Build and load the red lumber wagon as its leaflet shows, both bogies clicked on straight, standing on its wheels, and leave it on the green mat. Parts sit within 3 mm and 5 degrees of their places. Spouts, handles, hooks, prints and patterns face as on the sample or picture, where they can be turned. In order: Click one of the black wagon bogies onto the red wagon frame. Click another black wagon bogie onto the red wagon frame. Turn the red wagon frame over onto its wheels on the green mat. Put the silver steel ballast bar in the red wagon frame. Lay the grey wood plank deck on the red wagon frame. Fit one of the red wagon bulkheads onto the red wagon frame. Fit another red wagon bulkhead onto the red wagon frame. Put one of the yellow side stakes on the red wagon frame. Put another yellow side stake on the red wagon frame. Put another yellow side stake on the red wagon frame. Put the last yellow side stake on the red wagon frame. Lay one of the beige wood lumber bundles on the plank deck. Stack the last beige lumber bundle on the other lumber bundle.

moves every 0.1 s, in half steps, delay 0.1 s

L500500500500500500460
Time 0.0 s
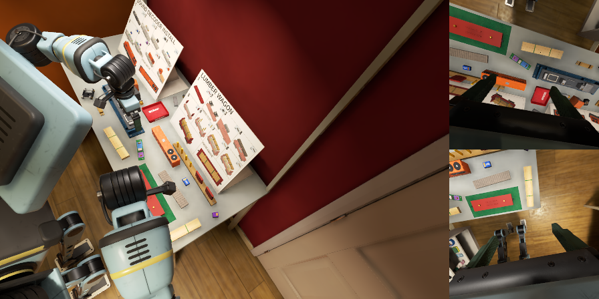C558 R473668286500600501561501421110e496634216 L446686381500600501439500579110e374643407

L494502504500500500460
L485506512500500500460
L470514528500496500466
L454522544500492500500
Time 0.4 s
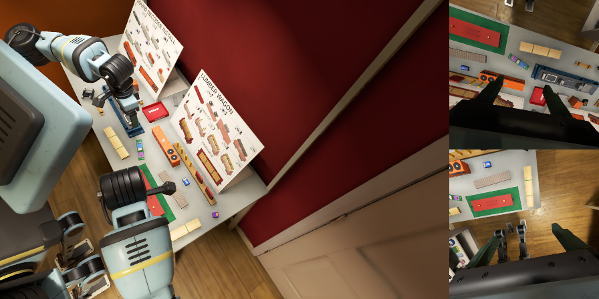C558 R473668286500600501561501421110e497634216 L444687383500600501439500579074e373644408

L439528558500484500500
L429532567500474500500
L426534570500466500500e411522519
L424534570499462502500e411518513
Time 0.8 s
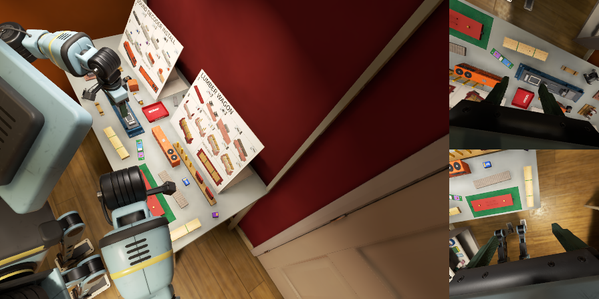C558 R473668286500600501561501421110e497634216 L430693396501600501427500569062e358649413

L424532570499462502500e415522508
L424534572500462500500e415528503
L424536572500462500500e417526498
L426534570500464500500e422522493
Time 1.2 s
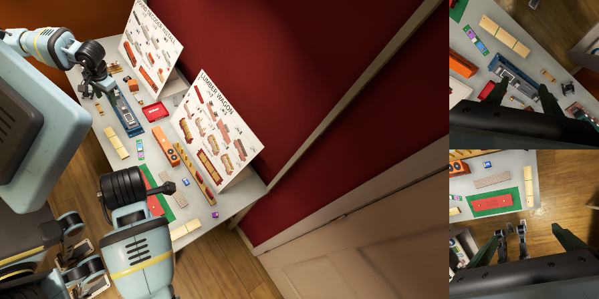C558 R473668286500600501561501421110e496634216 L413701411500600500411500545062e339654415

L426534570500464500500e430520489
L426534570502462501500
L424534572501462503500
L424534572499466502500
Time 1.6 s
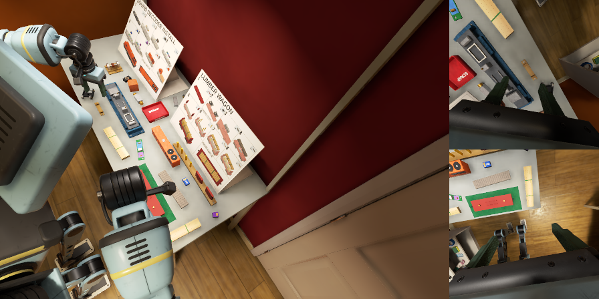C558 R473668286500600501561501421110e497634216 L396709426500600500402500518062e323659413

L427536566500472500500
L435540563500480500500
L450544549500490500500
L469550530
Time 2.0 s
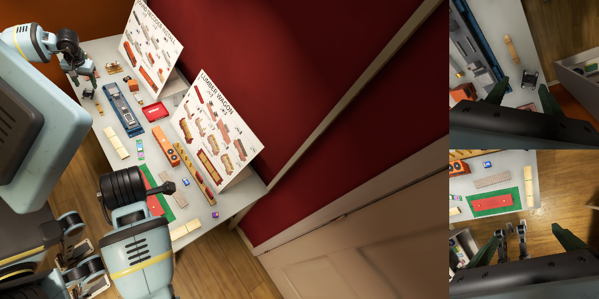C558 R473668286500600501561501421110e496634216 L381717441500600499400500499062e312663410

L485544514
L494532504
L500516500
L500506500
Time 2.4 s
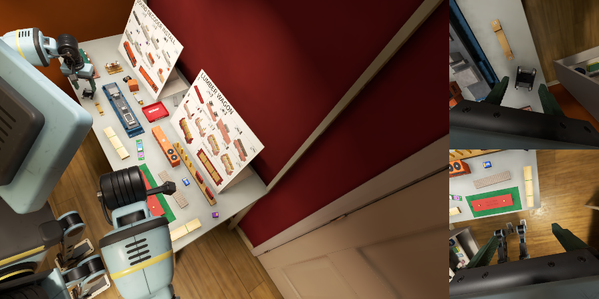C558 R473668286500600501561501421110e496634216 L378725443500600499400500499062e310665409

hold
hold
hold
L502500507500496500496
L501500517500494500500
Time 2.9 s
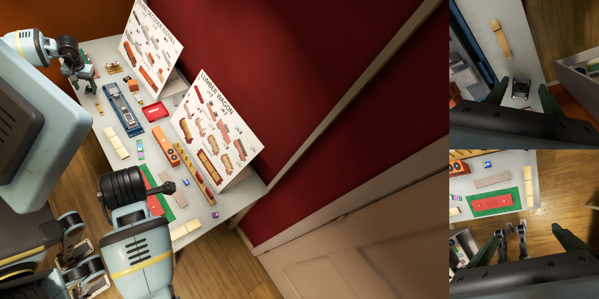C558 R473668286500600501561501421110e496634216 L378726443500600500400500499062e310665409

L501500528500490500500
L500500532500488500500
L501500528500490500500
L500500519
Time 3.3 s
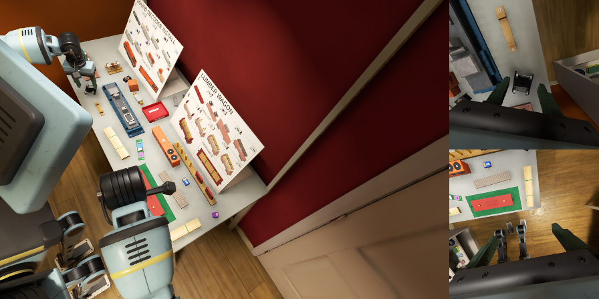C558 R473668286500600501561501421110e496634216 L378726449500600500400500492058e312665410

hold
L499500502
hold
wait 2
L500512500502498501500
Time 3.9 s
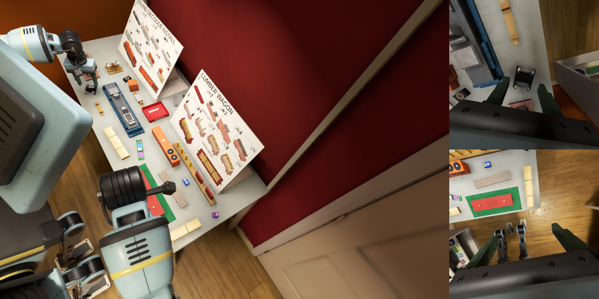C558 R473668286500600501561501421110e496634216 L378726451500600500400500490058e313665410

L501524503
L501536503500498500500
L501540503e504502501
L500532500e502498501
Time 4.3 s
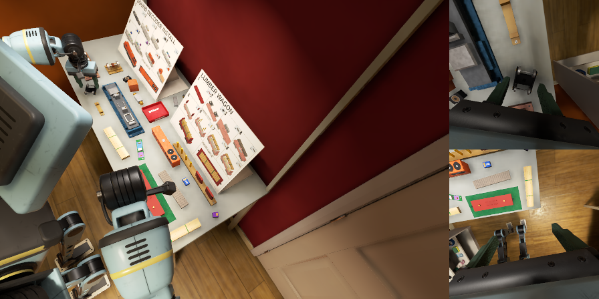C558 R473668286500600501561501421110e496634216 L378730452500600500401500489058e314666411

L500520500
hold
hold
L500500500
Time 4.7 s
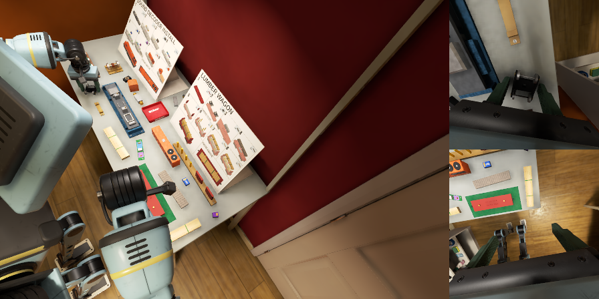C558 R473668286500600501561501421110e497634216 L378735452500600500401500489058e315666411

hold
L500500500500500500460
L500500500500500500460
L500500500500500500460
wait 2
L500500500500500500460
L500500500500500500490
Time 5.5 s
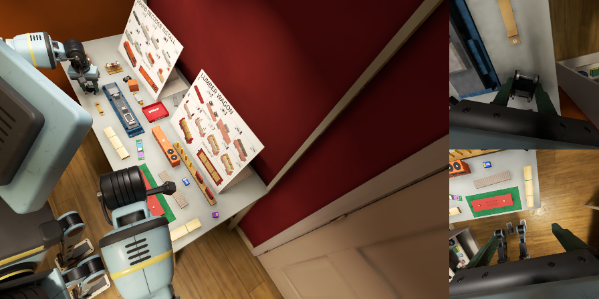C558 R473668286500600501561501421110e497634216 L378735452500600500401500489043e315666411

L500500500500500500490
L500500500500500500490
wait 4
L500488500
L500472500
L500448500
L500430500
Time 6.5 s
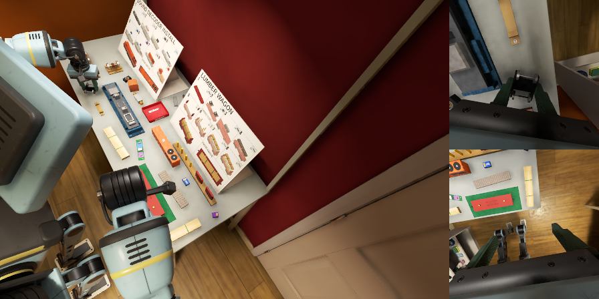C558 R473668287500600501561501421110e497634216 L378731452500600500401500489043e314665411

L504430495
L511440485500498500500
L525460464500494500500
L539478441500492500500
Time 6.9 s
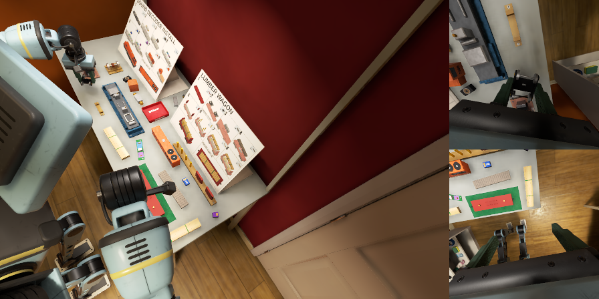C558 R473668286500600501561501421110e497634216 L379719450500600500401500488043e313663410

L551492424500490500500
L558498414500488500500e526490511
L561500411497486501500e534488511
L561498411498486499500e538490513
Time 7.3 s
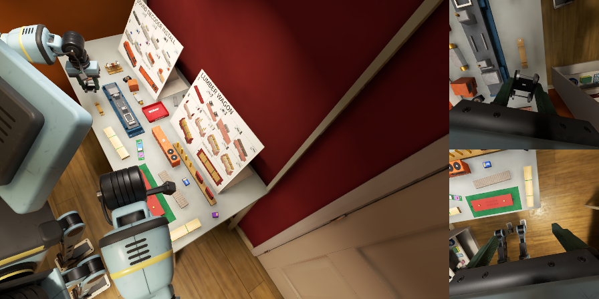C558 R473668286500600501561501421110e496634216 L390716435500600501402500480043e316662411

L561502411498486499500e546492513
L561500411500486500500e553488513
L561498411500486500500
L559500410498486499500
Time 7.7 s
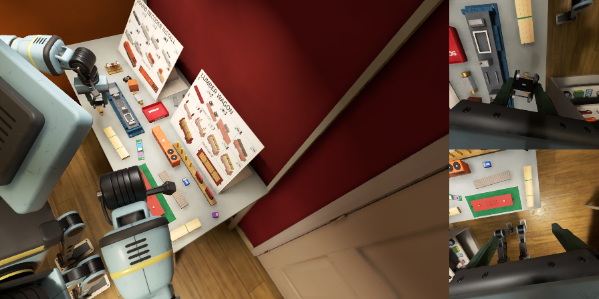C558 R473668287500600501561501421110e496634216 L405716413500600501405500469043e330659415

L560500408498484499500
L562500409500484500500
L561500411500486500500e584486501
L559500410498486499500e591484492
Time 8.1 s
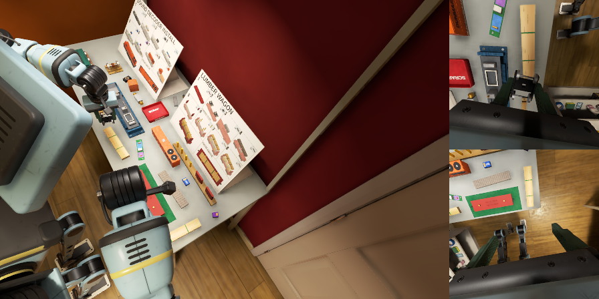C558 R473668287500600501561501421110e497634216 L417716396500600500409500459043e343658416

L561498411498486499500e592490489
L561500411498486499500e594494483
L561500411500486500500e597494475
L559498412500488500500e595490468
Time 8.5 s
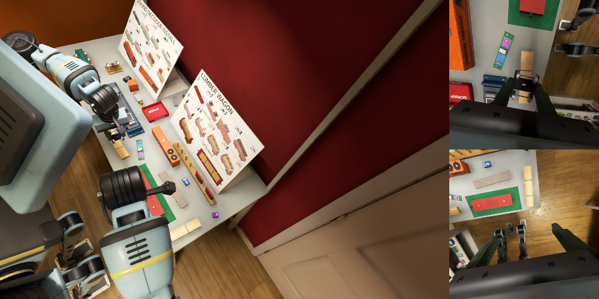C558 R473668286500600501561501421110e497635216 L430716376499600500413499450043e364656413

L557500416498492499500e590492463
L551504424498496499500
L538516443
L525528462
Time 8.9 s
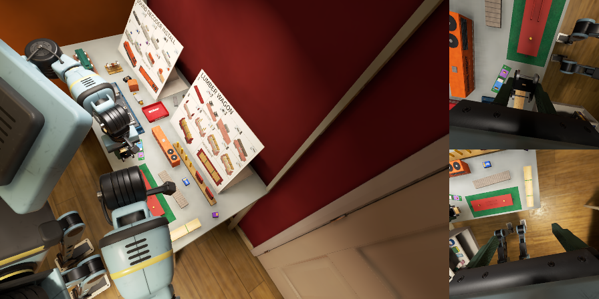C558 R473668286500600501561501421110e497634216 L443716358499600500417499445043e383654406

L513528481500498500500
L504520495
L500510500
hold
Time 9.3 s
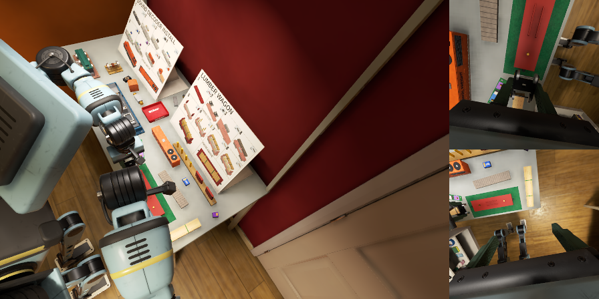C558 R473668286500600501561501421110e496634216 L446722353499600500417499444043e389658403

hold
L500500500
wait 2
L507502492
L515504480
L527508465
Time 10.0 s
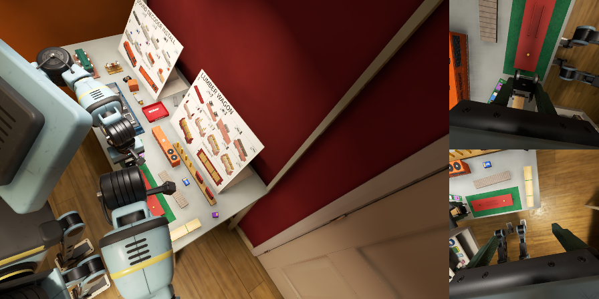C558 R473668287500600501561501421110e496634216 L447722352499600500417499444043e390658402

L536514455499502497500
L533522458
L523528470
L511528485
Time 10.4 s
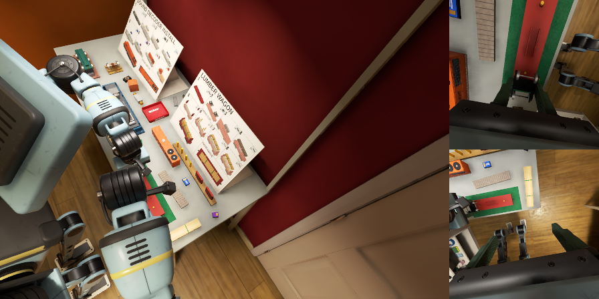C558 R473668286500600501561501421110e496634216 L453725344500600499417500445043e398660396

L504520495
L500510500
hold
hold
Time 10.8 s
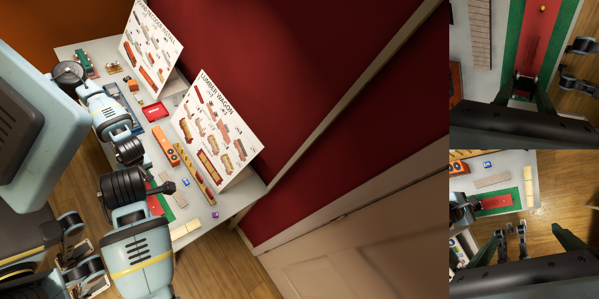C558 R473668287500600501561501421110e497634216 L455730342500600499417500445043e400663395

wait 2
L498504499
L498508499
L500514500
L500516500e503502497
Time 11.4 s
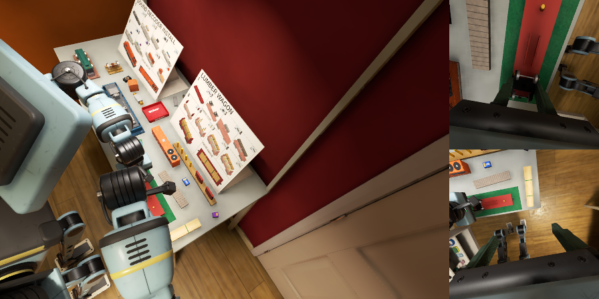C558 R473668286500600501561501421110e496634216 L455731342500600499417500445043e400663395

L500518500
L500518500
L500518500497500501500
hold
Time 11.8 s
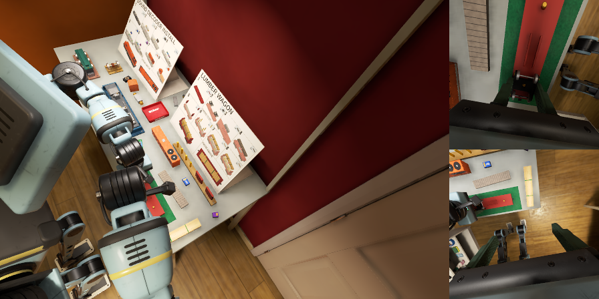C558 R472668286500600501561501421110e496634216 L455732342500600500417500444043e401663394

hold
L500524500
L500528500
L500532500
L500536500
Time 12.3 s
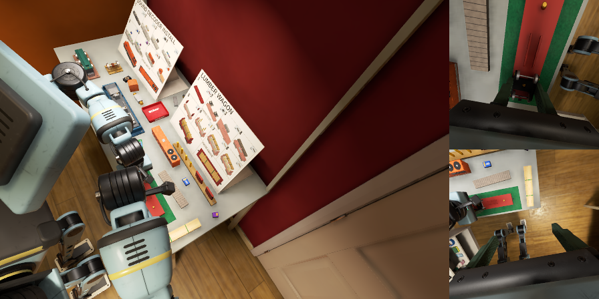C558 R472668286500600501561501421110e497634216 L455732342500600500417500444043e401663394

L500538500
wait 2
L500530500
L500522500
L500510500
L500500500
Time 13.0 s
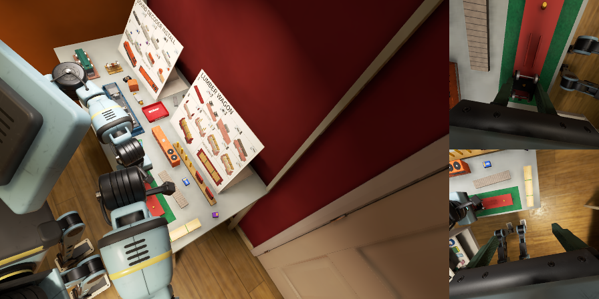C558 R472668286500600501561501421110e497634216 L455732342500600500417500444043e401663394

L500492500
L500488500
L500490500
hold
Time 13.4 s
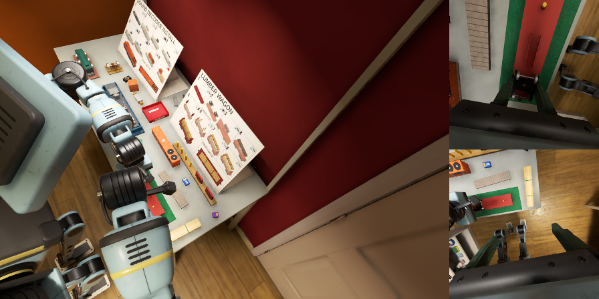C558 R473668286500600501561501421110e497634216 L455731342500600499417499444043e400663395

L500498500
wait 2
R505510497500502500500 L500502500
R511520493500506500500 L500506500
R516532489500522500500 L500510500
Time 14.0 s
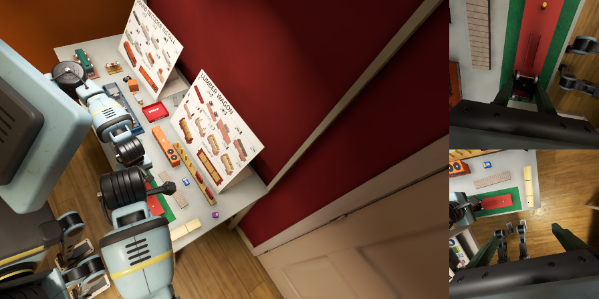C558 R473669286500600501561501420110e497635216 L455731342500600499417499444043e400663395

R522540484500538500500 L500508500500500500514
R525546483500554500500
R525546483500564500500e497518472 L500500500
R524546485500568500500e496514469 L500490500
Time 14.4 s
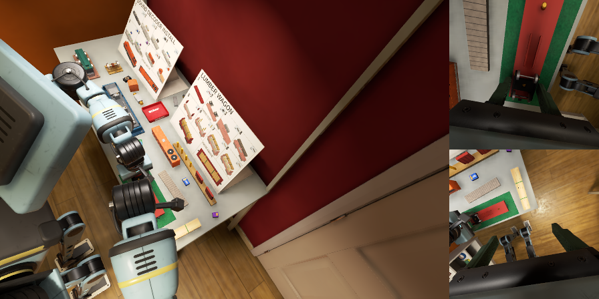C558 R477677283500600501538501407110e497639211 L455732342500600499417499444057e400664394

R524544485500568500500 L500476500500500500513
R524544485500568500500 L500454500
R525546483500568500500 L499436502500498500500
R524546485500568500500 L497428509e487458506
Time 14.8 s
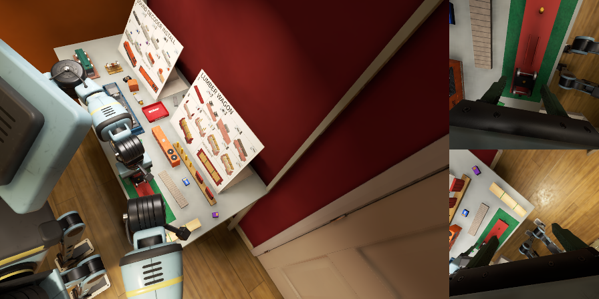C558 R484688280500600501480501402110e496645203 L455725342500600499417500444070e399659395

R524546485498568499500e496516480 L492432518500496500500e480458510
R524544485498566499500e496516480 L484446535500494500500
R522540484501560498500e494516479 L479460552500492500500
R520538485501546498500 L470472570499490502500
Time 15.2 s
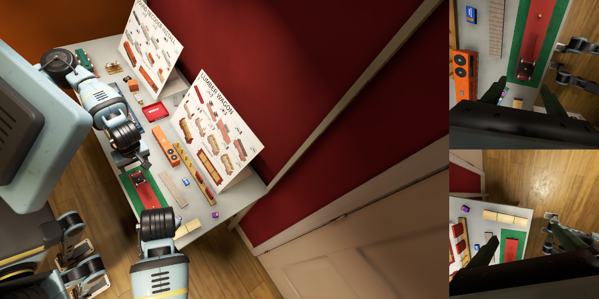C558 R488697276500600500440500420110e496648200 L453712346500600499419500442070e395653397

R519536487500530500500 L463478585499490502500
R515528492500516500500 L459480592500490500500
R510518495500508500500 L458482594502490501500
L458482594502490501500e427496530
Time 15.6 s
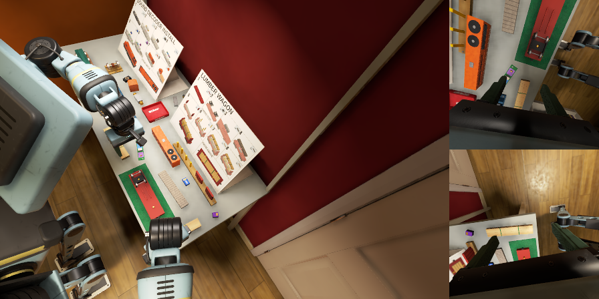C558 R492705274500600500421500438110e495652197 L445707363500600499423499436070e381651406

L459482592502490501500e426496526
R500500500 L460484594500490500500e425494522
L460486594500490500500
L461480592502488501500
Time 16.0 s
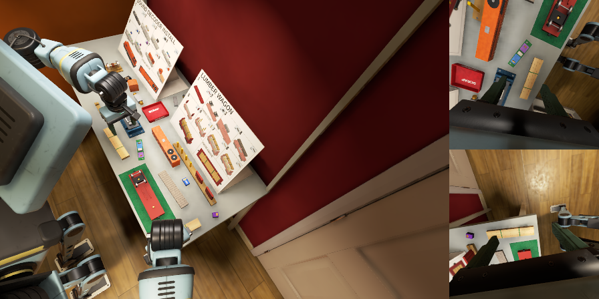C558 R493706273500600500421500439110e495652196 L436703384500600499428499430070e365651412

L459482592502488501500
L459482592502490501500
L460482594500490500500
L462484589500492500500
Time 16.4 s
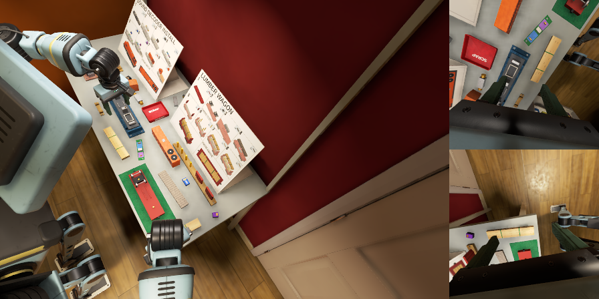C558 R493706274500600500421500439110e495652196 L427699404500600500434500424070e351652415

L465486581502494501500e468496500
L472488566
L479488552
L486492535
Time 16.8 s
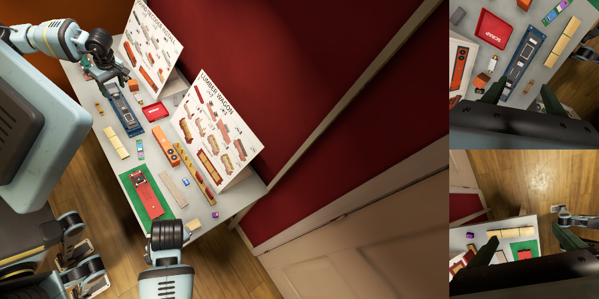C558 R493706274500600500421500439110e495652196 L419696423500600500438500422070e343652415

L491496522
L497498509500498500500
L499500502
hold
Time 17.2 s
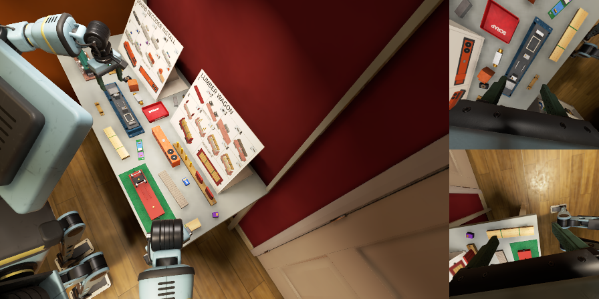C558 R493706274500600500421500439110e495652196 L417695427500600500438500421070e342652415

hold
B501500500
B508497498
B520491495
B533484492
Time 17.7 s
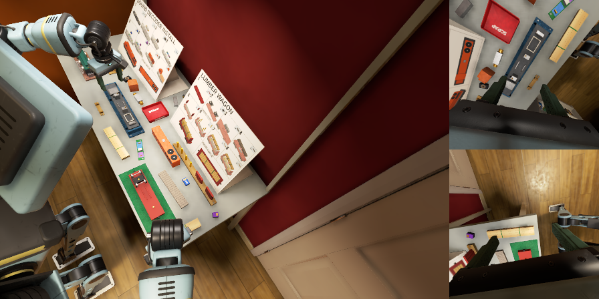C558 R494705274500600500421500439110e496652197 L418694427501600500438500421070e343652415

B544479490
B550476488
B551476487
B547478488
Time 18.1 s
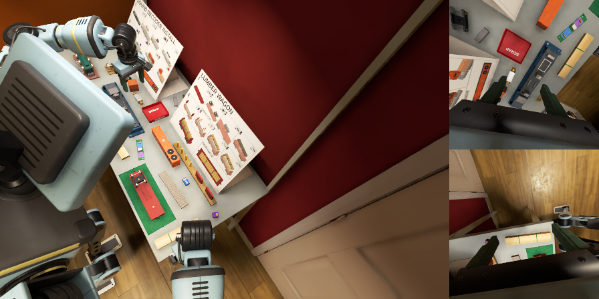C558 R513706274500600500419500442110e513652197 L442695429500600500436500423070e366652420

B539482491
B528487494
B513494497
hold
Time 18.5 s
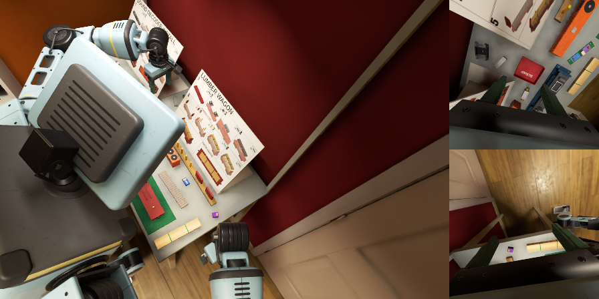C558 R533706274499600500417500444110e530652197 L466695431500600500434500425070e390652424

hold
hold
hold
hold
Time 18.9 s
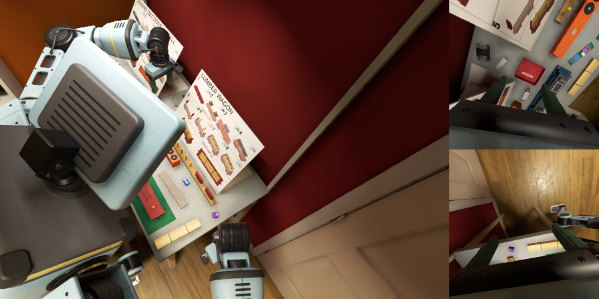C558 R532706274500600500417500444110e530652196 L466695431500600500434500425070e390652424

hold
L508500507500500500506
L520500517
L538498532
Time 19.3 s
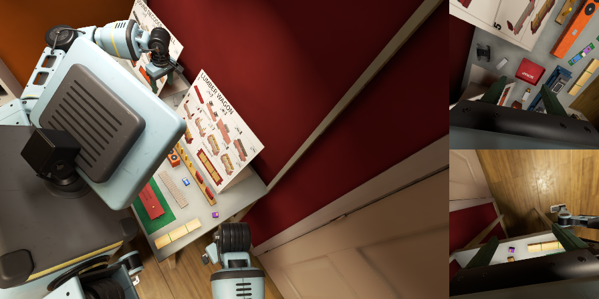C558 R532706274500600500417500444110e530652197 L467695432500600500434500425071e391652424

L551498544
L561498552
L564498555
L565498553
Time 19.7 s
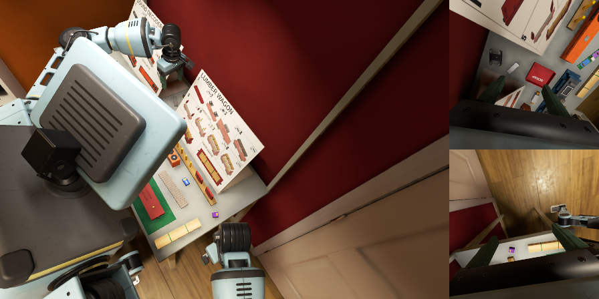C558 R533706274500600500417500444110e530652197 L477694441500600499434500425076e403652423

L563500552
L556508548
L547520541
L530540529502502501500
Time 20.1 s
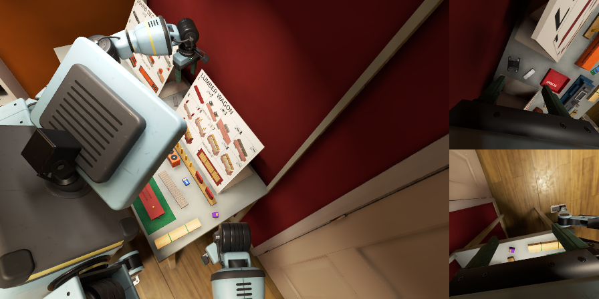C558 R533706274500600500417500444110e530652197 L490694452500600499434499425076e423652416

L514556515
L502564507
L499564504
L499564502
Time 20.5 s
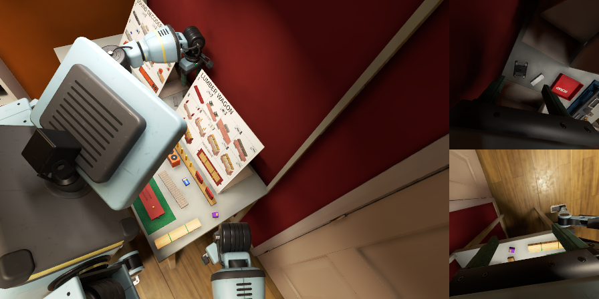C558 R533706274500600500417500444110e530652197 L494705456499600500433500426076e430657413

L499566502
L497562501
L497556501
L497542501
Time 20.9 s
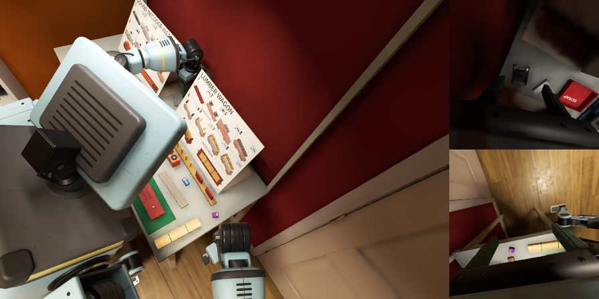C558 R533706274500600500417500444110e530652196 L494719456499600500433500426076e429664414

L500526500
L500512500
hold
hold
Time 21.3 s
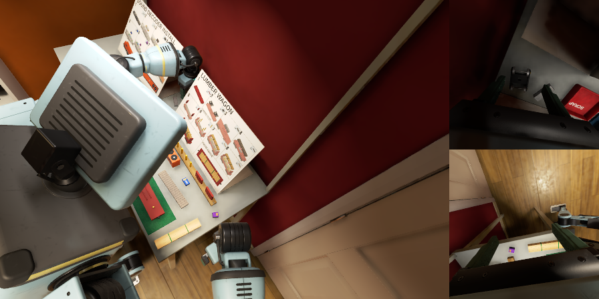C558 R533706274500600500417500444110e530652196 L494726456500600500433500426076e429667415

hold
hold
L497510501498500499500
L497522503
L497534503
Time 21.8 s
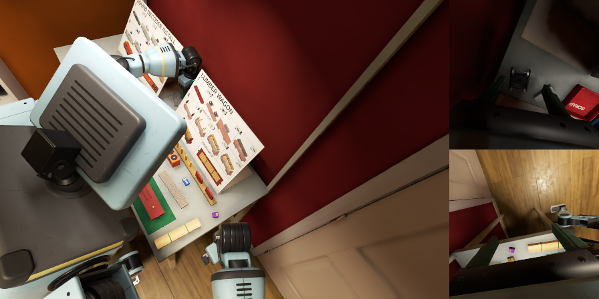C558 R533706274500600500417500444110e530652197 L493727457500600500433500426076e429668415

L499536502
L500532500
L500520500
L500510500
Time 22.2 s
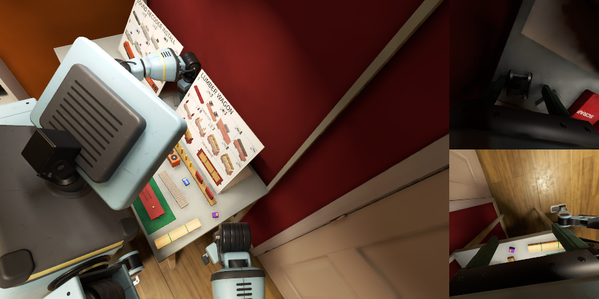C558 R533706274500600500417500444110e530652197 L493734457500600500433499426076e430671414

hold
hold
hold
L500500500501500498460
L500500500501500498460
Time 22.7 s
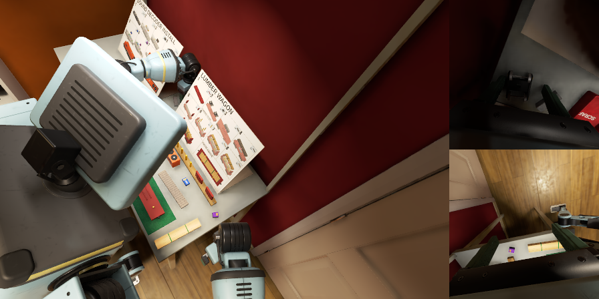C558 R533706274500600500417500444110e530652197 L493735457500600500433500426076e430672414

L500498500500500500460
L500500500499500502460
L500500500500500500460
L500500500500500500490
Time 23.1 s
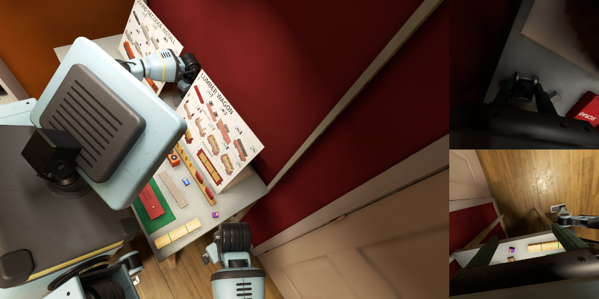C558 R533706274500600500417500444110e530652197 L493735457500600500433500426043e429672414

L500500500500500500490
L500500500500500500490
hold
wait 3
L500488500
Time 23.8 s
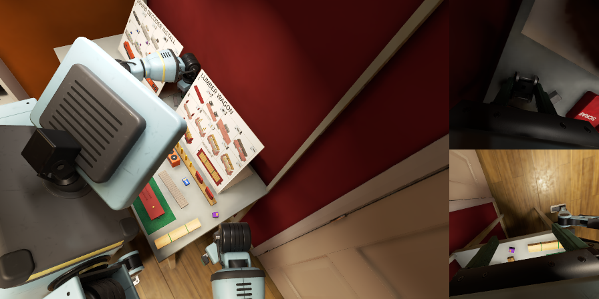C558 R533706274500600500417500444110e530652197 L493735457500600500433500426043e429672414

L500472500
L500448500
L500430500
L503416499
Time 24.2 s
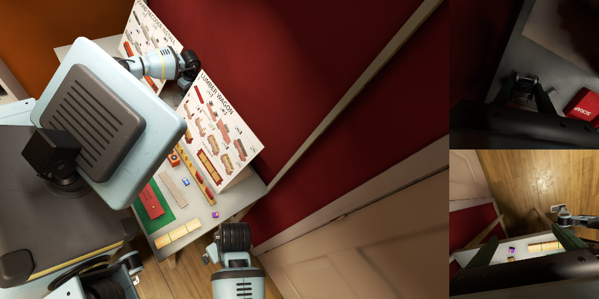C558 R533706274500600500417500444110e530652197 L493729457500600500433500426043e428669415

L503412497
L503408499
L501410498
L499416496
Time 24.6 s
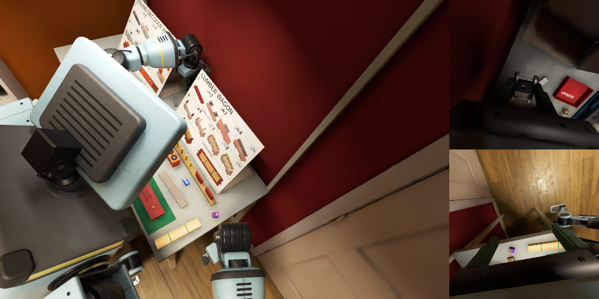C558 R533706274500600500417500444110e530652197 L493710457500600500433500426043e429660414

Re500500500 L494424492e497456495
L480446479e461464515
L465470465
L454488455
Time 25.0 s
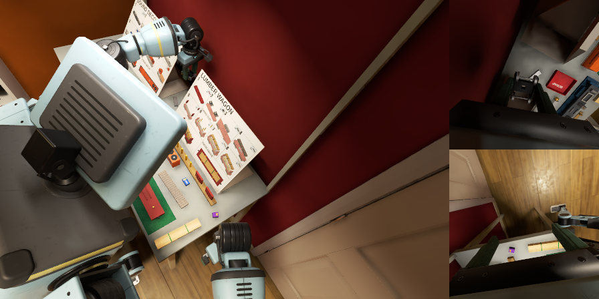C558 R533706274500600500417500444110e530652197 L491694454500600500433500426043e426651415

L449496443
L444502433
L449508420
L458514406
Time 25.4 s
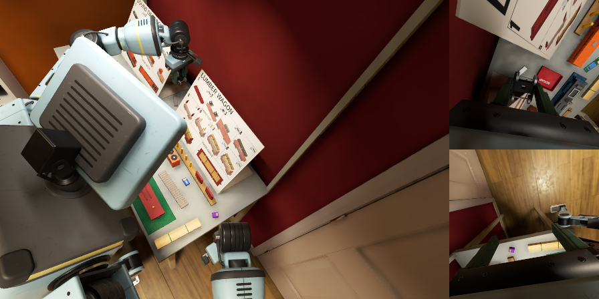C558 R533706274500600500417500444110e530652196 L481693442501600500433500426043e407651422

L478518396499502502500
L496522391499504502500e496500501
L509526389498506499500e513500498
L515526391498508499500e522502497
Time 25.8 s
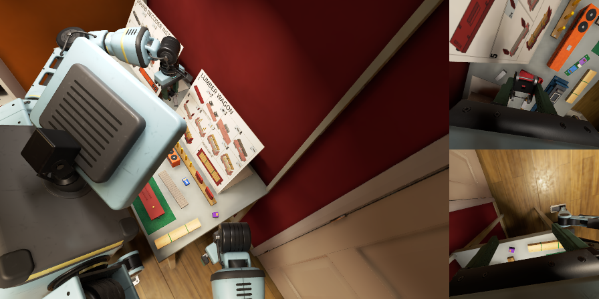C558 R533706274500600500417500444110e530652196 L475697421500600500432500426043e399652423

L516526394498508499500e534500494
L516526394498508499500
L516526394497508501500
L514526393499508502500
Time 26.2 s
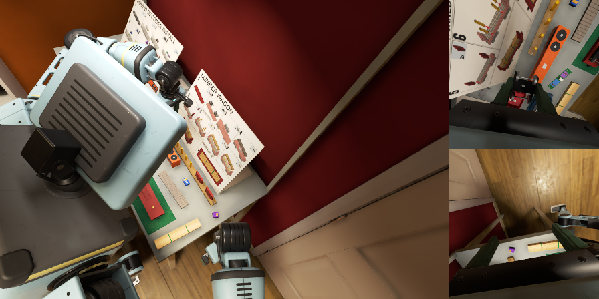C558 R533706274500600500417500444110e530652197 L479702397501600500428500431043e406652422

L516524394500508500500
L516526394498508499500e560498478
L516526396498508499500
L516524396500508500500
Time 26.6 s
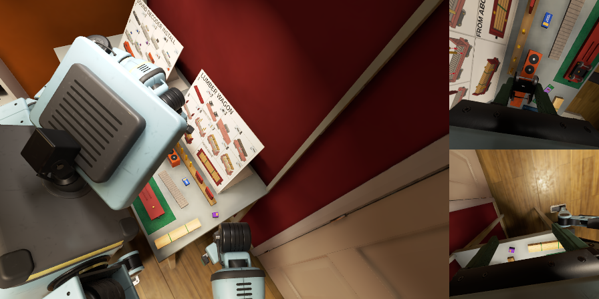C558 R533706274500600500417500444110e530652197 L483709374500600499424499435043e420653418

L514524393498510499500
L514524395498508499500
L513524403498508499500e569504451
L511524411500506500500
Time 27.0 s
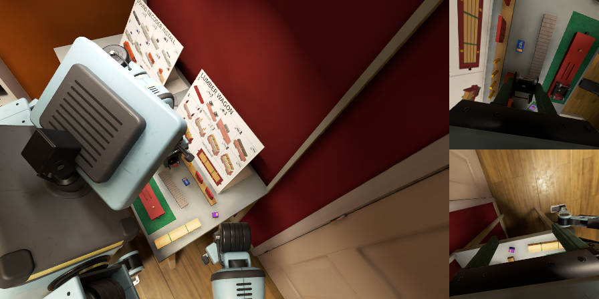C558 R533706274500600500417500444110e530652197 L486715348500600499420499441043e439654406

L507524420500504500500
L508522427498504499500
L505520434
L504518442500502500500
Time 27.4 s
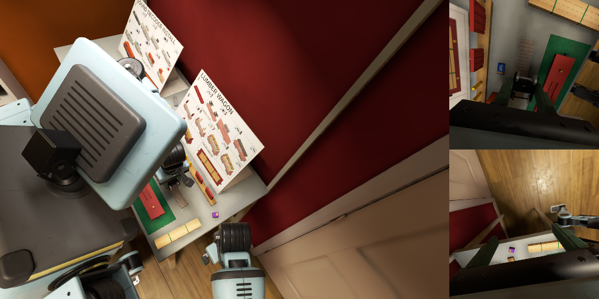C558 R533706274500600500417500444110e530652197 L488719333500600499418499443043e448656399

L503514459
L502508475
L499504489
hold
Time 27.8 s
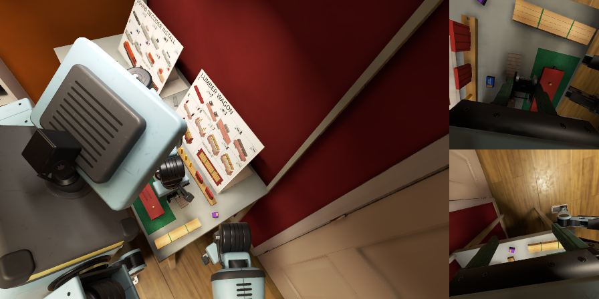C558 R533706274500600500417500444110e530652197 L489722324500600499417499444043e454658392

hold
hold
B495502500
B484507500
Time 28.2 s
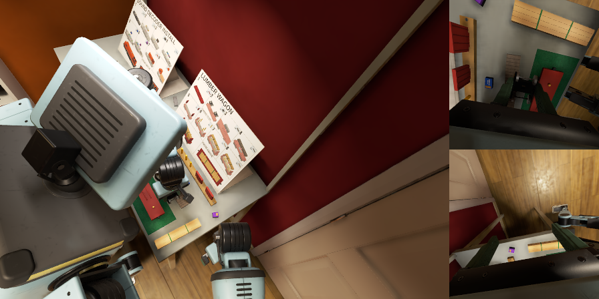C558 R533706274500600500417500444110e530652197 L489723323500600499417499444043e455658392

B471513500
B463516500
B463516501
B472512501
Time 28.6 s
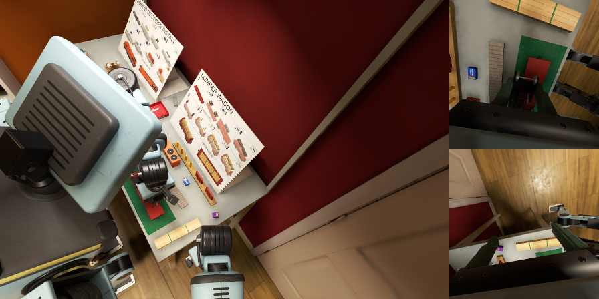C558 R519705271500600500417500444110e519652194 L475723321500600499417499444043e443658390

B487506500
hold
hold
hold
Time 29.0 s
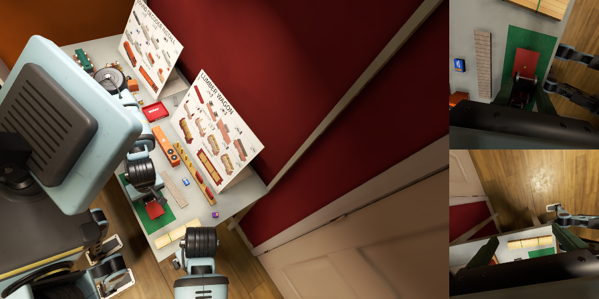C558 R513706270500600500417500444110e510652193 L469723320500600499417499444043e435658388

hold
hold
hold
hold
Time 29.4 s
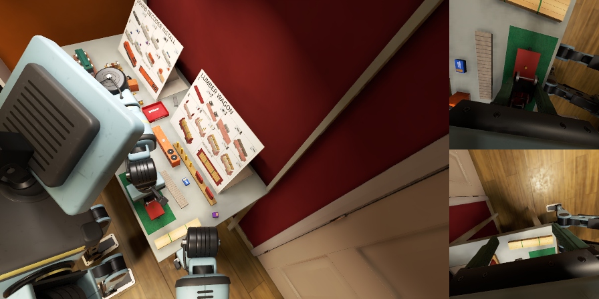C558 R513706270500600500417500444110e511652193 L470723320500600499417499444043e435658388

L506504489
L513508479
L519520475
L519530475498498499500
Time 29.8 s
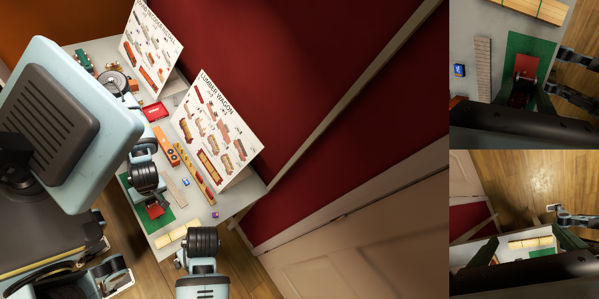C558 R513706270500600500417500444110e511652193 L471724317500600499417499444043e437659386

L510530482
L504522493500500500500
L500510500
hold
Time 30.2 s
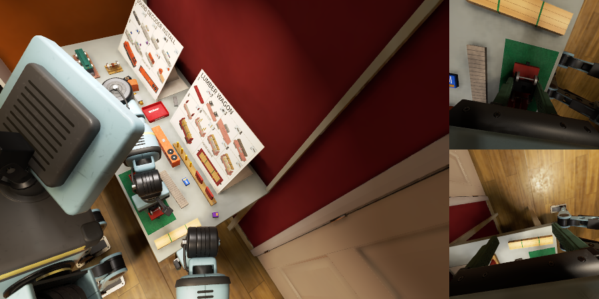C558 R513706270500600500417500444110e511652193 L474730314500600499417499444043e439662382

hold
L500500500
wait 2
L500502500
L503506499
L503510499
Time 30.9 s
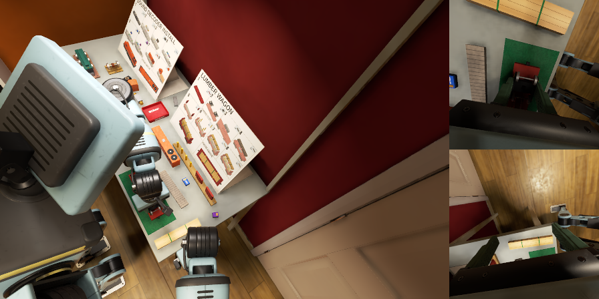C558 R513706270500600500417500444110e511652193 L474731314500600499417499444043e440663382

L500510500
L500512500
L500514500
L500514500
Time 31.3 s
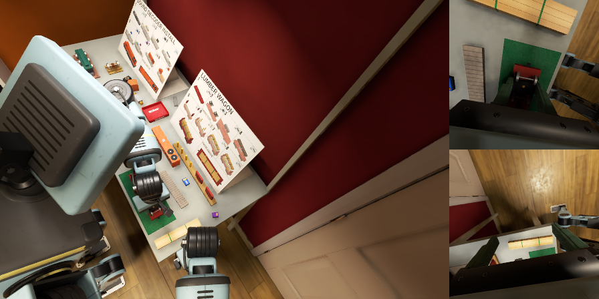C558 R513706270500600500417500444110e511652193 L474732314500600499417499444043e440664382

L500518500
L500518500
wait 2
L500524500
L500528500
L500532500
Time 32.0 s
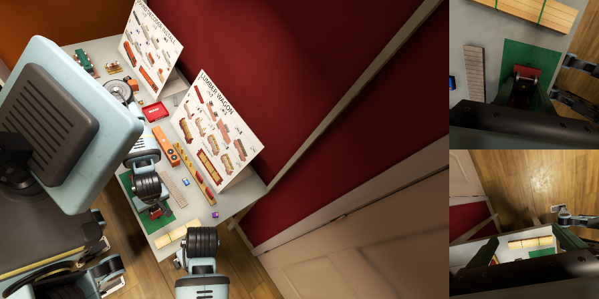C558 R513706270500600500417500444110e511652193 L474732314501600500417500444043e440664382

L500536500
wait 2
L500530500
L500522500
L500510500
L500498500
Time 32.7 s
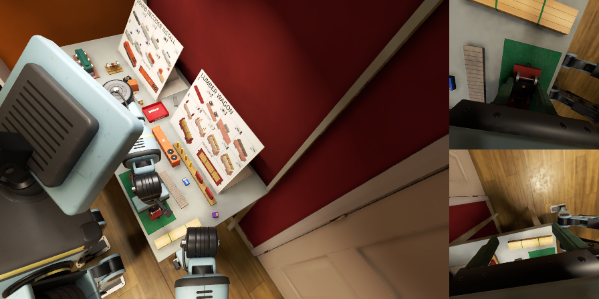C558 R513706270500600500417500444110e511652193 L474732314501600500417500444043e440664382

L500492500
L500488500
L500490500
L500494500
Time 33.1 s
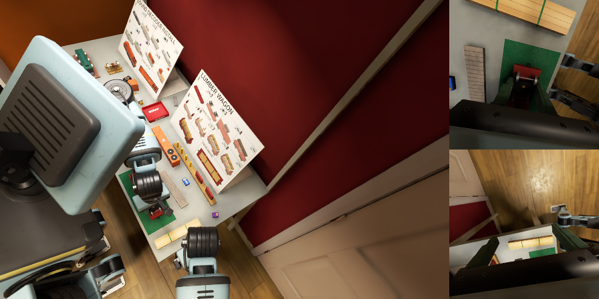C558 R513706270500600500417500444110e511652193 L474731314500600498417499444043e440664382

hold
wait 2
L499502502
L499506502
L500508500
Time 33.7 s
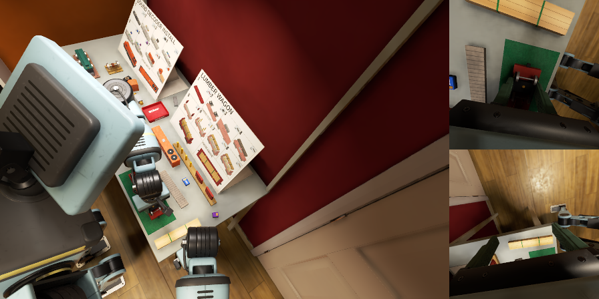C558 R513706270500600500417500444110e511652193 L474731314500600498417499444043e439664382

L500508500500500500514
hold
hold
hold
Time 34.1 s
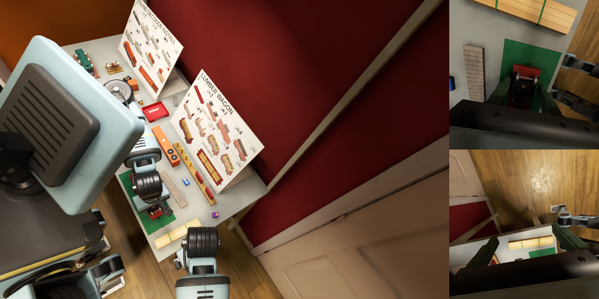C558 R513706270500600500417500444110e511652193 L474732314500600498417499444057e439664382

L500498500
L500488500
L500474500
L499460502
L496454505502500501516
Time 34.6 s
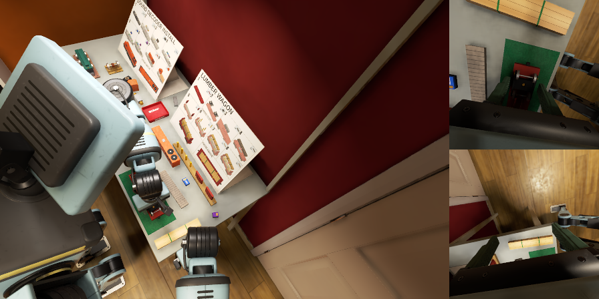C558 R513706270500600500417500444110e511652193 L474730314500600498417499444057e439663383

L484462522e486470516
L475478538
L470494547
L470504545503500499500
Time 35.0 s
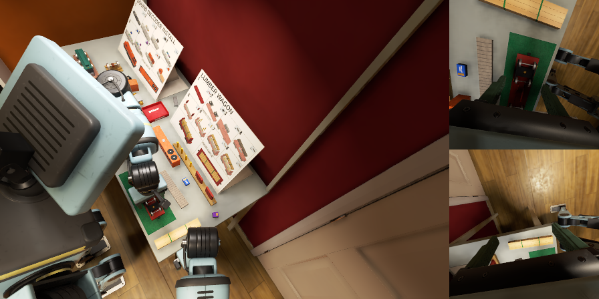C558 R513706270500600500417500444110e511652193 L471722319500600499417499444073e436657387

L480512527
L492516510
L497514503499500502500
hold
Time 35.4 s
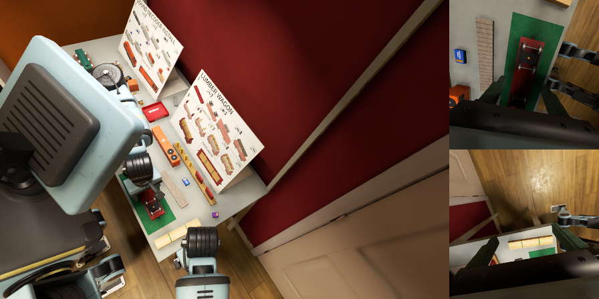C558 R513706270500600500417500444110e511652193 L466724325500600500417500444073e432658393

hold
hold
hold
L503506499
L503516499
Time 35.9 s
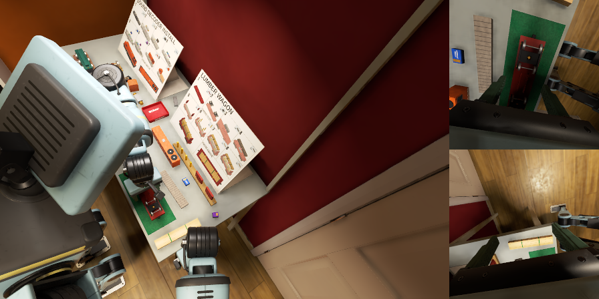C558 R513706270500600500417500444110e511652193 L466725325500600500417500444073e432659393

L502530501
L502538501
L500538500
L501530498
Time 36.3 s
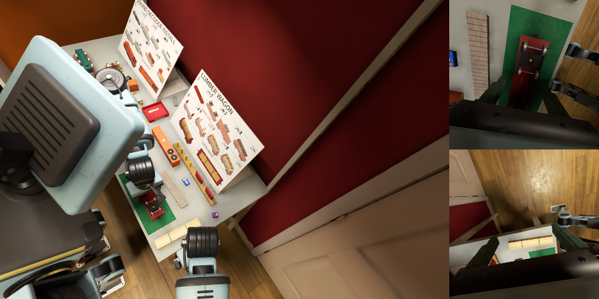C558 R513706270500600500417500444110e511652193 L467731325500600500417500444073e432662392

L501520498
L500514500
hold
L500502500
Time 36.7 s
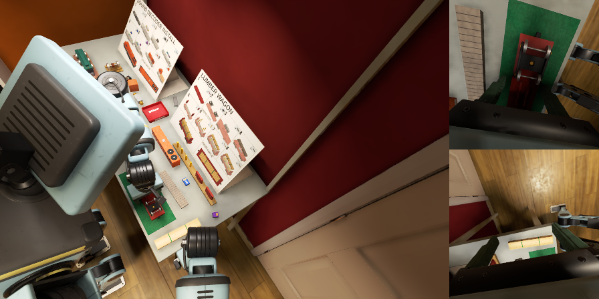C558 R513706270500600500417500444110e511652193 L467735325500600500417500444073e433665392

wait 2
L500500500500500500460
L500500500500500500460
L500500500500500500460
L500500500500500500460
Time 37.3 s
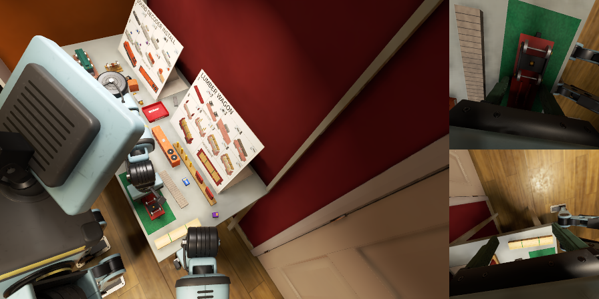C558 R513706270500600500417500444110e511652193 L467736325500600500417500444053e433665392

L500500500500500500490
L500500500500500500490
L500500500500500500490
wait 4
L500488500
R499500502500500500470 L500474500501500498500e497478503
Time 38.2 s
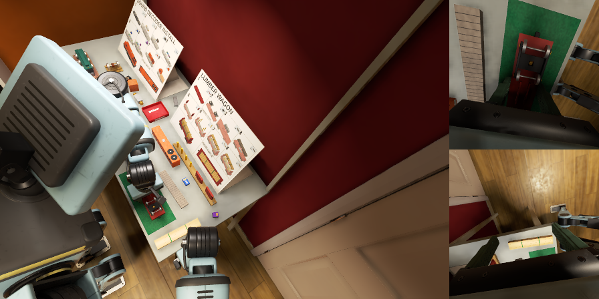C558 R513706270500600500417500444110e511652193 L467735325499600500417499444053e433666392

R491496508502500501500 L501454498496500494500e491466508
R482494517505500504500 L501438498488500492500e477474524
R467488535514500509500 L503438499479500487500e465488535
R456484549526500517500 L503446499474500483500e453494547
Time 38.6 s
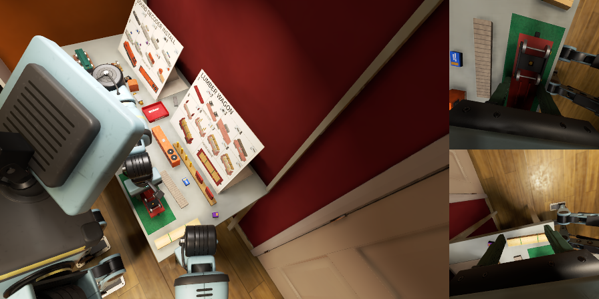C558 R511705273498600503417500444080e511652194 L467725325505600494417500444053e430661395

R454482550534500524500 L500460500472500482500
R455482546539500528500 L501470498472500482500
R458482545541500528500 L501470496469500479500
R458482545541500528500 L503466499464498475500
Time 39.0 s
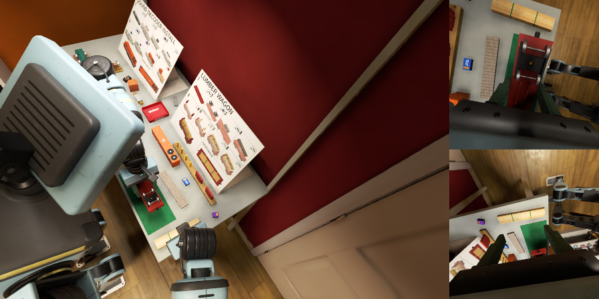C558 R501701284481594529417500444080e510654192 L467717324519594473417500444053e420662404

R457482547541500528500 L500464500460498474500
R458480545543500529500 L500460500459500472500e418540542
R458478543542500531500 L499458502459500472500e419538534
R461476542541500528500 L499456504459500472500e419540528
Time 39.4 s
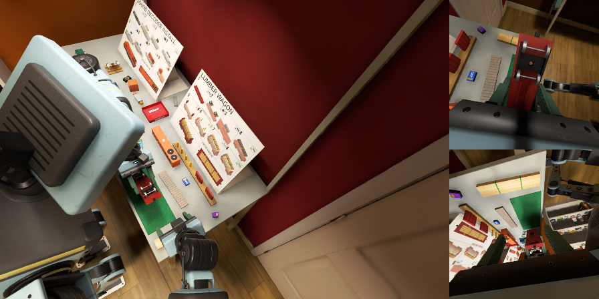C558 R492697294462574555417500444080e508659187 L467708324537576447418500443053e404670414

R460476544541500528500 L497454503458500473500e423540521
R461476542541500528500 L497452503458500473500e427540516
R461478540543500529500 L496452505459500472500e432542509
R464480539543500529500 L496450507459500472500e438542503
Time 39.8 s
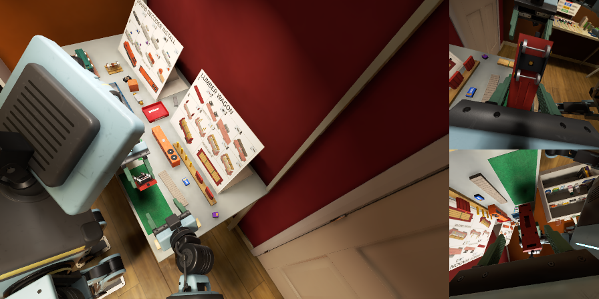C558 R483691303449544574418500443080e507664185 L467699325550548427417500444053e387679419

R465484541541500528500 L494448506459500472500e446550497
R465486543539500528500 L495448509458500473500e453564489
R467492544530502523500 L494450511465500478500
R470498541522502516500 L494452513473500480500
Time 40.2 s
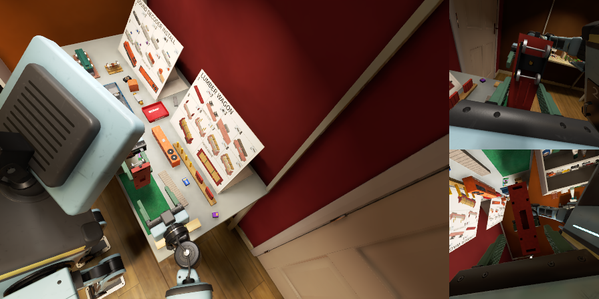C558 R476688312444510582418500443080e509674189 L465688327556513418417499444053e375690418

R475500530514500509500 L493462508483500488500
R485502520 L496476505
L497488501499500497500
L498496499
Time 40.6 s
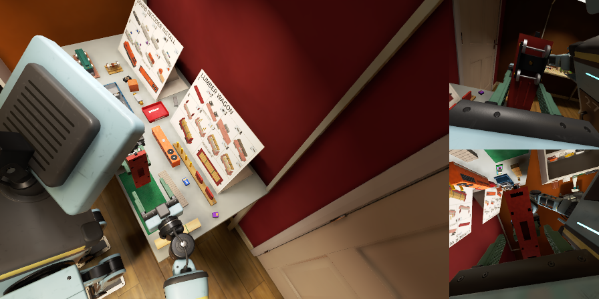C558 R471688318444500583417500444080e512683196 L464681328557501418418500443053e371697416

hold
R498500499
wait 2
R500500500
hold
R499500502
R495498509
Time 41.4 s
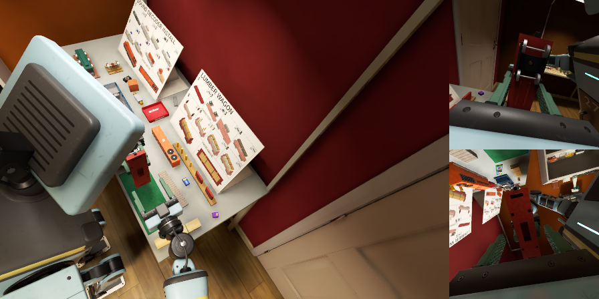C558 R471688318444500583417500444080e512683196 L464681328556500417417500444053e371697416

R488498517
R478496528500498500500e517498537
R472496539
R472498539
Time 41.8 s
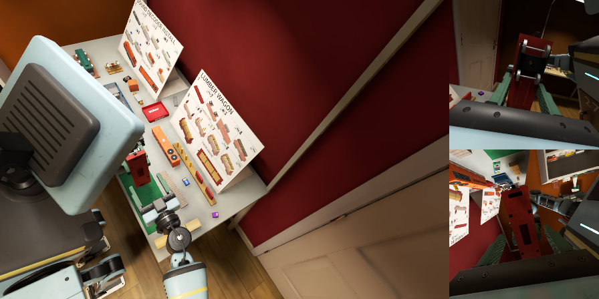C558 R468688323443500582418500443080e514683201 L464681328556500417417500444053e371697416

R477498532
R484498522 L500498500
R491500514
R496500507
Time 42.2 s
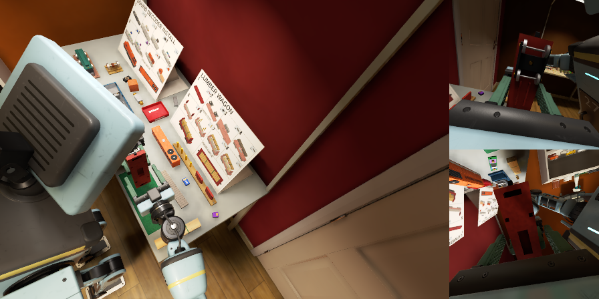C558 R463687329443500582418500443080e517684210 L464680328556500417417500444053e371697416

hold
hold
R500500500500500500460
R500500500500500500460
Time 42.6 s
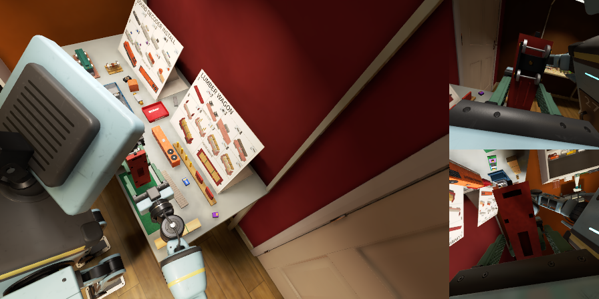C558 R463687330443500582418500443080e517684211 L464680328556500417417500444053e371697416

R500500500500500500460
R500500500500500500460
R500500500500500500490
R500500500500500500490
R500500500500500500490
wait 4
L500500500500500500520
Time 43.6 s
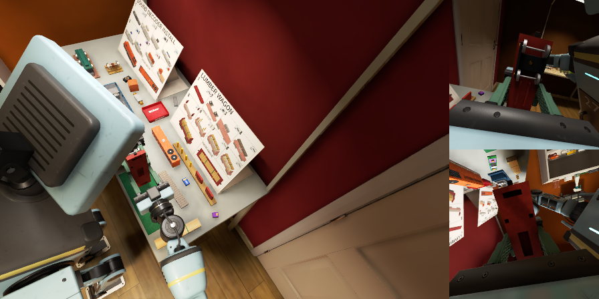C558 R463687330443500582418500443053e517684211 L464680328556500417417500444053e371697416

hold
hold
hold
hold
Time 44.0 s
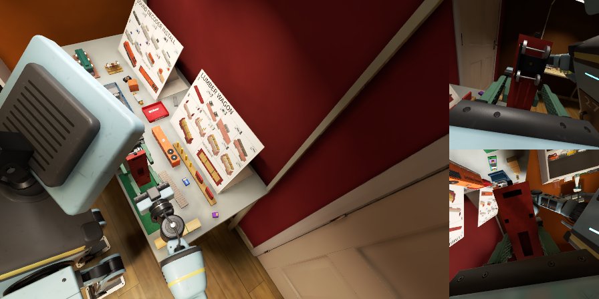C558 R463688330443500582418499443053e518684211 L464680328557500417417500443073e371697416

hold
L496500505
L489500513
R498504499499500497500 L479500531
R498514499493500496500 L467500548
R498522499484500491500 L460502558503500503500
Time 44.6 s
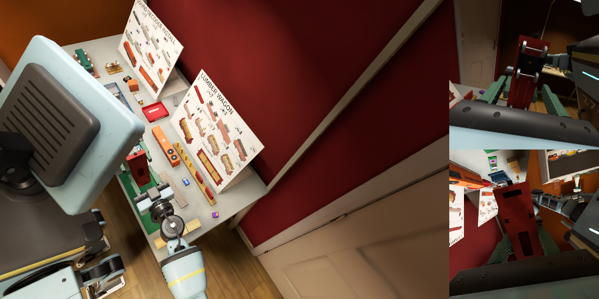C558 R463688330443501582418500443053e518684211 L462680332557500417417500443073e366698416

R496526499476500484500 L461504554512500508500
R497526497471498480500 L465506549519500513500
R501524496470498477500e508378534 L470508545524502516500
R503522497470500477500e498378539 L476512541530502518500e475440511
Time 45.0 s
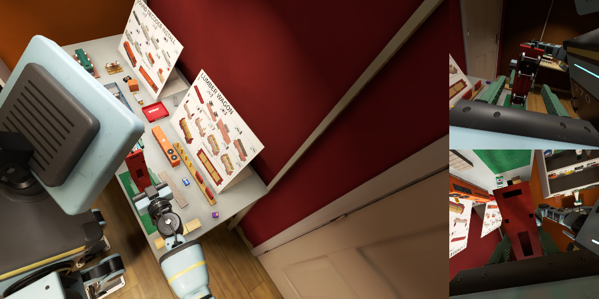C558 R462693330444520580418499443053e521667215 L453681343556510418418500443073e352691416

R503522497468500477500e486368548 L477514537531500521500
R504524495464500475500e472358560 L477514537529500520500
R504526495461502472500e453352573 L479516539529500520500
R504524493459500470500e434358579 L481514538531500521500
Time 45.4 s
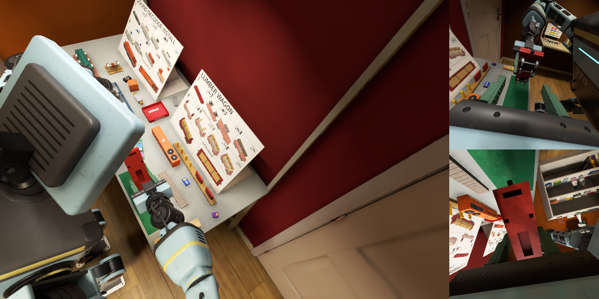C558 R462699329449549571418499443053e518639226 L448684352553535423417500444073e347680418

R504522493463500473500e434390571 L485514533530500518500
R504516495475500481500e463446542 L488510523522500516500
R504510495483500488500e487484521 L491508516517500512500
R504508495484500491500e493494515 L493508515518500510500
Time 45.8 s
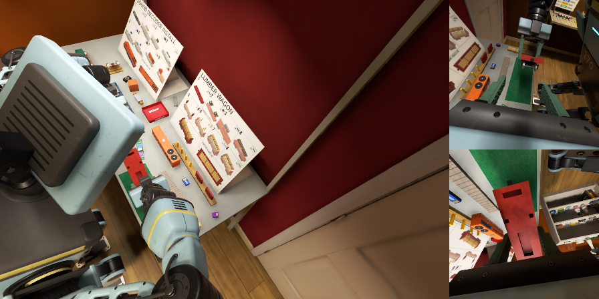C558 R463704328461574555418500443053e506617240 L444686359546557432417500444073e348676419

R501508496484500491500e492492518 L492508516518500510500
R501510498481500487500e492492523 L491510522519500513500
R504514495473500480500e483488539 L484514535527500520500
R505518491465500473500e478488554 L479518546536500525500
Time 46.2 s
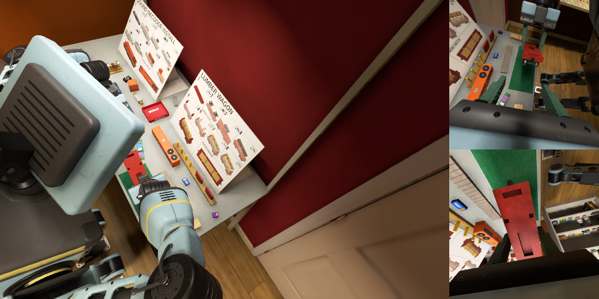C558 R464707326470586542418499443053e503614247 L442689364540572443418500443073e352674420

R505518491461500472500e478492560 L477520551540500526500
R506518489461500472500e481504563 L477520551539502528500
R506518489462500475500e487516565 L476518553541500528500
R505520491468500477500e492522561 L476518553542500527500
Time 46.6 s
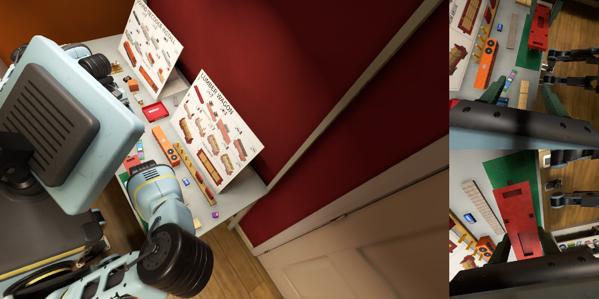C558 R465711325487598518418499443053e500614258 L438692374525589463417500444073e358672421

R502524494478500484500e501530547 L475518555540500526500
R499532496488500492500e513538532 L475516555536500525500
R497548497e526554523 L479514552527500520500
R496556499e534566518 L480512546519502513500e494490500
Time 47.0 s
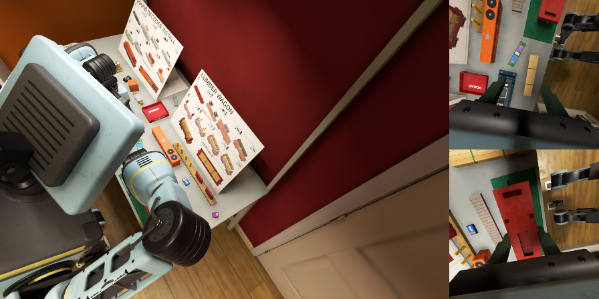C558 R465717323500600500417499444053e500620268 L432696386507599491418500443073e364670422

R498552499e527560513 L485510533510502508500e485488499
R500540500e515538511 L492506518e485490501
R498530499 L496502507
R498522499 L499500502
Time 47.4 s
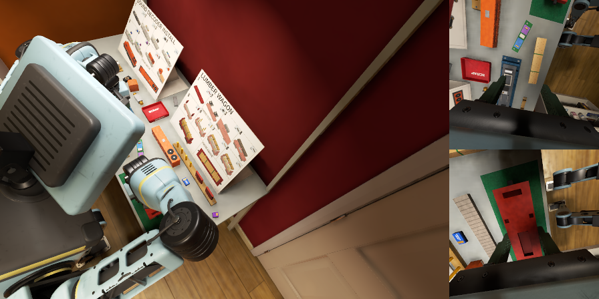C558 R465728323500600499417499444053e505632272 L429698393500600500417500444073e362668422

R500516500
R500512500
hold
hold
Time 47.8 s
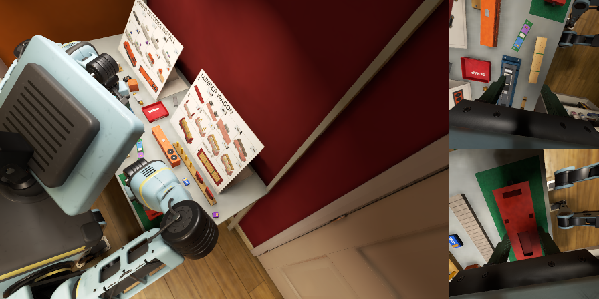C558 R465731323500600500417500444053e505634273 L429698393500600500417500444073e361668422

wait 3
L501500503
hold
hold
R500506500 L509504509500500500469
R500502500500498500516 L520508521
R500500500 L535516539502506501500
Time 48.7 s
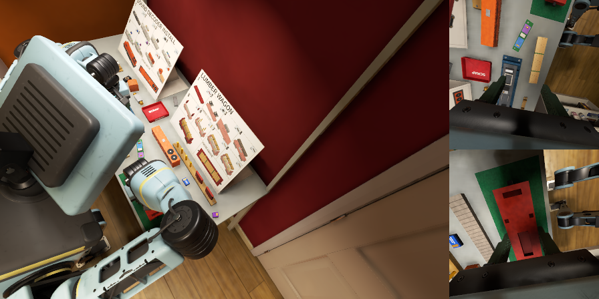C558 R465731323500600500417500444053e505634273 L430698394500600500417500444073e362668422

L547524554504514501500
L560530568506522502500
R502498501 L567530577506528502500
R502488501 L570532580506532500500
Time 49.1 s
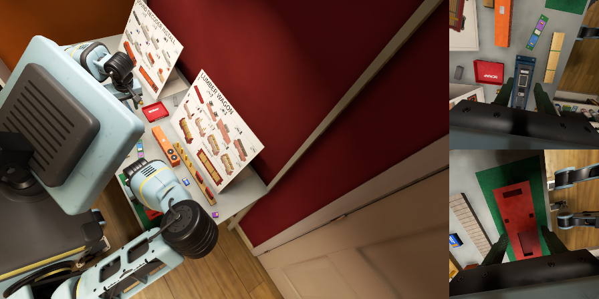C558 R465731323500600500418500443069e505634273 L439703405499600502412500452042e368670422

R501476498 L570534580506534500500e552504496
R501454496e511494474 L570534580508532501500
R507438492e518492460 L570532580508530501500
R523440474e523492442 L570534576506528500500
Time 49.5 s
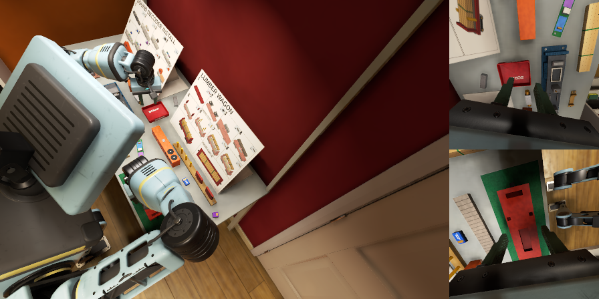C558 R465725323500600500418500443069e506632270 L454710423499600506403500474042e380672421

R540452456e534504423 L567534571506522500500
R554468440e538512405 L560536560504512499500
R564480428499502502500 L553536549503506499500
R568486423e532528384 L546536540
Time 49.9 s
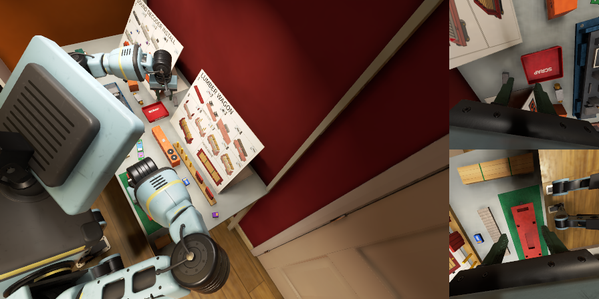C558 R473714314500600500418500443069e513632254 L468718438499600510401500489042e394673418

R570486422e522530383 L540534532
R570486422e511530384 L528526522
R568486423e505542384 L517516512
R568486423 L506506506
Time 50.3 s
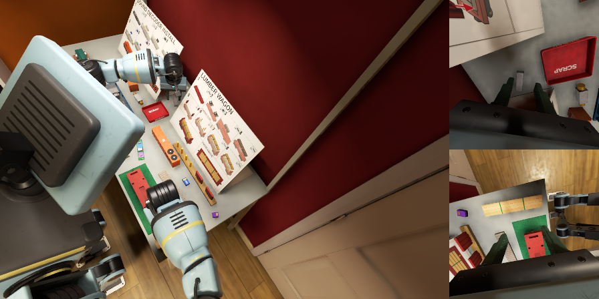C558 R488711297499600500417499444069e518638228 L476725445499599510400500491042e405675413

R569486424 L504502501
R566484427
R561486432e477538417 L500500500
R551490443
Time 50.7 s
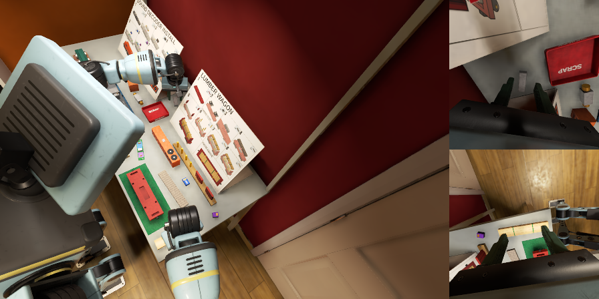C558 R503708280499600500417500444069e515646204 L477725446499599510400500491042e406675412

R542492457
R528494473
R516496484
R507498492
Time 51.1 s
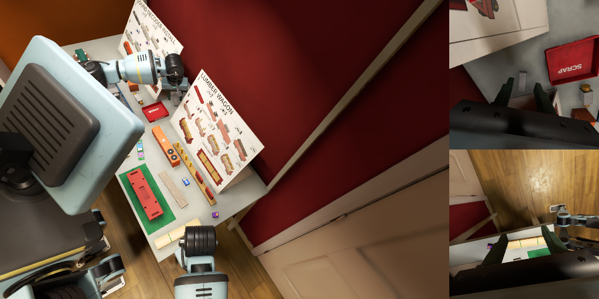C558 R512706270499600500417499444069e511652193 L477725446499599511400500491042e406675412

R503500497
hold
hold
L501510503499498502500
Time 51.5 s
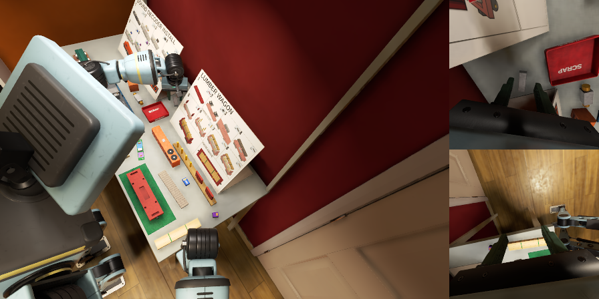C558 R513706269500600500417500444069e510652192 L477725446499599511400500491042e406675413

L501520503
L501530503
L499534502
L500530500
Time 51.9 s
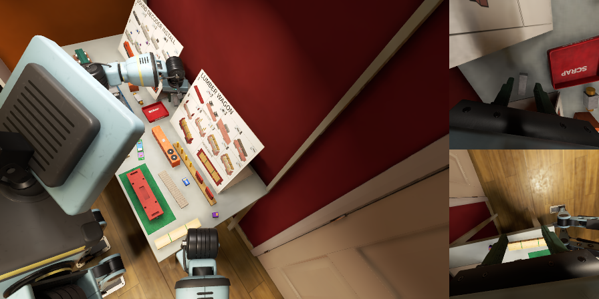C558 R513706269500600500417500444069e510652192 L478730447498599510401499490042e407676412

L500518500
L500508500
hold
hold
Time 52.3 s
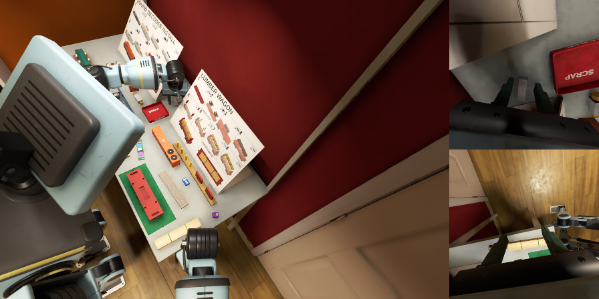C558 R513706269500600500417500444069e510652192 L477734447498599510401499490042e407678411

hold
L500500500500500500460
L500500500500500500460
L500500500500500500468
hold
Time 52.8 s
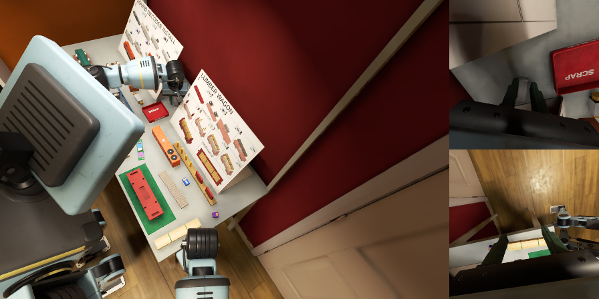C558 R513706269500600500417500444069e510652192 L477734447498599510401499490019e407678411

hold
hold
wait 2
L500488500
L498474499
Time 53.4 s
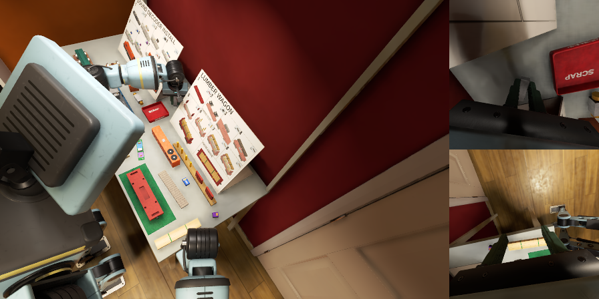C558 R513706269500600500417500444069e510652192 L477734447498599510401499490018e407678411

L493454496
L483440488
L468440470
L456448449
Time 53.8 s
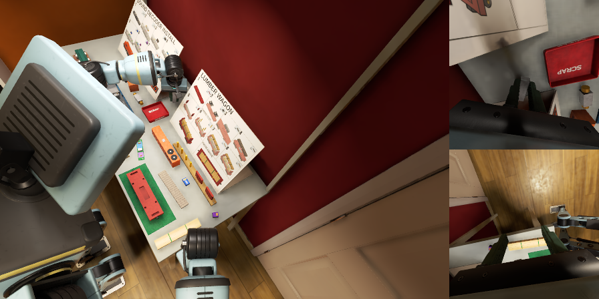C558 R513706269500600500417499444069e510652192 L476725445499599510401500490018e404675413

L452460429
L455470413
L469482403499496502500
L483490399499492502500
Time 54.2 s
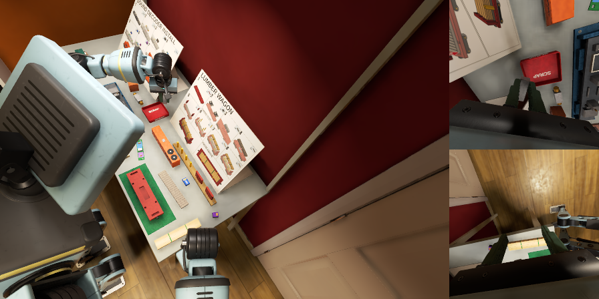C558 R513706269500600500417499444069e510652192 L466716431499599511401500490018e391673418

L493496394498490499500
L500500392498486499500e514496496
L502500393499484502500e523486495
L502500393499484502500e532488492
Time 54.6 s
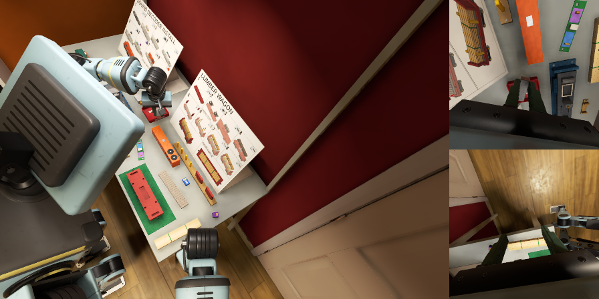C558 R513706269500600500417499444069e510652192 L464715409498599511402500482018e391674418

L499500394498484499500e537482489
L501498395498482499500e540486486
L501498395500482500500e548482482
L501500395500484500500e551476479
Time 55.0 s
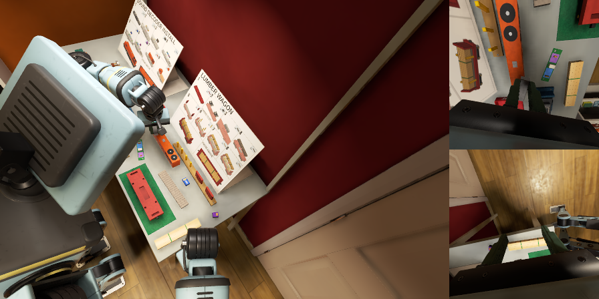C558 R513706269500600500417499444069e510652192 L464715386497599510405500470018e399671416

L501500397500484500500e555484474
L501498397500482500500e562496466
L499498394499482502500e566502461
L501498395498482499500e566484454
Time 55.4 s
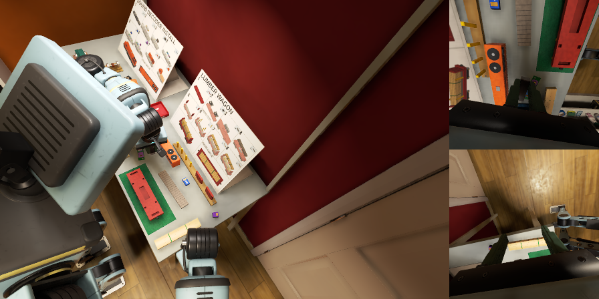C558 R513706269500600500417500444069e510652192 L465715363496599510409500458018e411667410

L501498397498484499500e562472453
L501498397500486500500e565476444
L500500405500488500500
L502500417500492500500
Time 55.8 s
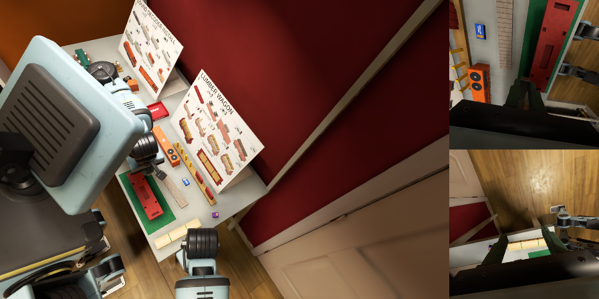C558 R513706269500600500417500444069e510652192 L465715337495599509416500446018e429663396

L501508435
L499514453
L499516477
L501516492
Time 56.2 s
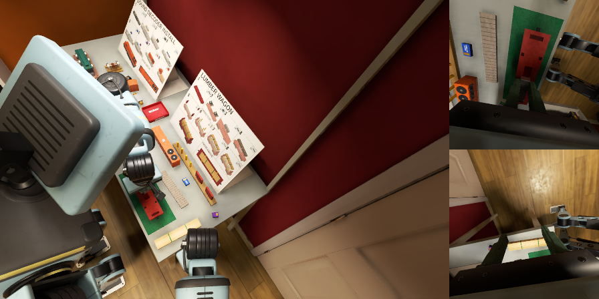C558 R513706269500600500417499444069e510652192 L465717325494599509417500444018e435664389

hold
L500502500
hold
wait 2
L500506500
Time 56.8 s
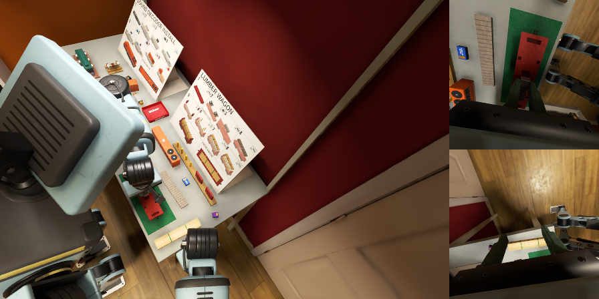C558 R513706269500600500417500444069e510652192 L465719324495599509417500444018e435666389

L500512500500498500500
L501520498
L501524498
L501520498
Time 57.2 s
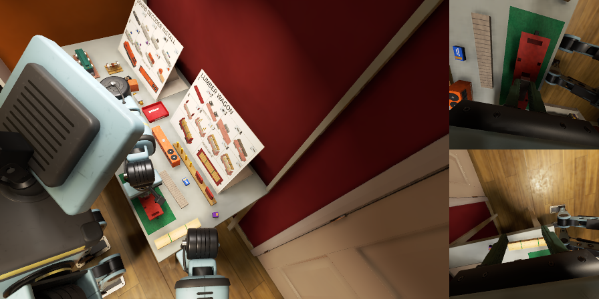C558 R513706269500600500417500444069e510652192 L465722324494599509417500444018e435667389

L501510498
L501504498
hold
hold
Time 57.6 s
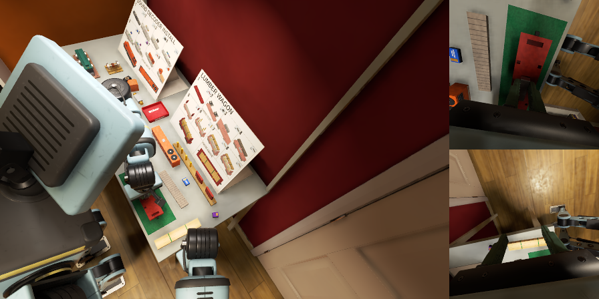C558 R513706269500600500417500444069e510652192 L465725324494599509417500444018e436669388

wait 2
L500502500
L500506500
L500510500
L500510500
L500510500
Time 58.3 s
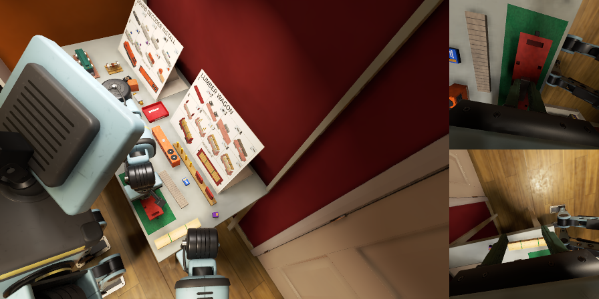C558 R513706269500600500417500444069e510652192 L465726324494599509417500444018e436670388

L500510500
hold
hold
L500502500
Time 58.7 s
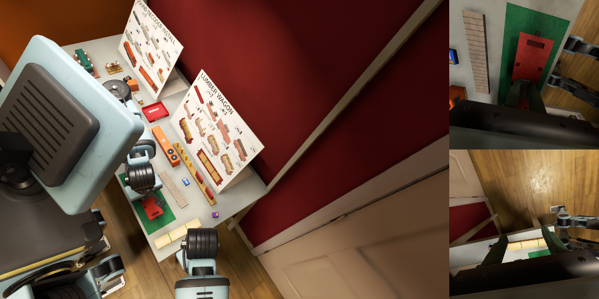C558 R513706269500600500417500444069e510652192 L465728324495599509417500444018e435671388

L500502500500500500514
L500500500
hold
hold
hold
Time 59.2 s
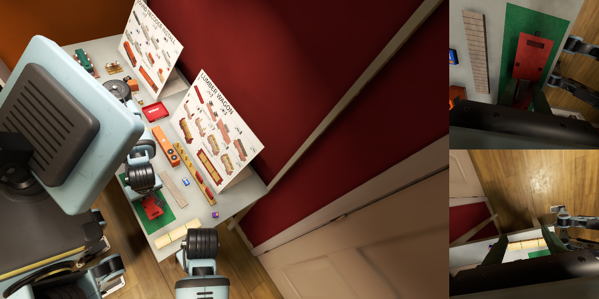C558 R513706269500600500417499444069e510652192 L465728324495599509417500444032e435671388

L500490500
L500478500
L500466500
L502458501500498500520
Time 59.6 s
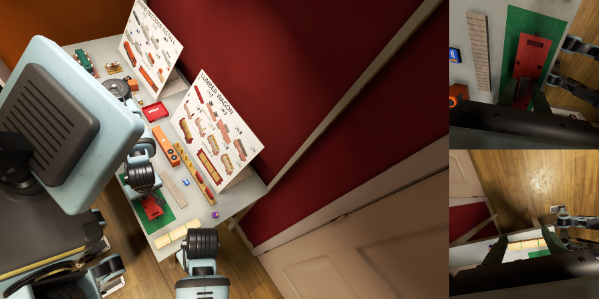C558 R513706269500600500417500444069e510652192 L465724324495599509417500444032e436669388

L509462503
L521474507498498499500
L532486511494498498500
L546492515493496496500
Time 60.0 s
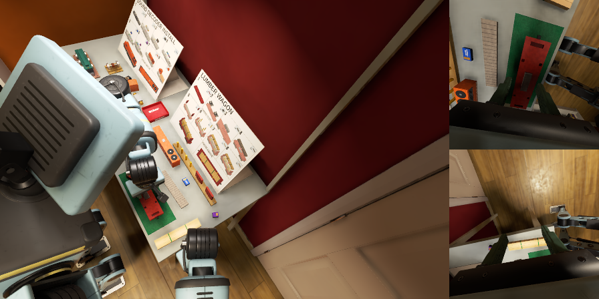C558 R513706269500600500417500444069e510652192 L470717325495600507418500442052e435665389

L565496521494494494500
L580502526494492494500
L578510526493494496500
L567520520493496496500
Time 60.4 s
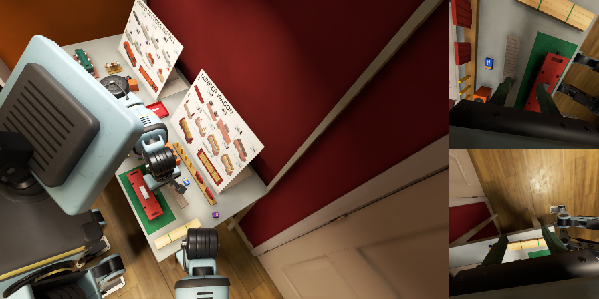C558 R513706269500600500417500444069e510652192 L483717330498600502421500439052e435666388

L544532513
L525540508
L511534504
L504520501
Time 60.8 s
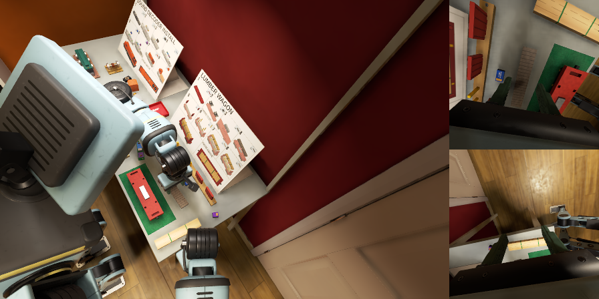C558 R513706269500600500417500444069e510652192 L491724332500600500422500438052e437670386

L500510500
hold
hold
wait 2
L498512499
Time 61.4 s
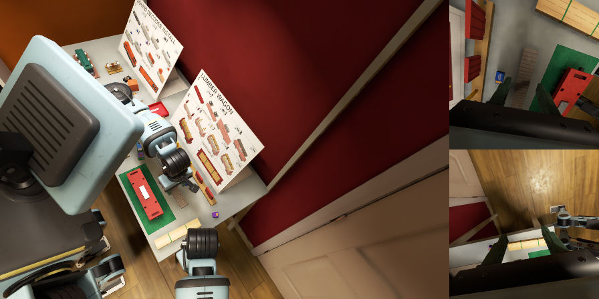C558 R513706269500600500417500444069e510652192 L492726332500600500422500438052e437672386

L498524499
L500536500
L500542500
L498536499
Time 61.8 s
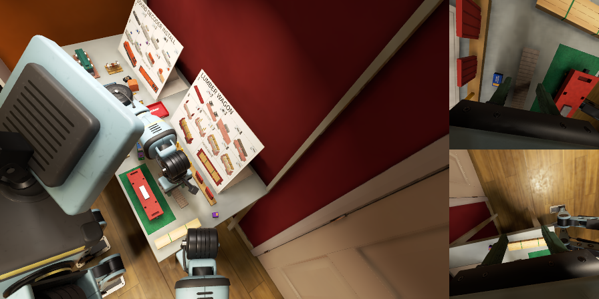C558 R513706269500600500417500444069e510652192 L492730332500600500422500438052e437674386

L500522500
L502510501
hold
hold
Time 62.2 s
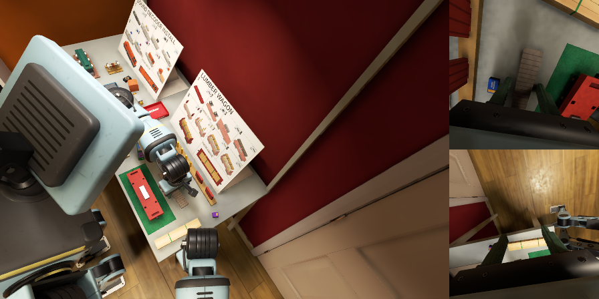C558 R513706269500600500417500444069e510652192 L492736332500600500422500438052e436677386

hold
L498500499500500500460
L498500499500500500460
L500500500500500500460
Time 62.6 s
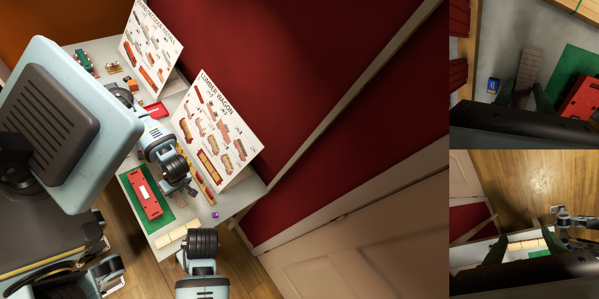C558 R513706269500600500417500444069e510652192 L491736332500600500422500438034e436677386

L500500500500500500490
L500500500500500500490
L500500500500500500490
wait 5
L500490500
L500476500e501480503
L500456500
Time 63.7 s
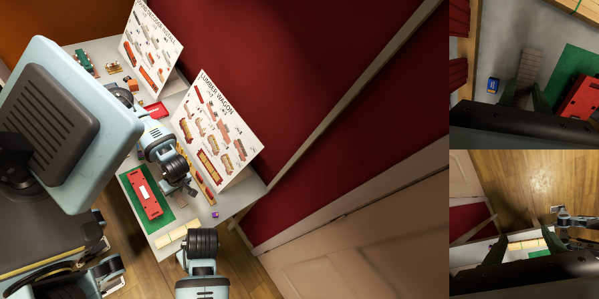C558 R513706269500600500417499444069e510652192 L491735332500600500422500438032e437675386

L500440500
L498434499
L494438500500502500500
L480452496500504500500
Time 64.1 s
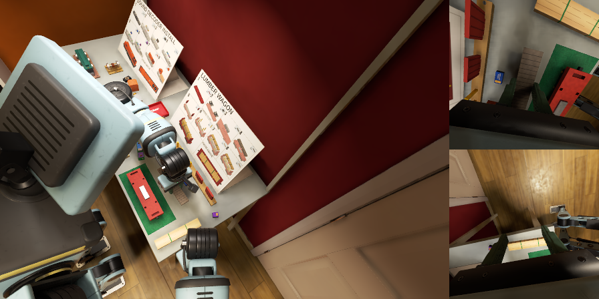C558 R513706269500600500417500444069e510652192 L491724332500600500422500438032e437670386

L464468488500504500500
L444482479500506500500
L427492472500506500500
L425498473500506500500
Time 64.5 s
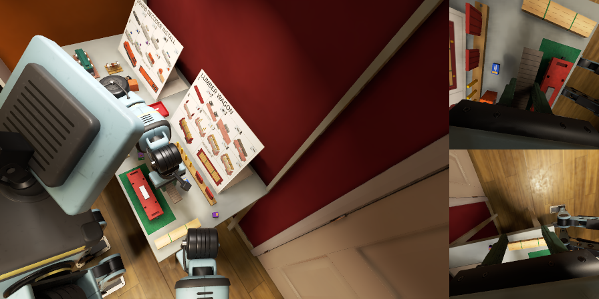C558 R513706269500600500417499444069e510652192 L484716329501600500419501441032e435666389

L430502475500504500500
L444508479500502500500
L461516485
L479518493
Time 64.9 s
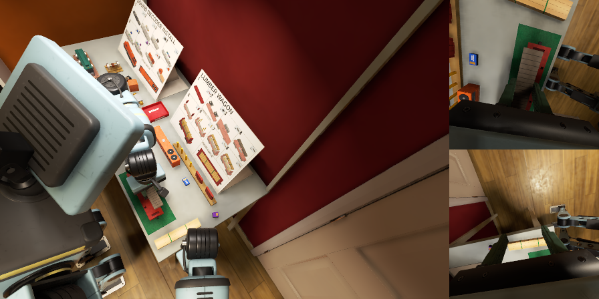C558 R513706269500600500417500444069e510652192 L469716324502600500418501443032e433667392

L492516497
hold
hold
L500500500
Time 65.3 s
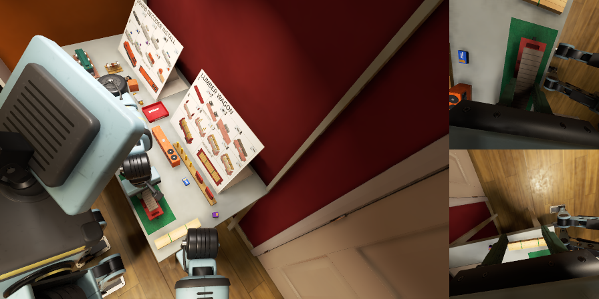C558 R513706269500600500417500444069e510652192 L466720323501600500418501443032e432669392

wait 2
L500512500
L501522498
L501524498
L500520500502502501500
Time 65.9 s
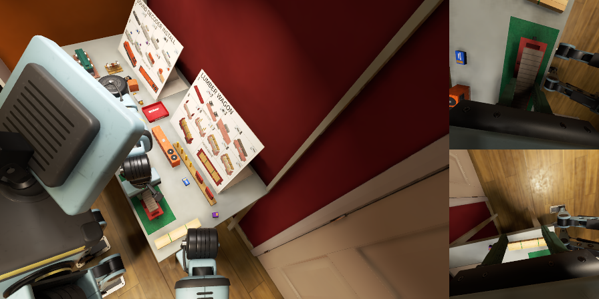C558 R513706269500600500417500444069e510652192 L466722323501600500418501443032e432670392

L500512500
hold
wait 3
L500502500
L498506499
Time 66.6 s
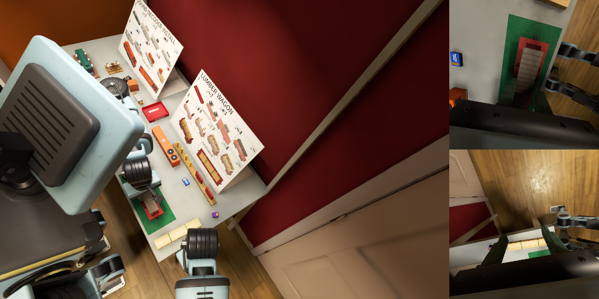C558 R513706269500600500417500444069e510652192 L466725323501600501417501444032e433672392

L498508499
L500508500
L500510500
L500510500
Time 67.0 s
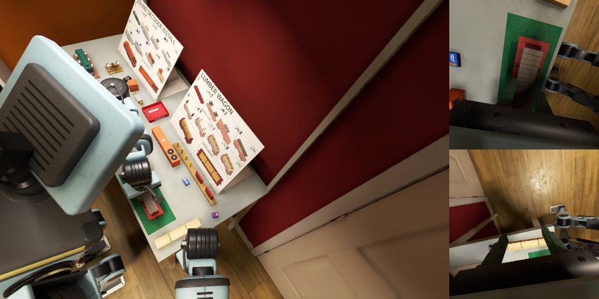C558 R513706269500600500417500444069e510652192 L466726323501600501417501444032e433672392

hold
hold
R503502511500500500493 L499502502
R504504525501496498500 L499502502500500500514
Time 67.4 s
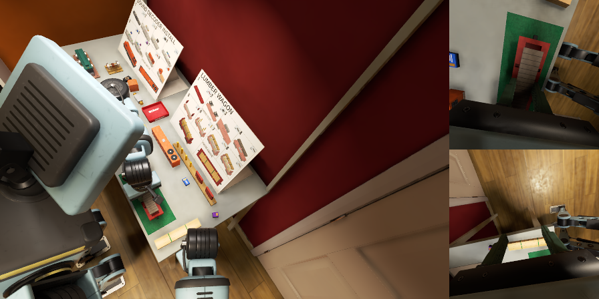C558 R513706270500600500417500444062e511652193 L466727323501600501417501444032e432673392

R507508542501486498500 L500500500
R509510556500474500500 L500500500
R512510565499456502500
R512510571500442500500e525490571 L500498500
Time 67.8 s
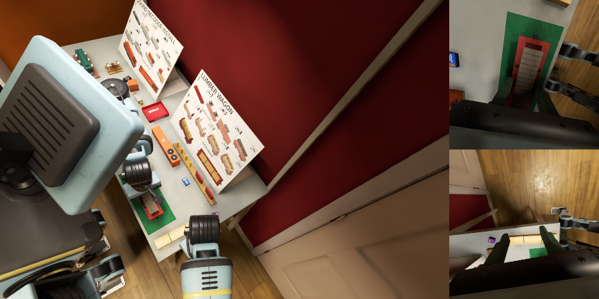C558 R515708279500600500426500432062e514651201 L466727323501600501417501444046e432673392

R513512574502434501500e520490572 L500488500e499488504
R514512572502432501500 L499474502e499478504
R514512572500432500500 L494456513
R512512571500432500500 L487446527
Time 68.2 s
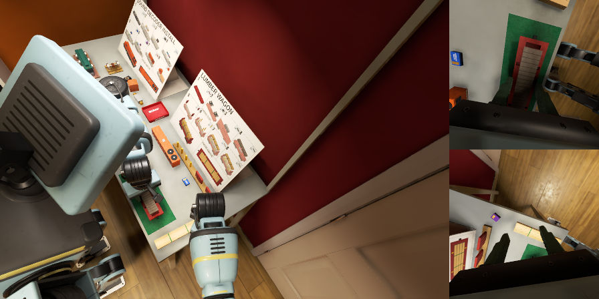C558 R518710295500600500467500406062e519649217 L466723323501600501417501444046e432671392

R511512573500432500500 L474454553
R513512574502434501500 L463470574
R513512574502434501500e501506572 L455480590
R513512570501434498500 L452484594
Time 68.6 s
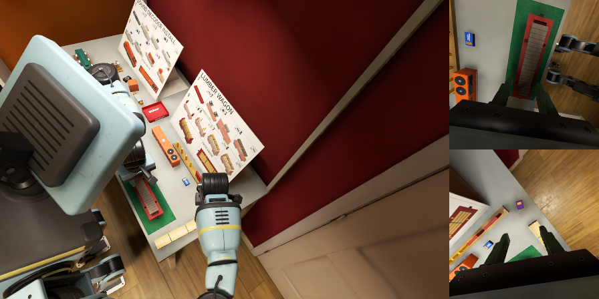C558 R521713311499600500517500401062e521651233 L459714336501600500417501444046e424666401

R513510568501444498500 L451486596
R512512565500456500500 L451486596e398494553
R510516554500472500500 L451488596e392488546
R507518542503486499500 L451488596
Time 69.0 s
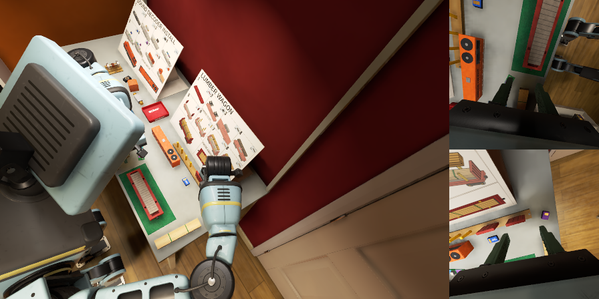C558 R524716327500600499554500416062e520654251 L447711359501600500417501444046e396664417

R504518525 L452486594
R501516509500500500500 L452486594
R500510500 L453486590
L457488585501500503500
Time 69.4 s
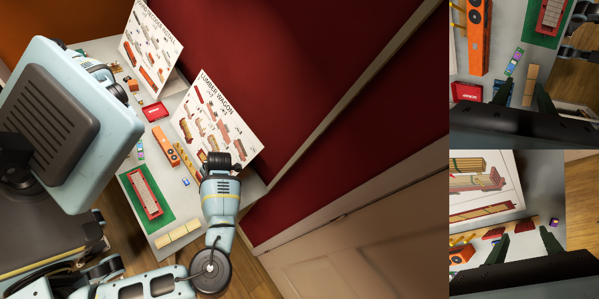C558 R524719330500600500556500417062e520656254 L438708377501600500417501444046e378664421

L464490570
L473492556
L481494538
L489496522
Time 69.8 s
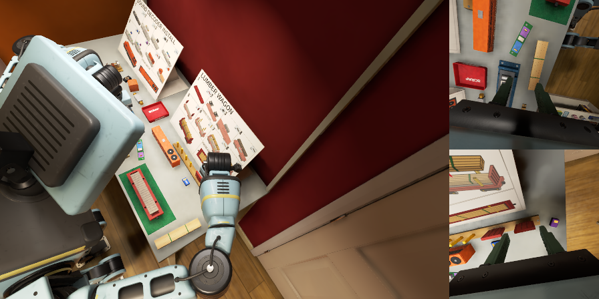C558 R524719330500600500556500417062e520656254 L430706392500600500417500444046e362665422

L497498509
L499500504
hold
hold
R502510501
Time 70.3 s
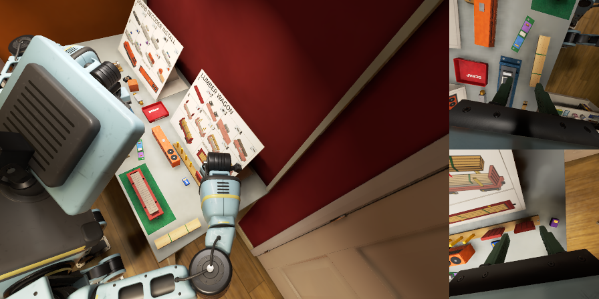C558 R524719330500600500556500417062e520656254 L429706394500600500417500444046e359665421

R502522501
R501532498
R501534498
R500528500
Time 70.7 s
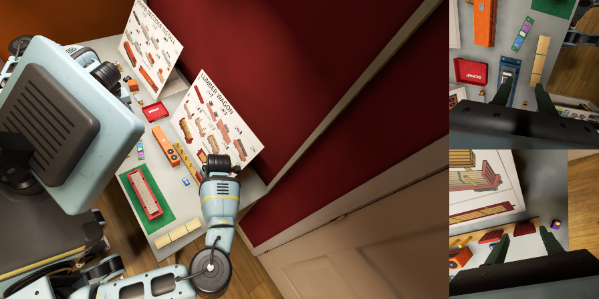C558 R524723330500600500556500417062e520658254 L429706393500600500417500444046e359665421

R500520500
R500510500
hold
hold
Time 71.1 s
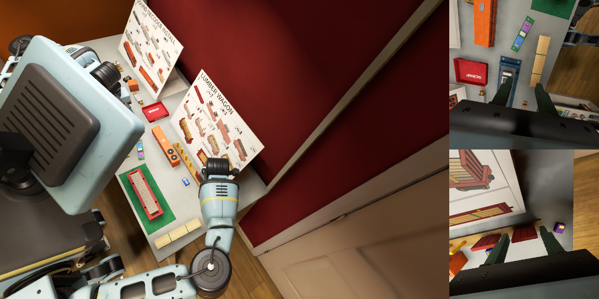C558 R524728330500600500556500417062e520661254 L429706393500600500417500444046e359665421

R500500500500500500460
R500500500500500500460
R500500500500500500460
R500500500500500500490
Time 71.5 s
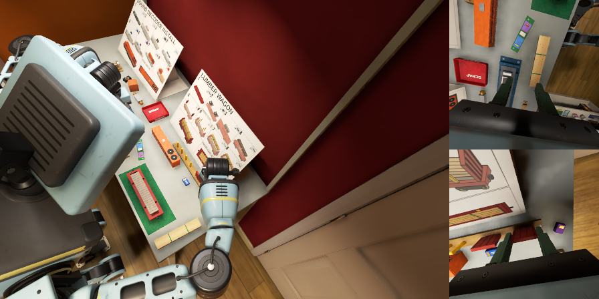C558 R524728330500600500556500417047e520661254 L429706393500600500417500444046e359665421

R500500500500500500490
R500500500500500500490
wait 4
R500488500
R500474500
R500454500
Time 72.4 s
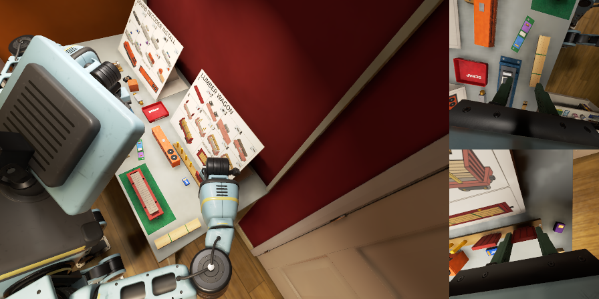C558 R524725330500600500556500417047e520659254 L429706393500600500417500444046e359665421

R500442500500502500500
R496440499500510500500e497464495 Le500502500
R493448496500518500500 Le496492501
R487464494500520500500
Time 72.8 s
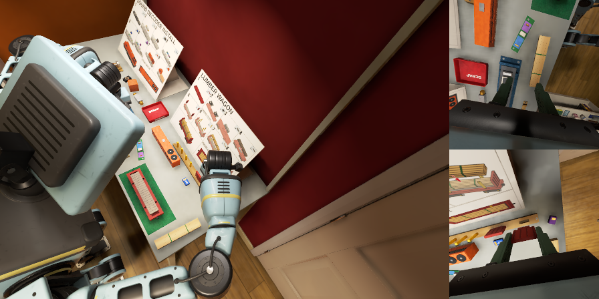C558 R524714330500600500552500414047e520654253 L429706393500600500417500444046e359665421

R484480492500524500500
R477490488500532500500
R469494485500540500500
R460496480500544500500
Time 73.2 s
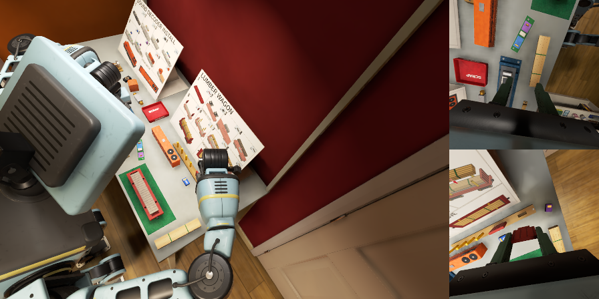C558 R519710328500600500532500405047e519651251 L429706393500600500417500444046e359664421

R454498479499546502500
R455500477499548502500e500484481
R453500476500548500500
R453498478502546501500
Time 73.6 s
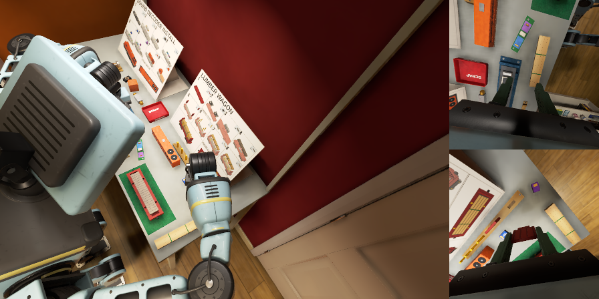C558 R510710323500600500497500400047e520648247 L429706393500600500417500444046e359663421

R453500476499546502500
R453500476499548502500
R453500478500548500500
R453500478500548500500e496482492
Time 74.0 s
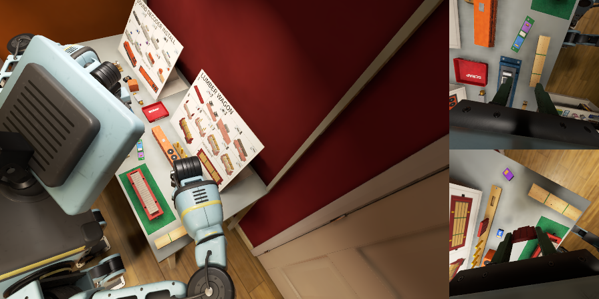C558 R499710318499600501463500407047e520646244 L429706393500600500417500444046e359663421

R453500476499548502500
R453500476499548502500
R453500476500546500500
R449500475500542500500
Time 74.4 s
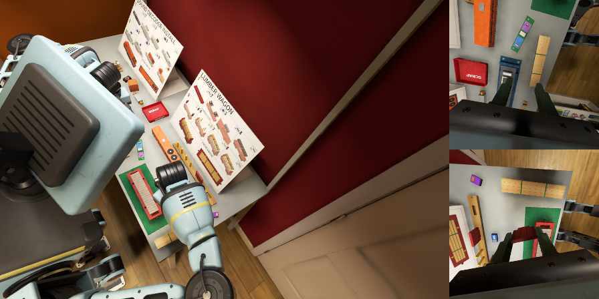C558 R489710313499600501433500426047e519643242 L429706393500600500417500444046e359663421

R446500473500536500500e493480502
R451508477499524502500
R463516484499512502500
R480520491
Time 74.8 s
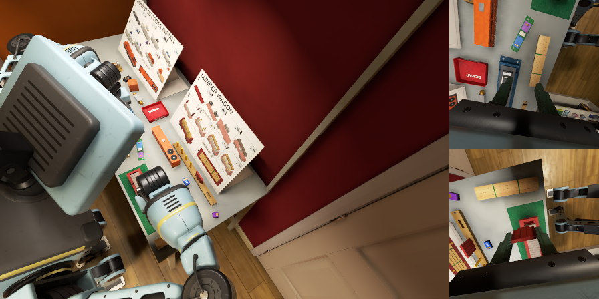C558 R478711308499600501418500443047e518639243 L429706393500600500417500444046e359663421

R493518496
R498510499
hold
hold
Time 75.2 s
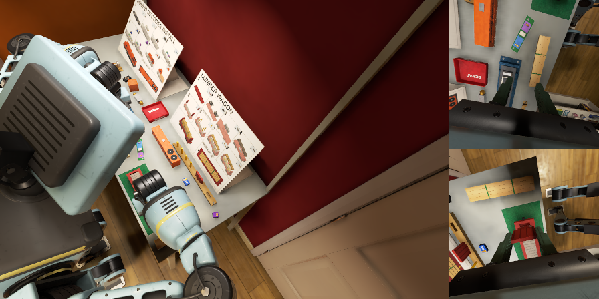C558 R476714307499600501417499444047e518641244 L429706393500600500417500444046e359663421

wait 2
R498506499501500498500
R498512499501500496500
R496518499501500496500
R496522499
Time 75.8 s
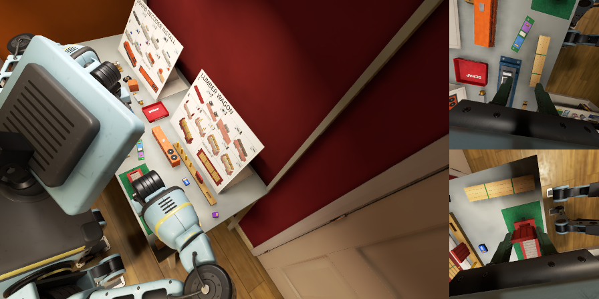C558 R476716307500600501417501444047e518641245 L429706393500600500417500444046e359663421

R498520499501500498500
R499512502
hold
R500502500
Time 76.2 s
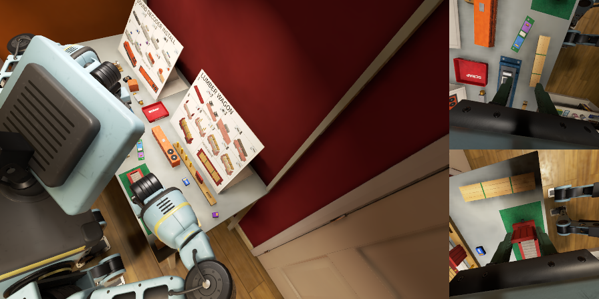C558 R476719307502600502417502444047e519643246 L429706393500600500417500444046e359663421

hold
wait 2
R500504500
R500508500
R500510500
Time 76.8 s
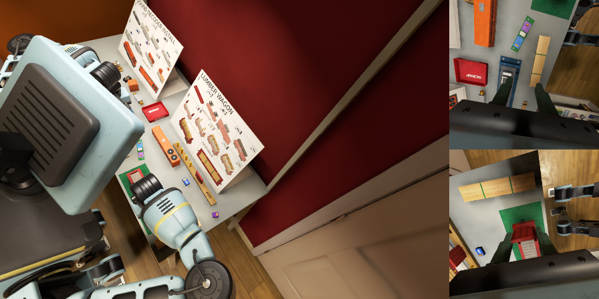C558 R476720307502600502417502444047e519644246 L429706393500600500417500444046e359663421

R500514500
R500516500
R500514500
R500512500
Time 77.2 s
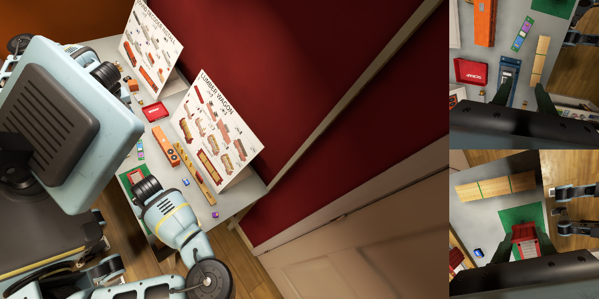C558 R476722307502600502417502444047e519645247 L429706393500600500417500444046e359663421

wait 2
R500506500e499498502
R500502500500500500514e497492503
hold
R500500500
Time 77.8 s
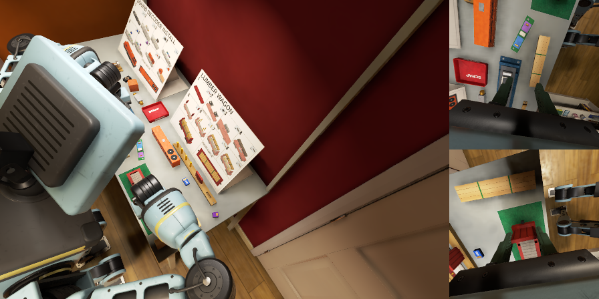C558 R476722307501600502417502444052e519644247 L429706393500600500417500444046e359663421

hold
hold
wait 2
R502494501
R502486501
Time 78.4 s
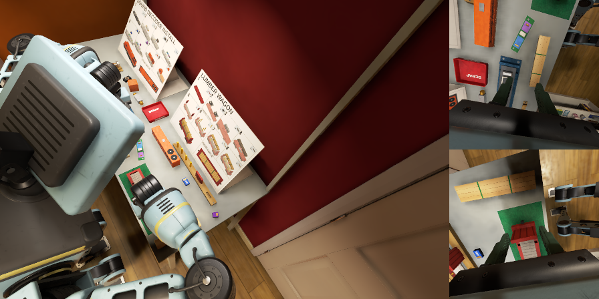C558 R476722307501600502417502444061e519644247 L429706393500600500417500444046e359663421

R500478500497500501500
R500474500497502503500
R501478503
R502486501
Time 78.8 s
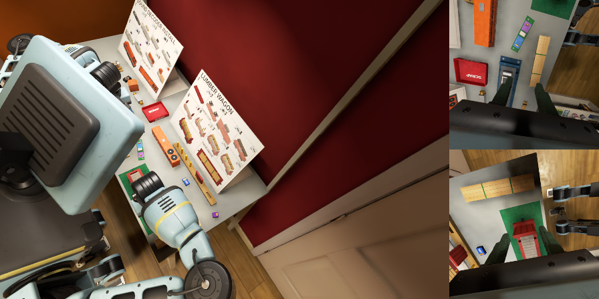C558 R476717307500600501417500444061e518642246 L429706393500600500417500444046e359663421

R500492500
hold
hold
R500502500500500500465
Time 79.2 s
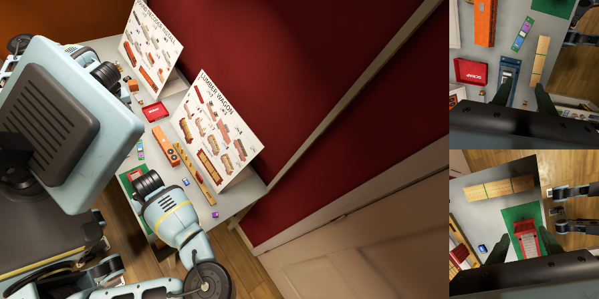C558 R476716307500600500417500444061e518641246 L429706393500600500417500444046e359663421

hold
hold
hold
hold
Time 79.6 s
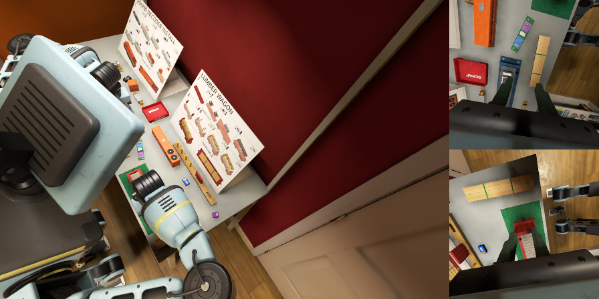C558 R476716307500600500417500444026e518641246 L429706393500600500417500444046e359663421

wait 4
R500506500
R500514500
R500522500
R499528497
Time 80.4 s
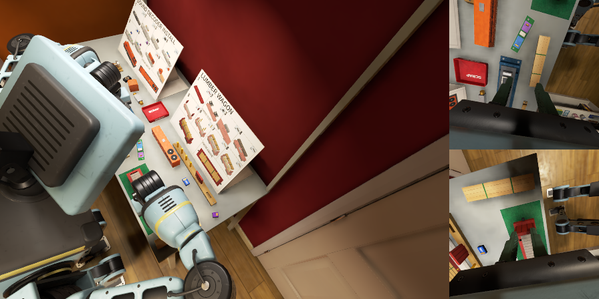C558 R476717307500600501417501444026e518642246 L429706393500600500417500444046e359663421

R499536497
R499540497
R499542497
hold
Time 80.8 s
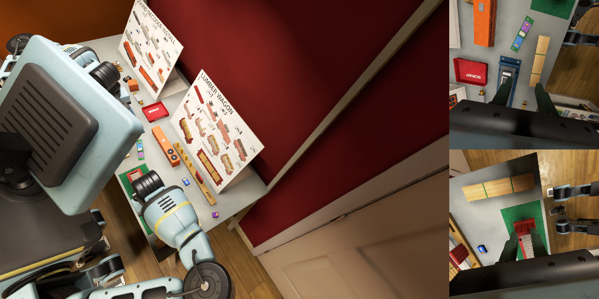C558 R476717307500600501417501444026e518642246 L429706393500600500417500444046e359663421

hold
R499534496 L514502496500500500516
R499524496 L527502488500498500500
R499512496 L548504476500490500500
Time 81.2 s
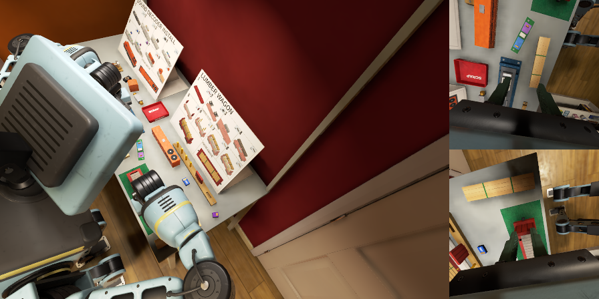C558 R476717307500600500417501444026e518642246 L430706393500600500417500444062e360663421

R499502497 L567506463500482500500
R499500497 L581506453500466500500
R501498498e499494497 L588508449500452500500
R503488497e496486494 L594508447500442500500
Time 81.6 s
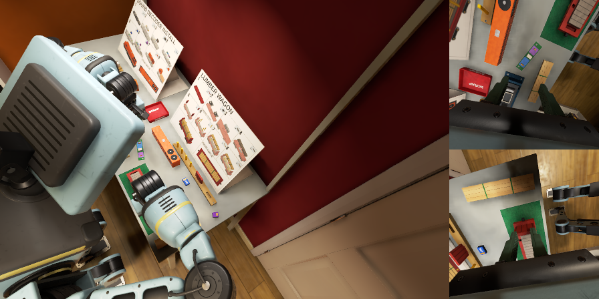C558 R476717307500600500417500444026e518642246 L448707383500600500433500425062e382664421

R509478492 L594508445498438499500
R528474472 L594508447498436499500
R548474451 L594508447500436500500
R564480435 L594508445502436501500
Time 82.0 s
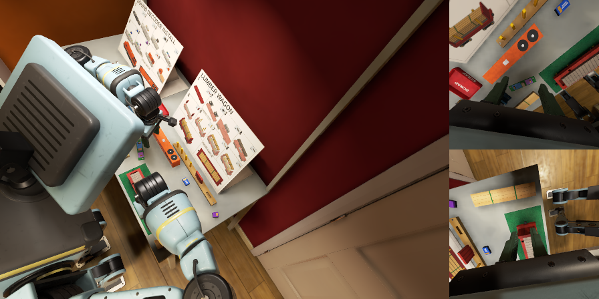C558 R480712303500600501417500444026e518640240 L466709373499600499469499405062e400664416

R573486427 L594508445501436498500e589494447
R576488424e487516386 L595508447501436498500e585492442
R576486424e479518392 L595508447500438500500
R573488425e475526403 L594508447500440500500
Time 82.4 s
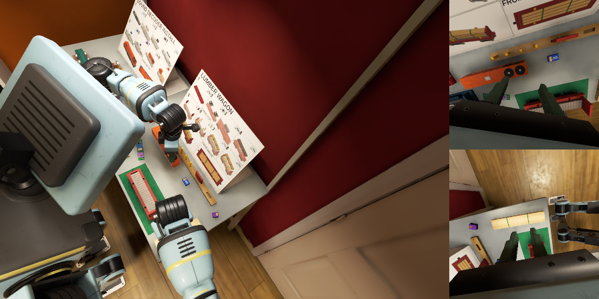C558 R496709287500600501417501444026e517643216 L487711361499600500517500401062e420663404

R567490432498498499500e477534412 L591508448501444498500
R557490443e480536434 L585508452501456498500
R544492456 L575512458500470500500
R531496470 L557524468500484500500
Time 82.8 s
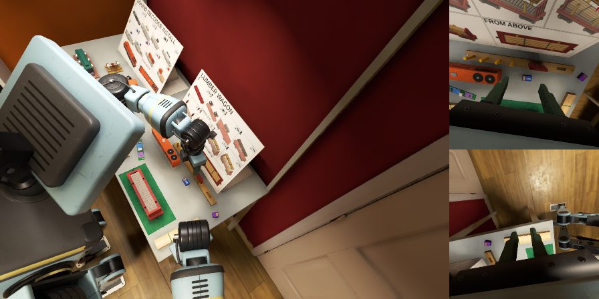C558 R510706273500600500417500444026e512650197 L506712350500600500552500414062e436663387

R518498483 L538534481501494498500
R509498492 L520532492
L507522498
L502510501
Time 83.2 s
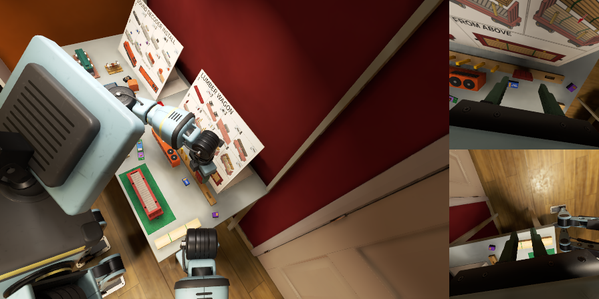C558 R513706269500600500417500444026e510652192 L513718346500600500556500417062e443666377

L500504500
hold
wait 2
L499510504
L499522508499500502500
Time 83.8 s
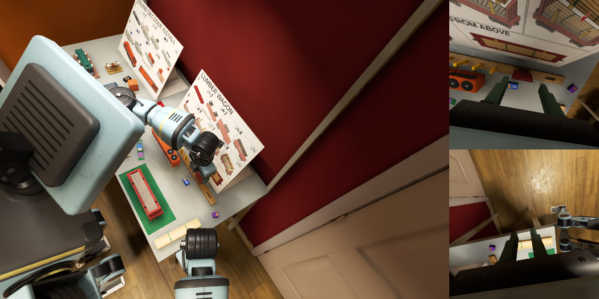C558 R513706269500600500417500444026e510652192 L514719346500600500556500417062e443666377

L499534508
L501536504
L499530502
L500522500
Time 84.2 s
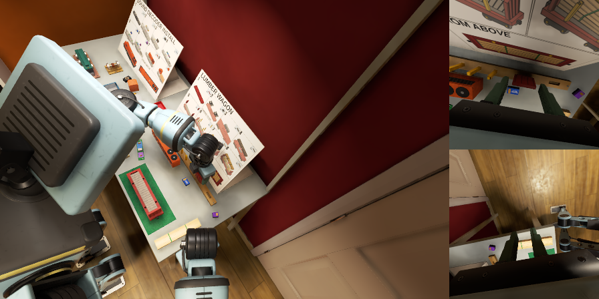C558 R513706269500600500417500444026e510652192 L513726348499600500556500417062e443670377

hold
hold
L500500500498500499460
L500500500498500499460
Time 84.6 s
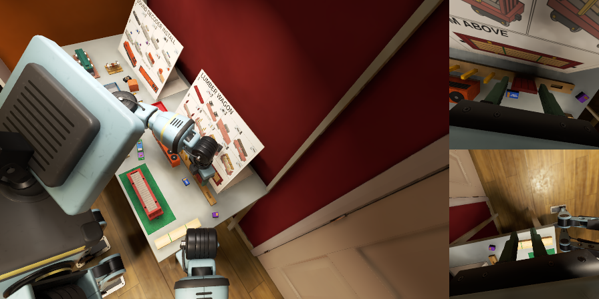C558 R513706269500600500417500444026e510652192 L513728348499600500556500417062e443671377

L500500500500500500460
L500500500502500501490
L500500500500500500490
L500500500500500500490
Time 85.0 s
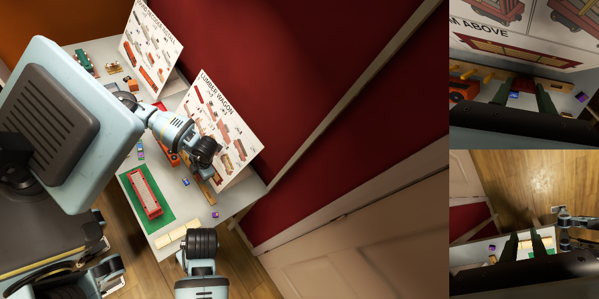C558 R513706269500600500417500444026e510652192 L513728348499600500556500417047e443671377

hold
hold
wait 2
L500488500
L500472500
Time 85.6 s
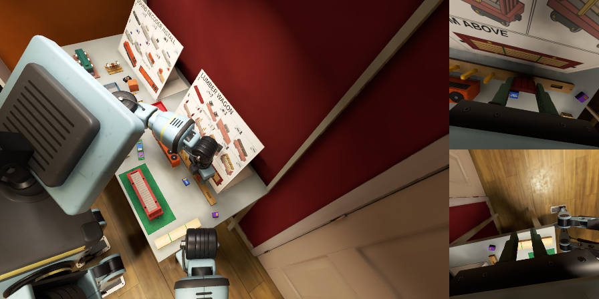C558 R513706269500600500417500444026e510652192 L513728348499600500556500417047e443671377

L499450502
L500436500
L498428499500506500500
L496432501500516500500
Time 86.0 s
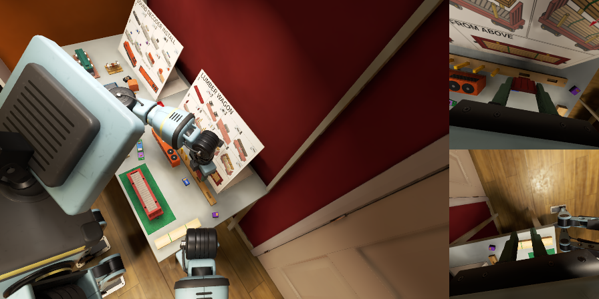C558 R513706269500600500417500444026e510652192 L513719348500600500556500417047e442666377

L487448500500522500500
L478468501500524500500
L468480500500532500500
L458486499500542500500
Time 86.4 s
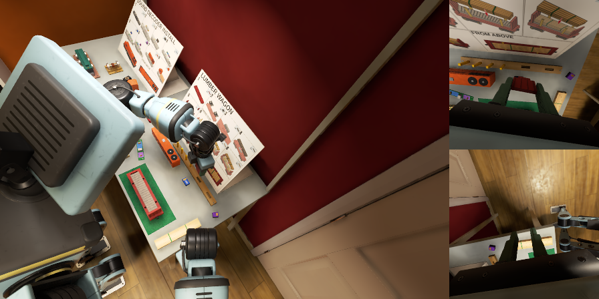C558 R513706269500600500417500444026e510652192 L511707348500600500543500410047e441660379

L446492499500548500500
L437498500499548502500
L435500499499548502500
L433500499499550502500
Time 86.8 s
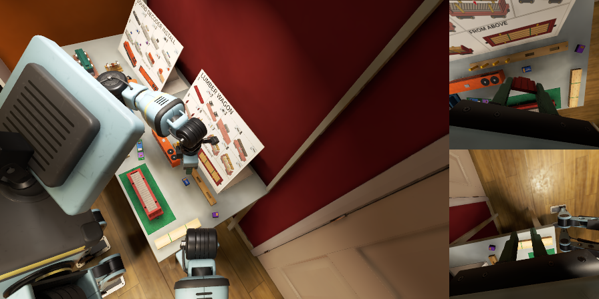C558 R513706269500600500417500444026e510652192 L499705347500600500511500401047e435660388

L433500499500550500500
L433500499500550500500
L433500499501548503500
L433500499501548503500
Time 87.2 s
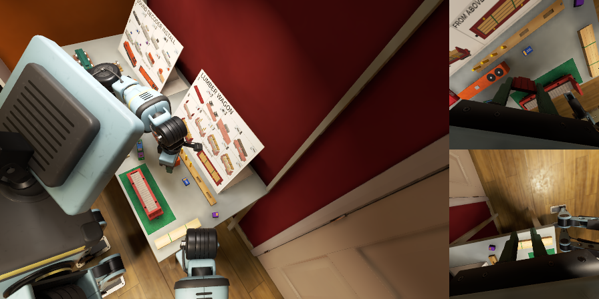C558 R513706269500600500417500444026e510652192 L485705347500600501473501404047e428661397

L435500499499550502500
L435500499500550500500
L431500498500548500500
L429500498499548502500e467496525
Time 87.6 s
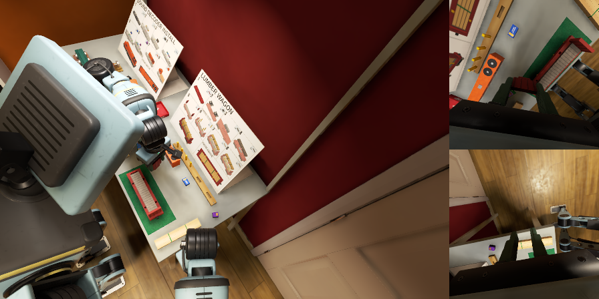C558 R513706269500600500417500444026e510652192 L470706347499600502439501421047e421662403

L429506499499540502500
L430512500500530500500
L446526499500516500500
L465538499
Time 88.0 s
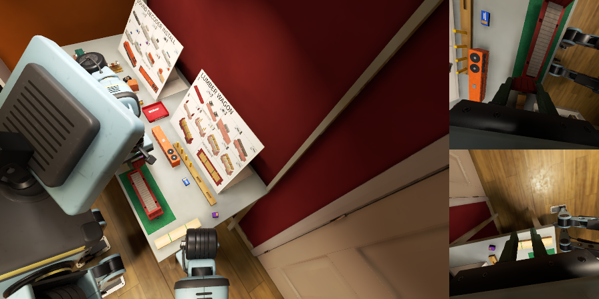C558 R513706269500600500417500444026e510652192 L455707346500600502418501442047e413663409

L484536499
L496524499
L500514500
hold
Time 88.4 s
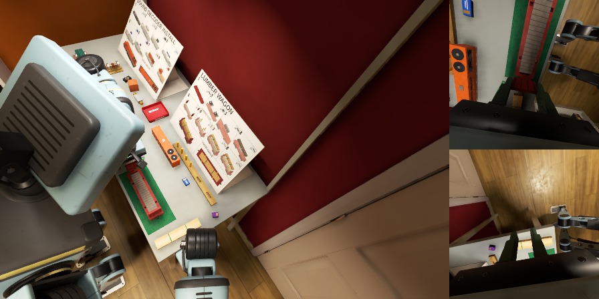C558 R513706269500600500417500444026e510652192 L450714346500600502417501444047e411667410

hold
hold
hold
L501510498
L501522496501500503500
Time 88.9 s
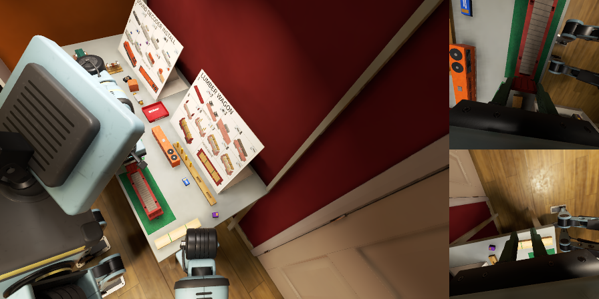C558 R513706269500600500417500444026e510652192 L450715346500600502417501444047e411667411

L501524496
L501520498500500500500
L500512500
hold
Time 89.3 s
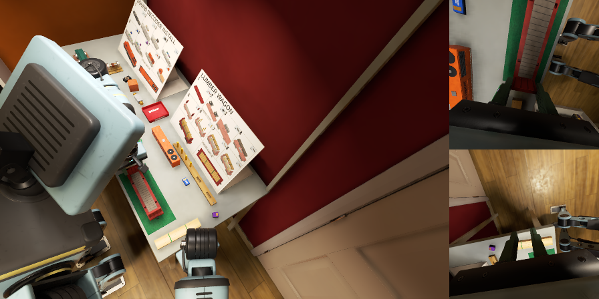C558 R513706269500600500417500444026e510652192 L450719346499600502417500444047e411670410

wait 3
L500504500
L500508500
L500512500
L501514498
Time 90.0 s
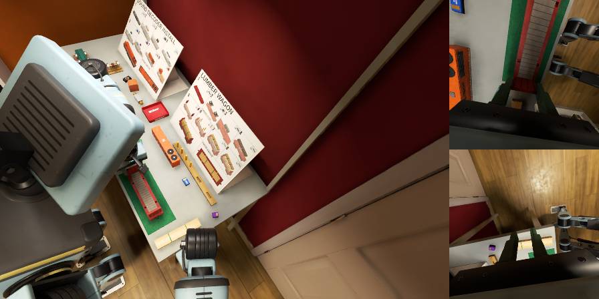C558 R513706269500600500417500444026e510652192 L450720346499600502417500444047e411671410

L500516500
L500522500
hold
L503508499
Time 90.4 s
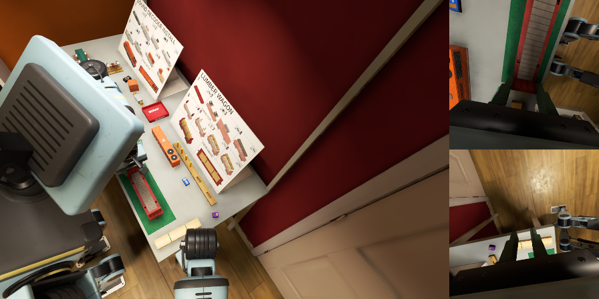C558 R513706269500600500417500444026e510652192 L450723346499600502417500444047e411672410

hold
hold
L502504501
L502502501498500499514
L502500501
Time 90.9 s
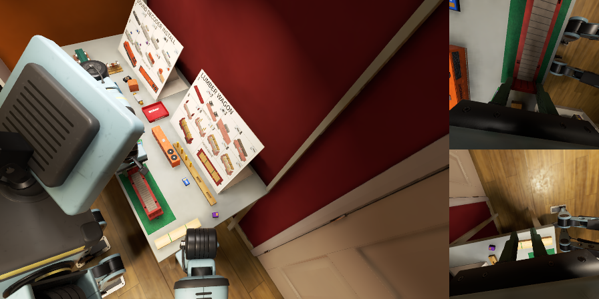C558 R513706269500600500417500444026e510652192 L450723346498600503417500444047e411672410

hold
hold
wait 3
L500494500
L500486500
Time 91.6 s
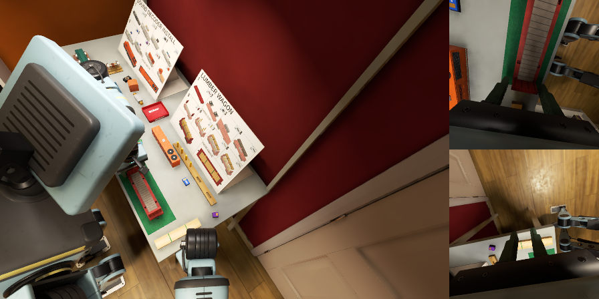C558 R513706269500600500417500444026e510652192 L450723346499600502417500444061e411672410

L499476502499500497500
L499472502497500497500
L499478502
L497486501
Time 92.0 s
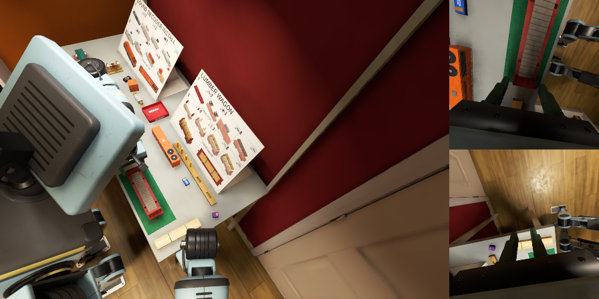C558 R513706269500600500417500444026e510652192 L450718346500600501417501444061e410670411

hold
L500498500
L500500500500500500465
hold
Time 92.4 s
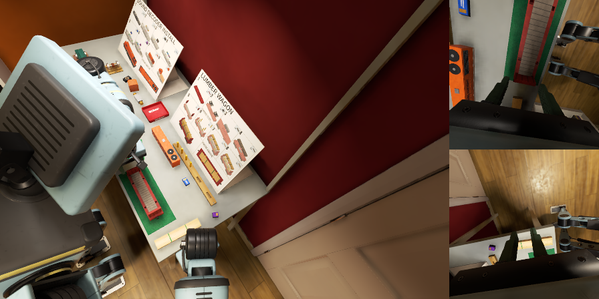C558 R513706269500600500417500444026e510652192 L450716346500600500417500444061e410669411

hold
hold
hold
hold
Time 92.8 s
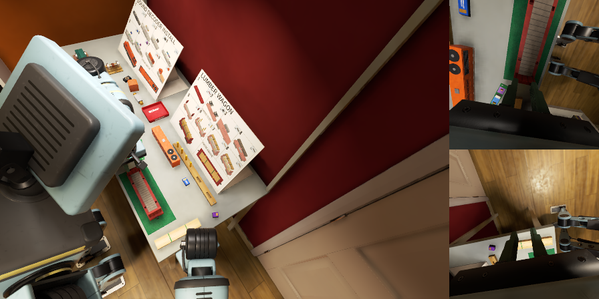C558 R513706269500600500417500444026e510652192 L450716346500600500417500444026e410669411

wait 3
L500508500
L500516500
L500520500e497506503
L500526500e497508501
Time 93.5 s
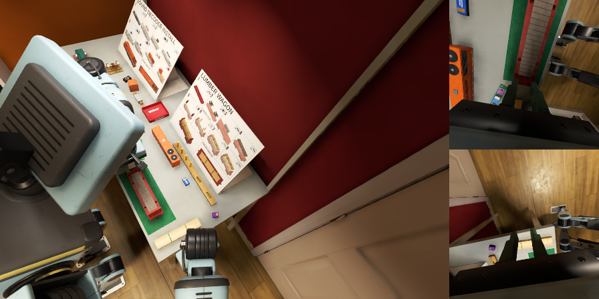C558 R513706269500600500417500444026e510652192 L450718346501600500417501444026e410670411

L500534500
L500538500499500502500
L500540500
hold
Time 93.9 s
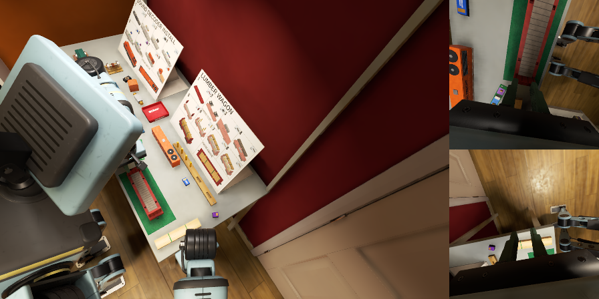C558 R513706269501600500417501444026e510652192 L450718346501600500417501444026e410669411

hold
L500546500
L500550500
hold
L503502503500500500500
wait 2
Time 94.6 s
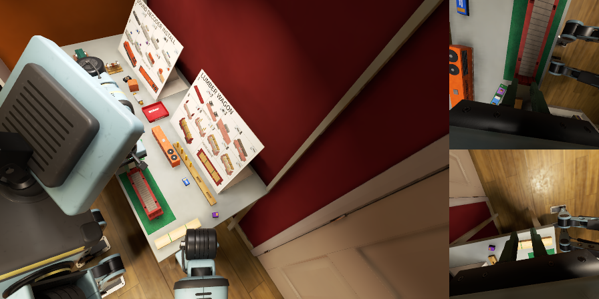C558 R513706269500600500417500444026e510652192 L451718346500600500417500444026e410669411

hold
hold
L497502497497500501500
R500502500 L493502496
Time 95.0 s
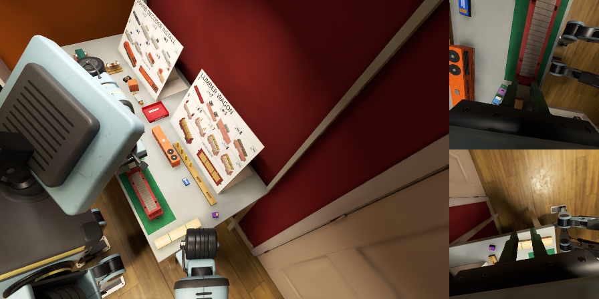C558 R513706269500600500417500444026e510652192 L451718346501600501417501444026e410669411

hold
L497500497
L499490497
L499482497
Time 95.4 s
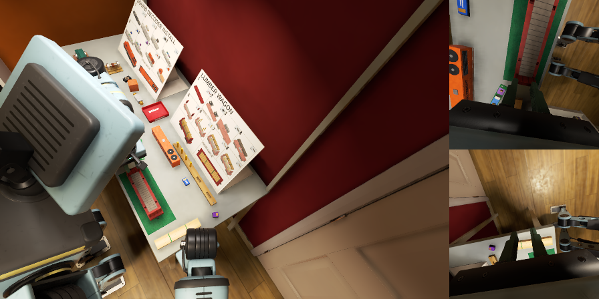C558 R513706269500600500417500444026e510652192 L450717346500600500417500444026e409670411

L506480502499500502500
L517482506499500502496
L539488511
L559494518
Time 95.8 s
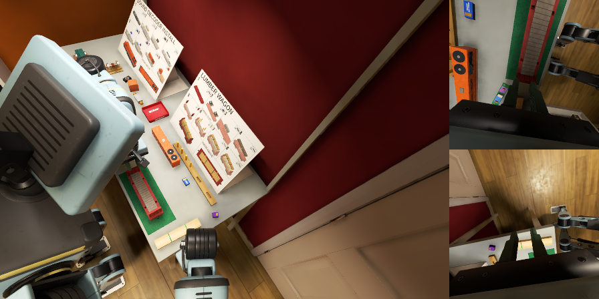C558 R513706269500600500417500444026e510652192 L453713347500600500417499444022e410668411

L578500524
L592502528
L597502530
L599500531e539490471
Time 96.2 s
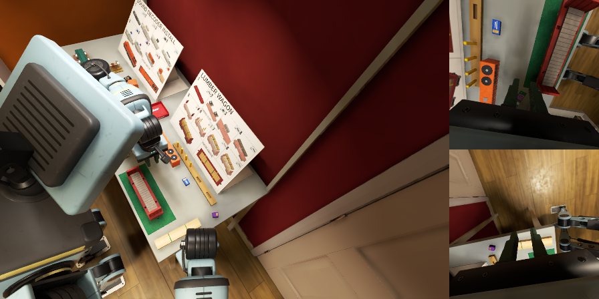C558 R513706269500600500417500444026e510652192 L470713352499600499417499444022e416668407

L599500531
L598502528
L592504526
L580506525
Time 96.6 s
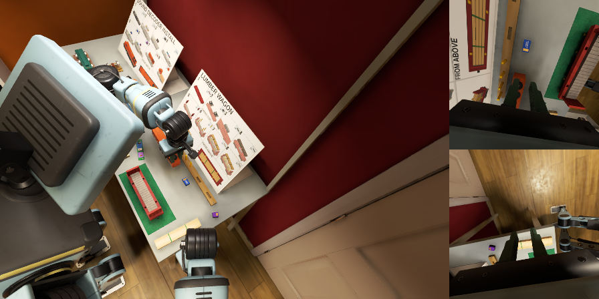C558 R513706269500600500417500444026e510652192 L491713359499600499417499444022e425666400

L559518520
L538530513
L520530504
L506522500
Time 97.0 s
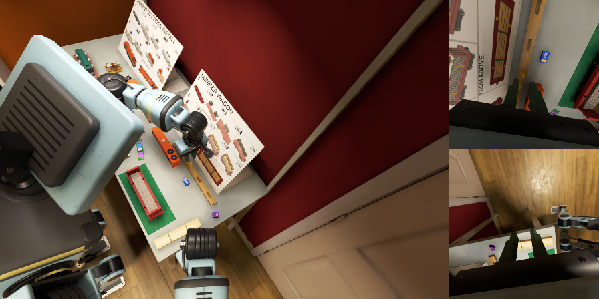C558 R513706269500600500417500444026e510652192 L503718363499600500417499444022e432668393

hold
hold
hold
hold
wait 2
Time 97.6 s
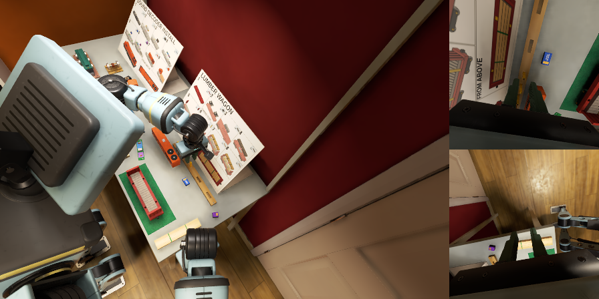C558 R513706269500600500417500444026e510652192 L503720362500600500417500444022e432669392

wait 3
L500510500
L502522501
L502532501500498500500
L501534498
L500530500
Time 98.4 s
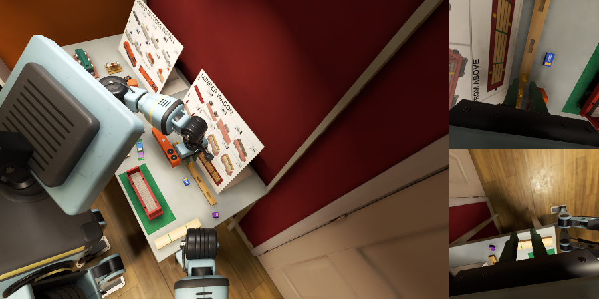C558 R513706269500600500417500444026e510652192 L503725363500600500418500443022e432672392

L500520500
hold
hold
L500500500500500500478
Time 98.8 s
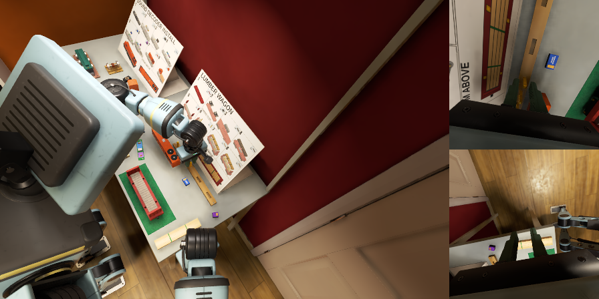C558 R513706269500600500417500444026e510652192 L503728362500600500418500443022e432673392

hold
hold
hold
hold
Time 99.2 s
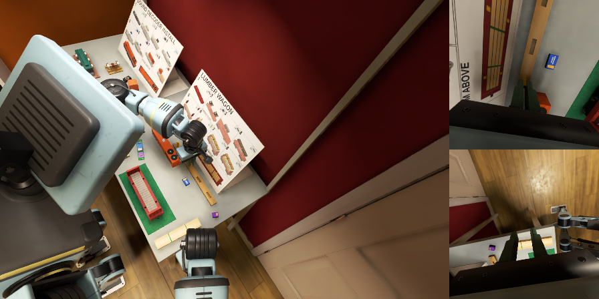C558 R513706269500600500417500444026e510652192 L503728363500600500418500443005e432673392

hold
L500490500
L500476500
L500454500
L500438500
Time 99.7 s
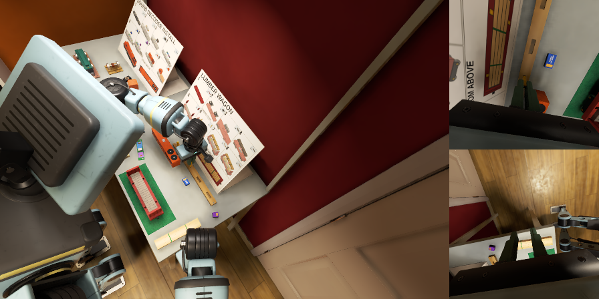C558 R513706269500600500417500444026e510652192 L503725362500600500418500443005e432672392

L500430500
L497432497
L485444482
L470458463500502500500
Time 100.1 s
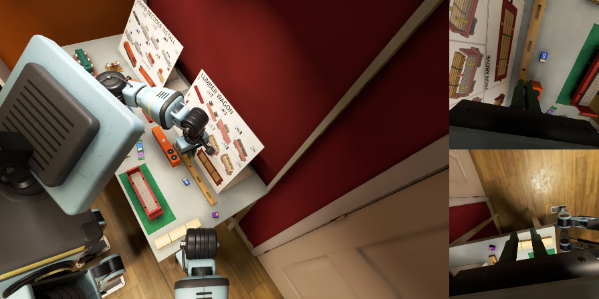C558 R513706269500600500417500444026e510652192 L502710362500600500418500443005e432665392

L454478442
L442492426501500498500
L436498420
L437498418500500500500
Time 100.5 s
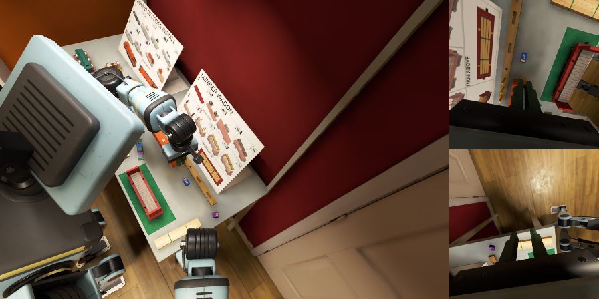C558 R513706269500600500417500444026e510652192 L492706348501600501417502444005e431663394

L437500418e510494489
L435500417
L434500419502500501500
L436500420
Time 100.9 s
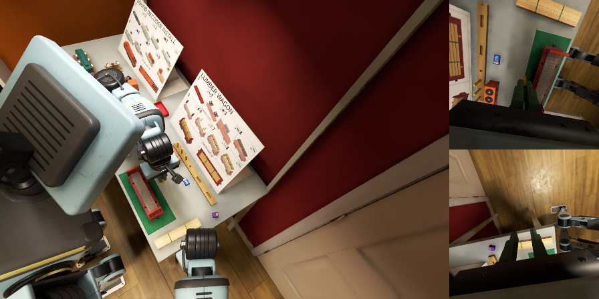C558 R513706269500600500417500444026e510652192 L478706330502600501417502444005e432662392

L442506426
L450516435
L466532455
L481540475
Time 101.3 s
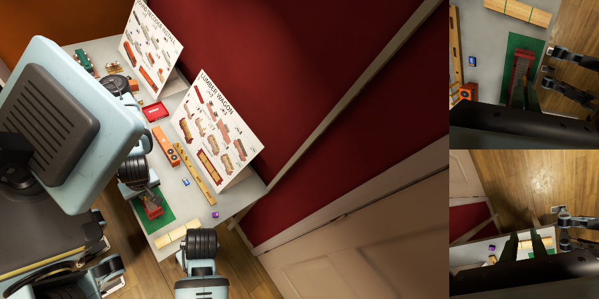C558 R513706269500600500417500444026e510652192 L466708315502600502417502444005e437662386

L491534491
L499522497
L500512500
hold
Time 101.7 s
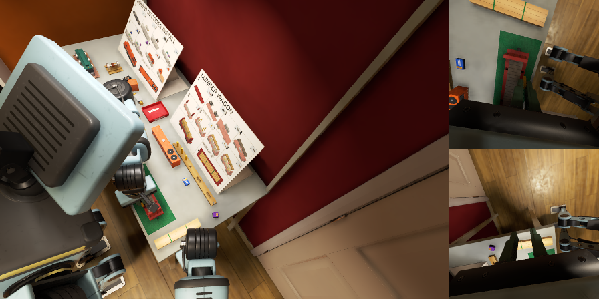C558 R513706269500600500417500444026e510652192 L465715313501600502417502444005e438666384

hold
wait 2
L506510502
L509520503499500497500
L508522503
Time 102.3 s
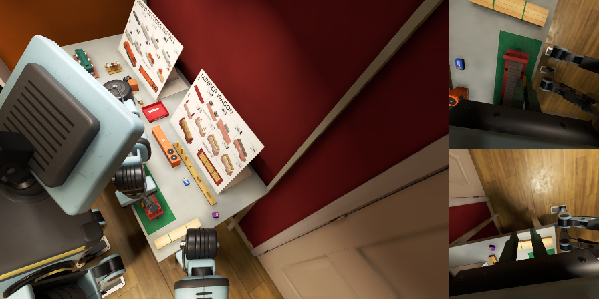C558 R513706269500600500417500444026e510652192 L465716313501600502417502444005e438667384

L506518502
L502512501
hold
L500500500
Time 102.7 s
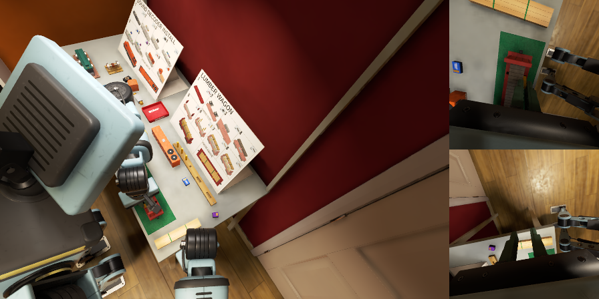C558 R513706269500600500417500444026e510652192 L466720313502600501417503444005e438669385

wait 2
L500504500
L500508500
L500512500
L500514500
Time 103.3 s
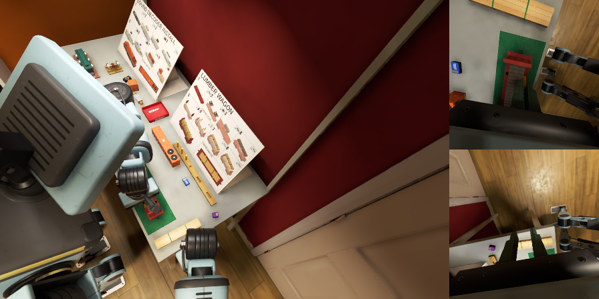C558 R513706269500600500417500444026e510652192 L466721313502600501417502444005e438670385

L500516500
L500516500
hold
hold
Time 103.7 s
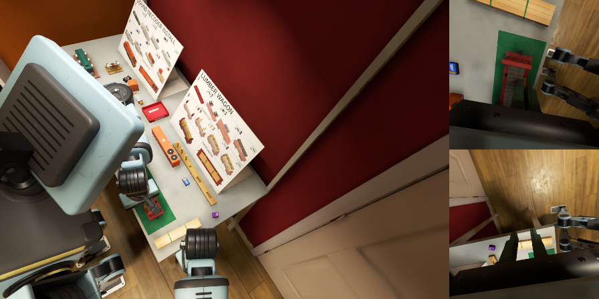C558 R513706269500600500417500444026e510652192 L466723313503600501417503444005e438671385

L499506502
L499502502500500500511
hold
L500502500
hold
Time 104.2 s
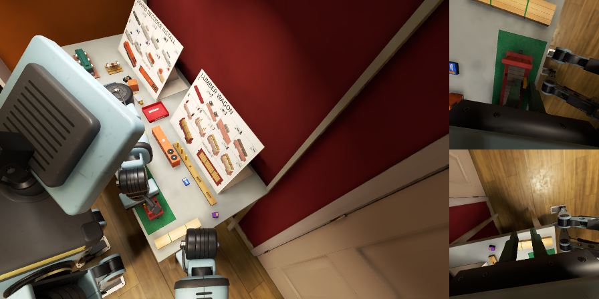C558 R513706269500600500417500444026e510652192 L466723313503600501417503444016e438671385

L500498500
L500488500
L500476500
L500466500
L503460505500500500505
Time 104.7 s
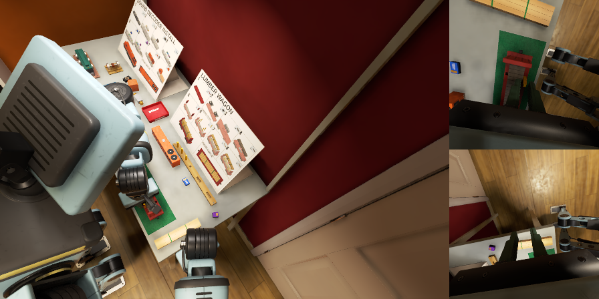C558 R513706269500600500417500444026e510652192 L466720313502600501417503444016e438670385

L512468521
L524478542
L535490564499500502500
L547496581
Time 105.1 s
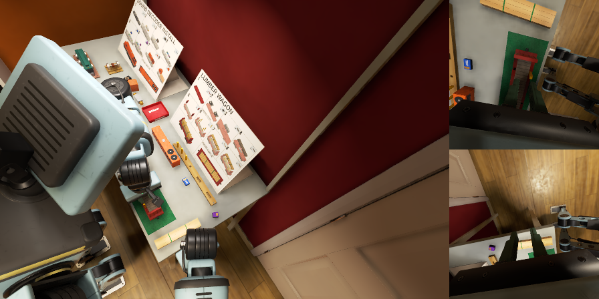C558 R513706269500600500417500444026e510652192 L469713318502600501417503444021e436666387

L551500588e469496536
L552502591499500502500e470494534
L552502591
L551502593
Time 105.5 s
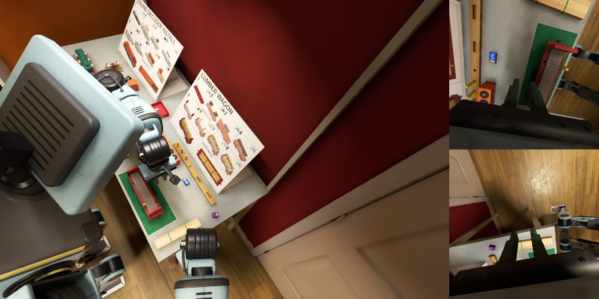C558 R513706269500600500417500444026e510652192 L479713337501600500417501444021e430665395

L552500591500500500500
L550502590
L548504583500500500500
L542506575
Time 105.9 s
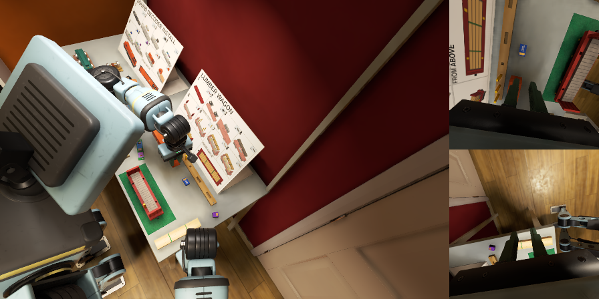C558 R513706269500600500417500444026e510652192 L490713357500600500417500444021e426666399

L530518554
L520530534
L511530516
L504522506
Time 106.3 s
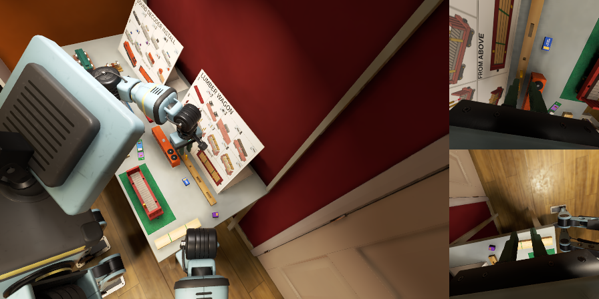C558 R513706269500600500417500444026e510652192 L497717369500600499417499444021e426668399

L500512500500500500500
hold
hold
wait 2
L501508498
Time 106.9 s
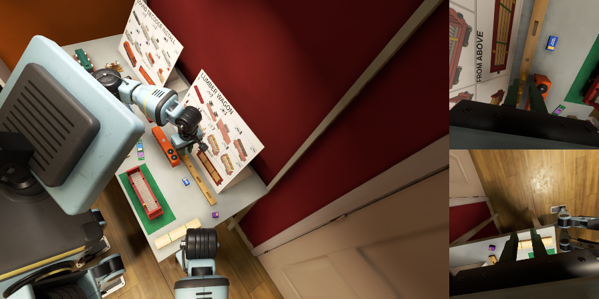C558 R513706269500600500417500444026e510652192 L498720370500600500417500444021e426669399

L503520499
L503530499
L503534499
L501530498
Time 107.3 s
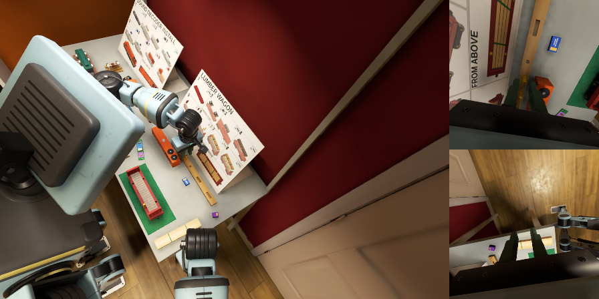C558 R513706269500600500417500444026e510652192 L498724370500600500417500444021e427671398

L500520500
hold
L500502500
L500500500502500501479
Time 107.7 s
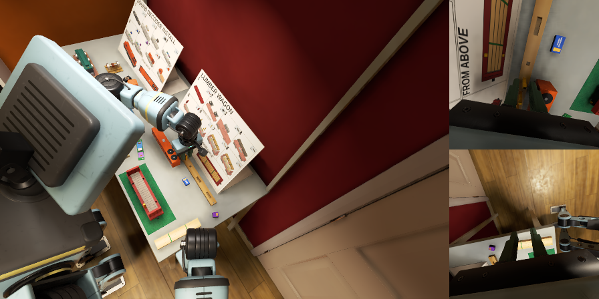C558 R513706269500600500417500444026e510652192 L498728370500600500417500444021e427673398

hold
hold
L500500500
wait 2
L500488500
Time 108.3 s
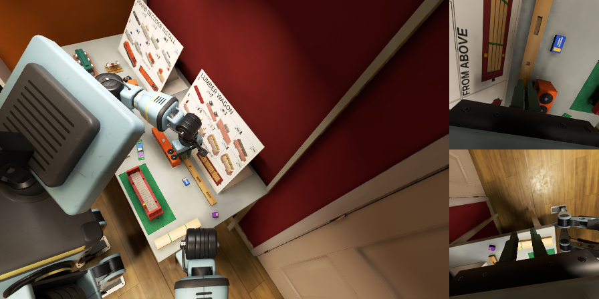C558 R513706269500600500417500444026e510652192 L498728370499600500417500444005e427673398

L500474500
L500452500
L500436500
L500428500
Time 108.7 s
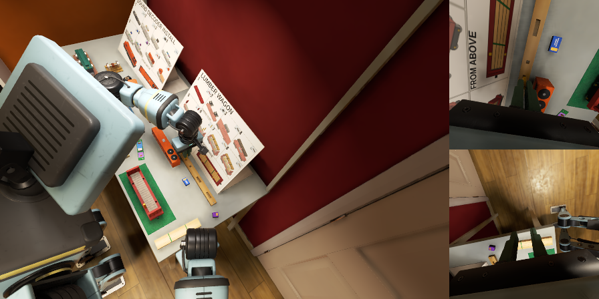C558 R513706269500600500417500444026e510652192 L498722370500600500417500444005e427670398

L497430495
L486446472
L475462448
L464480425
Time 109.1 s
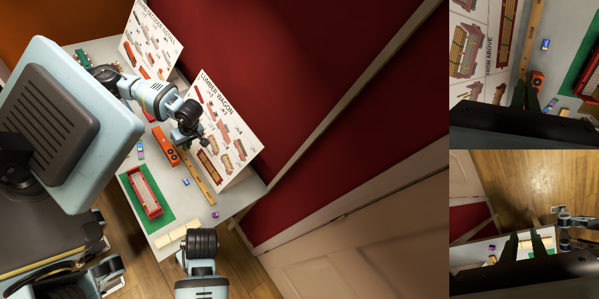C558 R513706269500600500417500444026e510652192 L497708367500600500417500444005e427663398

L459494408e507492492
L456500403
L454498403
L454498403
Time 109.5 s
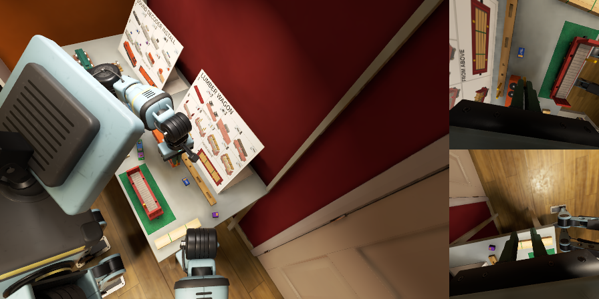C558 R513706269500600500417500444026e510652192 L489706349500600501417500444005e429661396

L454500403
L459506408
L463512420497500501500
L474528445
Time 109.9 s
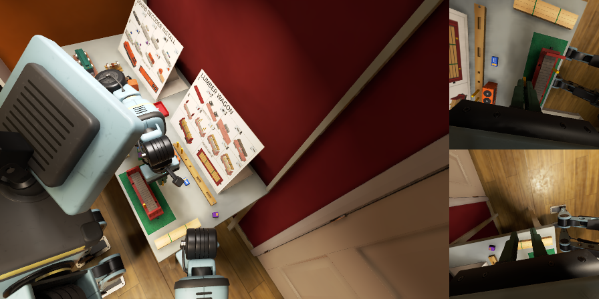C558 R513706269500600500417500444026e510652192 L478706325500600500417500444005e436662388

L484540467
L492536485
L499524496
L500512500
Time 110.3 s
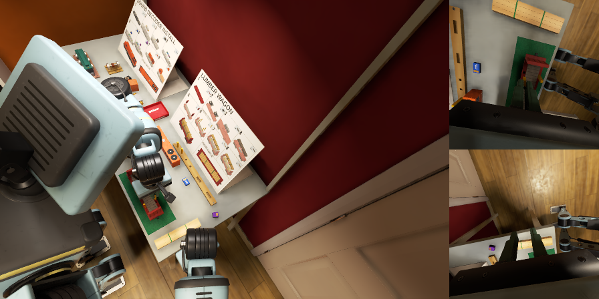C558 R513706269500600500417500444026e510652192 L475713319499600500417499444005e437665386

L500504500
hold
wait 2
L502510501
L502522501
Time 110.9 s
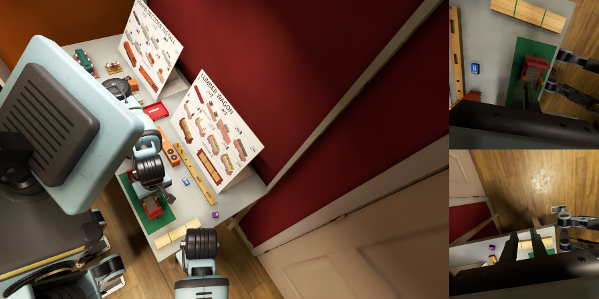C558 R513706269500600500417500444026e510652192 L475715319499600500417499444005e437666386

L502524501
L500518500
L498512499
hold
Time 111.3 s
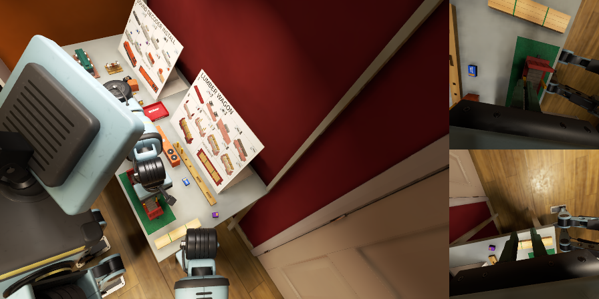C558 R513706269500600500417500444026e510652192 L475719319499600500417499444005e437669386

hold
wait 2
L502504501
L502508501
L501512498
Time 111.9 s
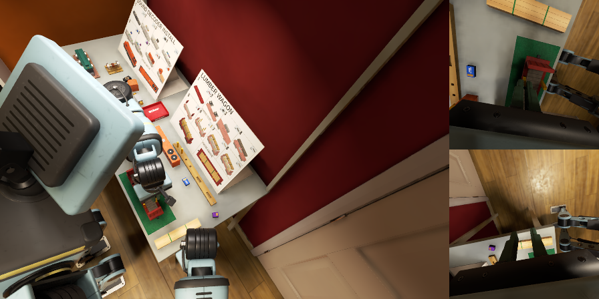C558 R513706269500600500417500444026e510652192 L475720319499600500417499444005e437669386

L501514498
L500518500
L500516500
L500514500
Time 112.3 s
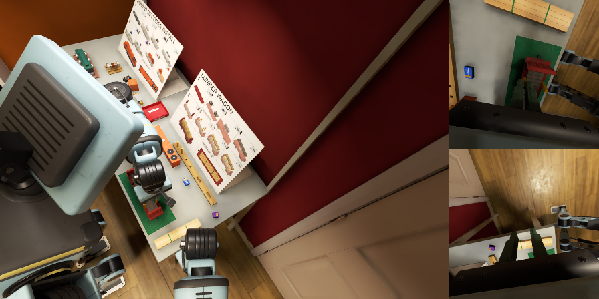C558 R513706269500600500417500444026e510652192 L475722319499600500417499444005e437670386

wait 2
L502506501
L502504501500500500511
L502502501
hold
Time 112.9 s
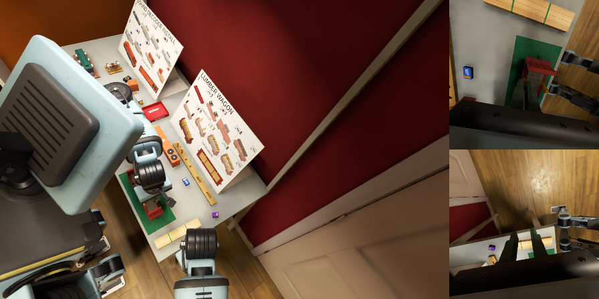C558 R513706269500600500417500444026e510652192 L475723319499600500417499444015e437671386

hold
L498498499
L500490500
L500478500
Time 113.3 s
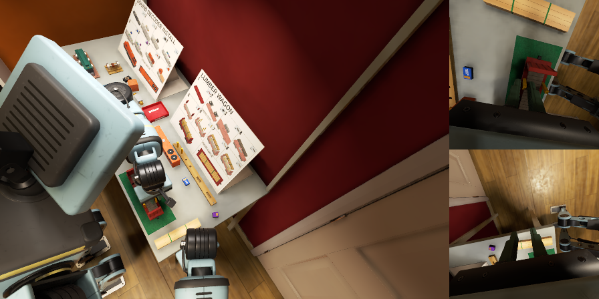C558 R513706269500600500417500444026e510652192 L475722319499600500417499444016e437671386

L500466500
L501460503500500500505
L506468519
L512478540
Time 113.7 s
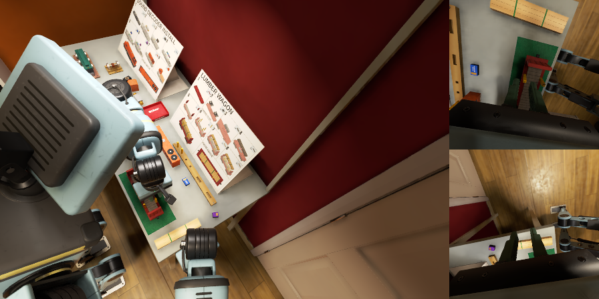C558 R513706269500600500417500444026e510652192 L476715320499600500417499444021e437667387

L520488566
L525496584e468492540
L528500594
L529502596
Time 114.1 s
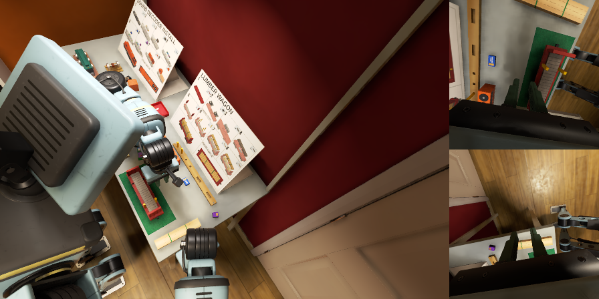C558 R513706269500600500417500444026e510652192 L480713335499600499417499444021e432665392

L529502596
L529502598
L529502598
L529502596501500498500
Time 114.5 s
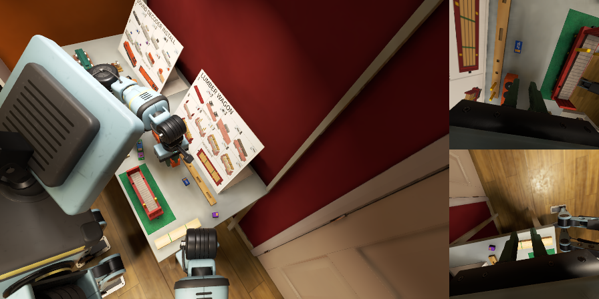C558 R513706269500600500417500444026e510652192 L486713356499600499417499444021e425666400

L528502587
L523506577
L516520554
L510530533
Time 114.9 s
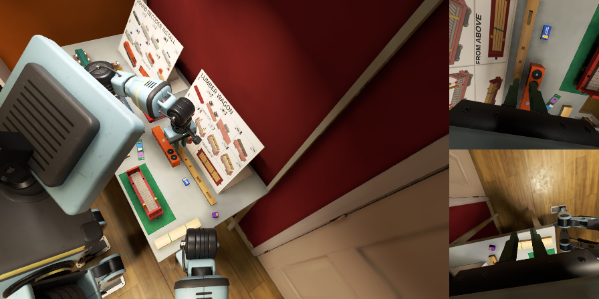C558 R513706269500600500417500444026e510652192 L491714374500600499417499444021e421666403

L507528517
L503520505
L500512500
hold
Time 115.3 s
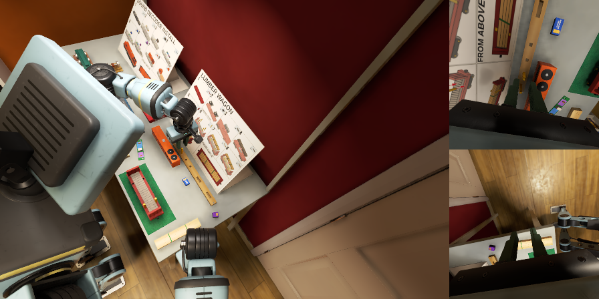C558 R513706269500600500417500444026e510652192 L492720377500600499417499444021e420669404

hold
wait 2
L500508500
L502520501
L502530501
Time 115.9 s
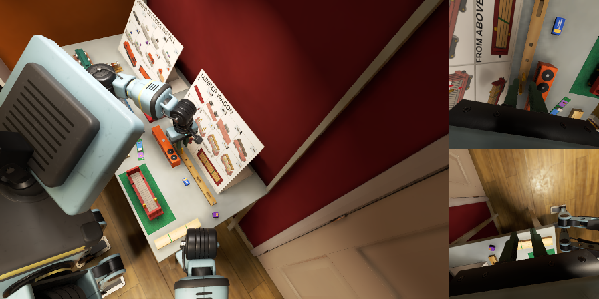C558 R513706269500600500417500444026e510652192 L492721378500600500417500444021e420669404

L502534501
L500530500
L500520500
hold
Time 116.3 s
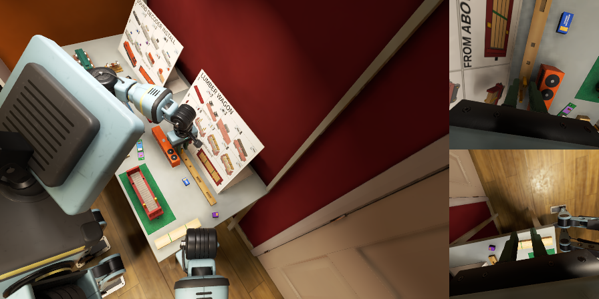C558 R513706269500600500417500444026e510652192 L493727378500600500417500444021e420673403

hold
L500500500502500501479
hold
hold
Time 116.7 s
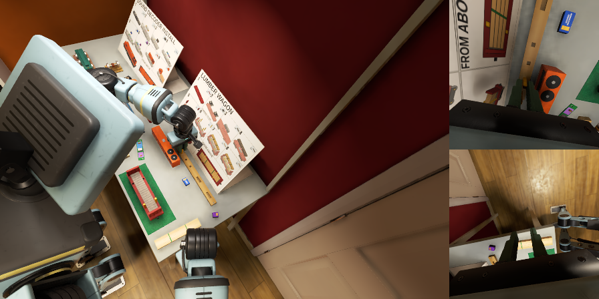C558 R513706269500600500417500444026e510652192 L493728378500600500417500444006e421673403

hold
hold
hold
L500490500
L500476500
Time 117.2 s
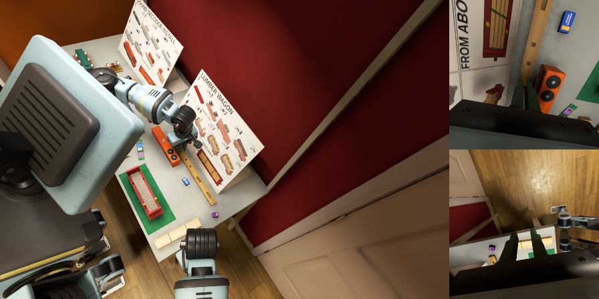C558 R513706269500600500417500444026e510652192 L493728378499600500417500444005e421673403

L500456500
L500440500
L500432500
L498432499e500460500
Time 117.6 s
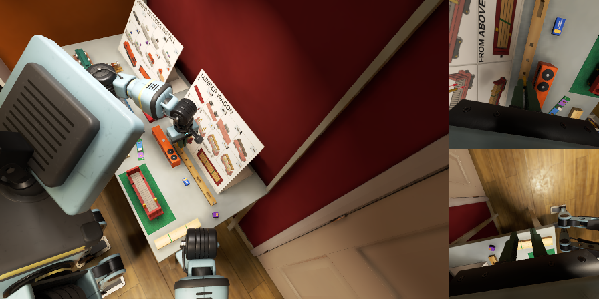C558 R513706269500600500417500444026e510652192 L493717378500600500417500444005e421669403

L485444487
L470456471
L451476452501500498500
L437490437
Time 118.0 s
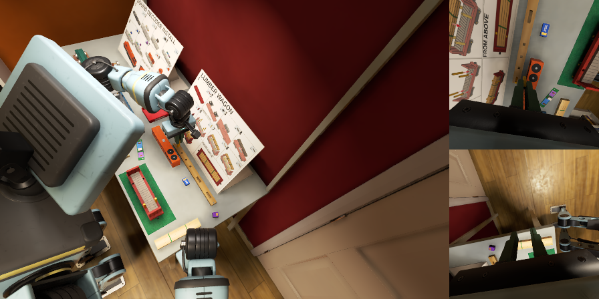C558 R513706269500600500417500444026e510652192 L488706373500600501417500444005e420662404

L428498430
L427498429
L427500429500500500500
L425500427e497494501
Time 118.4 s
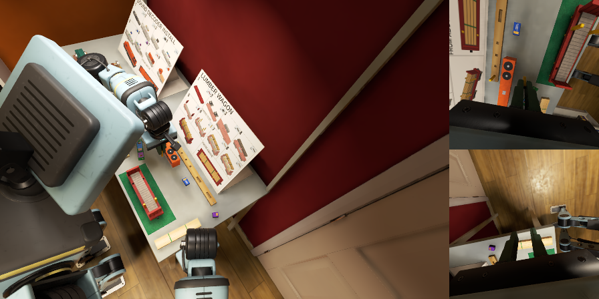C558 R513706269500600500417500444026e510652192 L473705358501600501417502444005e415662407

L425500427500500500500e506490494
L429500428e511490491
L435508434
L444516446
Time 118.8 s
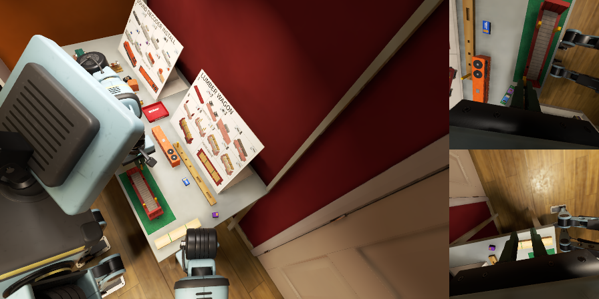C558 R513706269500600500417500444026e510652192 L457706342502600502417503444005e416660407

L462530462
L478540478500500500500
L491534491
L497522497
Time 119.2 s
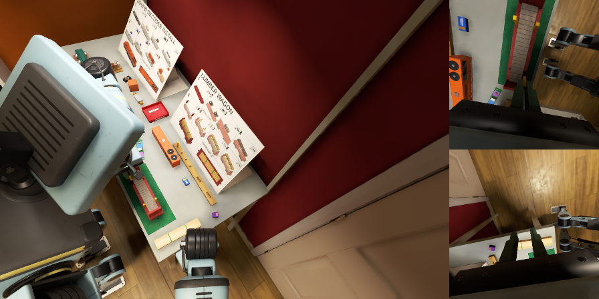C558 R513706269500600500417500444026e510652192 L450713335502600502417502444005e419663405

L501510498
hold
hold
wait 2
L502512501502500501500
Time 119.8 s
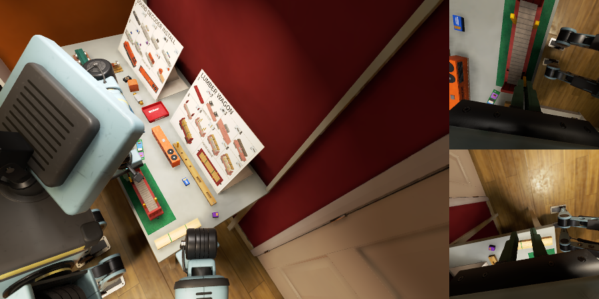C558 R513706269500600500417500444026e510652192 L450714335502600502417502444005e419665405

L504522501
L506524502
L504520501
L502512501
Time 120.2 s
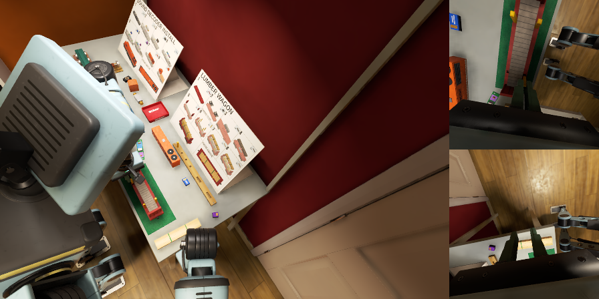C558 R513706269500600500417500444026e510652192 L451719335501600502417503444005e420668404

hold
hold
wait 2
L499504497
L499508497
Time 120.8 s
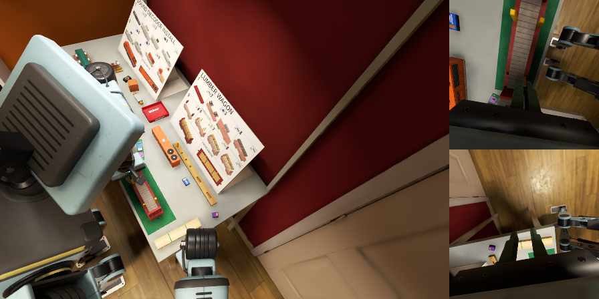C558 R513706269500600500417500444026e510652192 L451720335502600502417503444005e420668404

L498512499
L500514500
L500516500
L500514500
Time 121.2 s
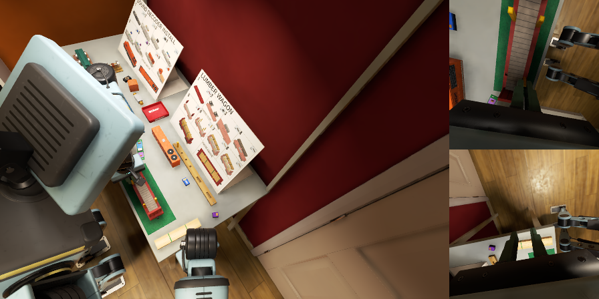C558 R513706269500600500417500444026e510652192 L451722335502600503417503444005e420670404

L500510500
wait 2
L500506500
L500502500499500502511
hold
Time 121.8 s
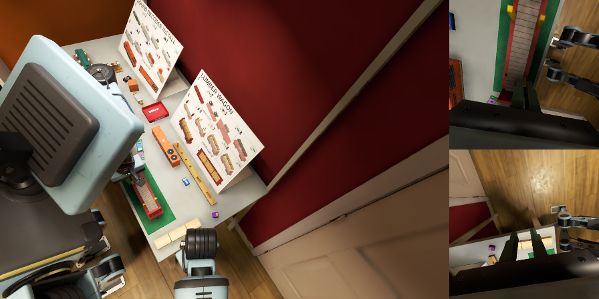C558 R513706269500600500417500444026e510652192 L451722335502600502417503444006e420670404

hold
hold
L500498500
L500488500
L500478500
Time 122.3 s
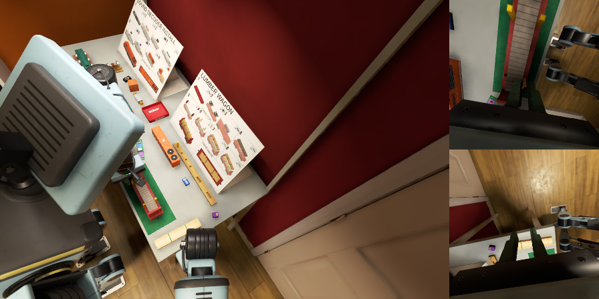C558 R513706269500600500417500444026e510652192 L451722335501600502417502444016e420670404

L502468501
L503462503500500500505
L513466517e491474508
L526478536e480480515
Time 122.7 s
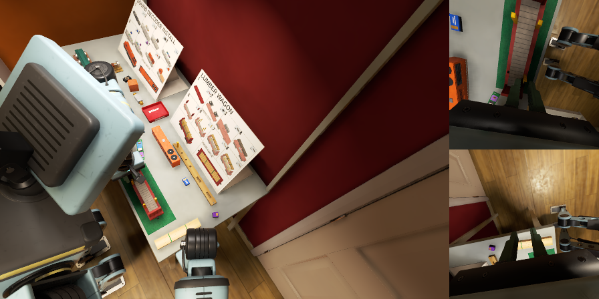C558 R513706269500600500417500444026e510652192 L451715336501600502417502444021e419665405

L541490556
L552496572
L558500580497500501500
L560502581
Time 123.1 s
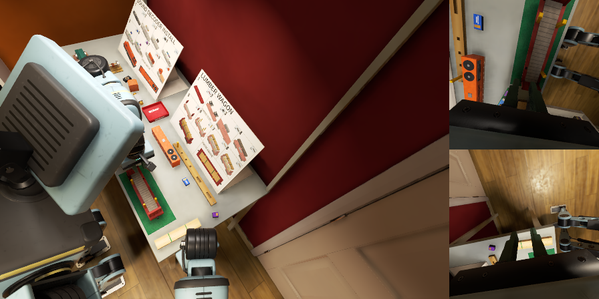C558 R513706269500600500417500444026e510652192 L459713347501600502417502444021e415664408

L561502583
L561502583500500500500
L560502581
L560502581498500499500e505494497
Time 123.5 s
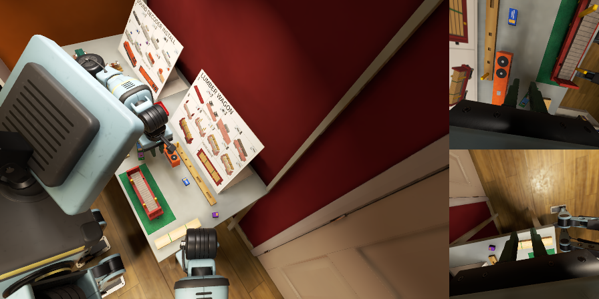C558 R513706269500600500417500444026e510652192 L474713367500600500417500444021e411666410

L557502576
L548506564
L535518547
L523530531
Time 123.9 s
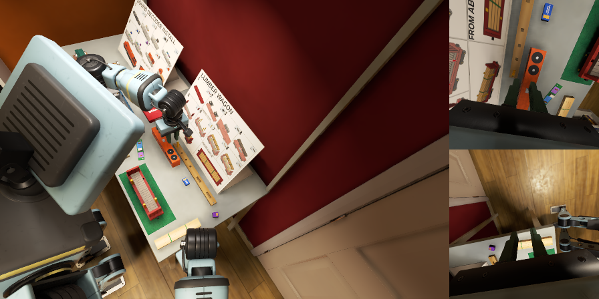C558 R513706269500600500417500444026e510652192 L485714383500600499417499444021e413666409

L513530513
L503520503
L500510500
hold
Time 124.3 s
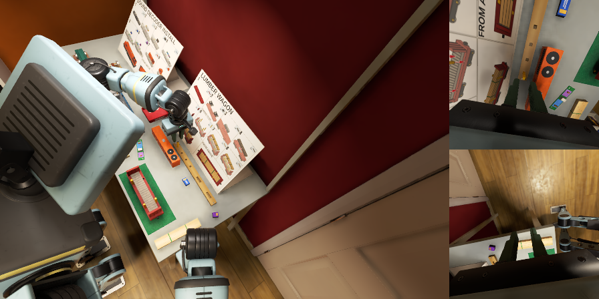C558 R513706269500600500417500444026e510652192 L487719385500600500417500444021e414668408

hold
hold
hold
L500510500
L503522499
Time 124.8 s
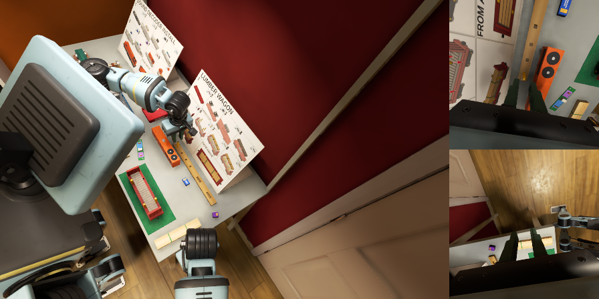C558 R513706269500600500417500444026e510652192 L487720385500600500417500444021e414668408

L503532499
L503534499
L500528500
L500520500
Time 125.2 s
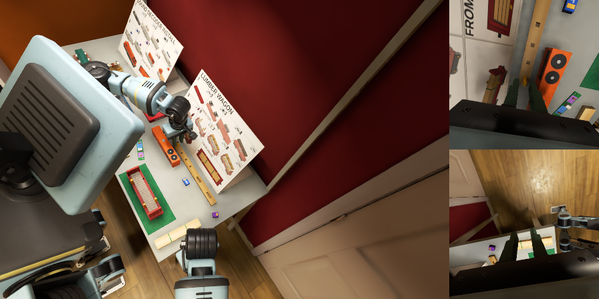C558 R513706269500600500417500444026e510652192 L488727385500600500417500444021e414671408

L500510500
hold
hold
L500500500500500500479
hold
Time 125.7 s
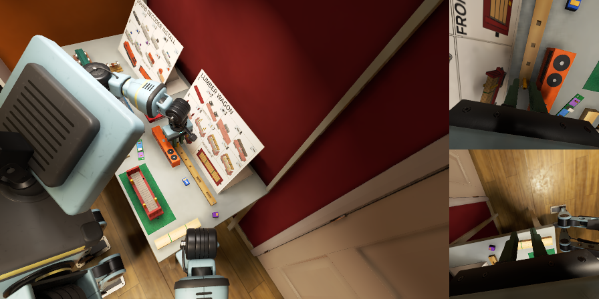C558 R513706269500600500417500444026e510652192 L488728385500600500417500444021e414673408

hold
hold
hold
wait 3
L500488500
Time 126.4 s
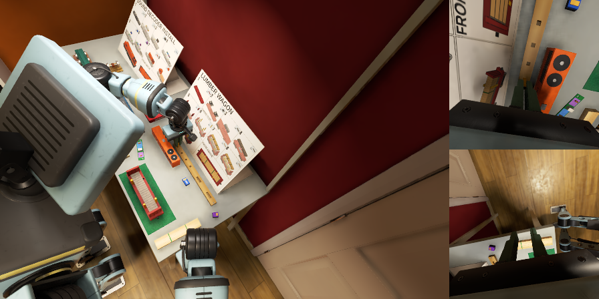C558 R513706269500600500417500444026e510652192 L488728385500600500417500444005e414673408

L500474500
L500454500
L500440500
L500432500
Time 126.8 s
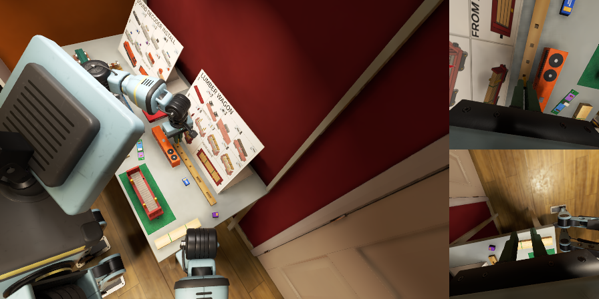C558 R513706269500600500417500444026e510652192 L488721385500600500417500444005e414670408

L497432497
L485444480
L473460460
L460476436
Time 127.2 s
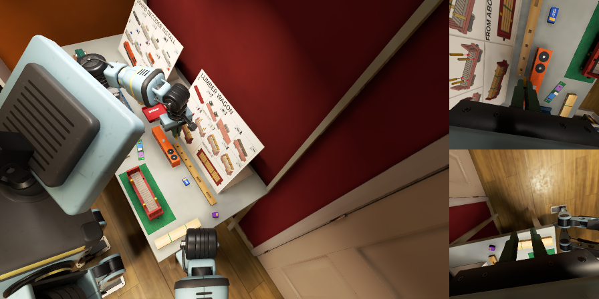C558 R513706269500600500417500444026e510652192 L485707381500600500417500444005e414663409

L448490422e495490503
L444498414e495492503
L443500412
L443500412
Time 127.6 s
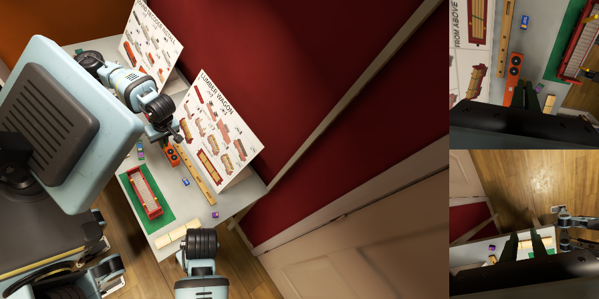C558 R513706269500600500417500444026e510652192 L475706365500600500417500444005e412661409

L444500414
L449506420
L456514430
L470528452
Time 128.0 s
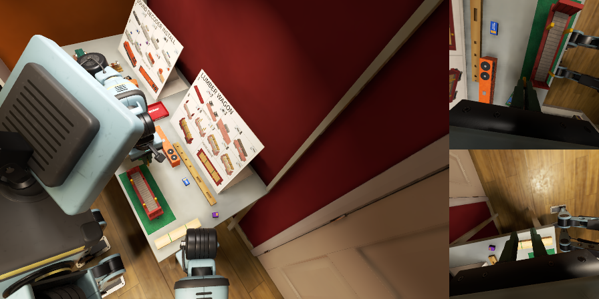C558 R513706269500600500417500444026e510652192 L463707347500600500417500444005e415662407

L482540473
L492536487e502516501
L497522495e499506502
L500510500
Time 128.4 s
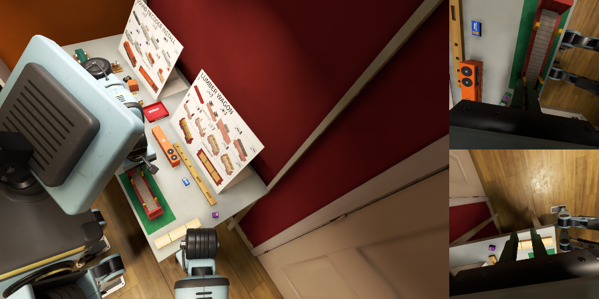C558 R513706269500600500417500444026e510652192 L460714341500600499417500444005e418665406

hold
hold
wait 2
L502512501498500499500
L504522501
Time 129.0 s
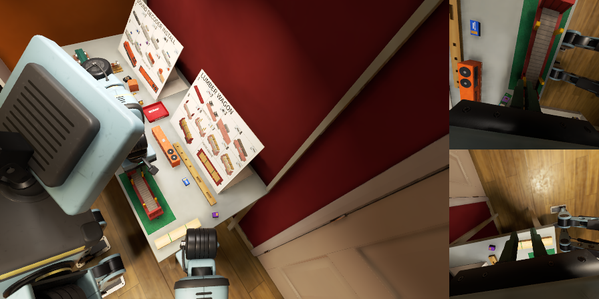C558 R513706269500600500417500444026e510652192 L460715341500600499417500444005e417666406

L502524501
L500518500
L498512499
hold
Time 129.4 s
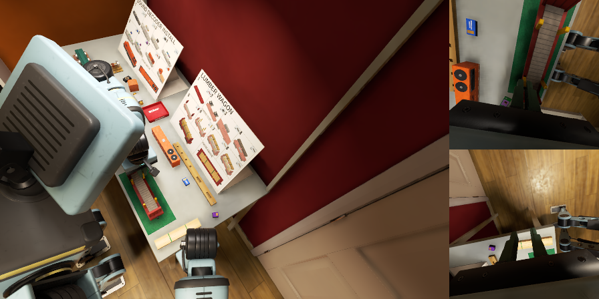C558 R513706269500600500417500444026e510652192 L460720341500600499417500444005e417669406

hold
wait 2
L501502498
L501508498
L501512498
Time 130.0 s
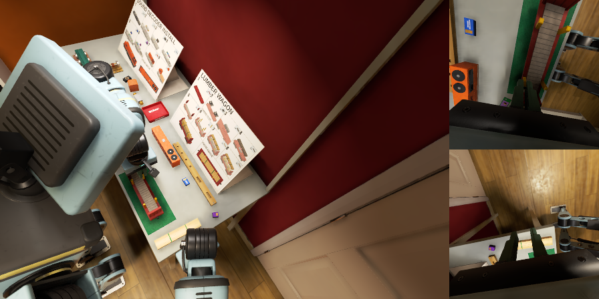C558 R513706269500600500417500444026e510652192 L460720341500600499417500444005e417669406

L500514500
L500518500
L500522500
hold
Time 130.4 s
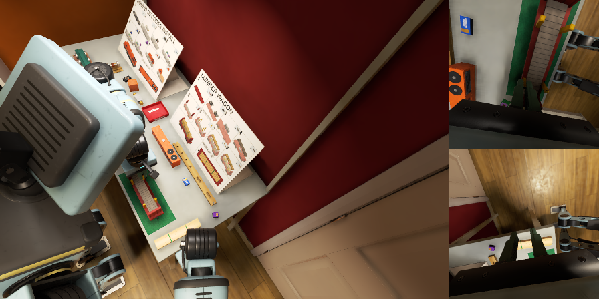C558 R513706269500600500417500444026e510652192 L460723341500600499417500444005e417670406

hold
L500506500
L500502500500498500511
hold
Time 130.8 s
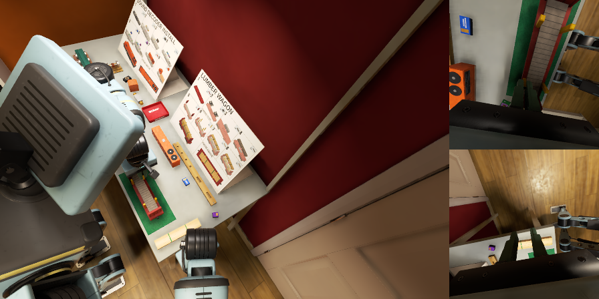C558 R513706269500600500417500444026e510652192 L460723341500600499417500444005e417670406

hold
hold
L500498500
L500488500
L500476500
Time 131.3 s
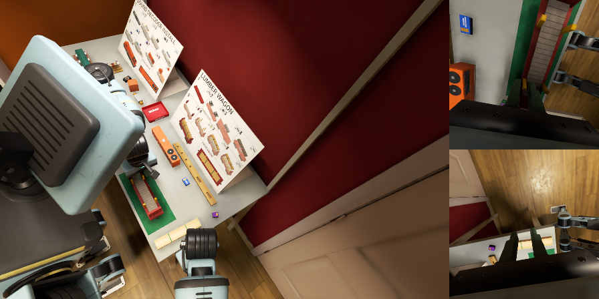C558 R513706269500600500417500444026e510652192 L460723341500600499418500443016e417671406

L500464500
L497458503500500500535
L486466516
L472478535
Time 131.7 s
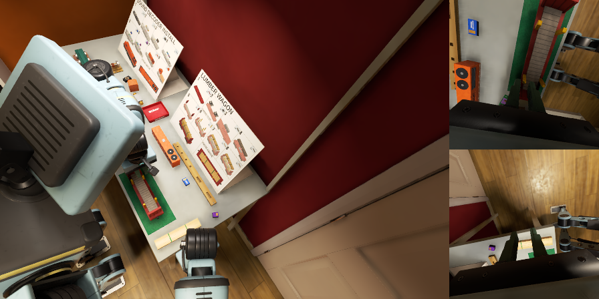C558 R513706269500600500417500444026e510652192 L459716341500600499418500443020e417667406

L453490554500496500500e434490539
L439496568e411490546
L432500577502496501500
L432500579502494501500
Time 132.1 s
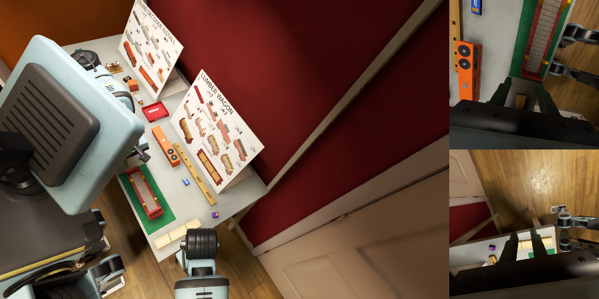C558 R513706269500600500417500444026e510652192 L448713354501600499419500441051e398665416

L430502578501494503500
L432506577501496503500
L443520565
L456536551500498500500
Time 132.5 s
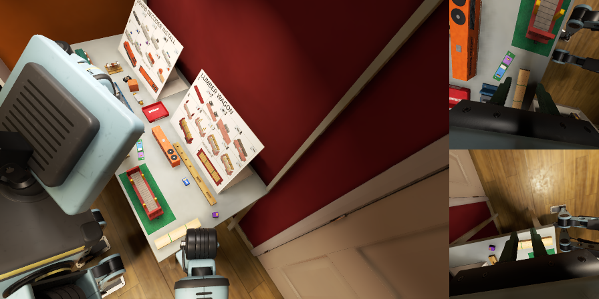C558 R513706269500600500417500444026e510652192 L435713369500600499421500439051e378666421

L471548530
L487550515
L496538505
L499524502e498504499
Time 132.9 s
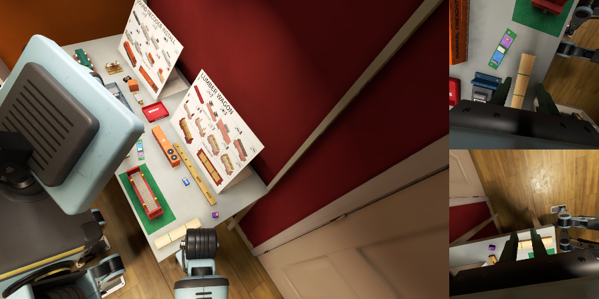C558 R513706269500600500417500444026e510652192 L428723376500600499422500438051e365670422

Le502494501
L500502500
hold
hold
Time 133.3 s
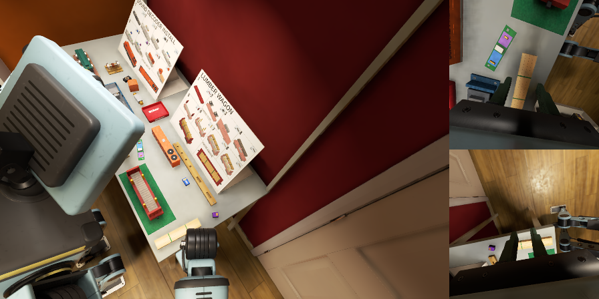C558 R513706269500600500417500444026e510653192 L428726377500600499422500438051e365670422

hold
L501512498
L503524499502500501500
L503534499
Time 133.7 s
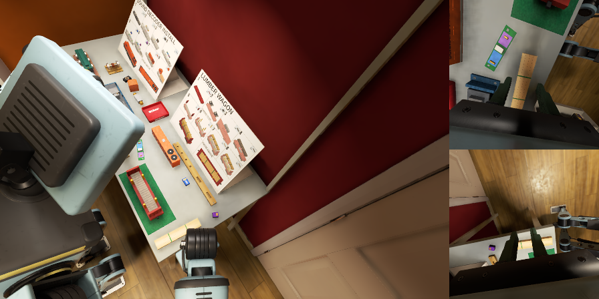C558 R513706269500600500417500444026e510652192 L428727377500600499422500438051e365671422

L501538498
L500532500
L500522500
L500510500
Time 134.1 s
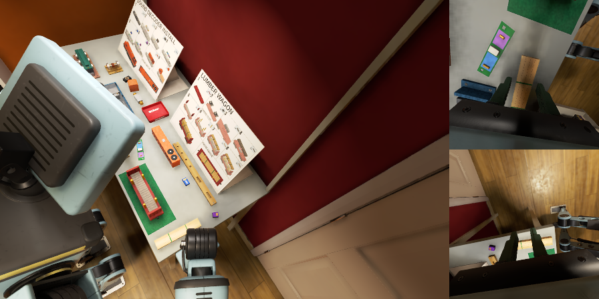C558 R513706269500600500417500444026e510652192 L428734376500600500422500438051e366674421

hold
hold
L500500500500500500460
L500500500500500500460
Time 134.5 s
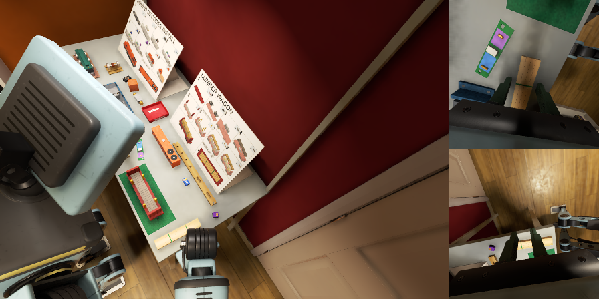C558 R513706269500600500417500444026e510652192 L428736376500600500422500438051e366675421

L500500500500500500460
L500500500500500500466
hold
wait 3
L500488500
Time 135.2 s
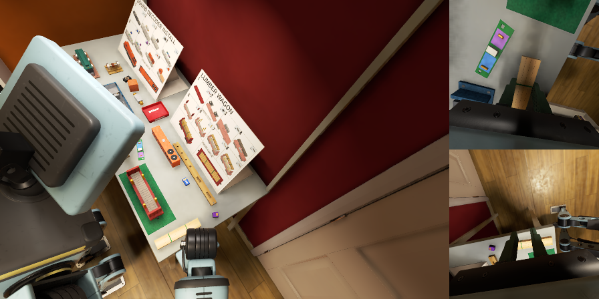C558 R513706269500600500417500444026e510652192 L428736376500600500422500438032e366675421

L500474500
L500450500
L500430500
L502420501
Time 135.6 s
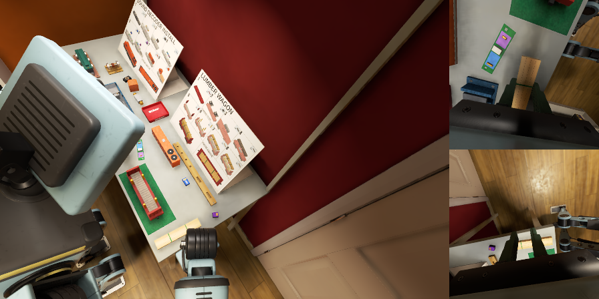C558 R513706269500600500417500444026e510652192 L428728376500600500422500438032e366673422

L504422495
L515438480e536466499
L528458459500502500500
L544478437500504500500
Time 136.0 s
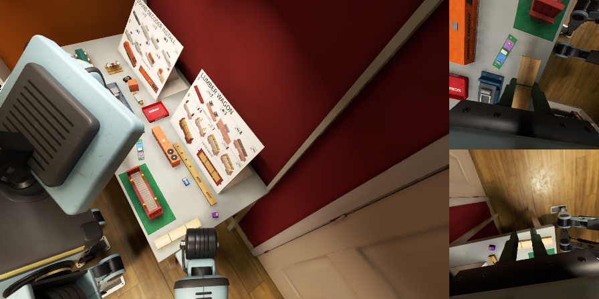C558 R513706269501600500417500444026e510652192 L430712373500600500422500438032e369666422

L553492423500504500500
L559498416501504498500
L561500413e617492465
L559500412499504497500e613488453
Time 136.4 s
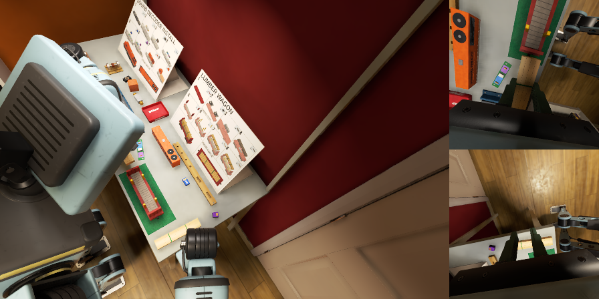C558 R513706269500600500417500444026e510652192 L442711356500600501420501440032e393664418

L559500412
L559500412501504498500
L558500414
L554498419499502497500
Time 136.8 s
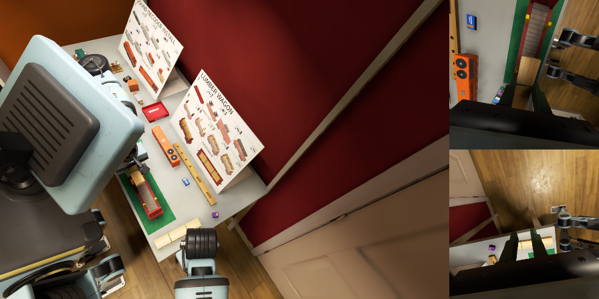C558 R513706269500600500417500444026e510652192 L455711337501600501418502443032e417662407

L549498428498502499500
L541500440
L530504453
L518508472
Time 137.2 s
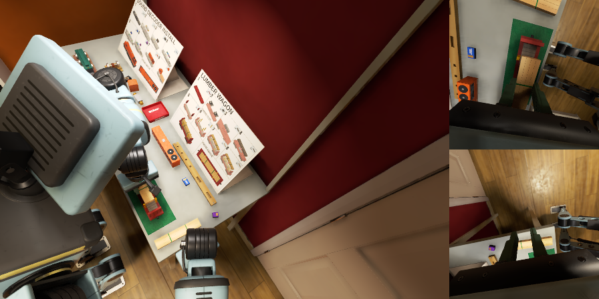C558 R513706269500600500417500444026e510652192 L465711323501600501418502443032e432662393

L508512490
L503508499
hold
hold
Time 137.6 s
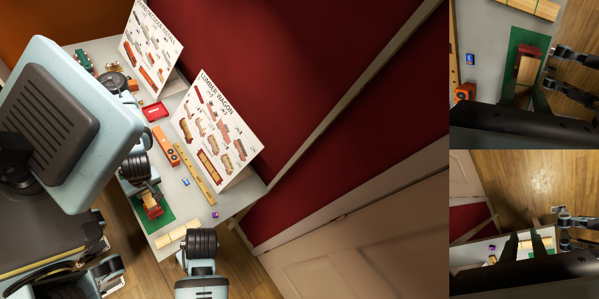C558 R513706269500600500417500444026e510652192 L467713320502600501418502443032e434663390

hold
L500500500
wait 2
L502506501
L502512501
L504512501503500499500
L504510501
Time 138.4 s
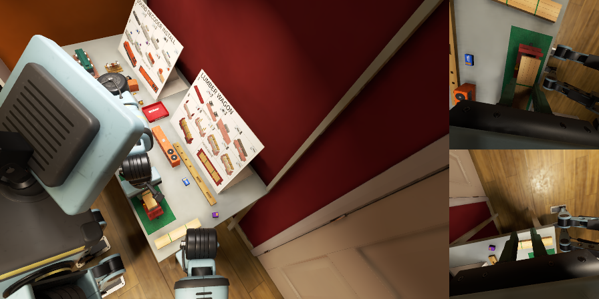C558 R513706269500600500417500444026e510652192 L467714320502600501418502443032e434664390

hold
L500502500
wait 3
L500504500499502502500
L498510499
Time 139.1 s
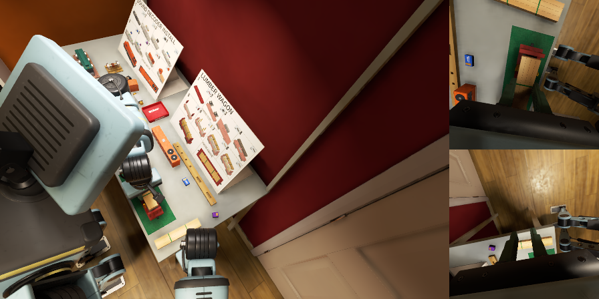C558 R513706269500600500417500444026e510652192 L468715320502600502418503443032e435665389

L498516499499500502500
L500518500
L500526500e500508500
L500532500
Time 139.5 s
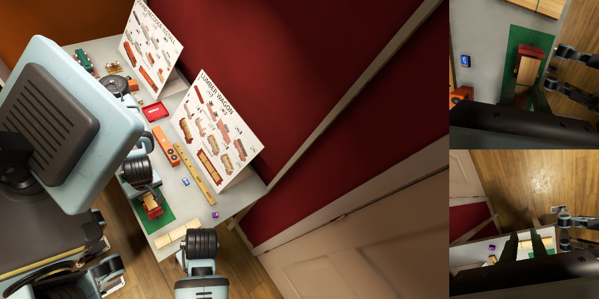C558 R513706269500600500417500444026e510652192 L468719320501600501417502444032e435667389

L500528500
L500520500
L500510500
L500506500
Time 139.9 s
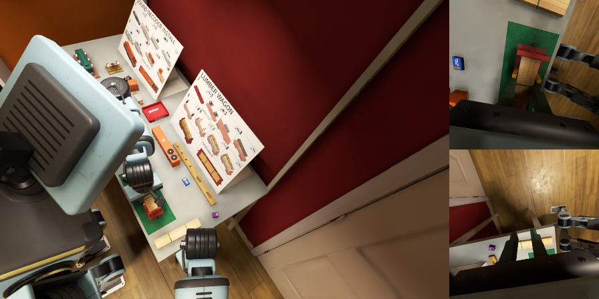C558 R513706269500600500417500444026e510652192 L468724320501600501417501444032e435669389

hold
hold
R494502506500496500525 L500504500
R485506514500490500500 L500502500500500500514
R479508520500472500500
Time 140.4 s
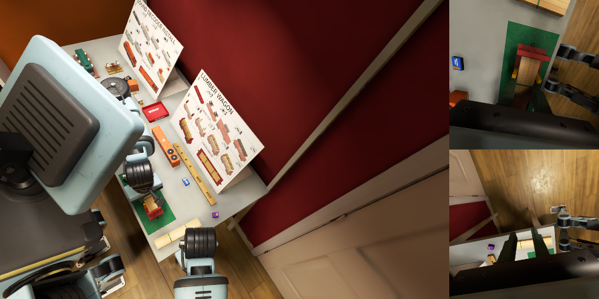C558 R512706270500600500419500442037e511652193 L468724320501600501417501444032e435669389

R473508523500452500500
R471508524500440500500
R471508524499434502500e512490527 L500498500
R473508525499430502500 L500488500
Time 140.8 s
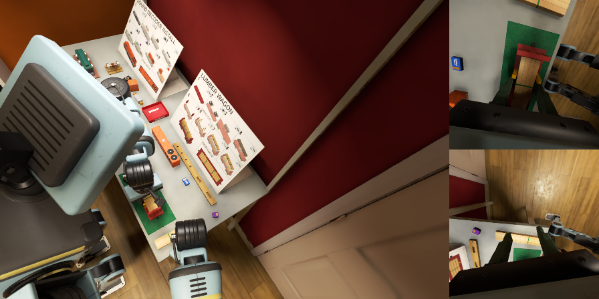C558 R506708275501600500445500416051e513652198 L468725320501600501417501444046e435669389

R473508525500430500500 L499476502
R473510525502430501500 L496458507
R473510525499430502500 L492446516
R473510523500430500500e511496531 L482452536
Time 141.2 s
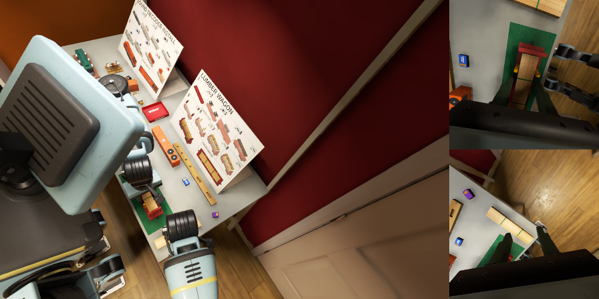C558 R500710280500600500495500400051e516651204 L467718321501600501417501444046e434666390

R474512521500432500500e509494530 L470466559
R477514520500440500500 L460480577
R479518518499452502500 L455490586
R482526517499470502500 L453494590
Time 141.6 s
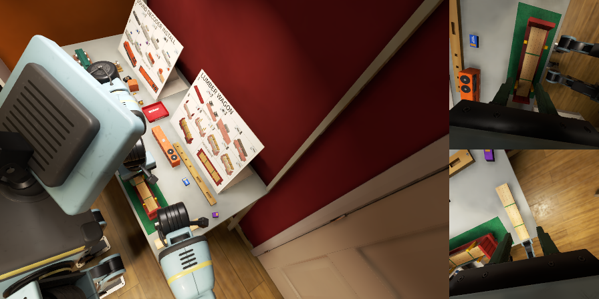C558 R495713285501600500542499409051e518651212 L460711335501600501417501444046e425663400

R482534515500486500500 L453494590e408498562
R485544512 L454492588e404492554
R489548507 L453492590
R495538503 L453492590499500502500
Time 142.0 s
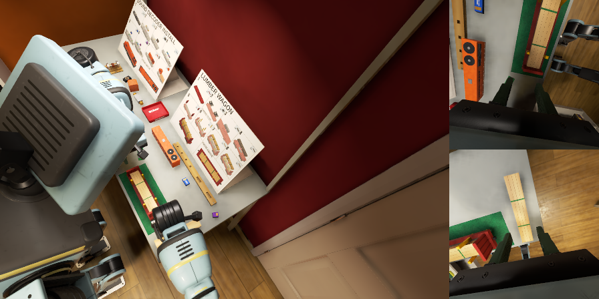C558 R492721288501600499551499414051e520654218 L449709354501600501417501444046e405662413

R498524499 L451494589
R500512500 L452494587
L454492588
L457492585
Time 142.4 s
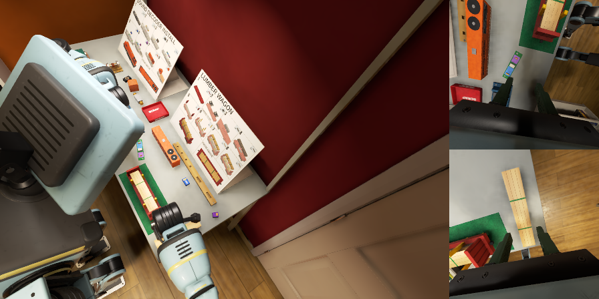C558 R491726288501600500551499414051e521657219 L439708374500600500417500444046e382664421

L460494577e413494503
L466496565
L475496551
L484496535
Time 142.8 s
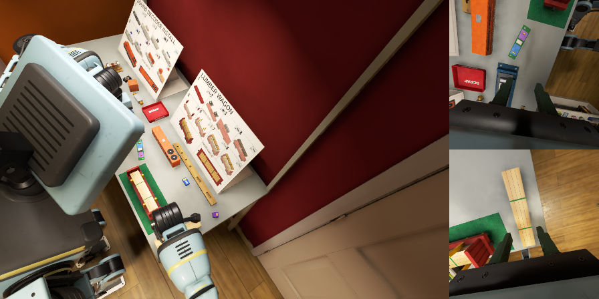C558 R491726288501600500551499414051e521657219 L431706389500600500417500444046e363663422

L491498520
hold
L499500502
hold
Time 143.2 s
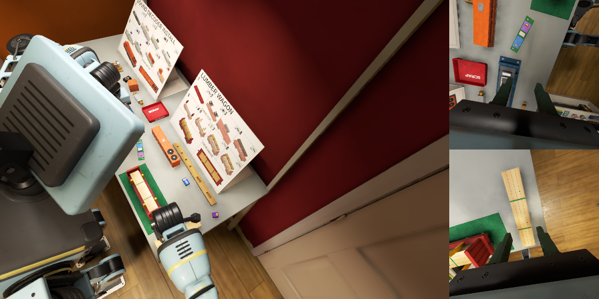C558 R491726288501600500551499414051e521657219 L429706393500600500417500444046e358664421

L500500500
R500502500
R502510501
R503522499501500503500e500504500
R503532499e501512498 Le500500500
R501536498e501516503
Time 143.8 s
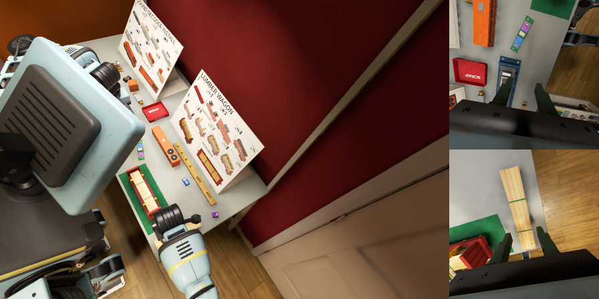C558 R492730288500600500551500414051e521658219 L429707393500600500417500444046e358664421

R500530500e502516501
R500522500e502516501
R502510501e501506498
hold
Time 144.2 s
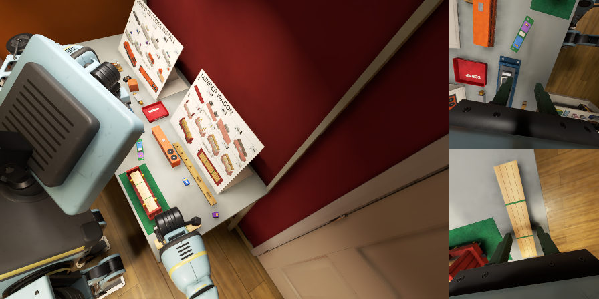C558 R492735288499600500551500414051e521661219 L429706393500600500417500444046e358663421

hold
hold
R500498500500500500460
R500498500500500500460
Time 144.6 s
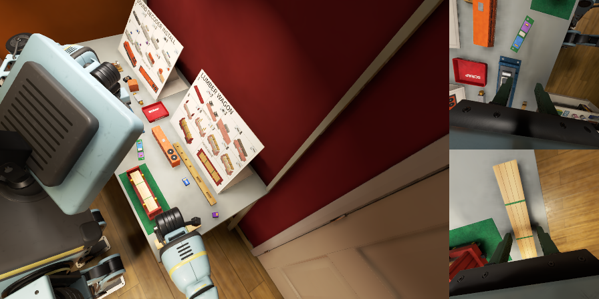C558 R492735288499600500551500414049e521661219 L429706393500600500417500444046e358663421

R500500500500500500460
R500500500500500500490
R500500500500500500490
R500500500500500500490
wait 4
R500488500
R500474500
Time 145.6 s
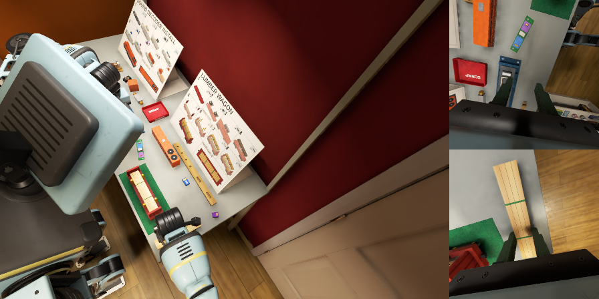C558 R492735288500600500551500414032e521661219 L429706393500600500417500444046e358663421

R500450500
R500428500
R499418502500510500500e494454494 Le502500501
R498422506500522500500
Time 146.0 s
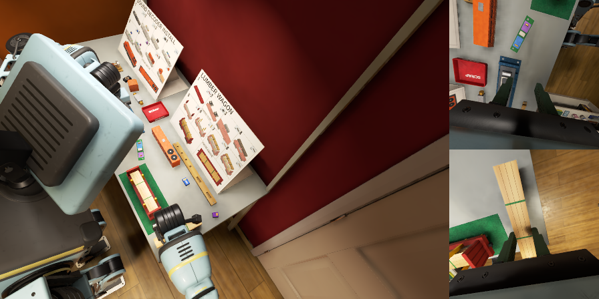C558 R492725288500600500551501414032e520657217 L429706393500600500417500444046e358663421

R492442510500528500500
R488464517500532500500
R484480524500538500500
R477486532500542500500
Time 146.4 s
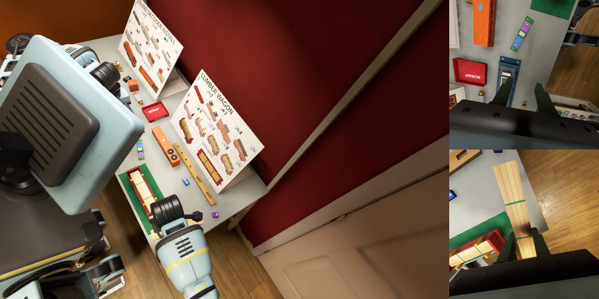C558 R490712290500600501533501406032e520649219 L429706393500600500417500444046e358663421

R470494539500546500500e501476553
R466498546500548500500
R465500549500548500500
R463500549503548499500
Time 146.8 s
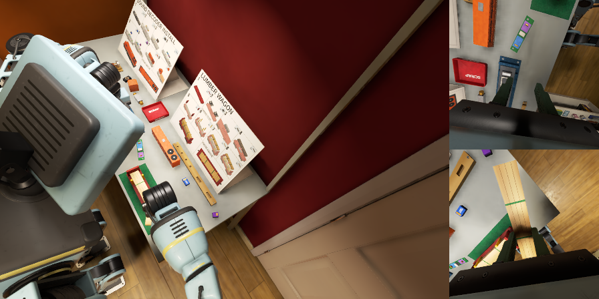C558 R484710298500600501499501400032e520645231 L429706393500600500417500444046e358663421

R463500549503548499500
R465500549502548501500e489486564
R463500549500550500500e484480566
R463500549500550500500e480480567
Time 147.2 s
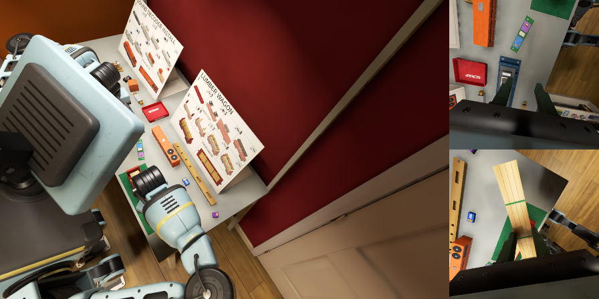C558 R475710311500600501459501409032e517641249 L429706393500600500417500444046e358663421

R463500549502548501500
R465500549502548501500
R462500551502546501500
R461500553500540500500
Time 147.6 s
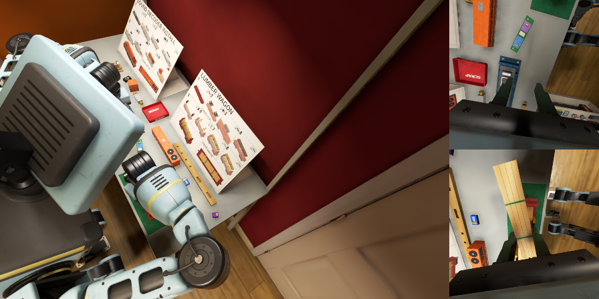C558 R468710320500600502432501426032e514639260 L429706393500600500417500444046e358663421

R463500549501528498500
R467502542501516498500
R481508525502506501500
R492512510
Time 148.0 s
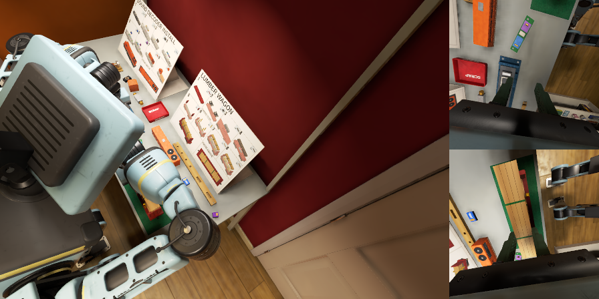C558 R460710331501600502418502443032e508638272 L429706393500600500417500444046e358663421

R499508504
R499504502500500500500
hold
hold
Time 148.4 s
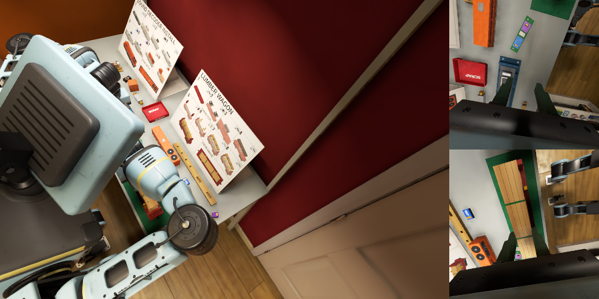C558 R459712332500600502417501444032e507640274 L429706393500600500417500444046e358663421

hold
R500504500
R497510501e496498505
R497512501
R499510502
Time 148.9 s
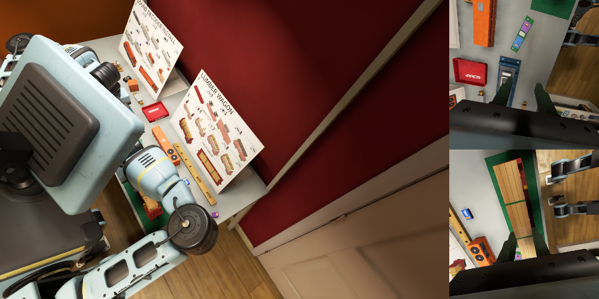C558 R458713332500600502417501444032e507640275 L429706393500600500417500444046e358663421

hold
R500502500
hold
R498500499498500499500
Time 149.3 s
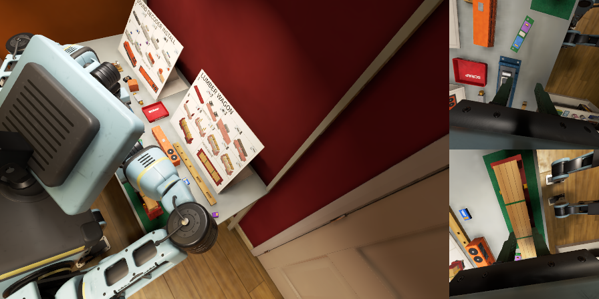C558 R458715332500600502417501444032e507640275 L429706393500600500417500444046e358663421

hold
hold
hold
R501504498
R501508498503500499500
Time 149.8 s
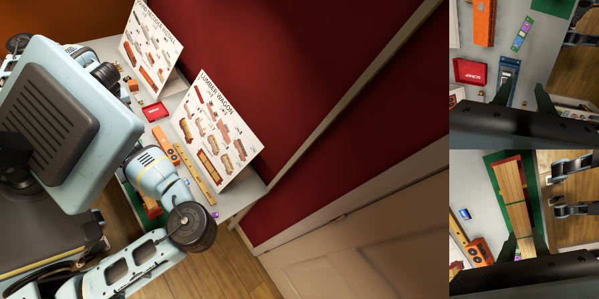C558 R458715332500600501417501444032e507640276 L429706393500600500417500444046e358663421

R501510498
R500512500
R500516500
R500520500
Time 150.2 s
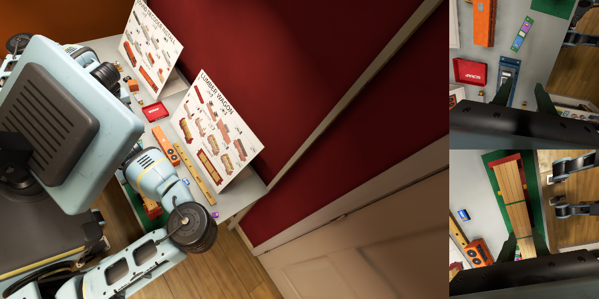C558 R458717332501600503417502444032e507641276 L429706393500600500417500444046e358663421

R500518500
R500514500
hold
hold
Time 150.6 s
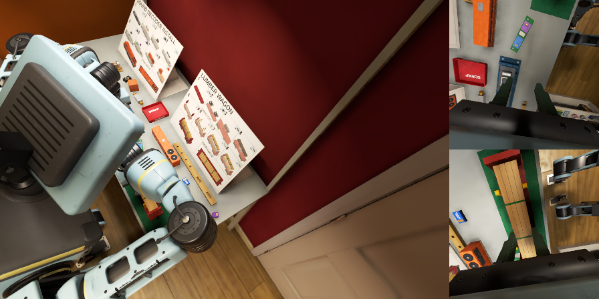C558 R458720332501600503417502444032e507643276 L429706393500600500417500444046e358663421

R500508500
hold
hold
R500506500
R500504500500500500514
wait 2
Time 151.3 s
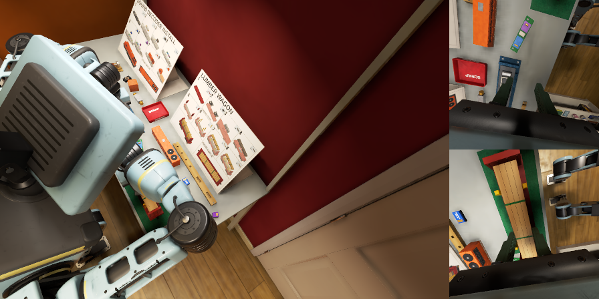C558 R458721332501600502417502444042e507643276 L429706393500600500417500444046e358663421

hold
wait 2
R500498500
R500490500
R500480500
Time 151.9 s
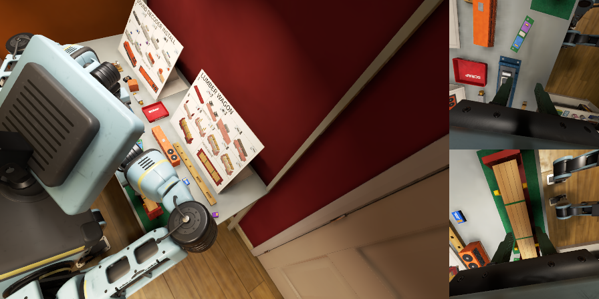C558 R458720332501600502417502444046e507643276 L429706393500600500417500444046e358663421

R499462497
R496444492
R490426486e494456479
R486418479e491450476
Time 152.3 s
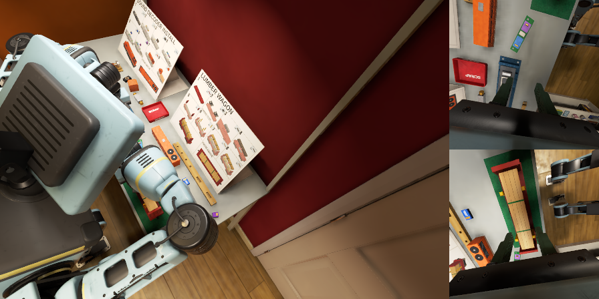C558 R457708331501600503417502444046e507636273 L429706393500600500417500444046e358663421

R485422476e492454474
R486430479
R489442482
R490456486
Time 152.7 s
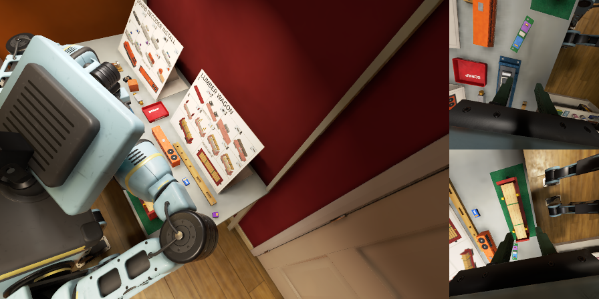C558 R454694326501600503417502444046e505629269 L429706393500600500417500444046e358663421

R492472491
R496482494e502504501
hold
hold
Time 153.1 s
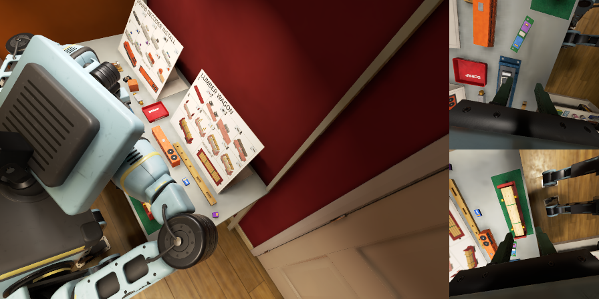C558 R453688324501600503417502444046e505627267 L429706393500600500417500444046e358663421

hold
R500500500
hold
hold
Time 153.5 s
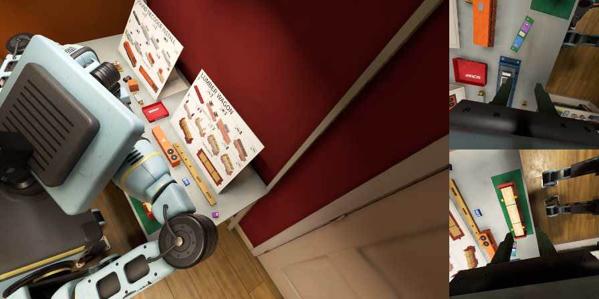C558 R453688324501600502417502444046e505627267 L429706393500600500417500444046e358663421

hold
hold
hold
hold
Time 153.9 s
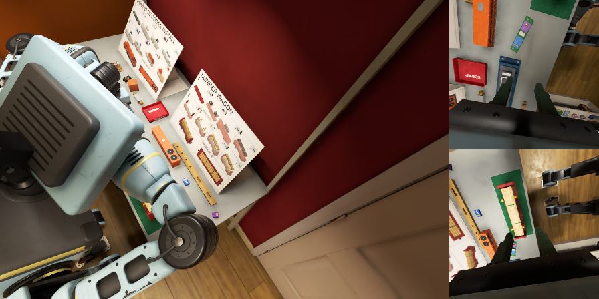C558 R453688324501600502417502444046e505627267 L429706393500600500417500444046e358663421

done
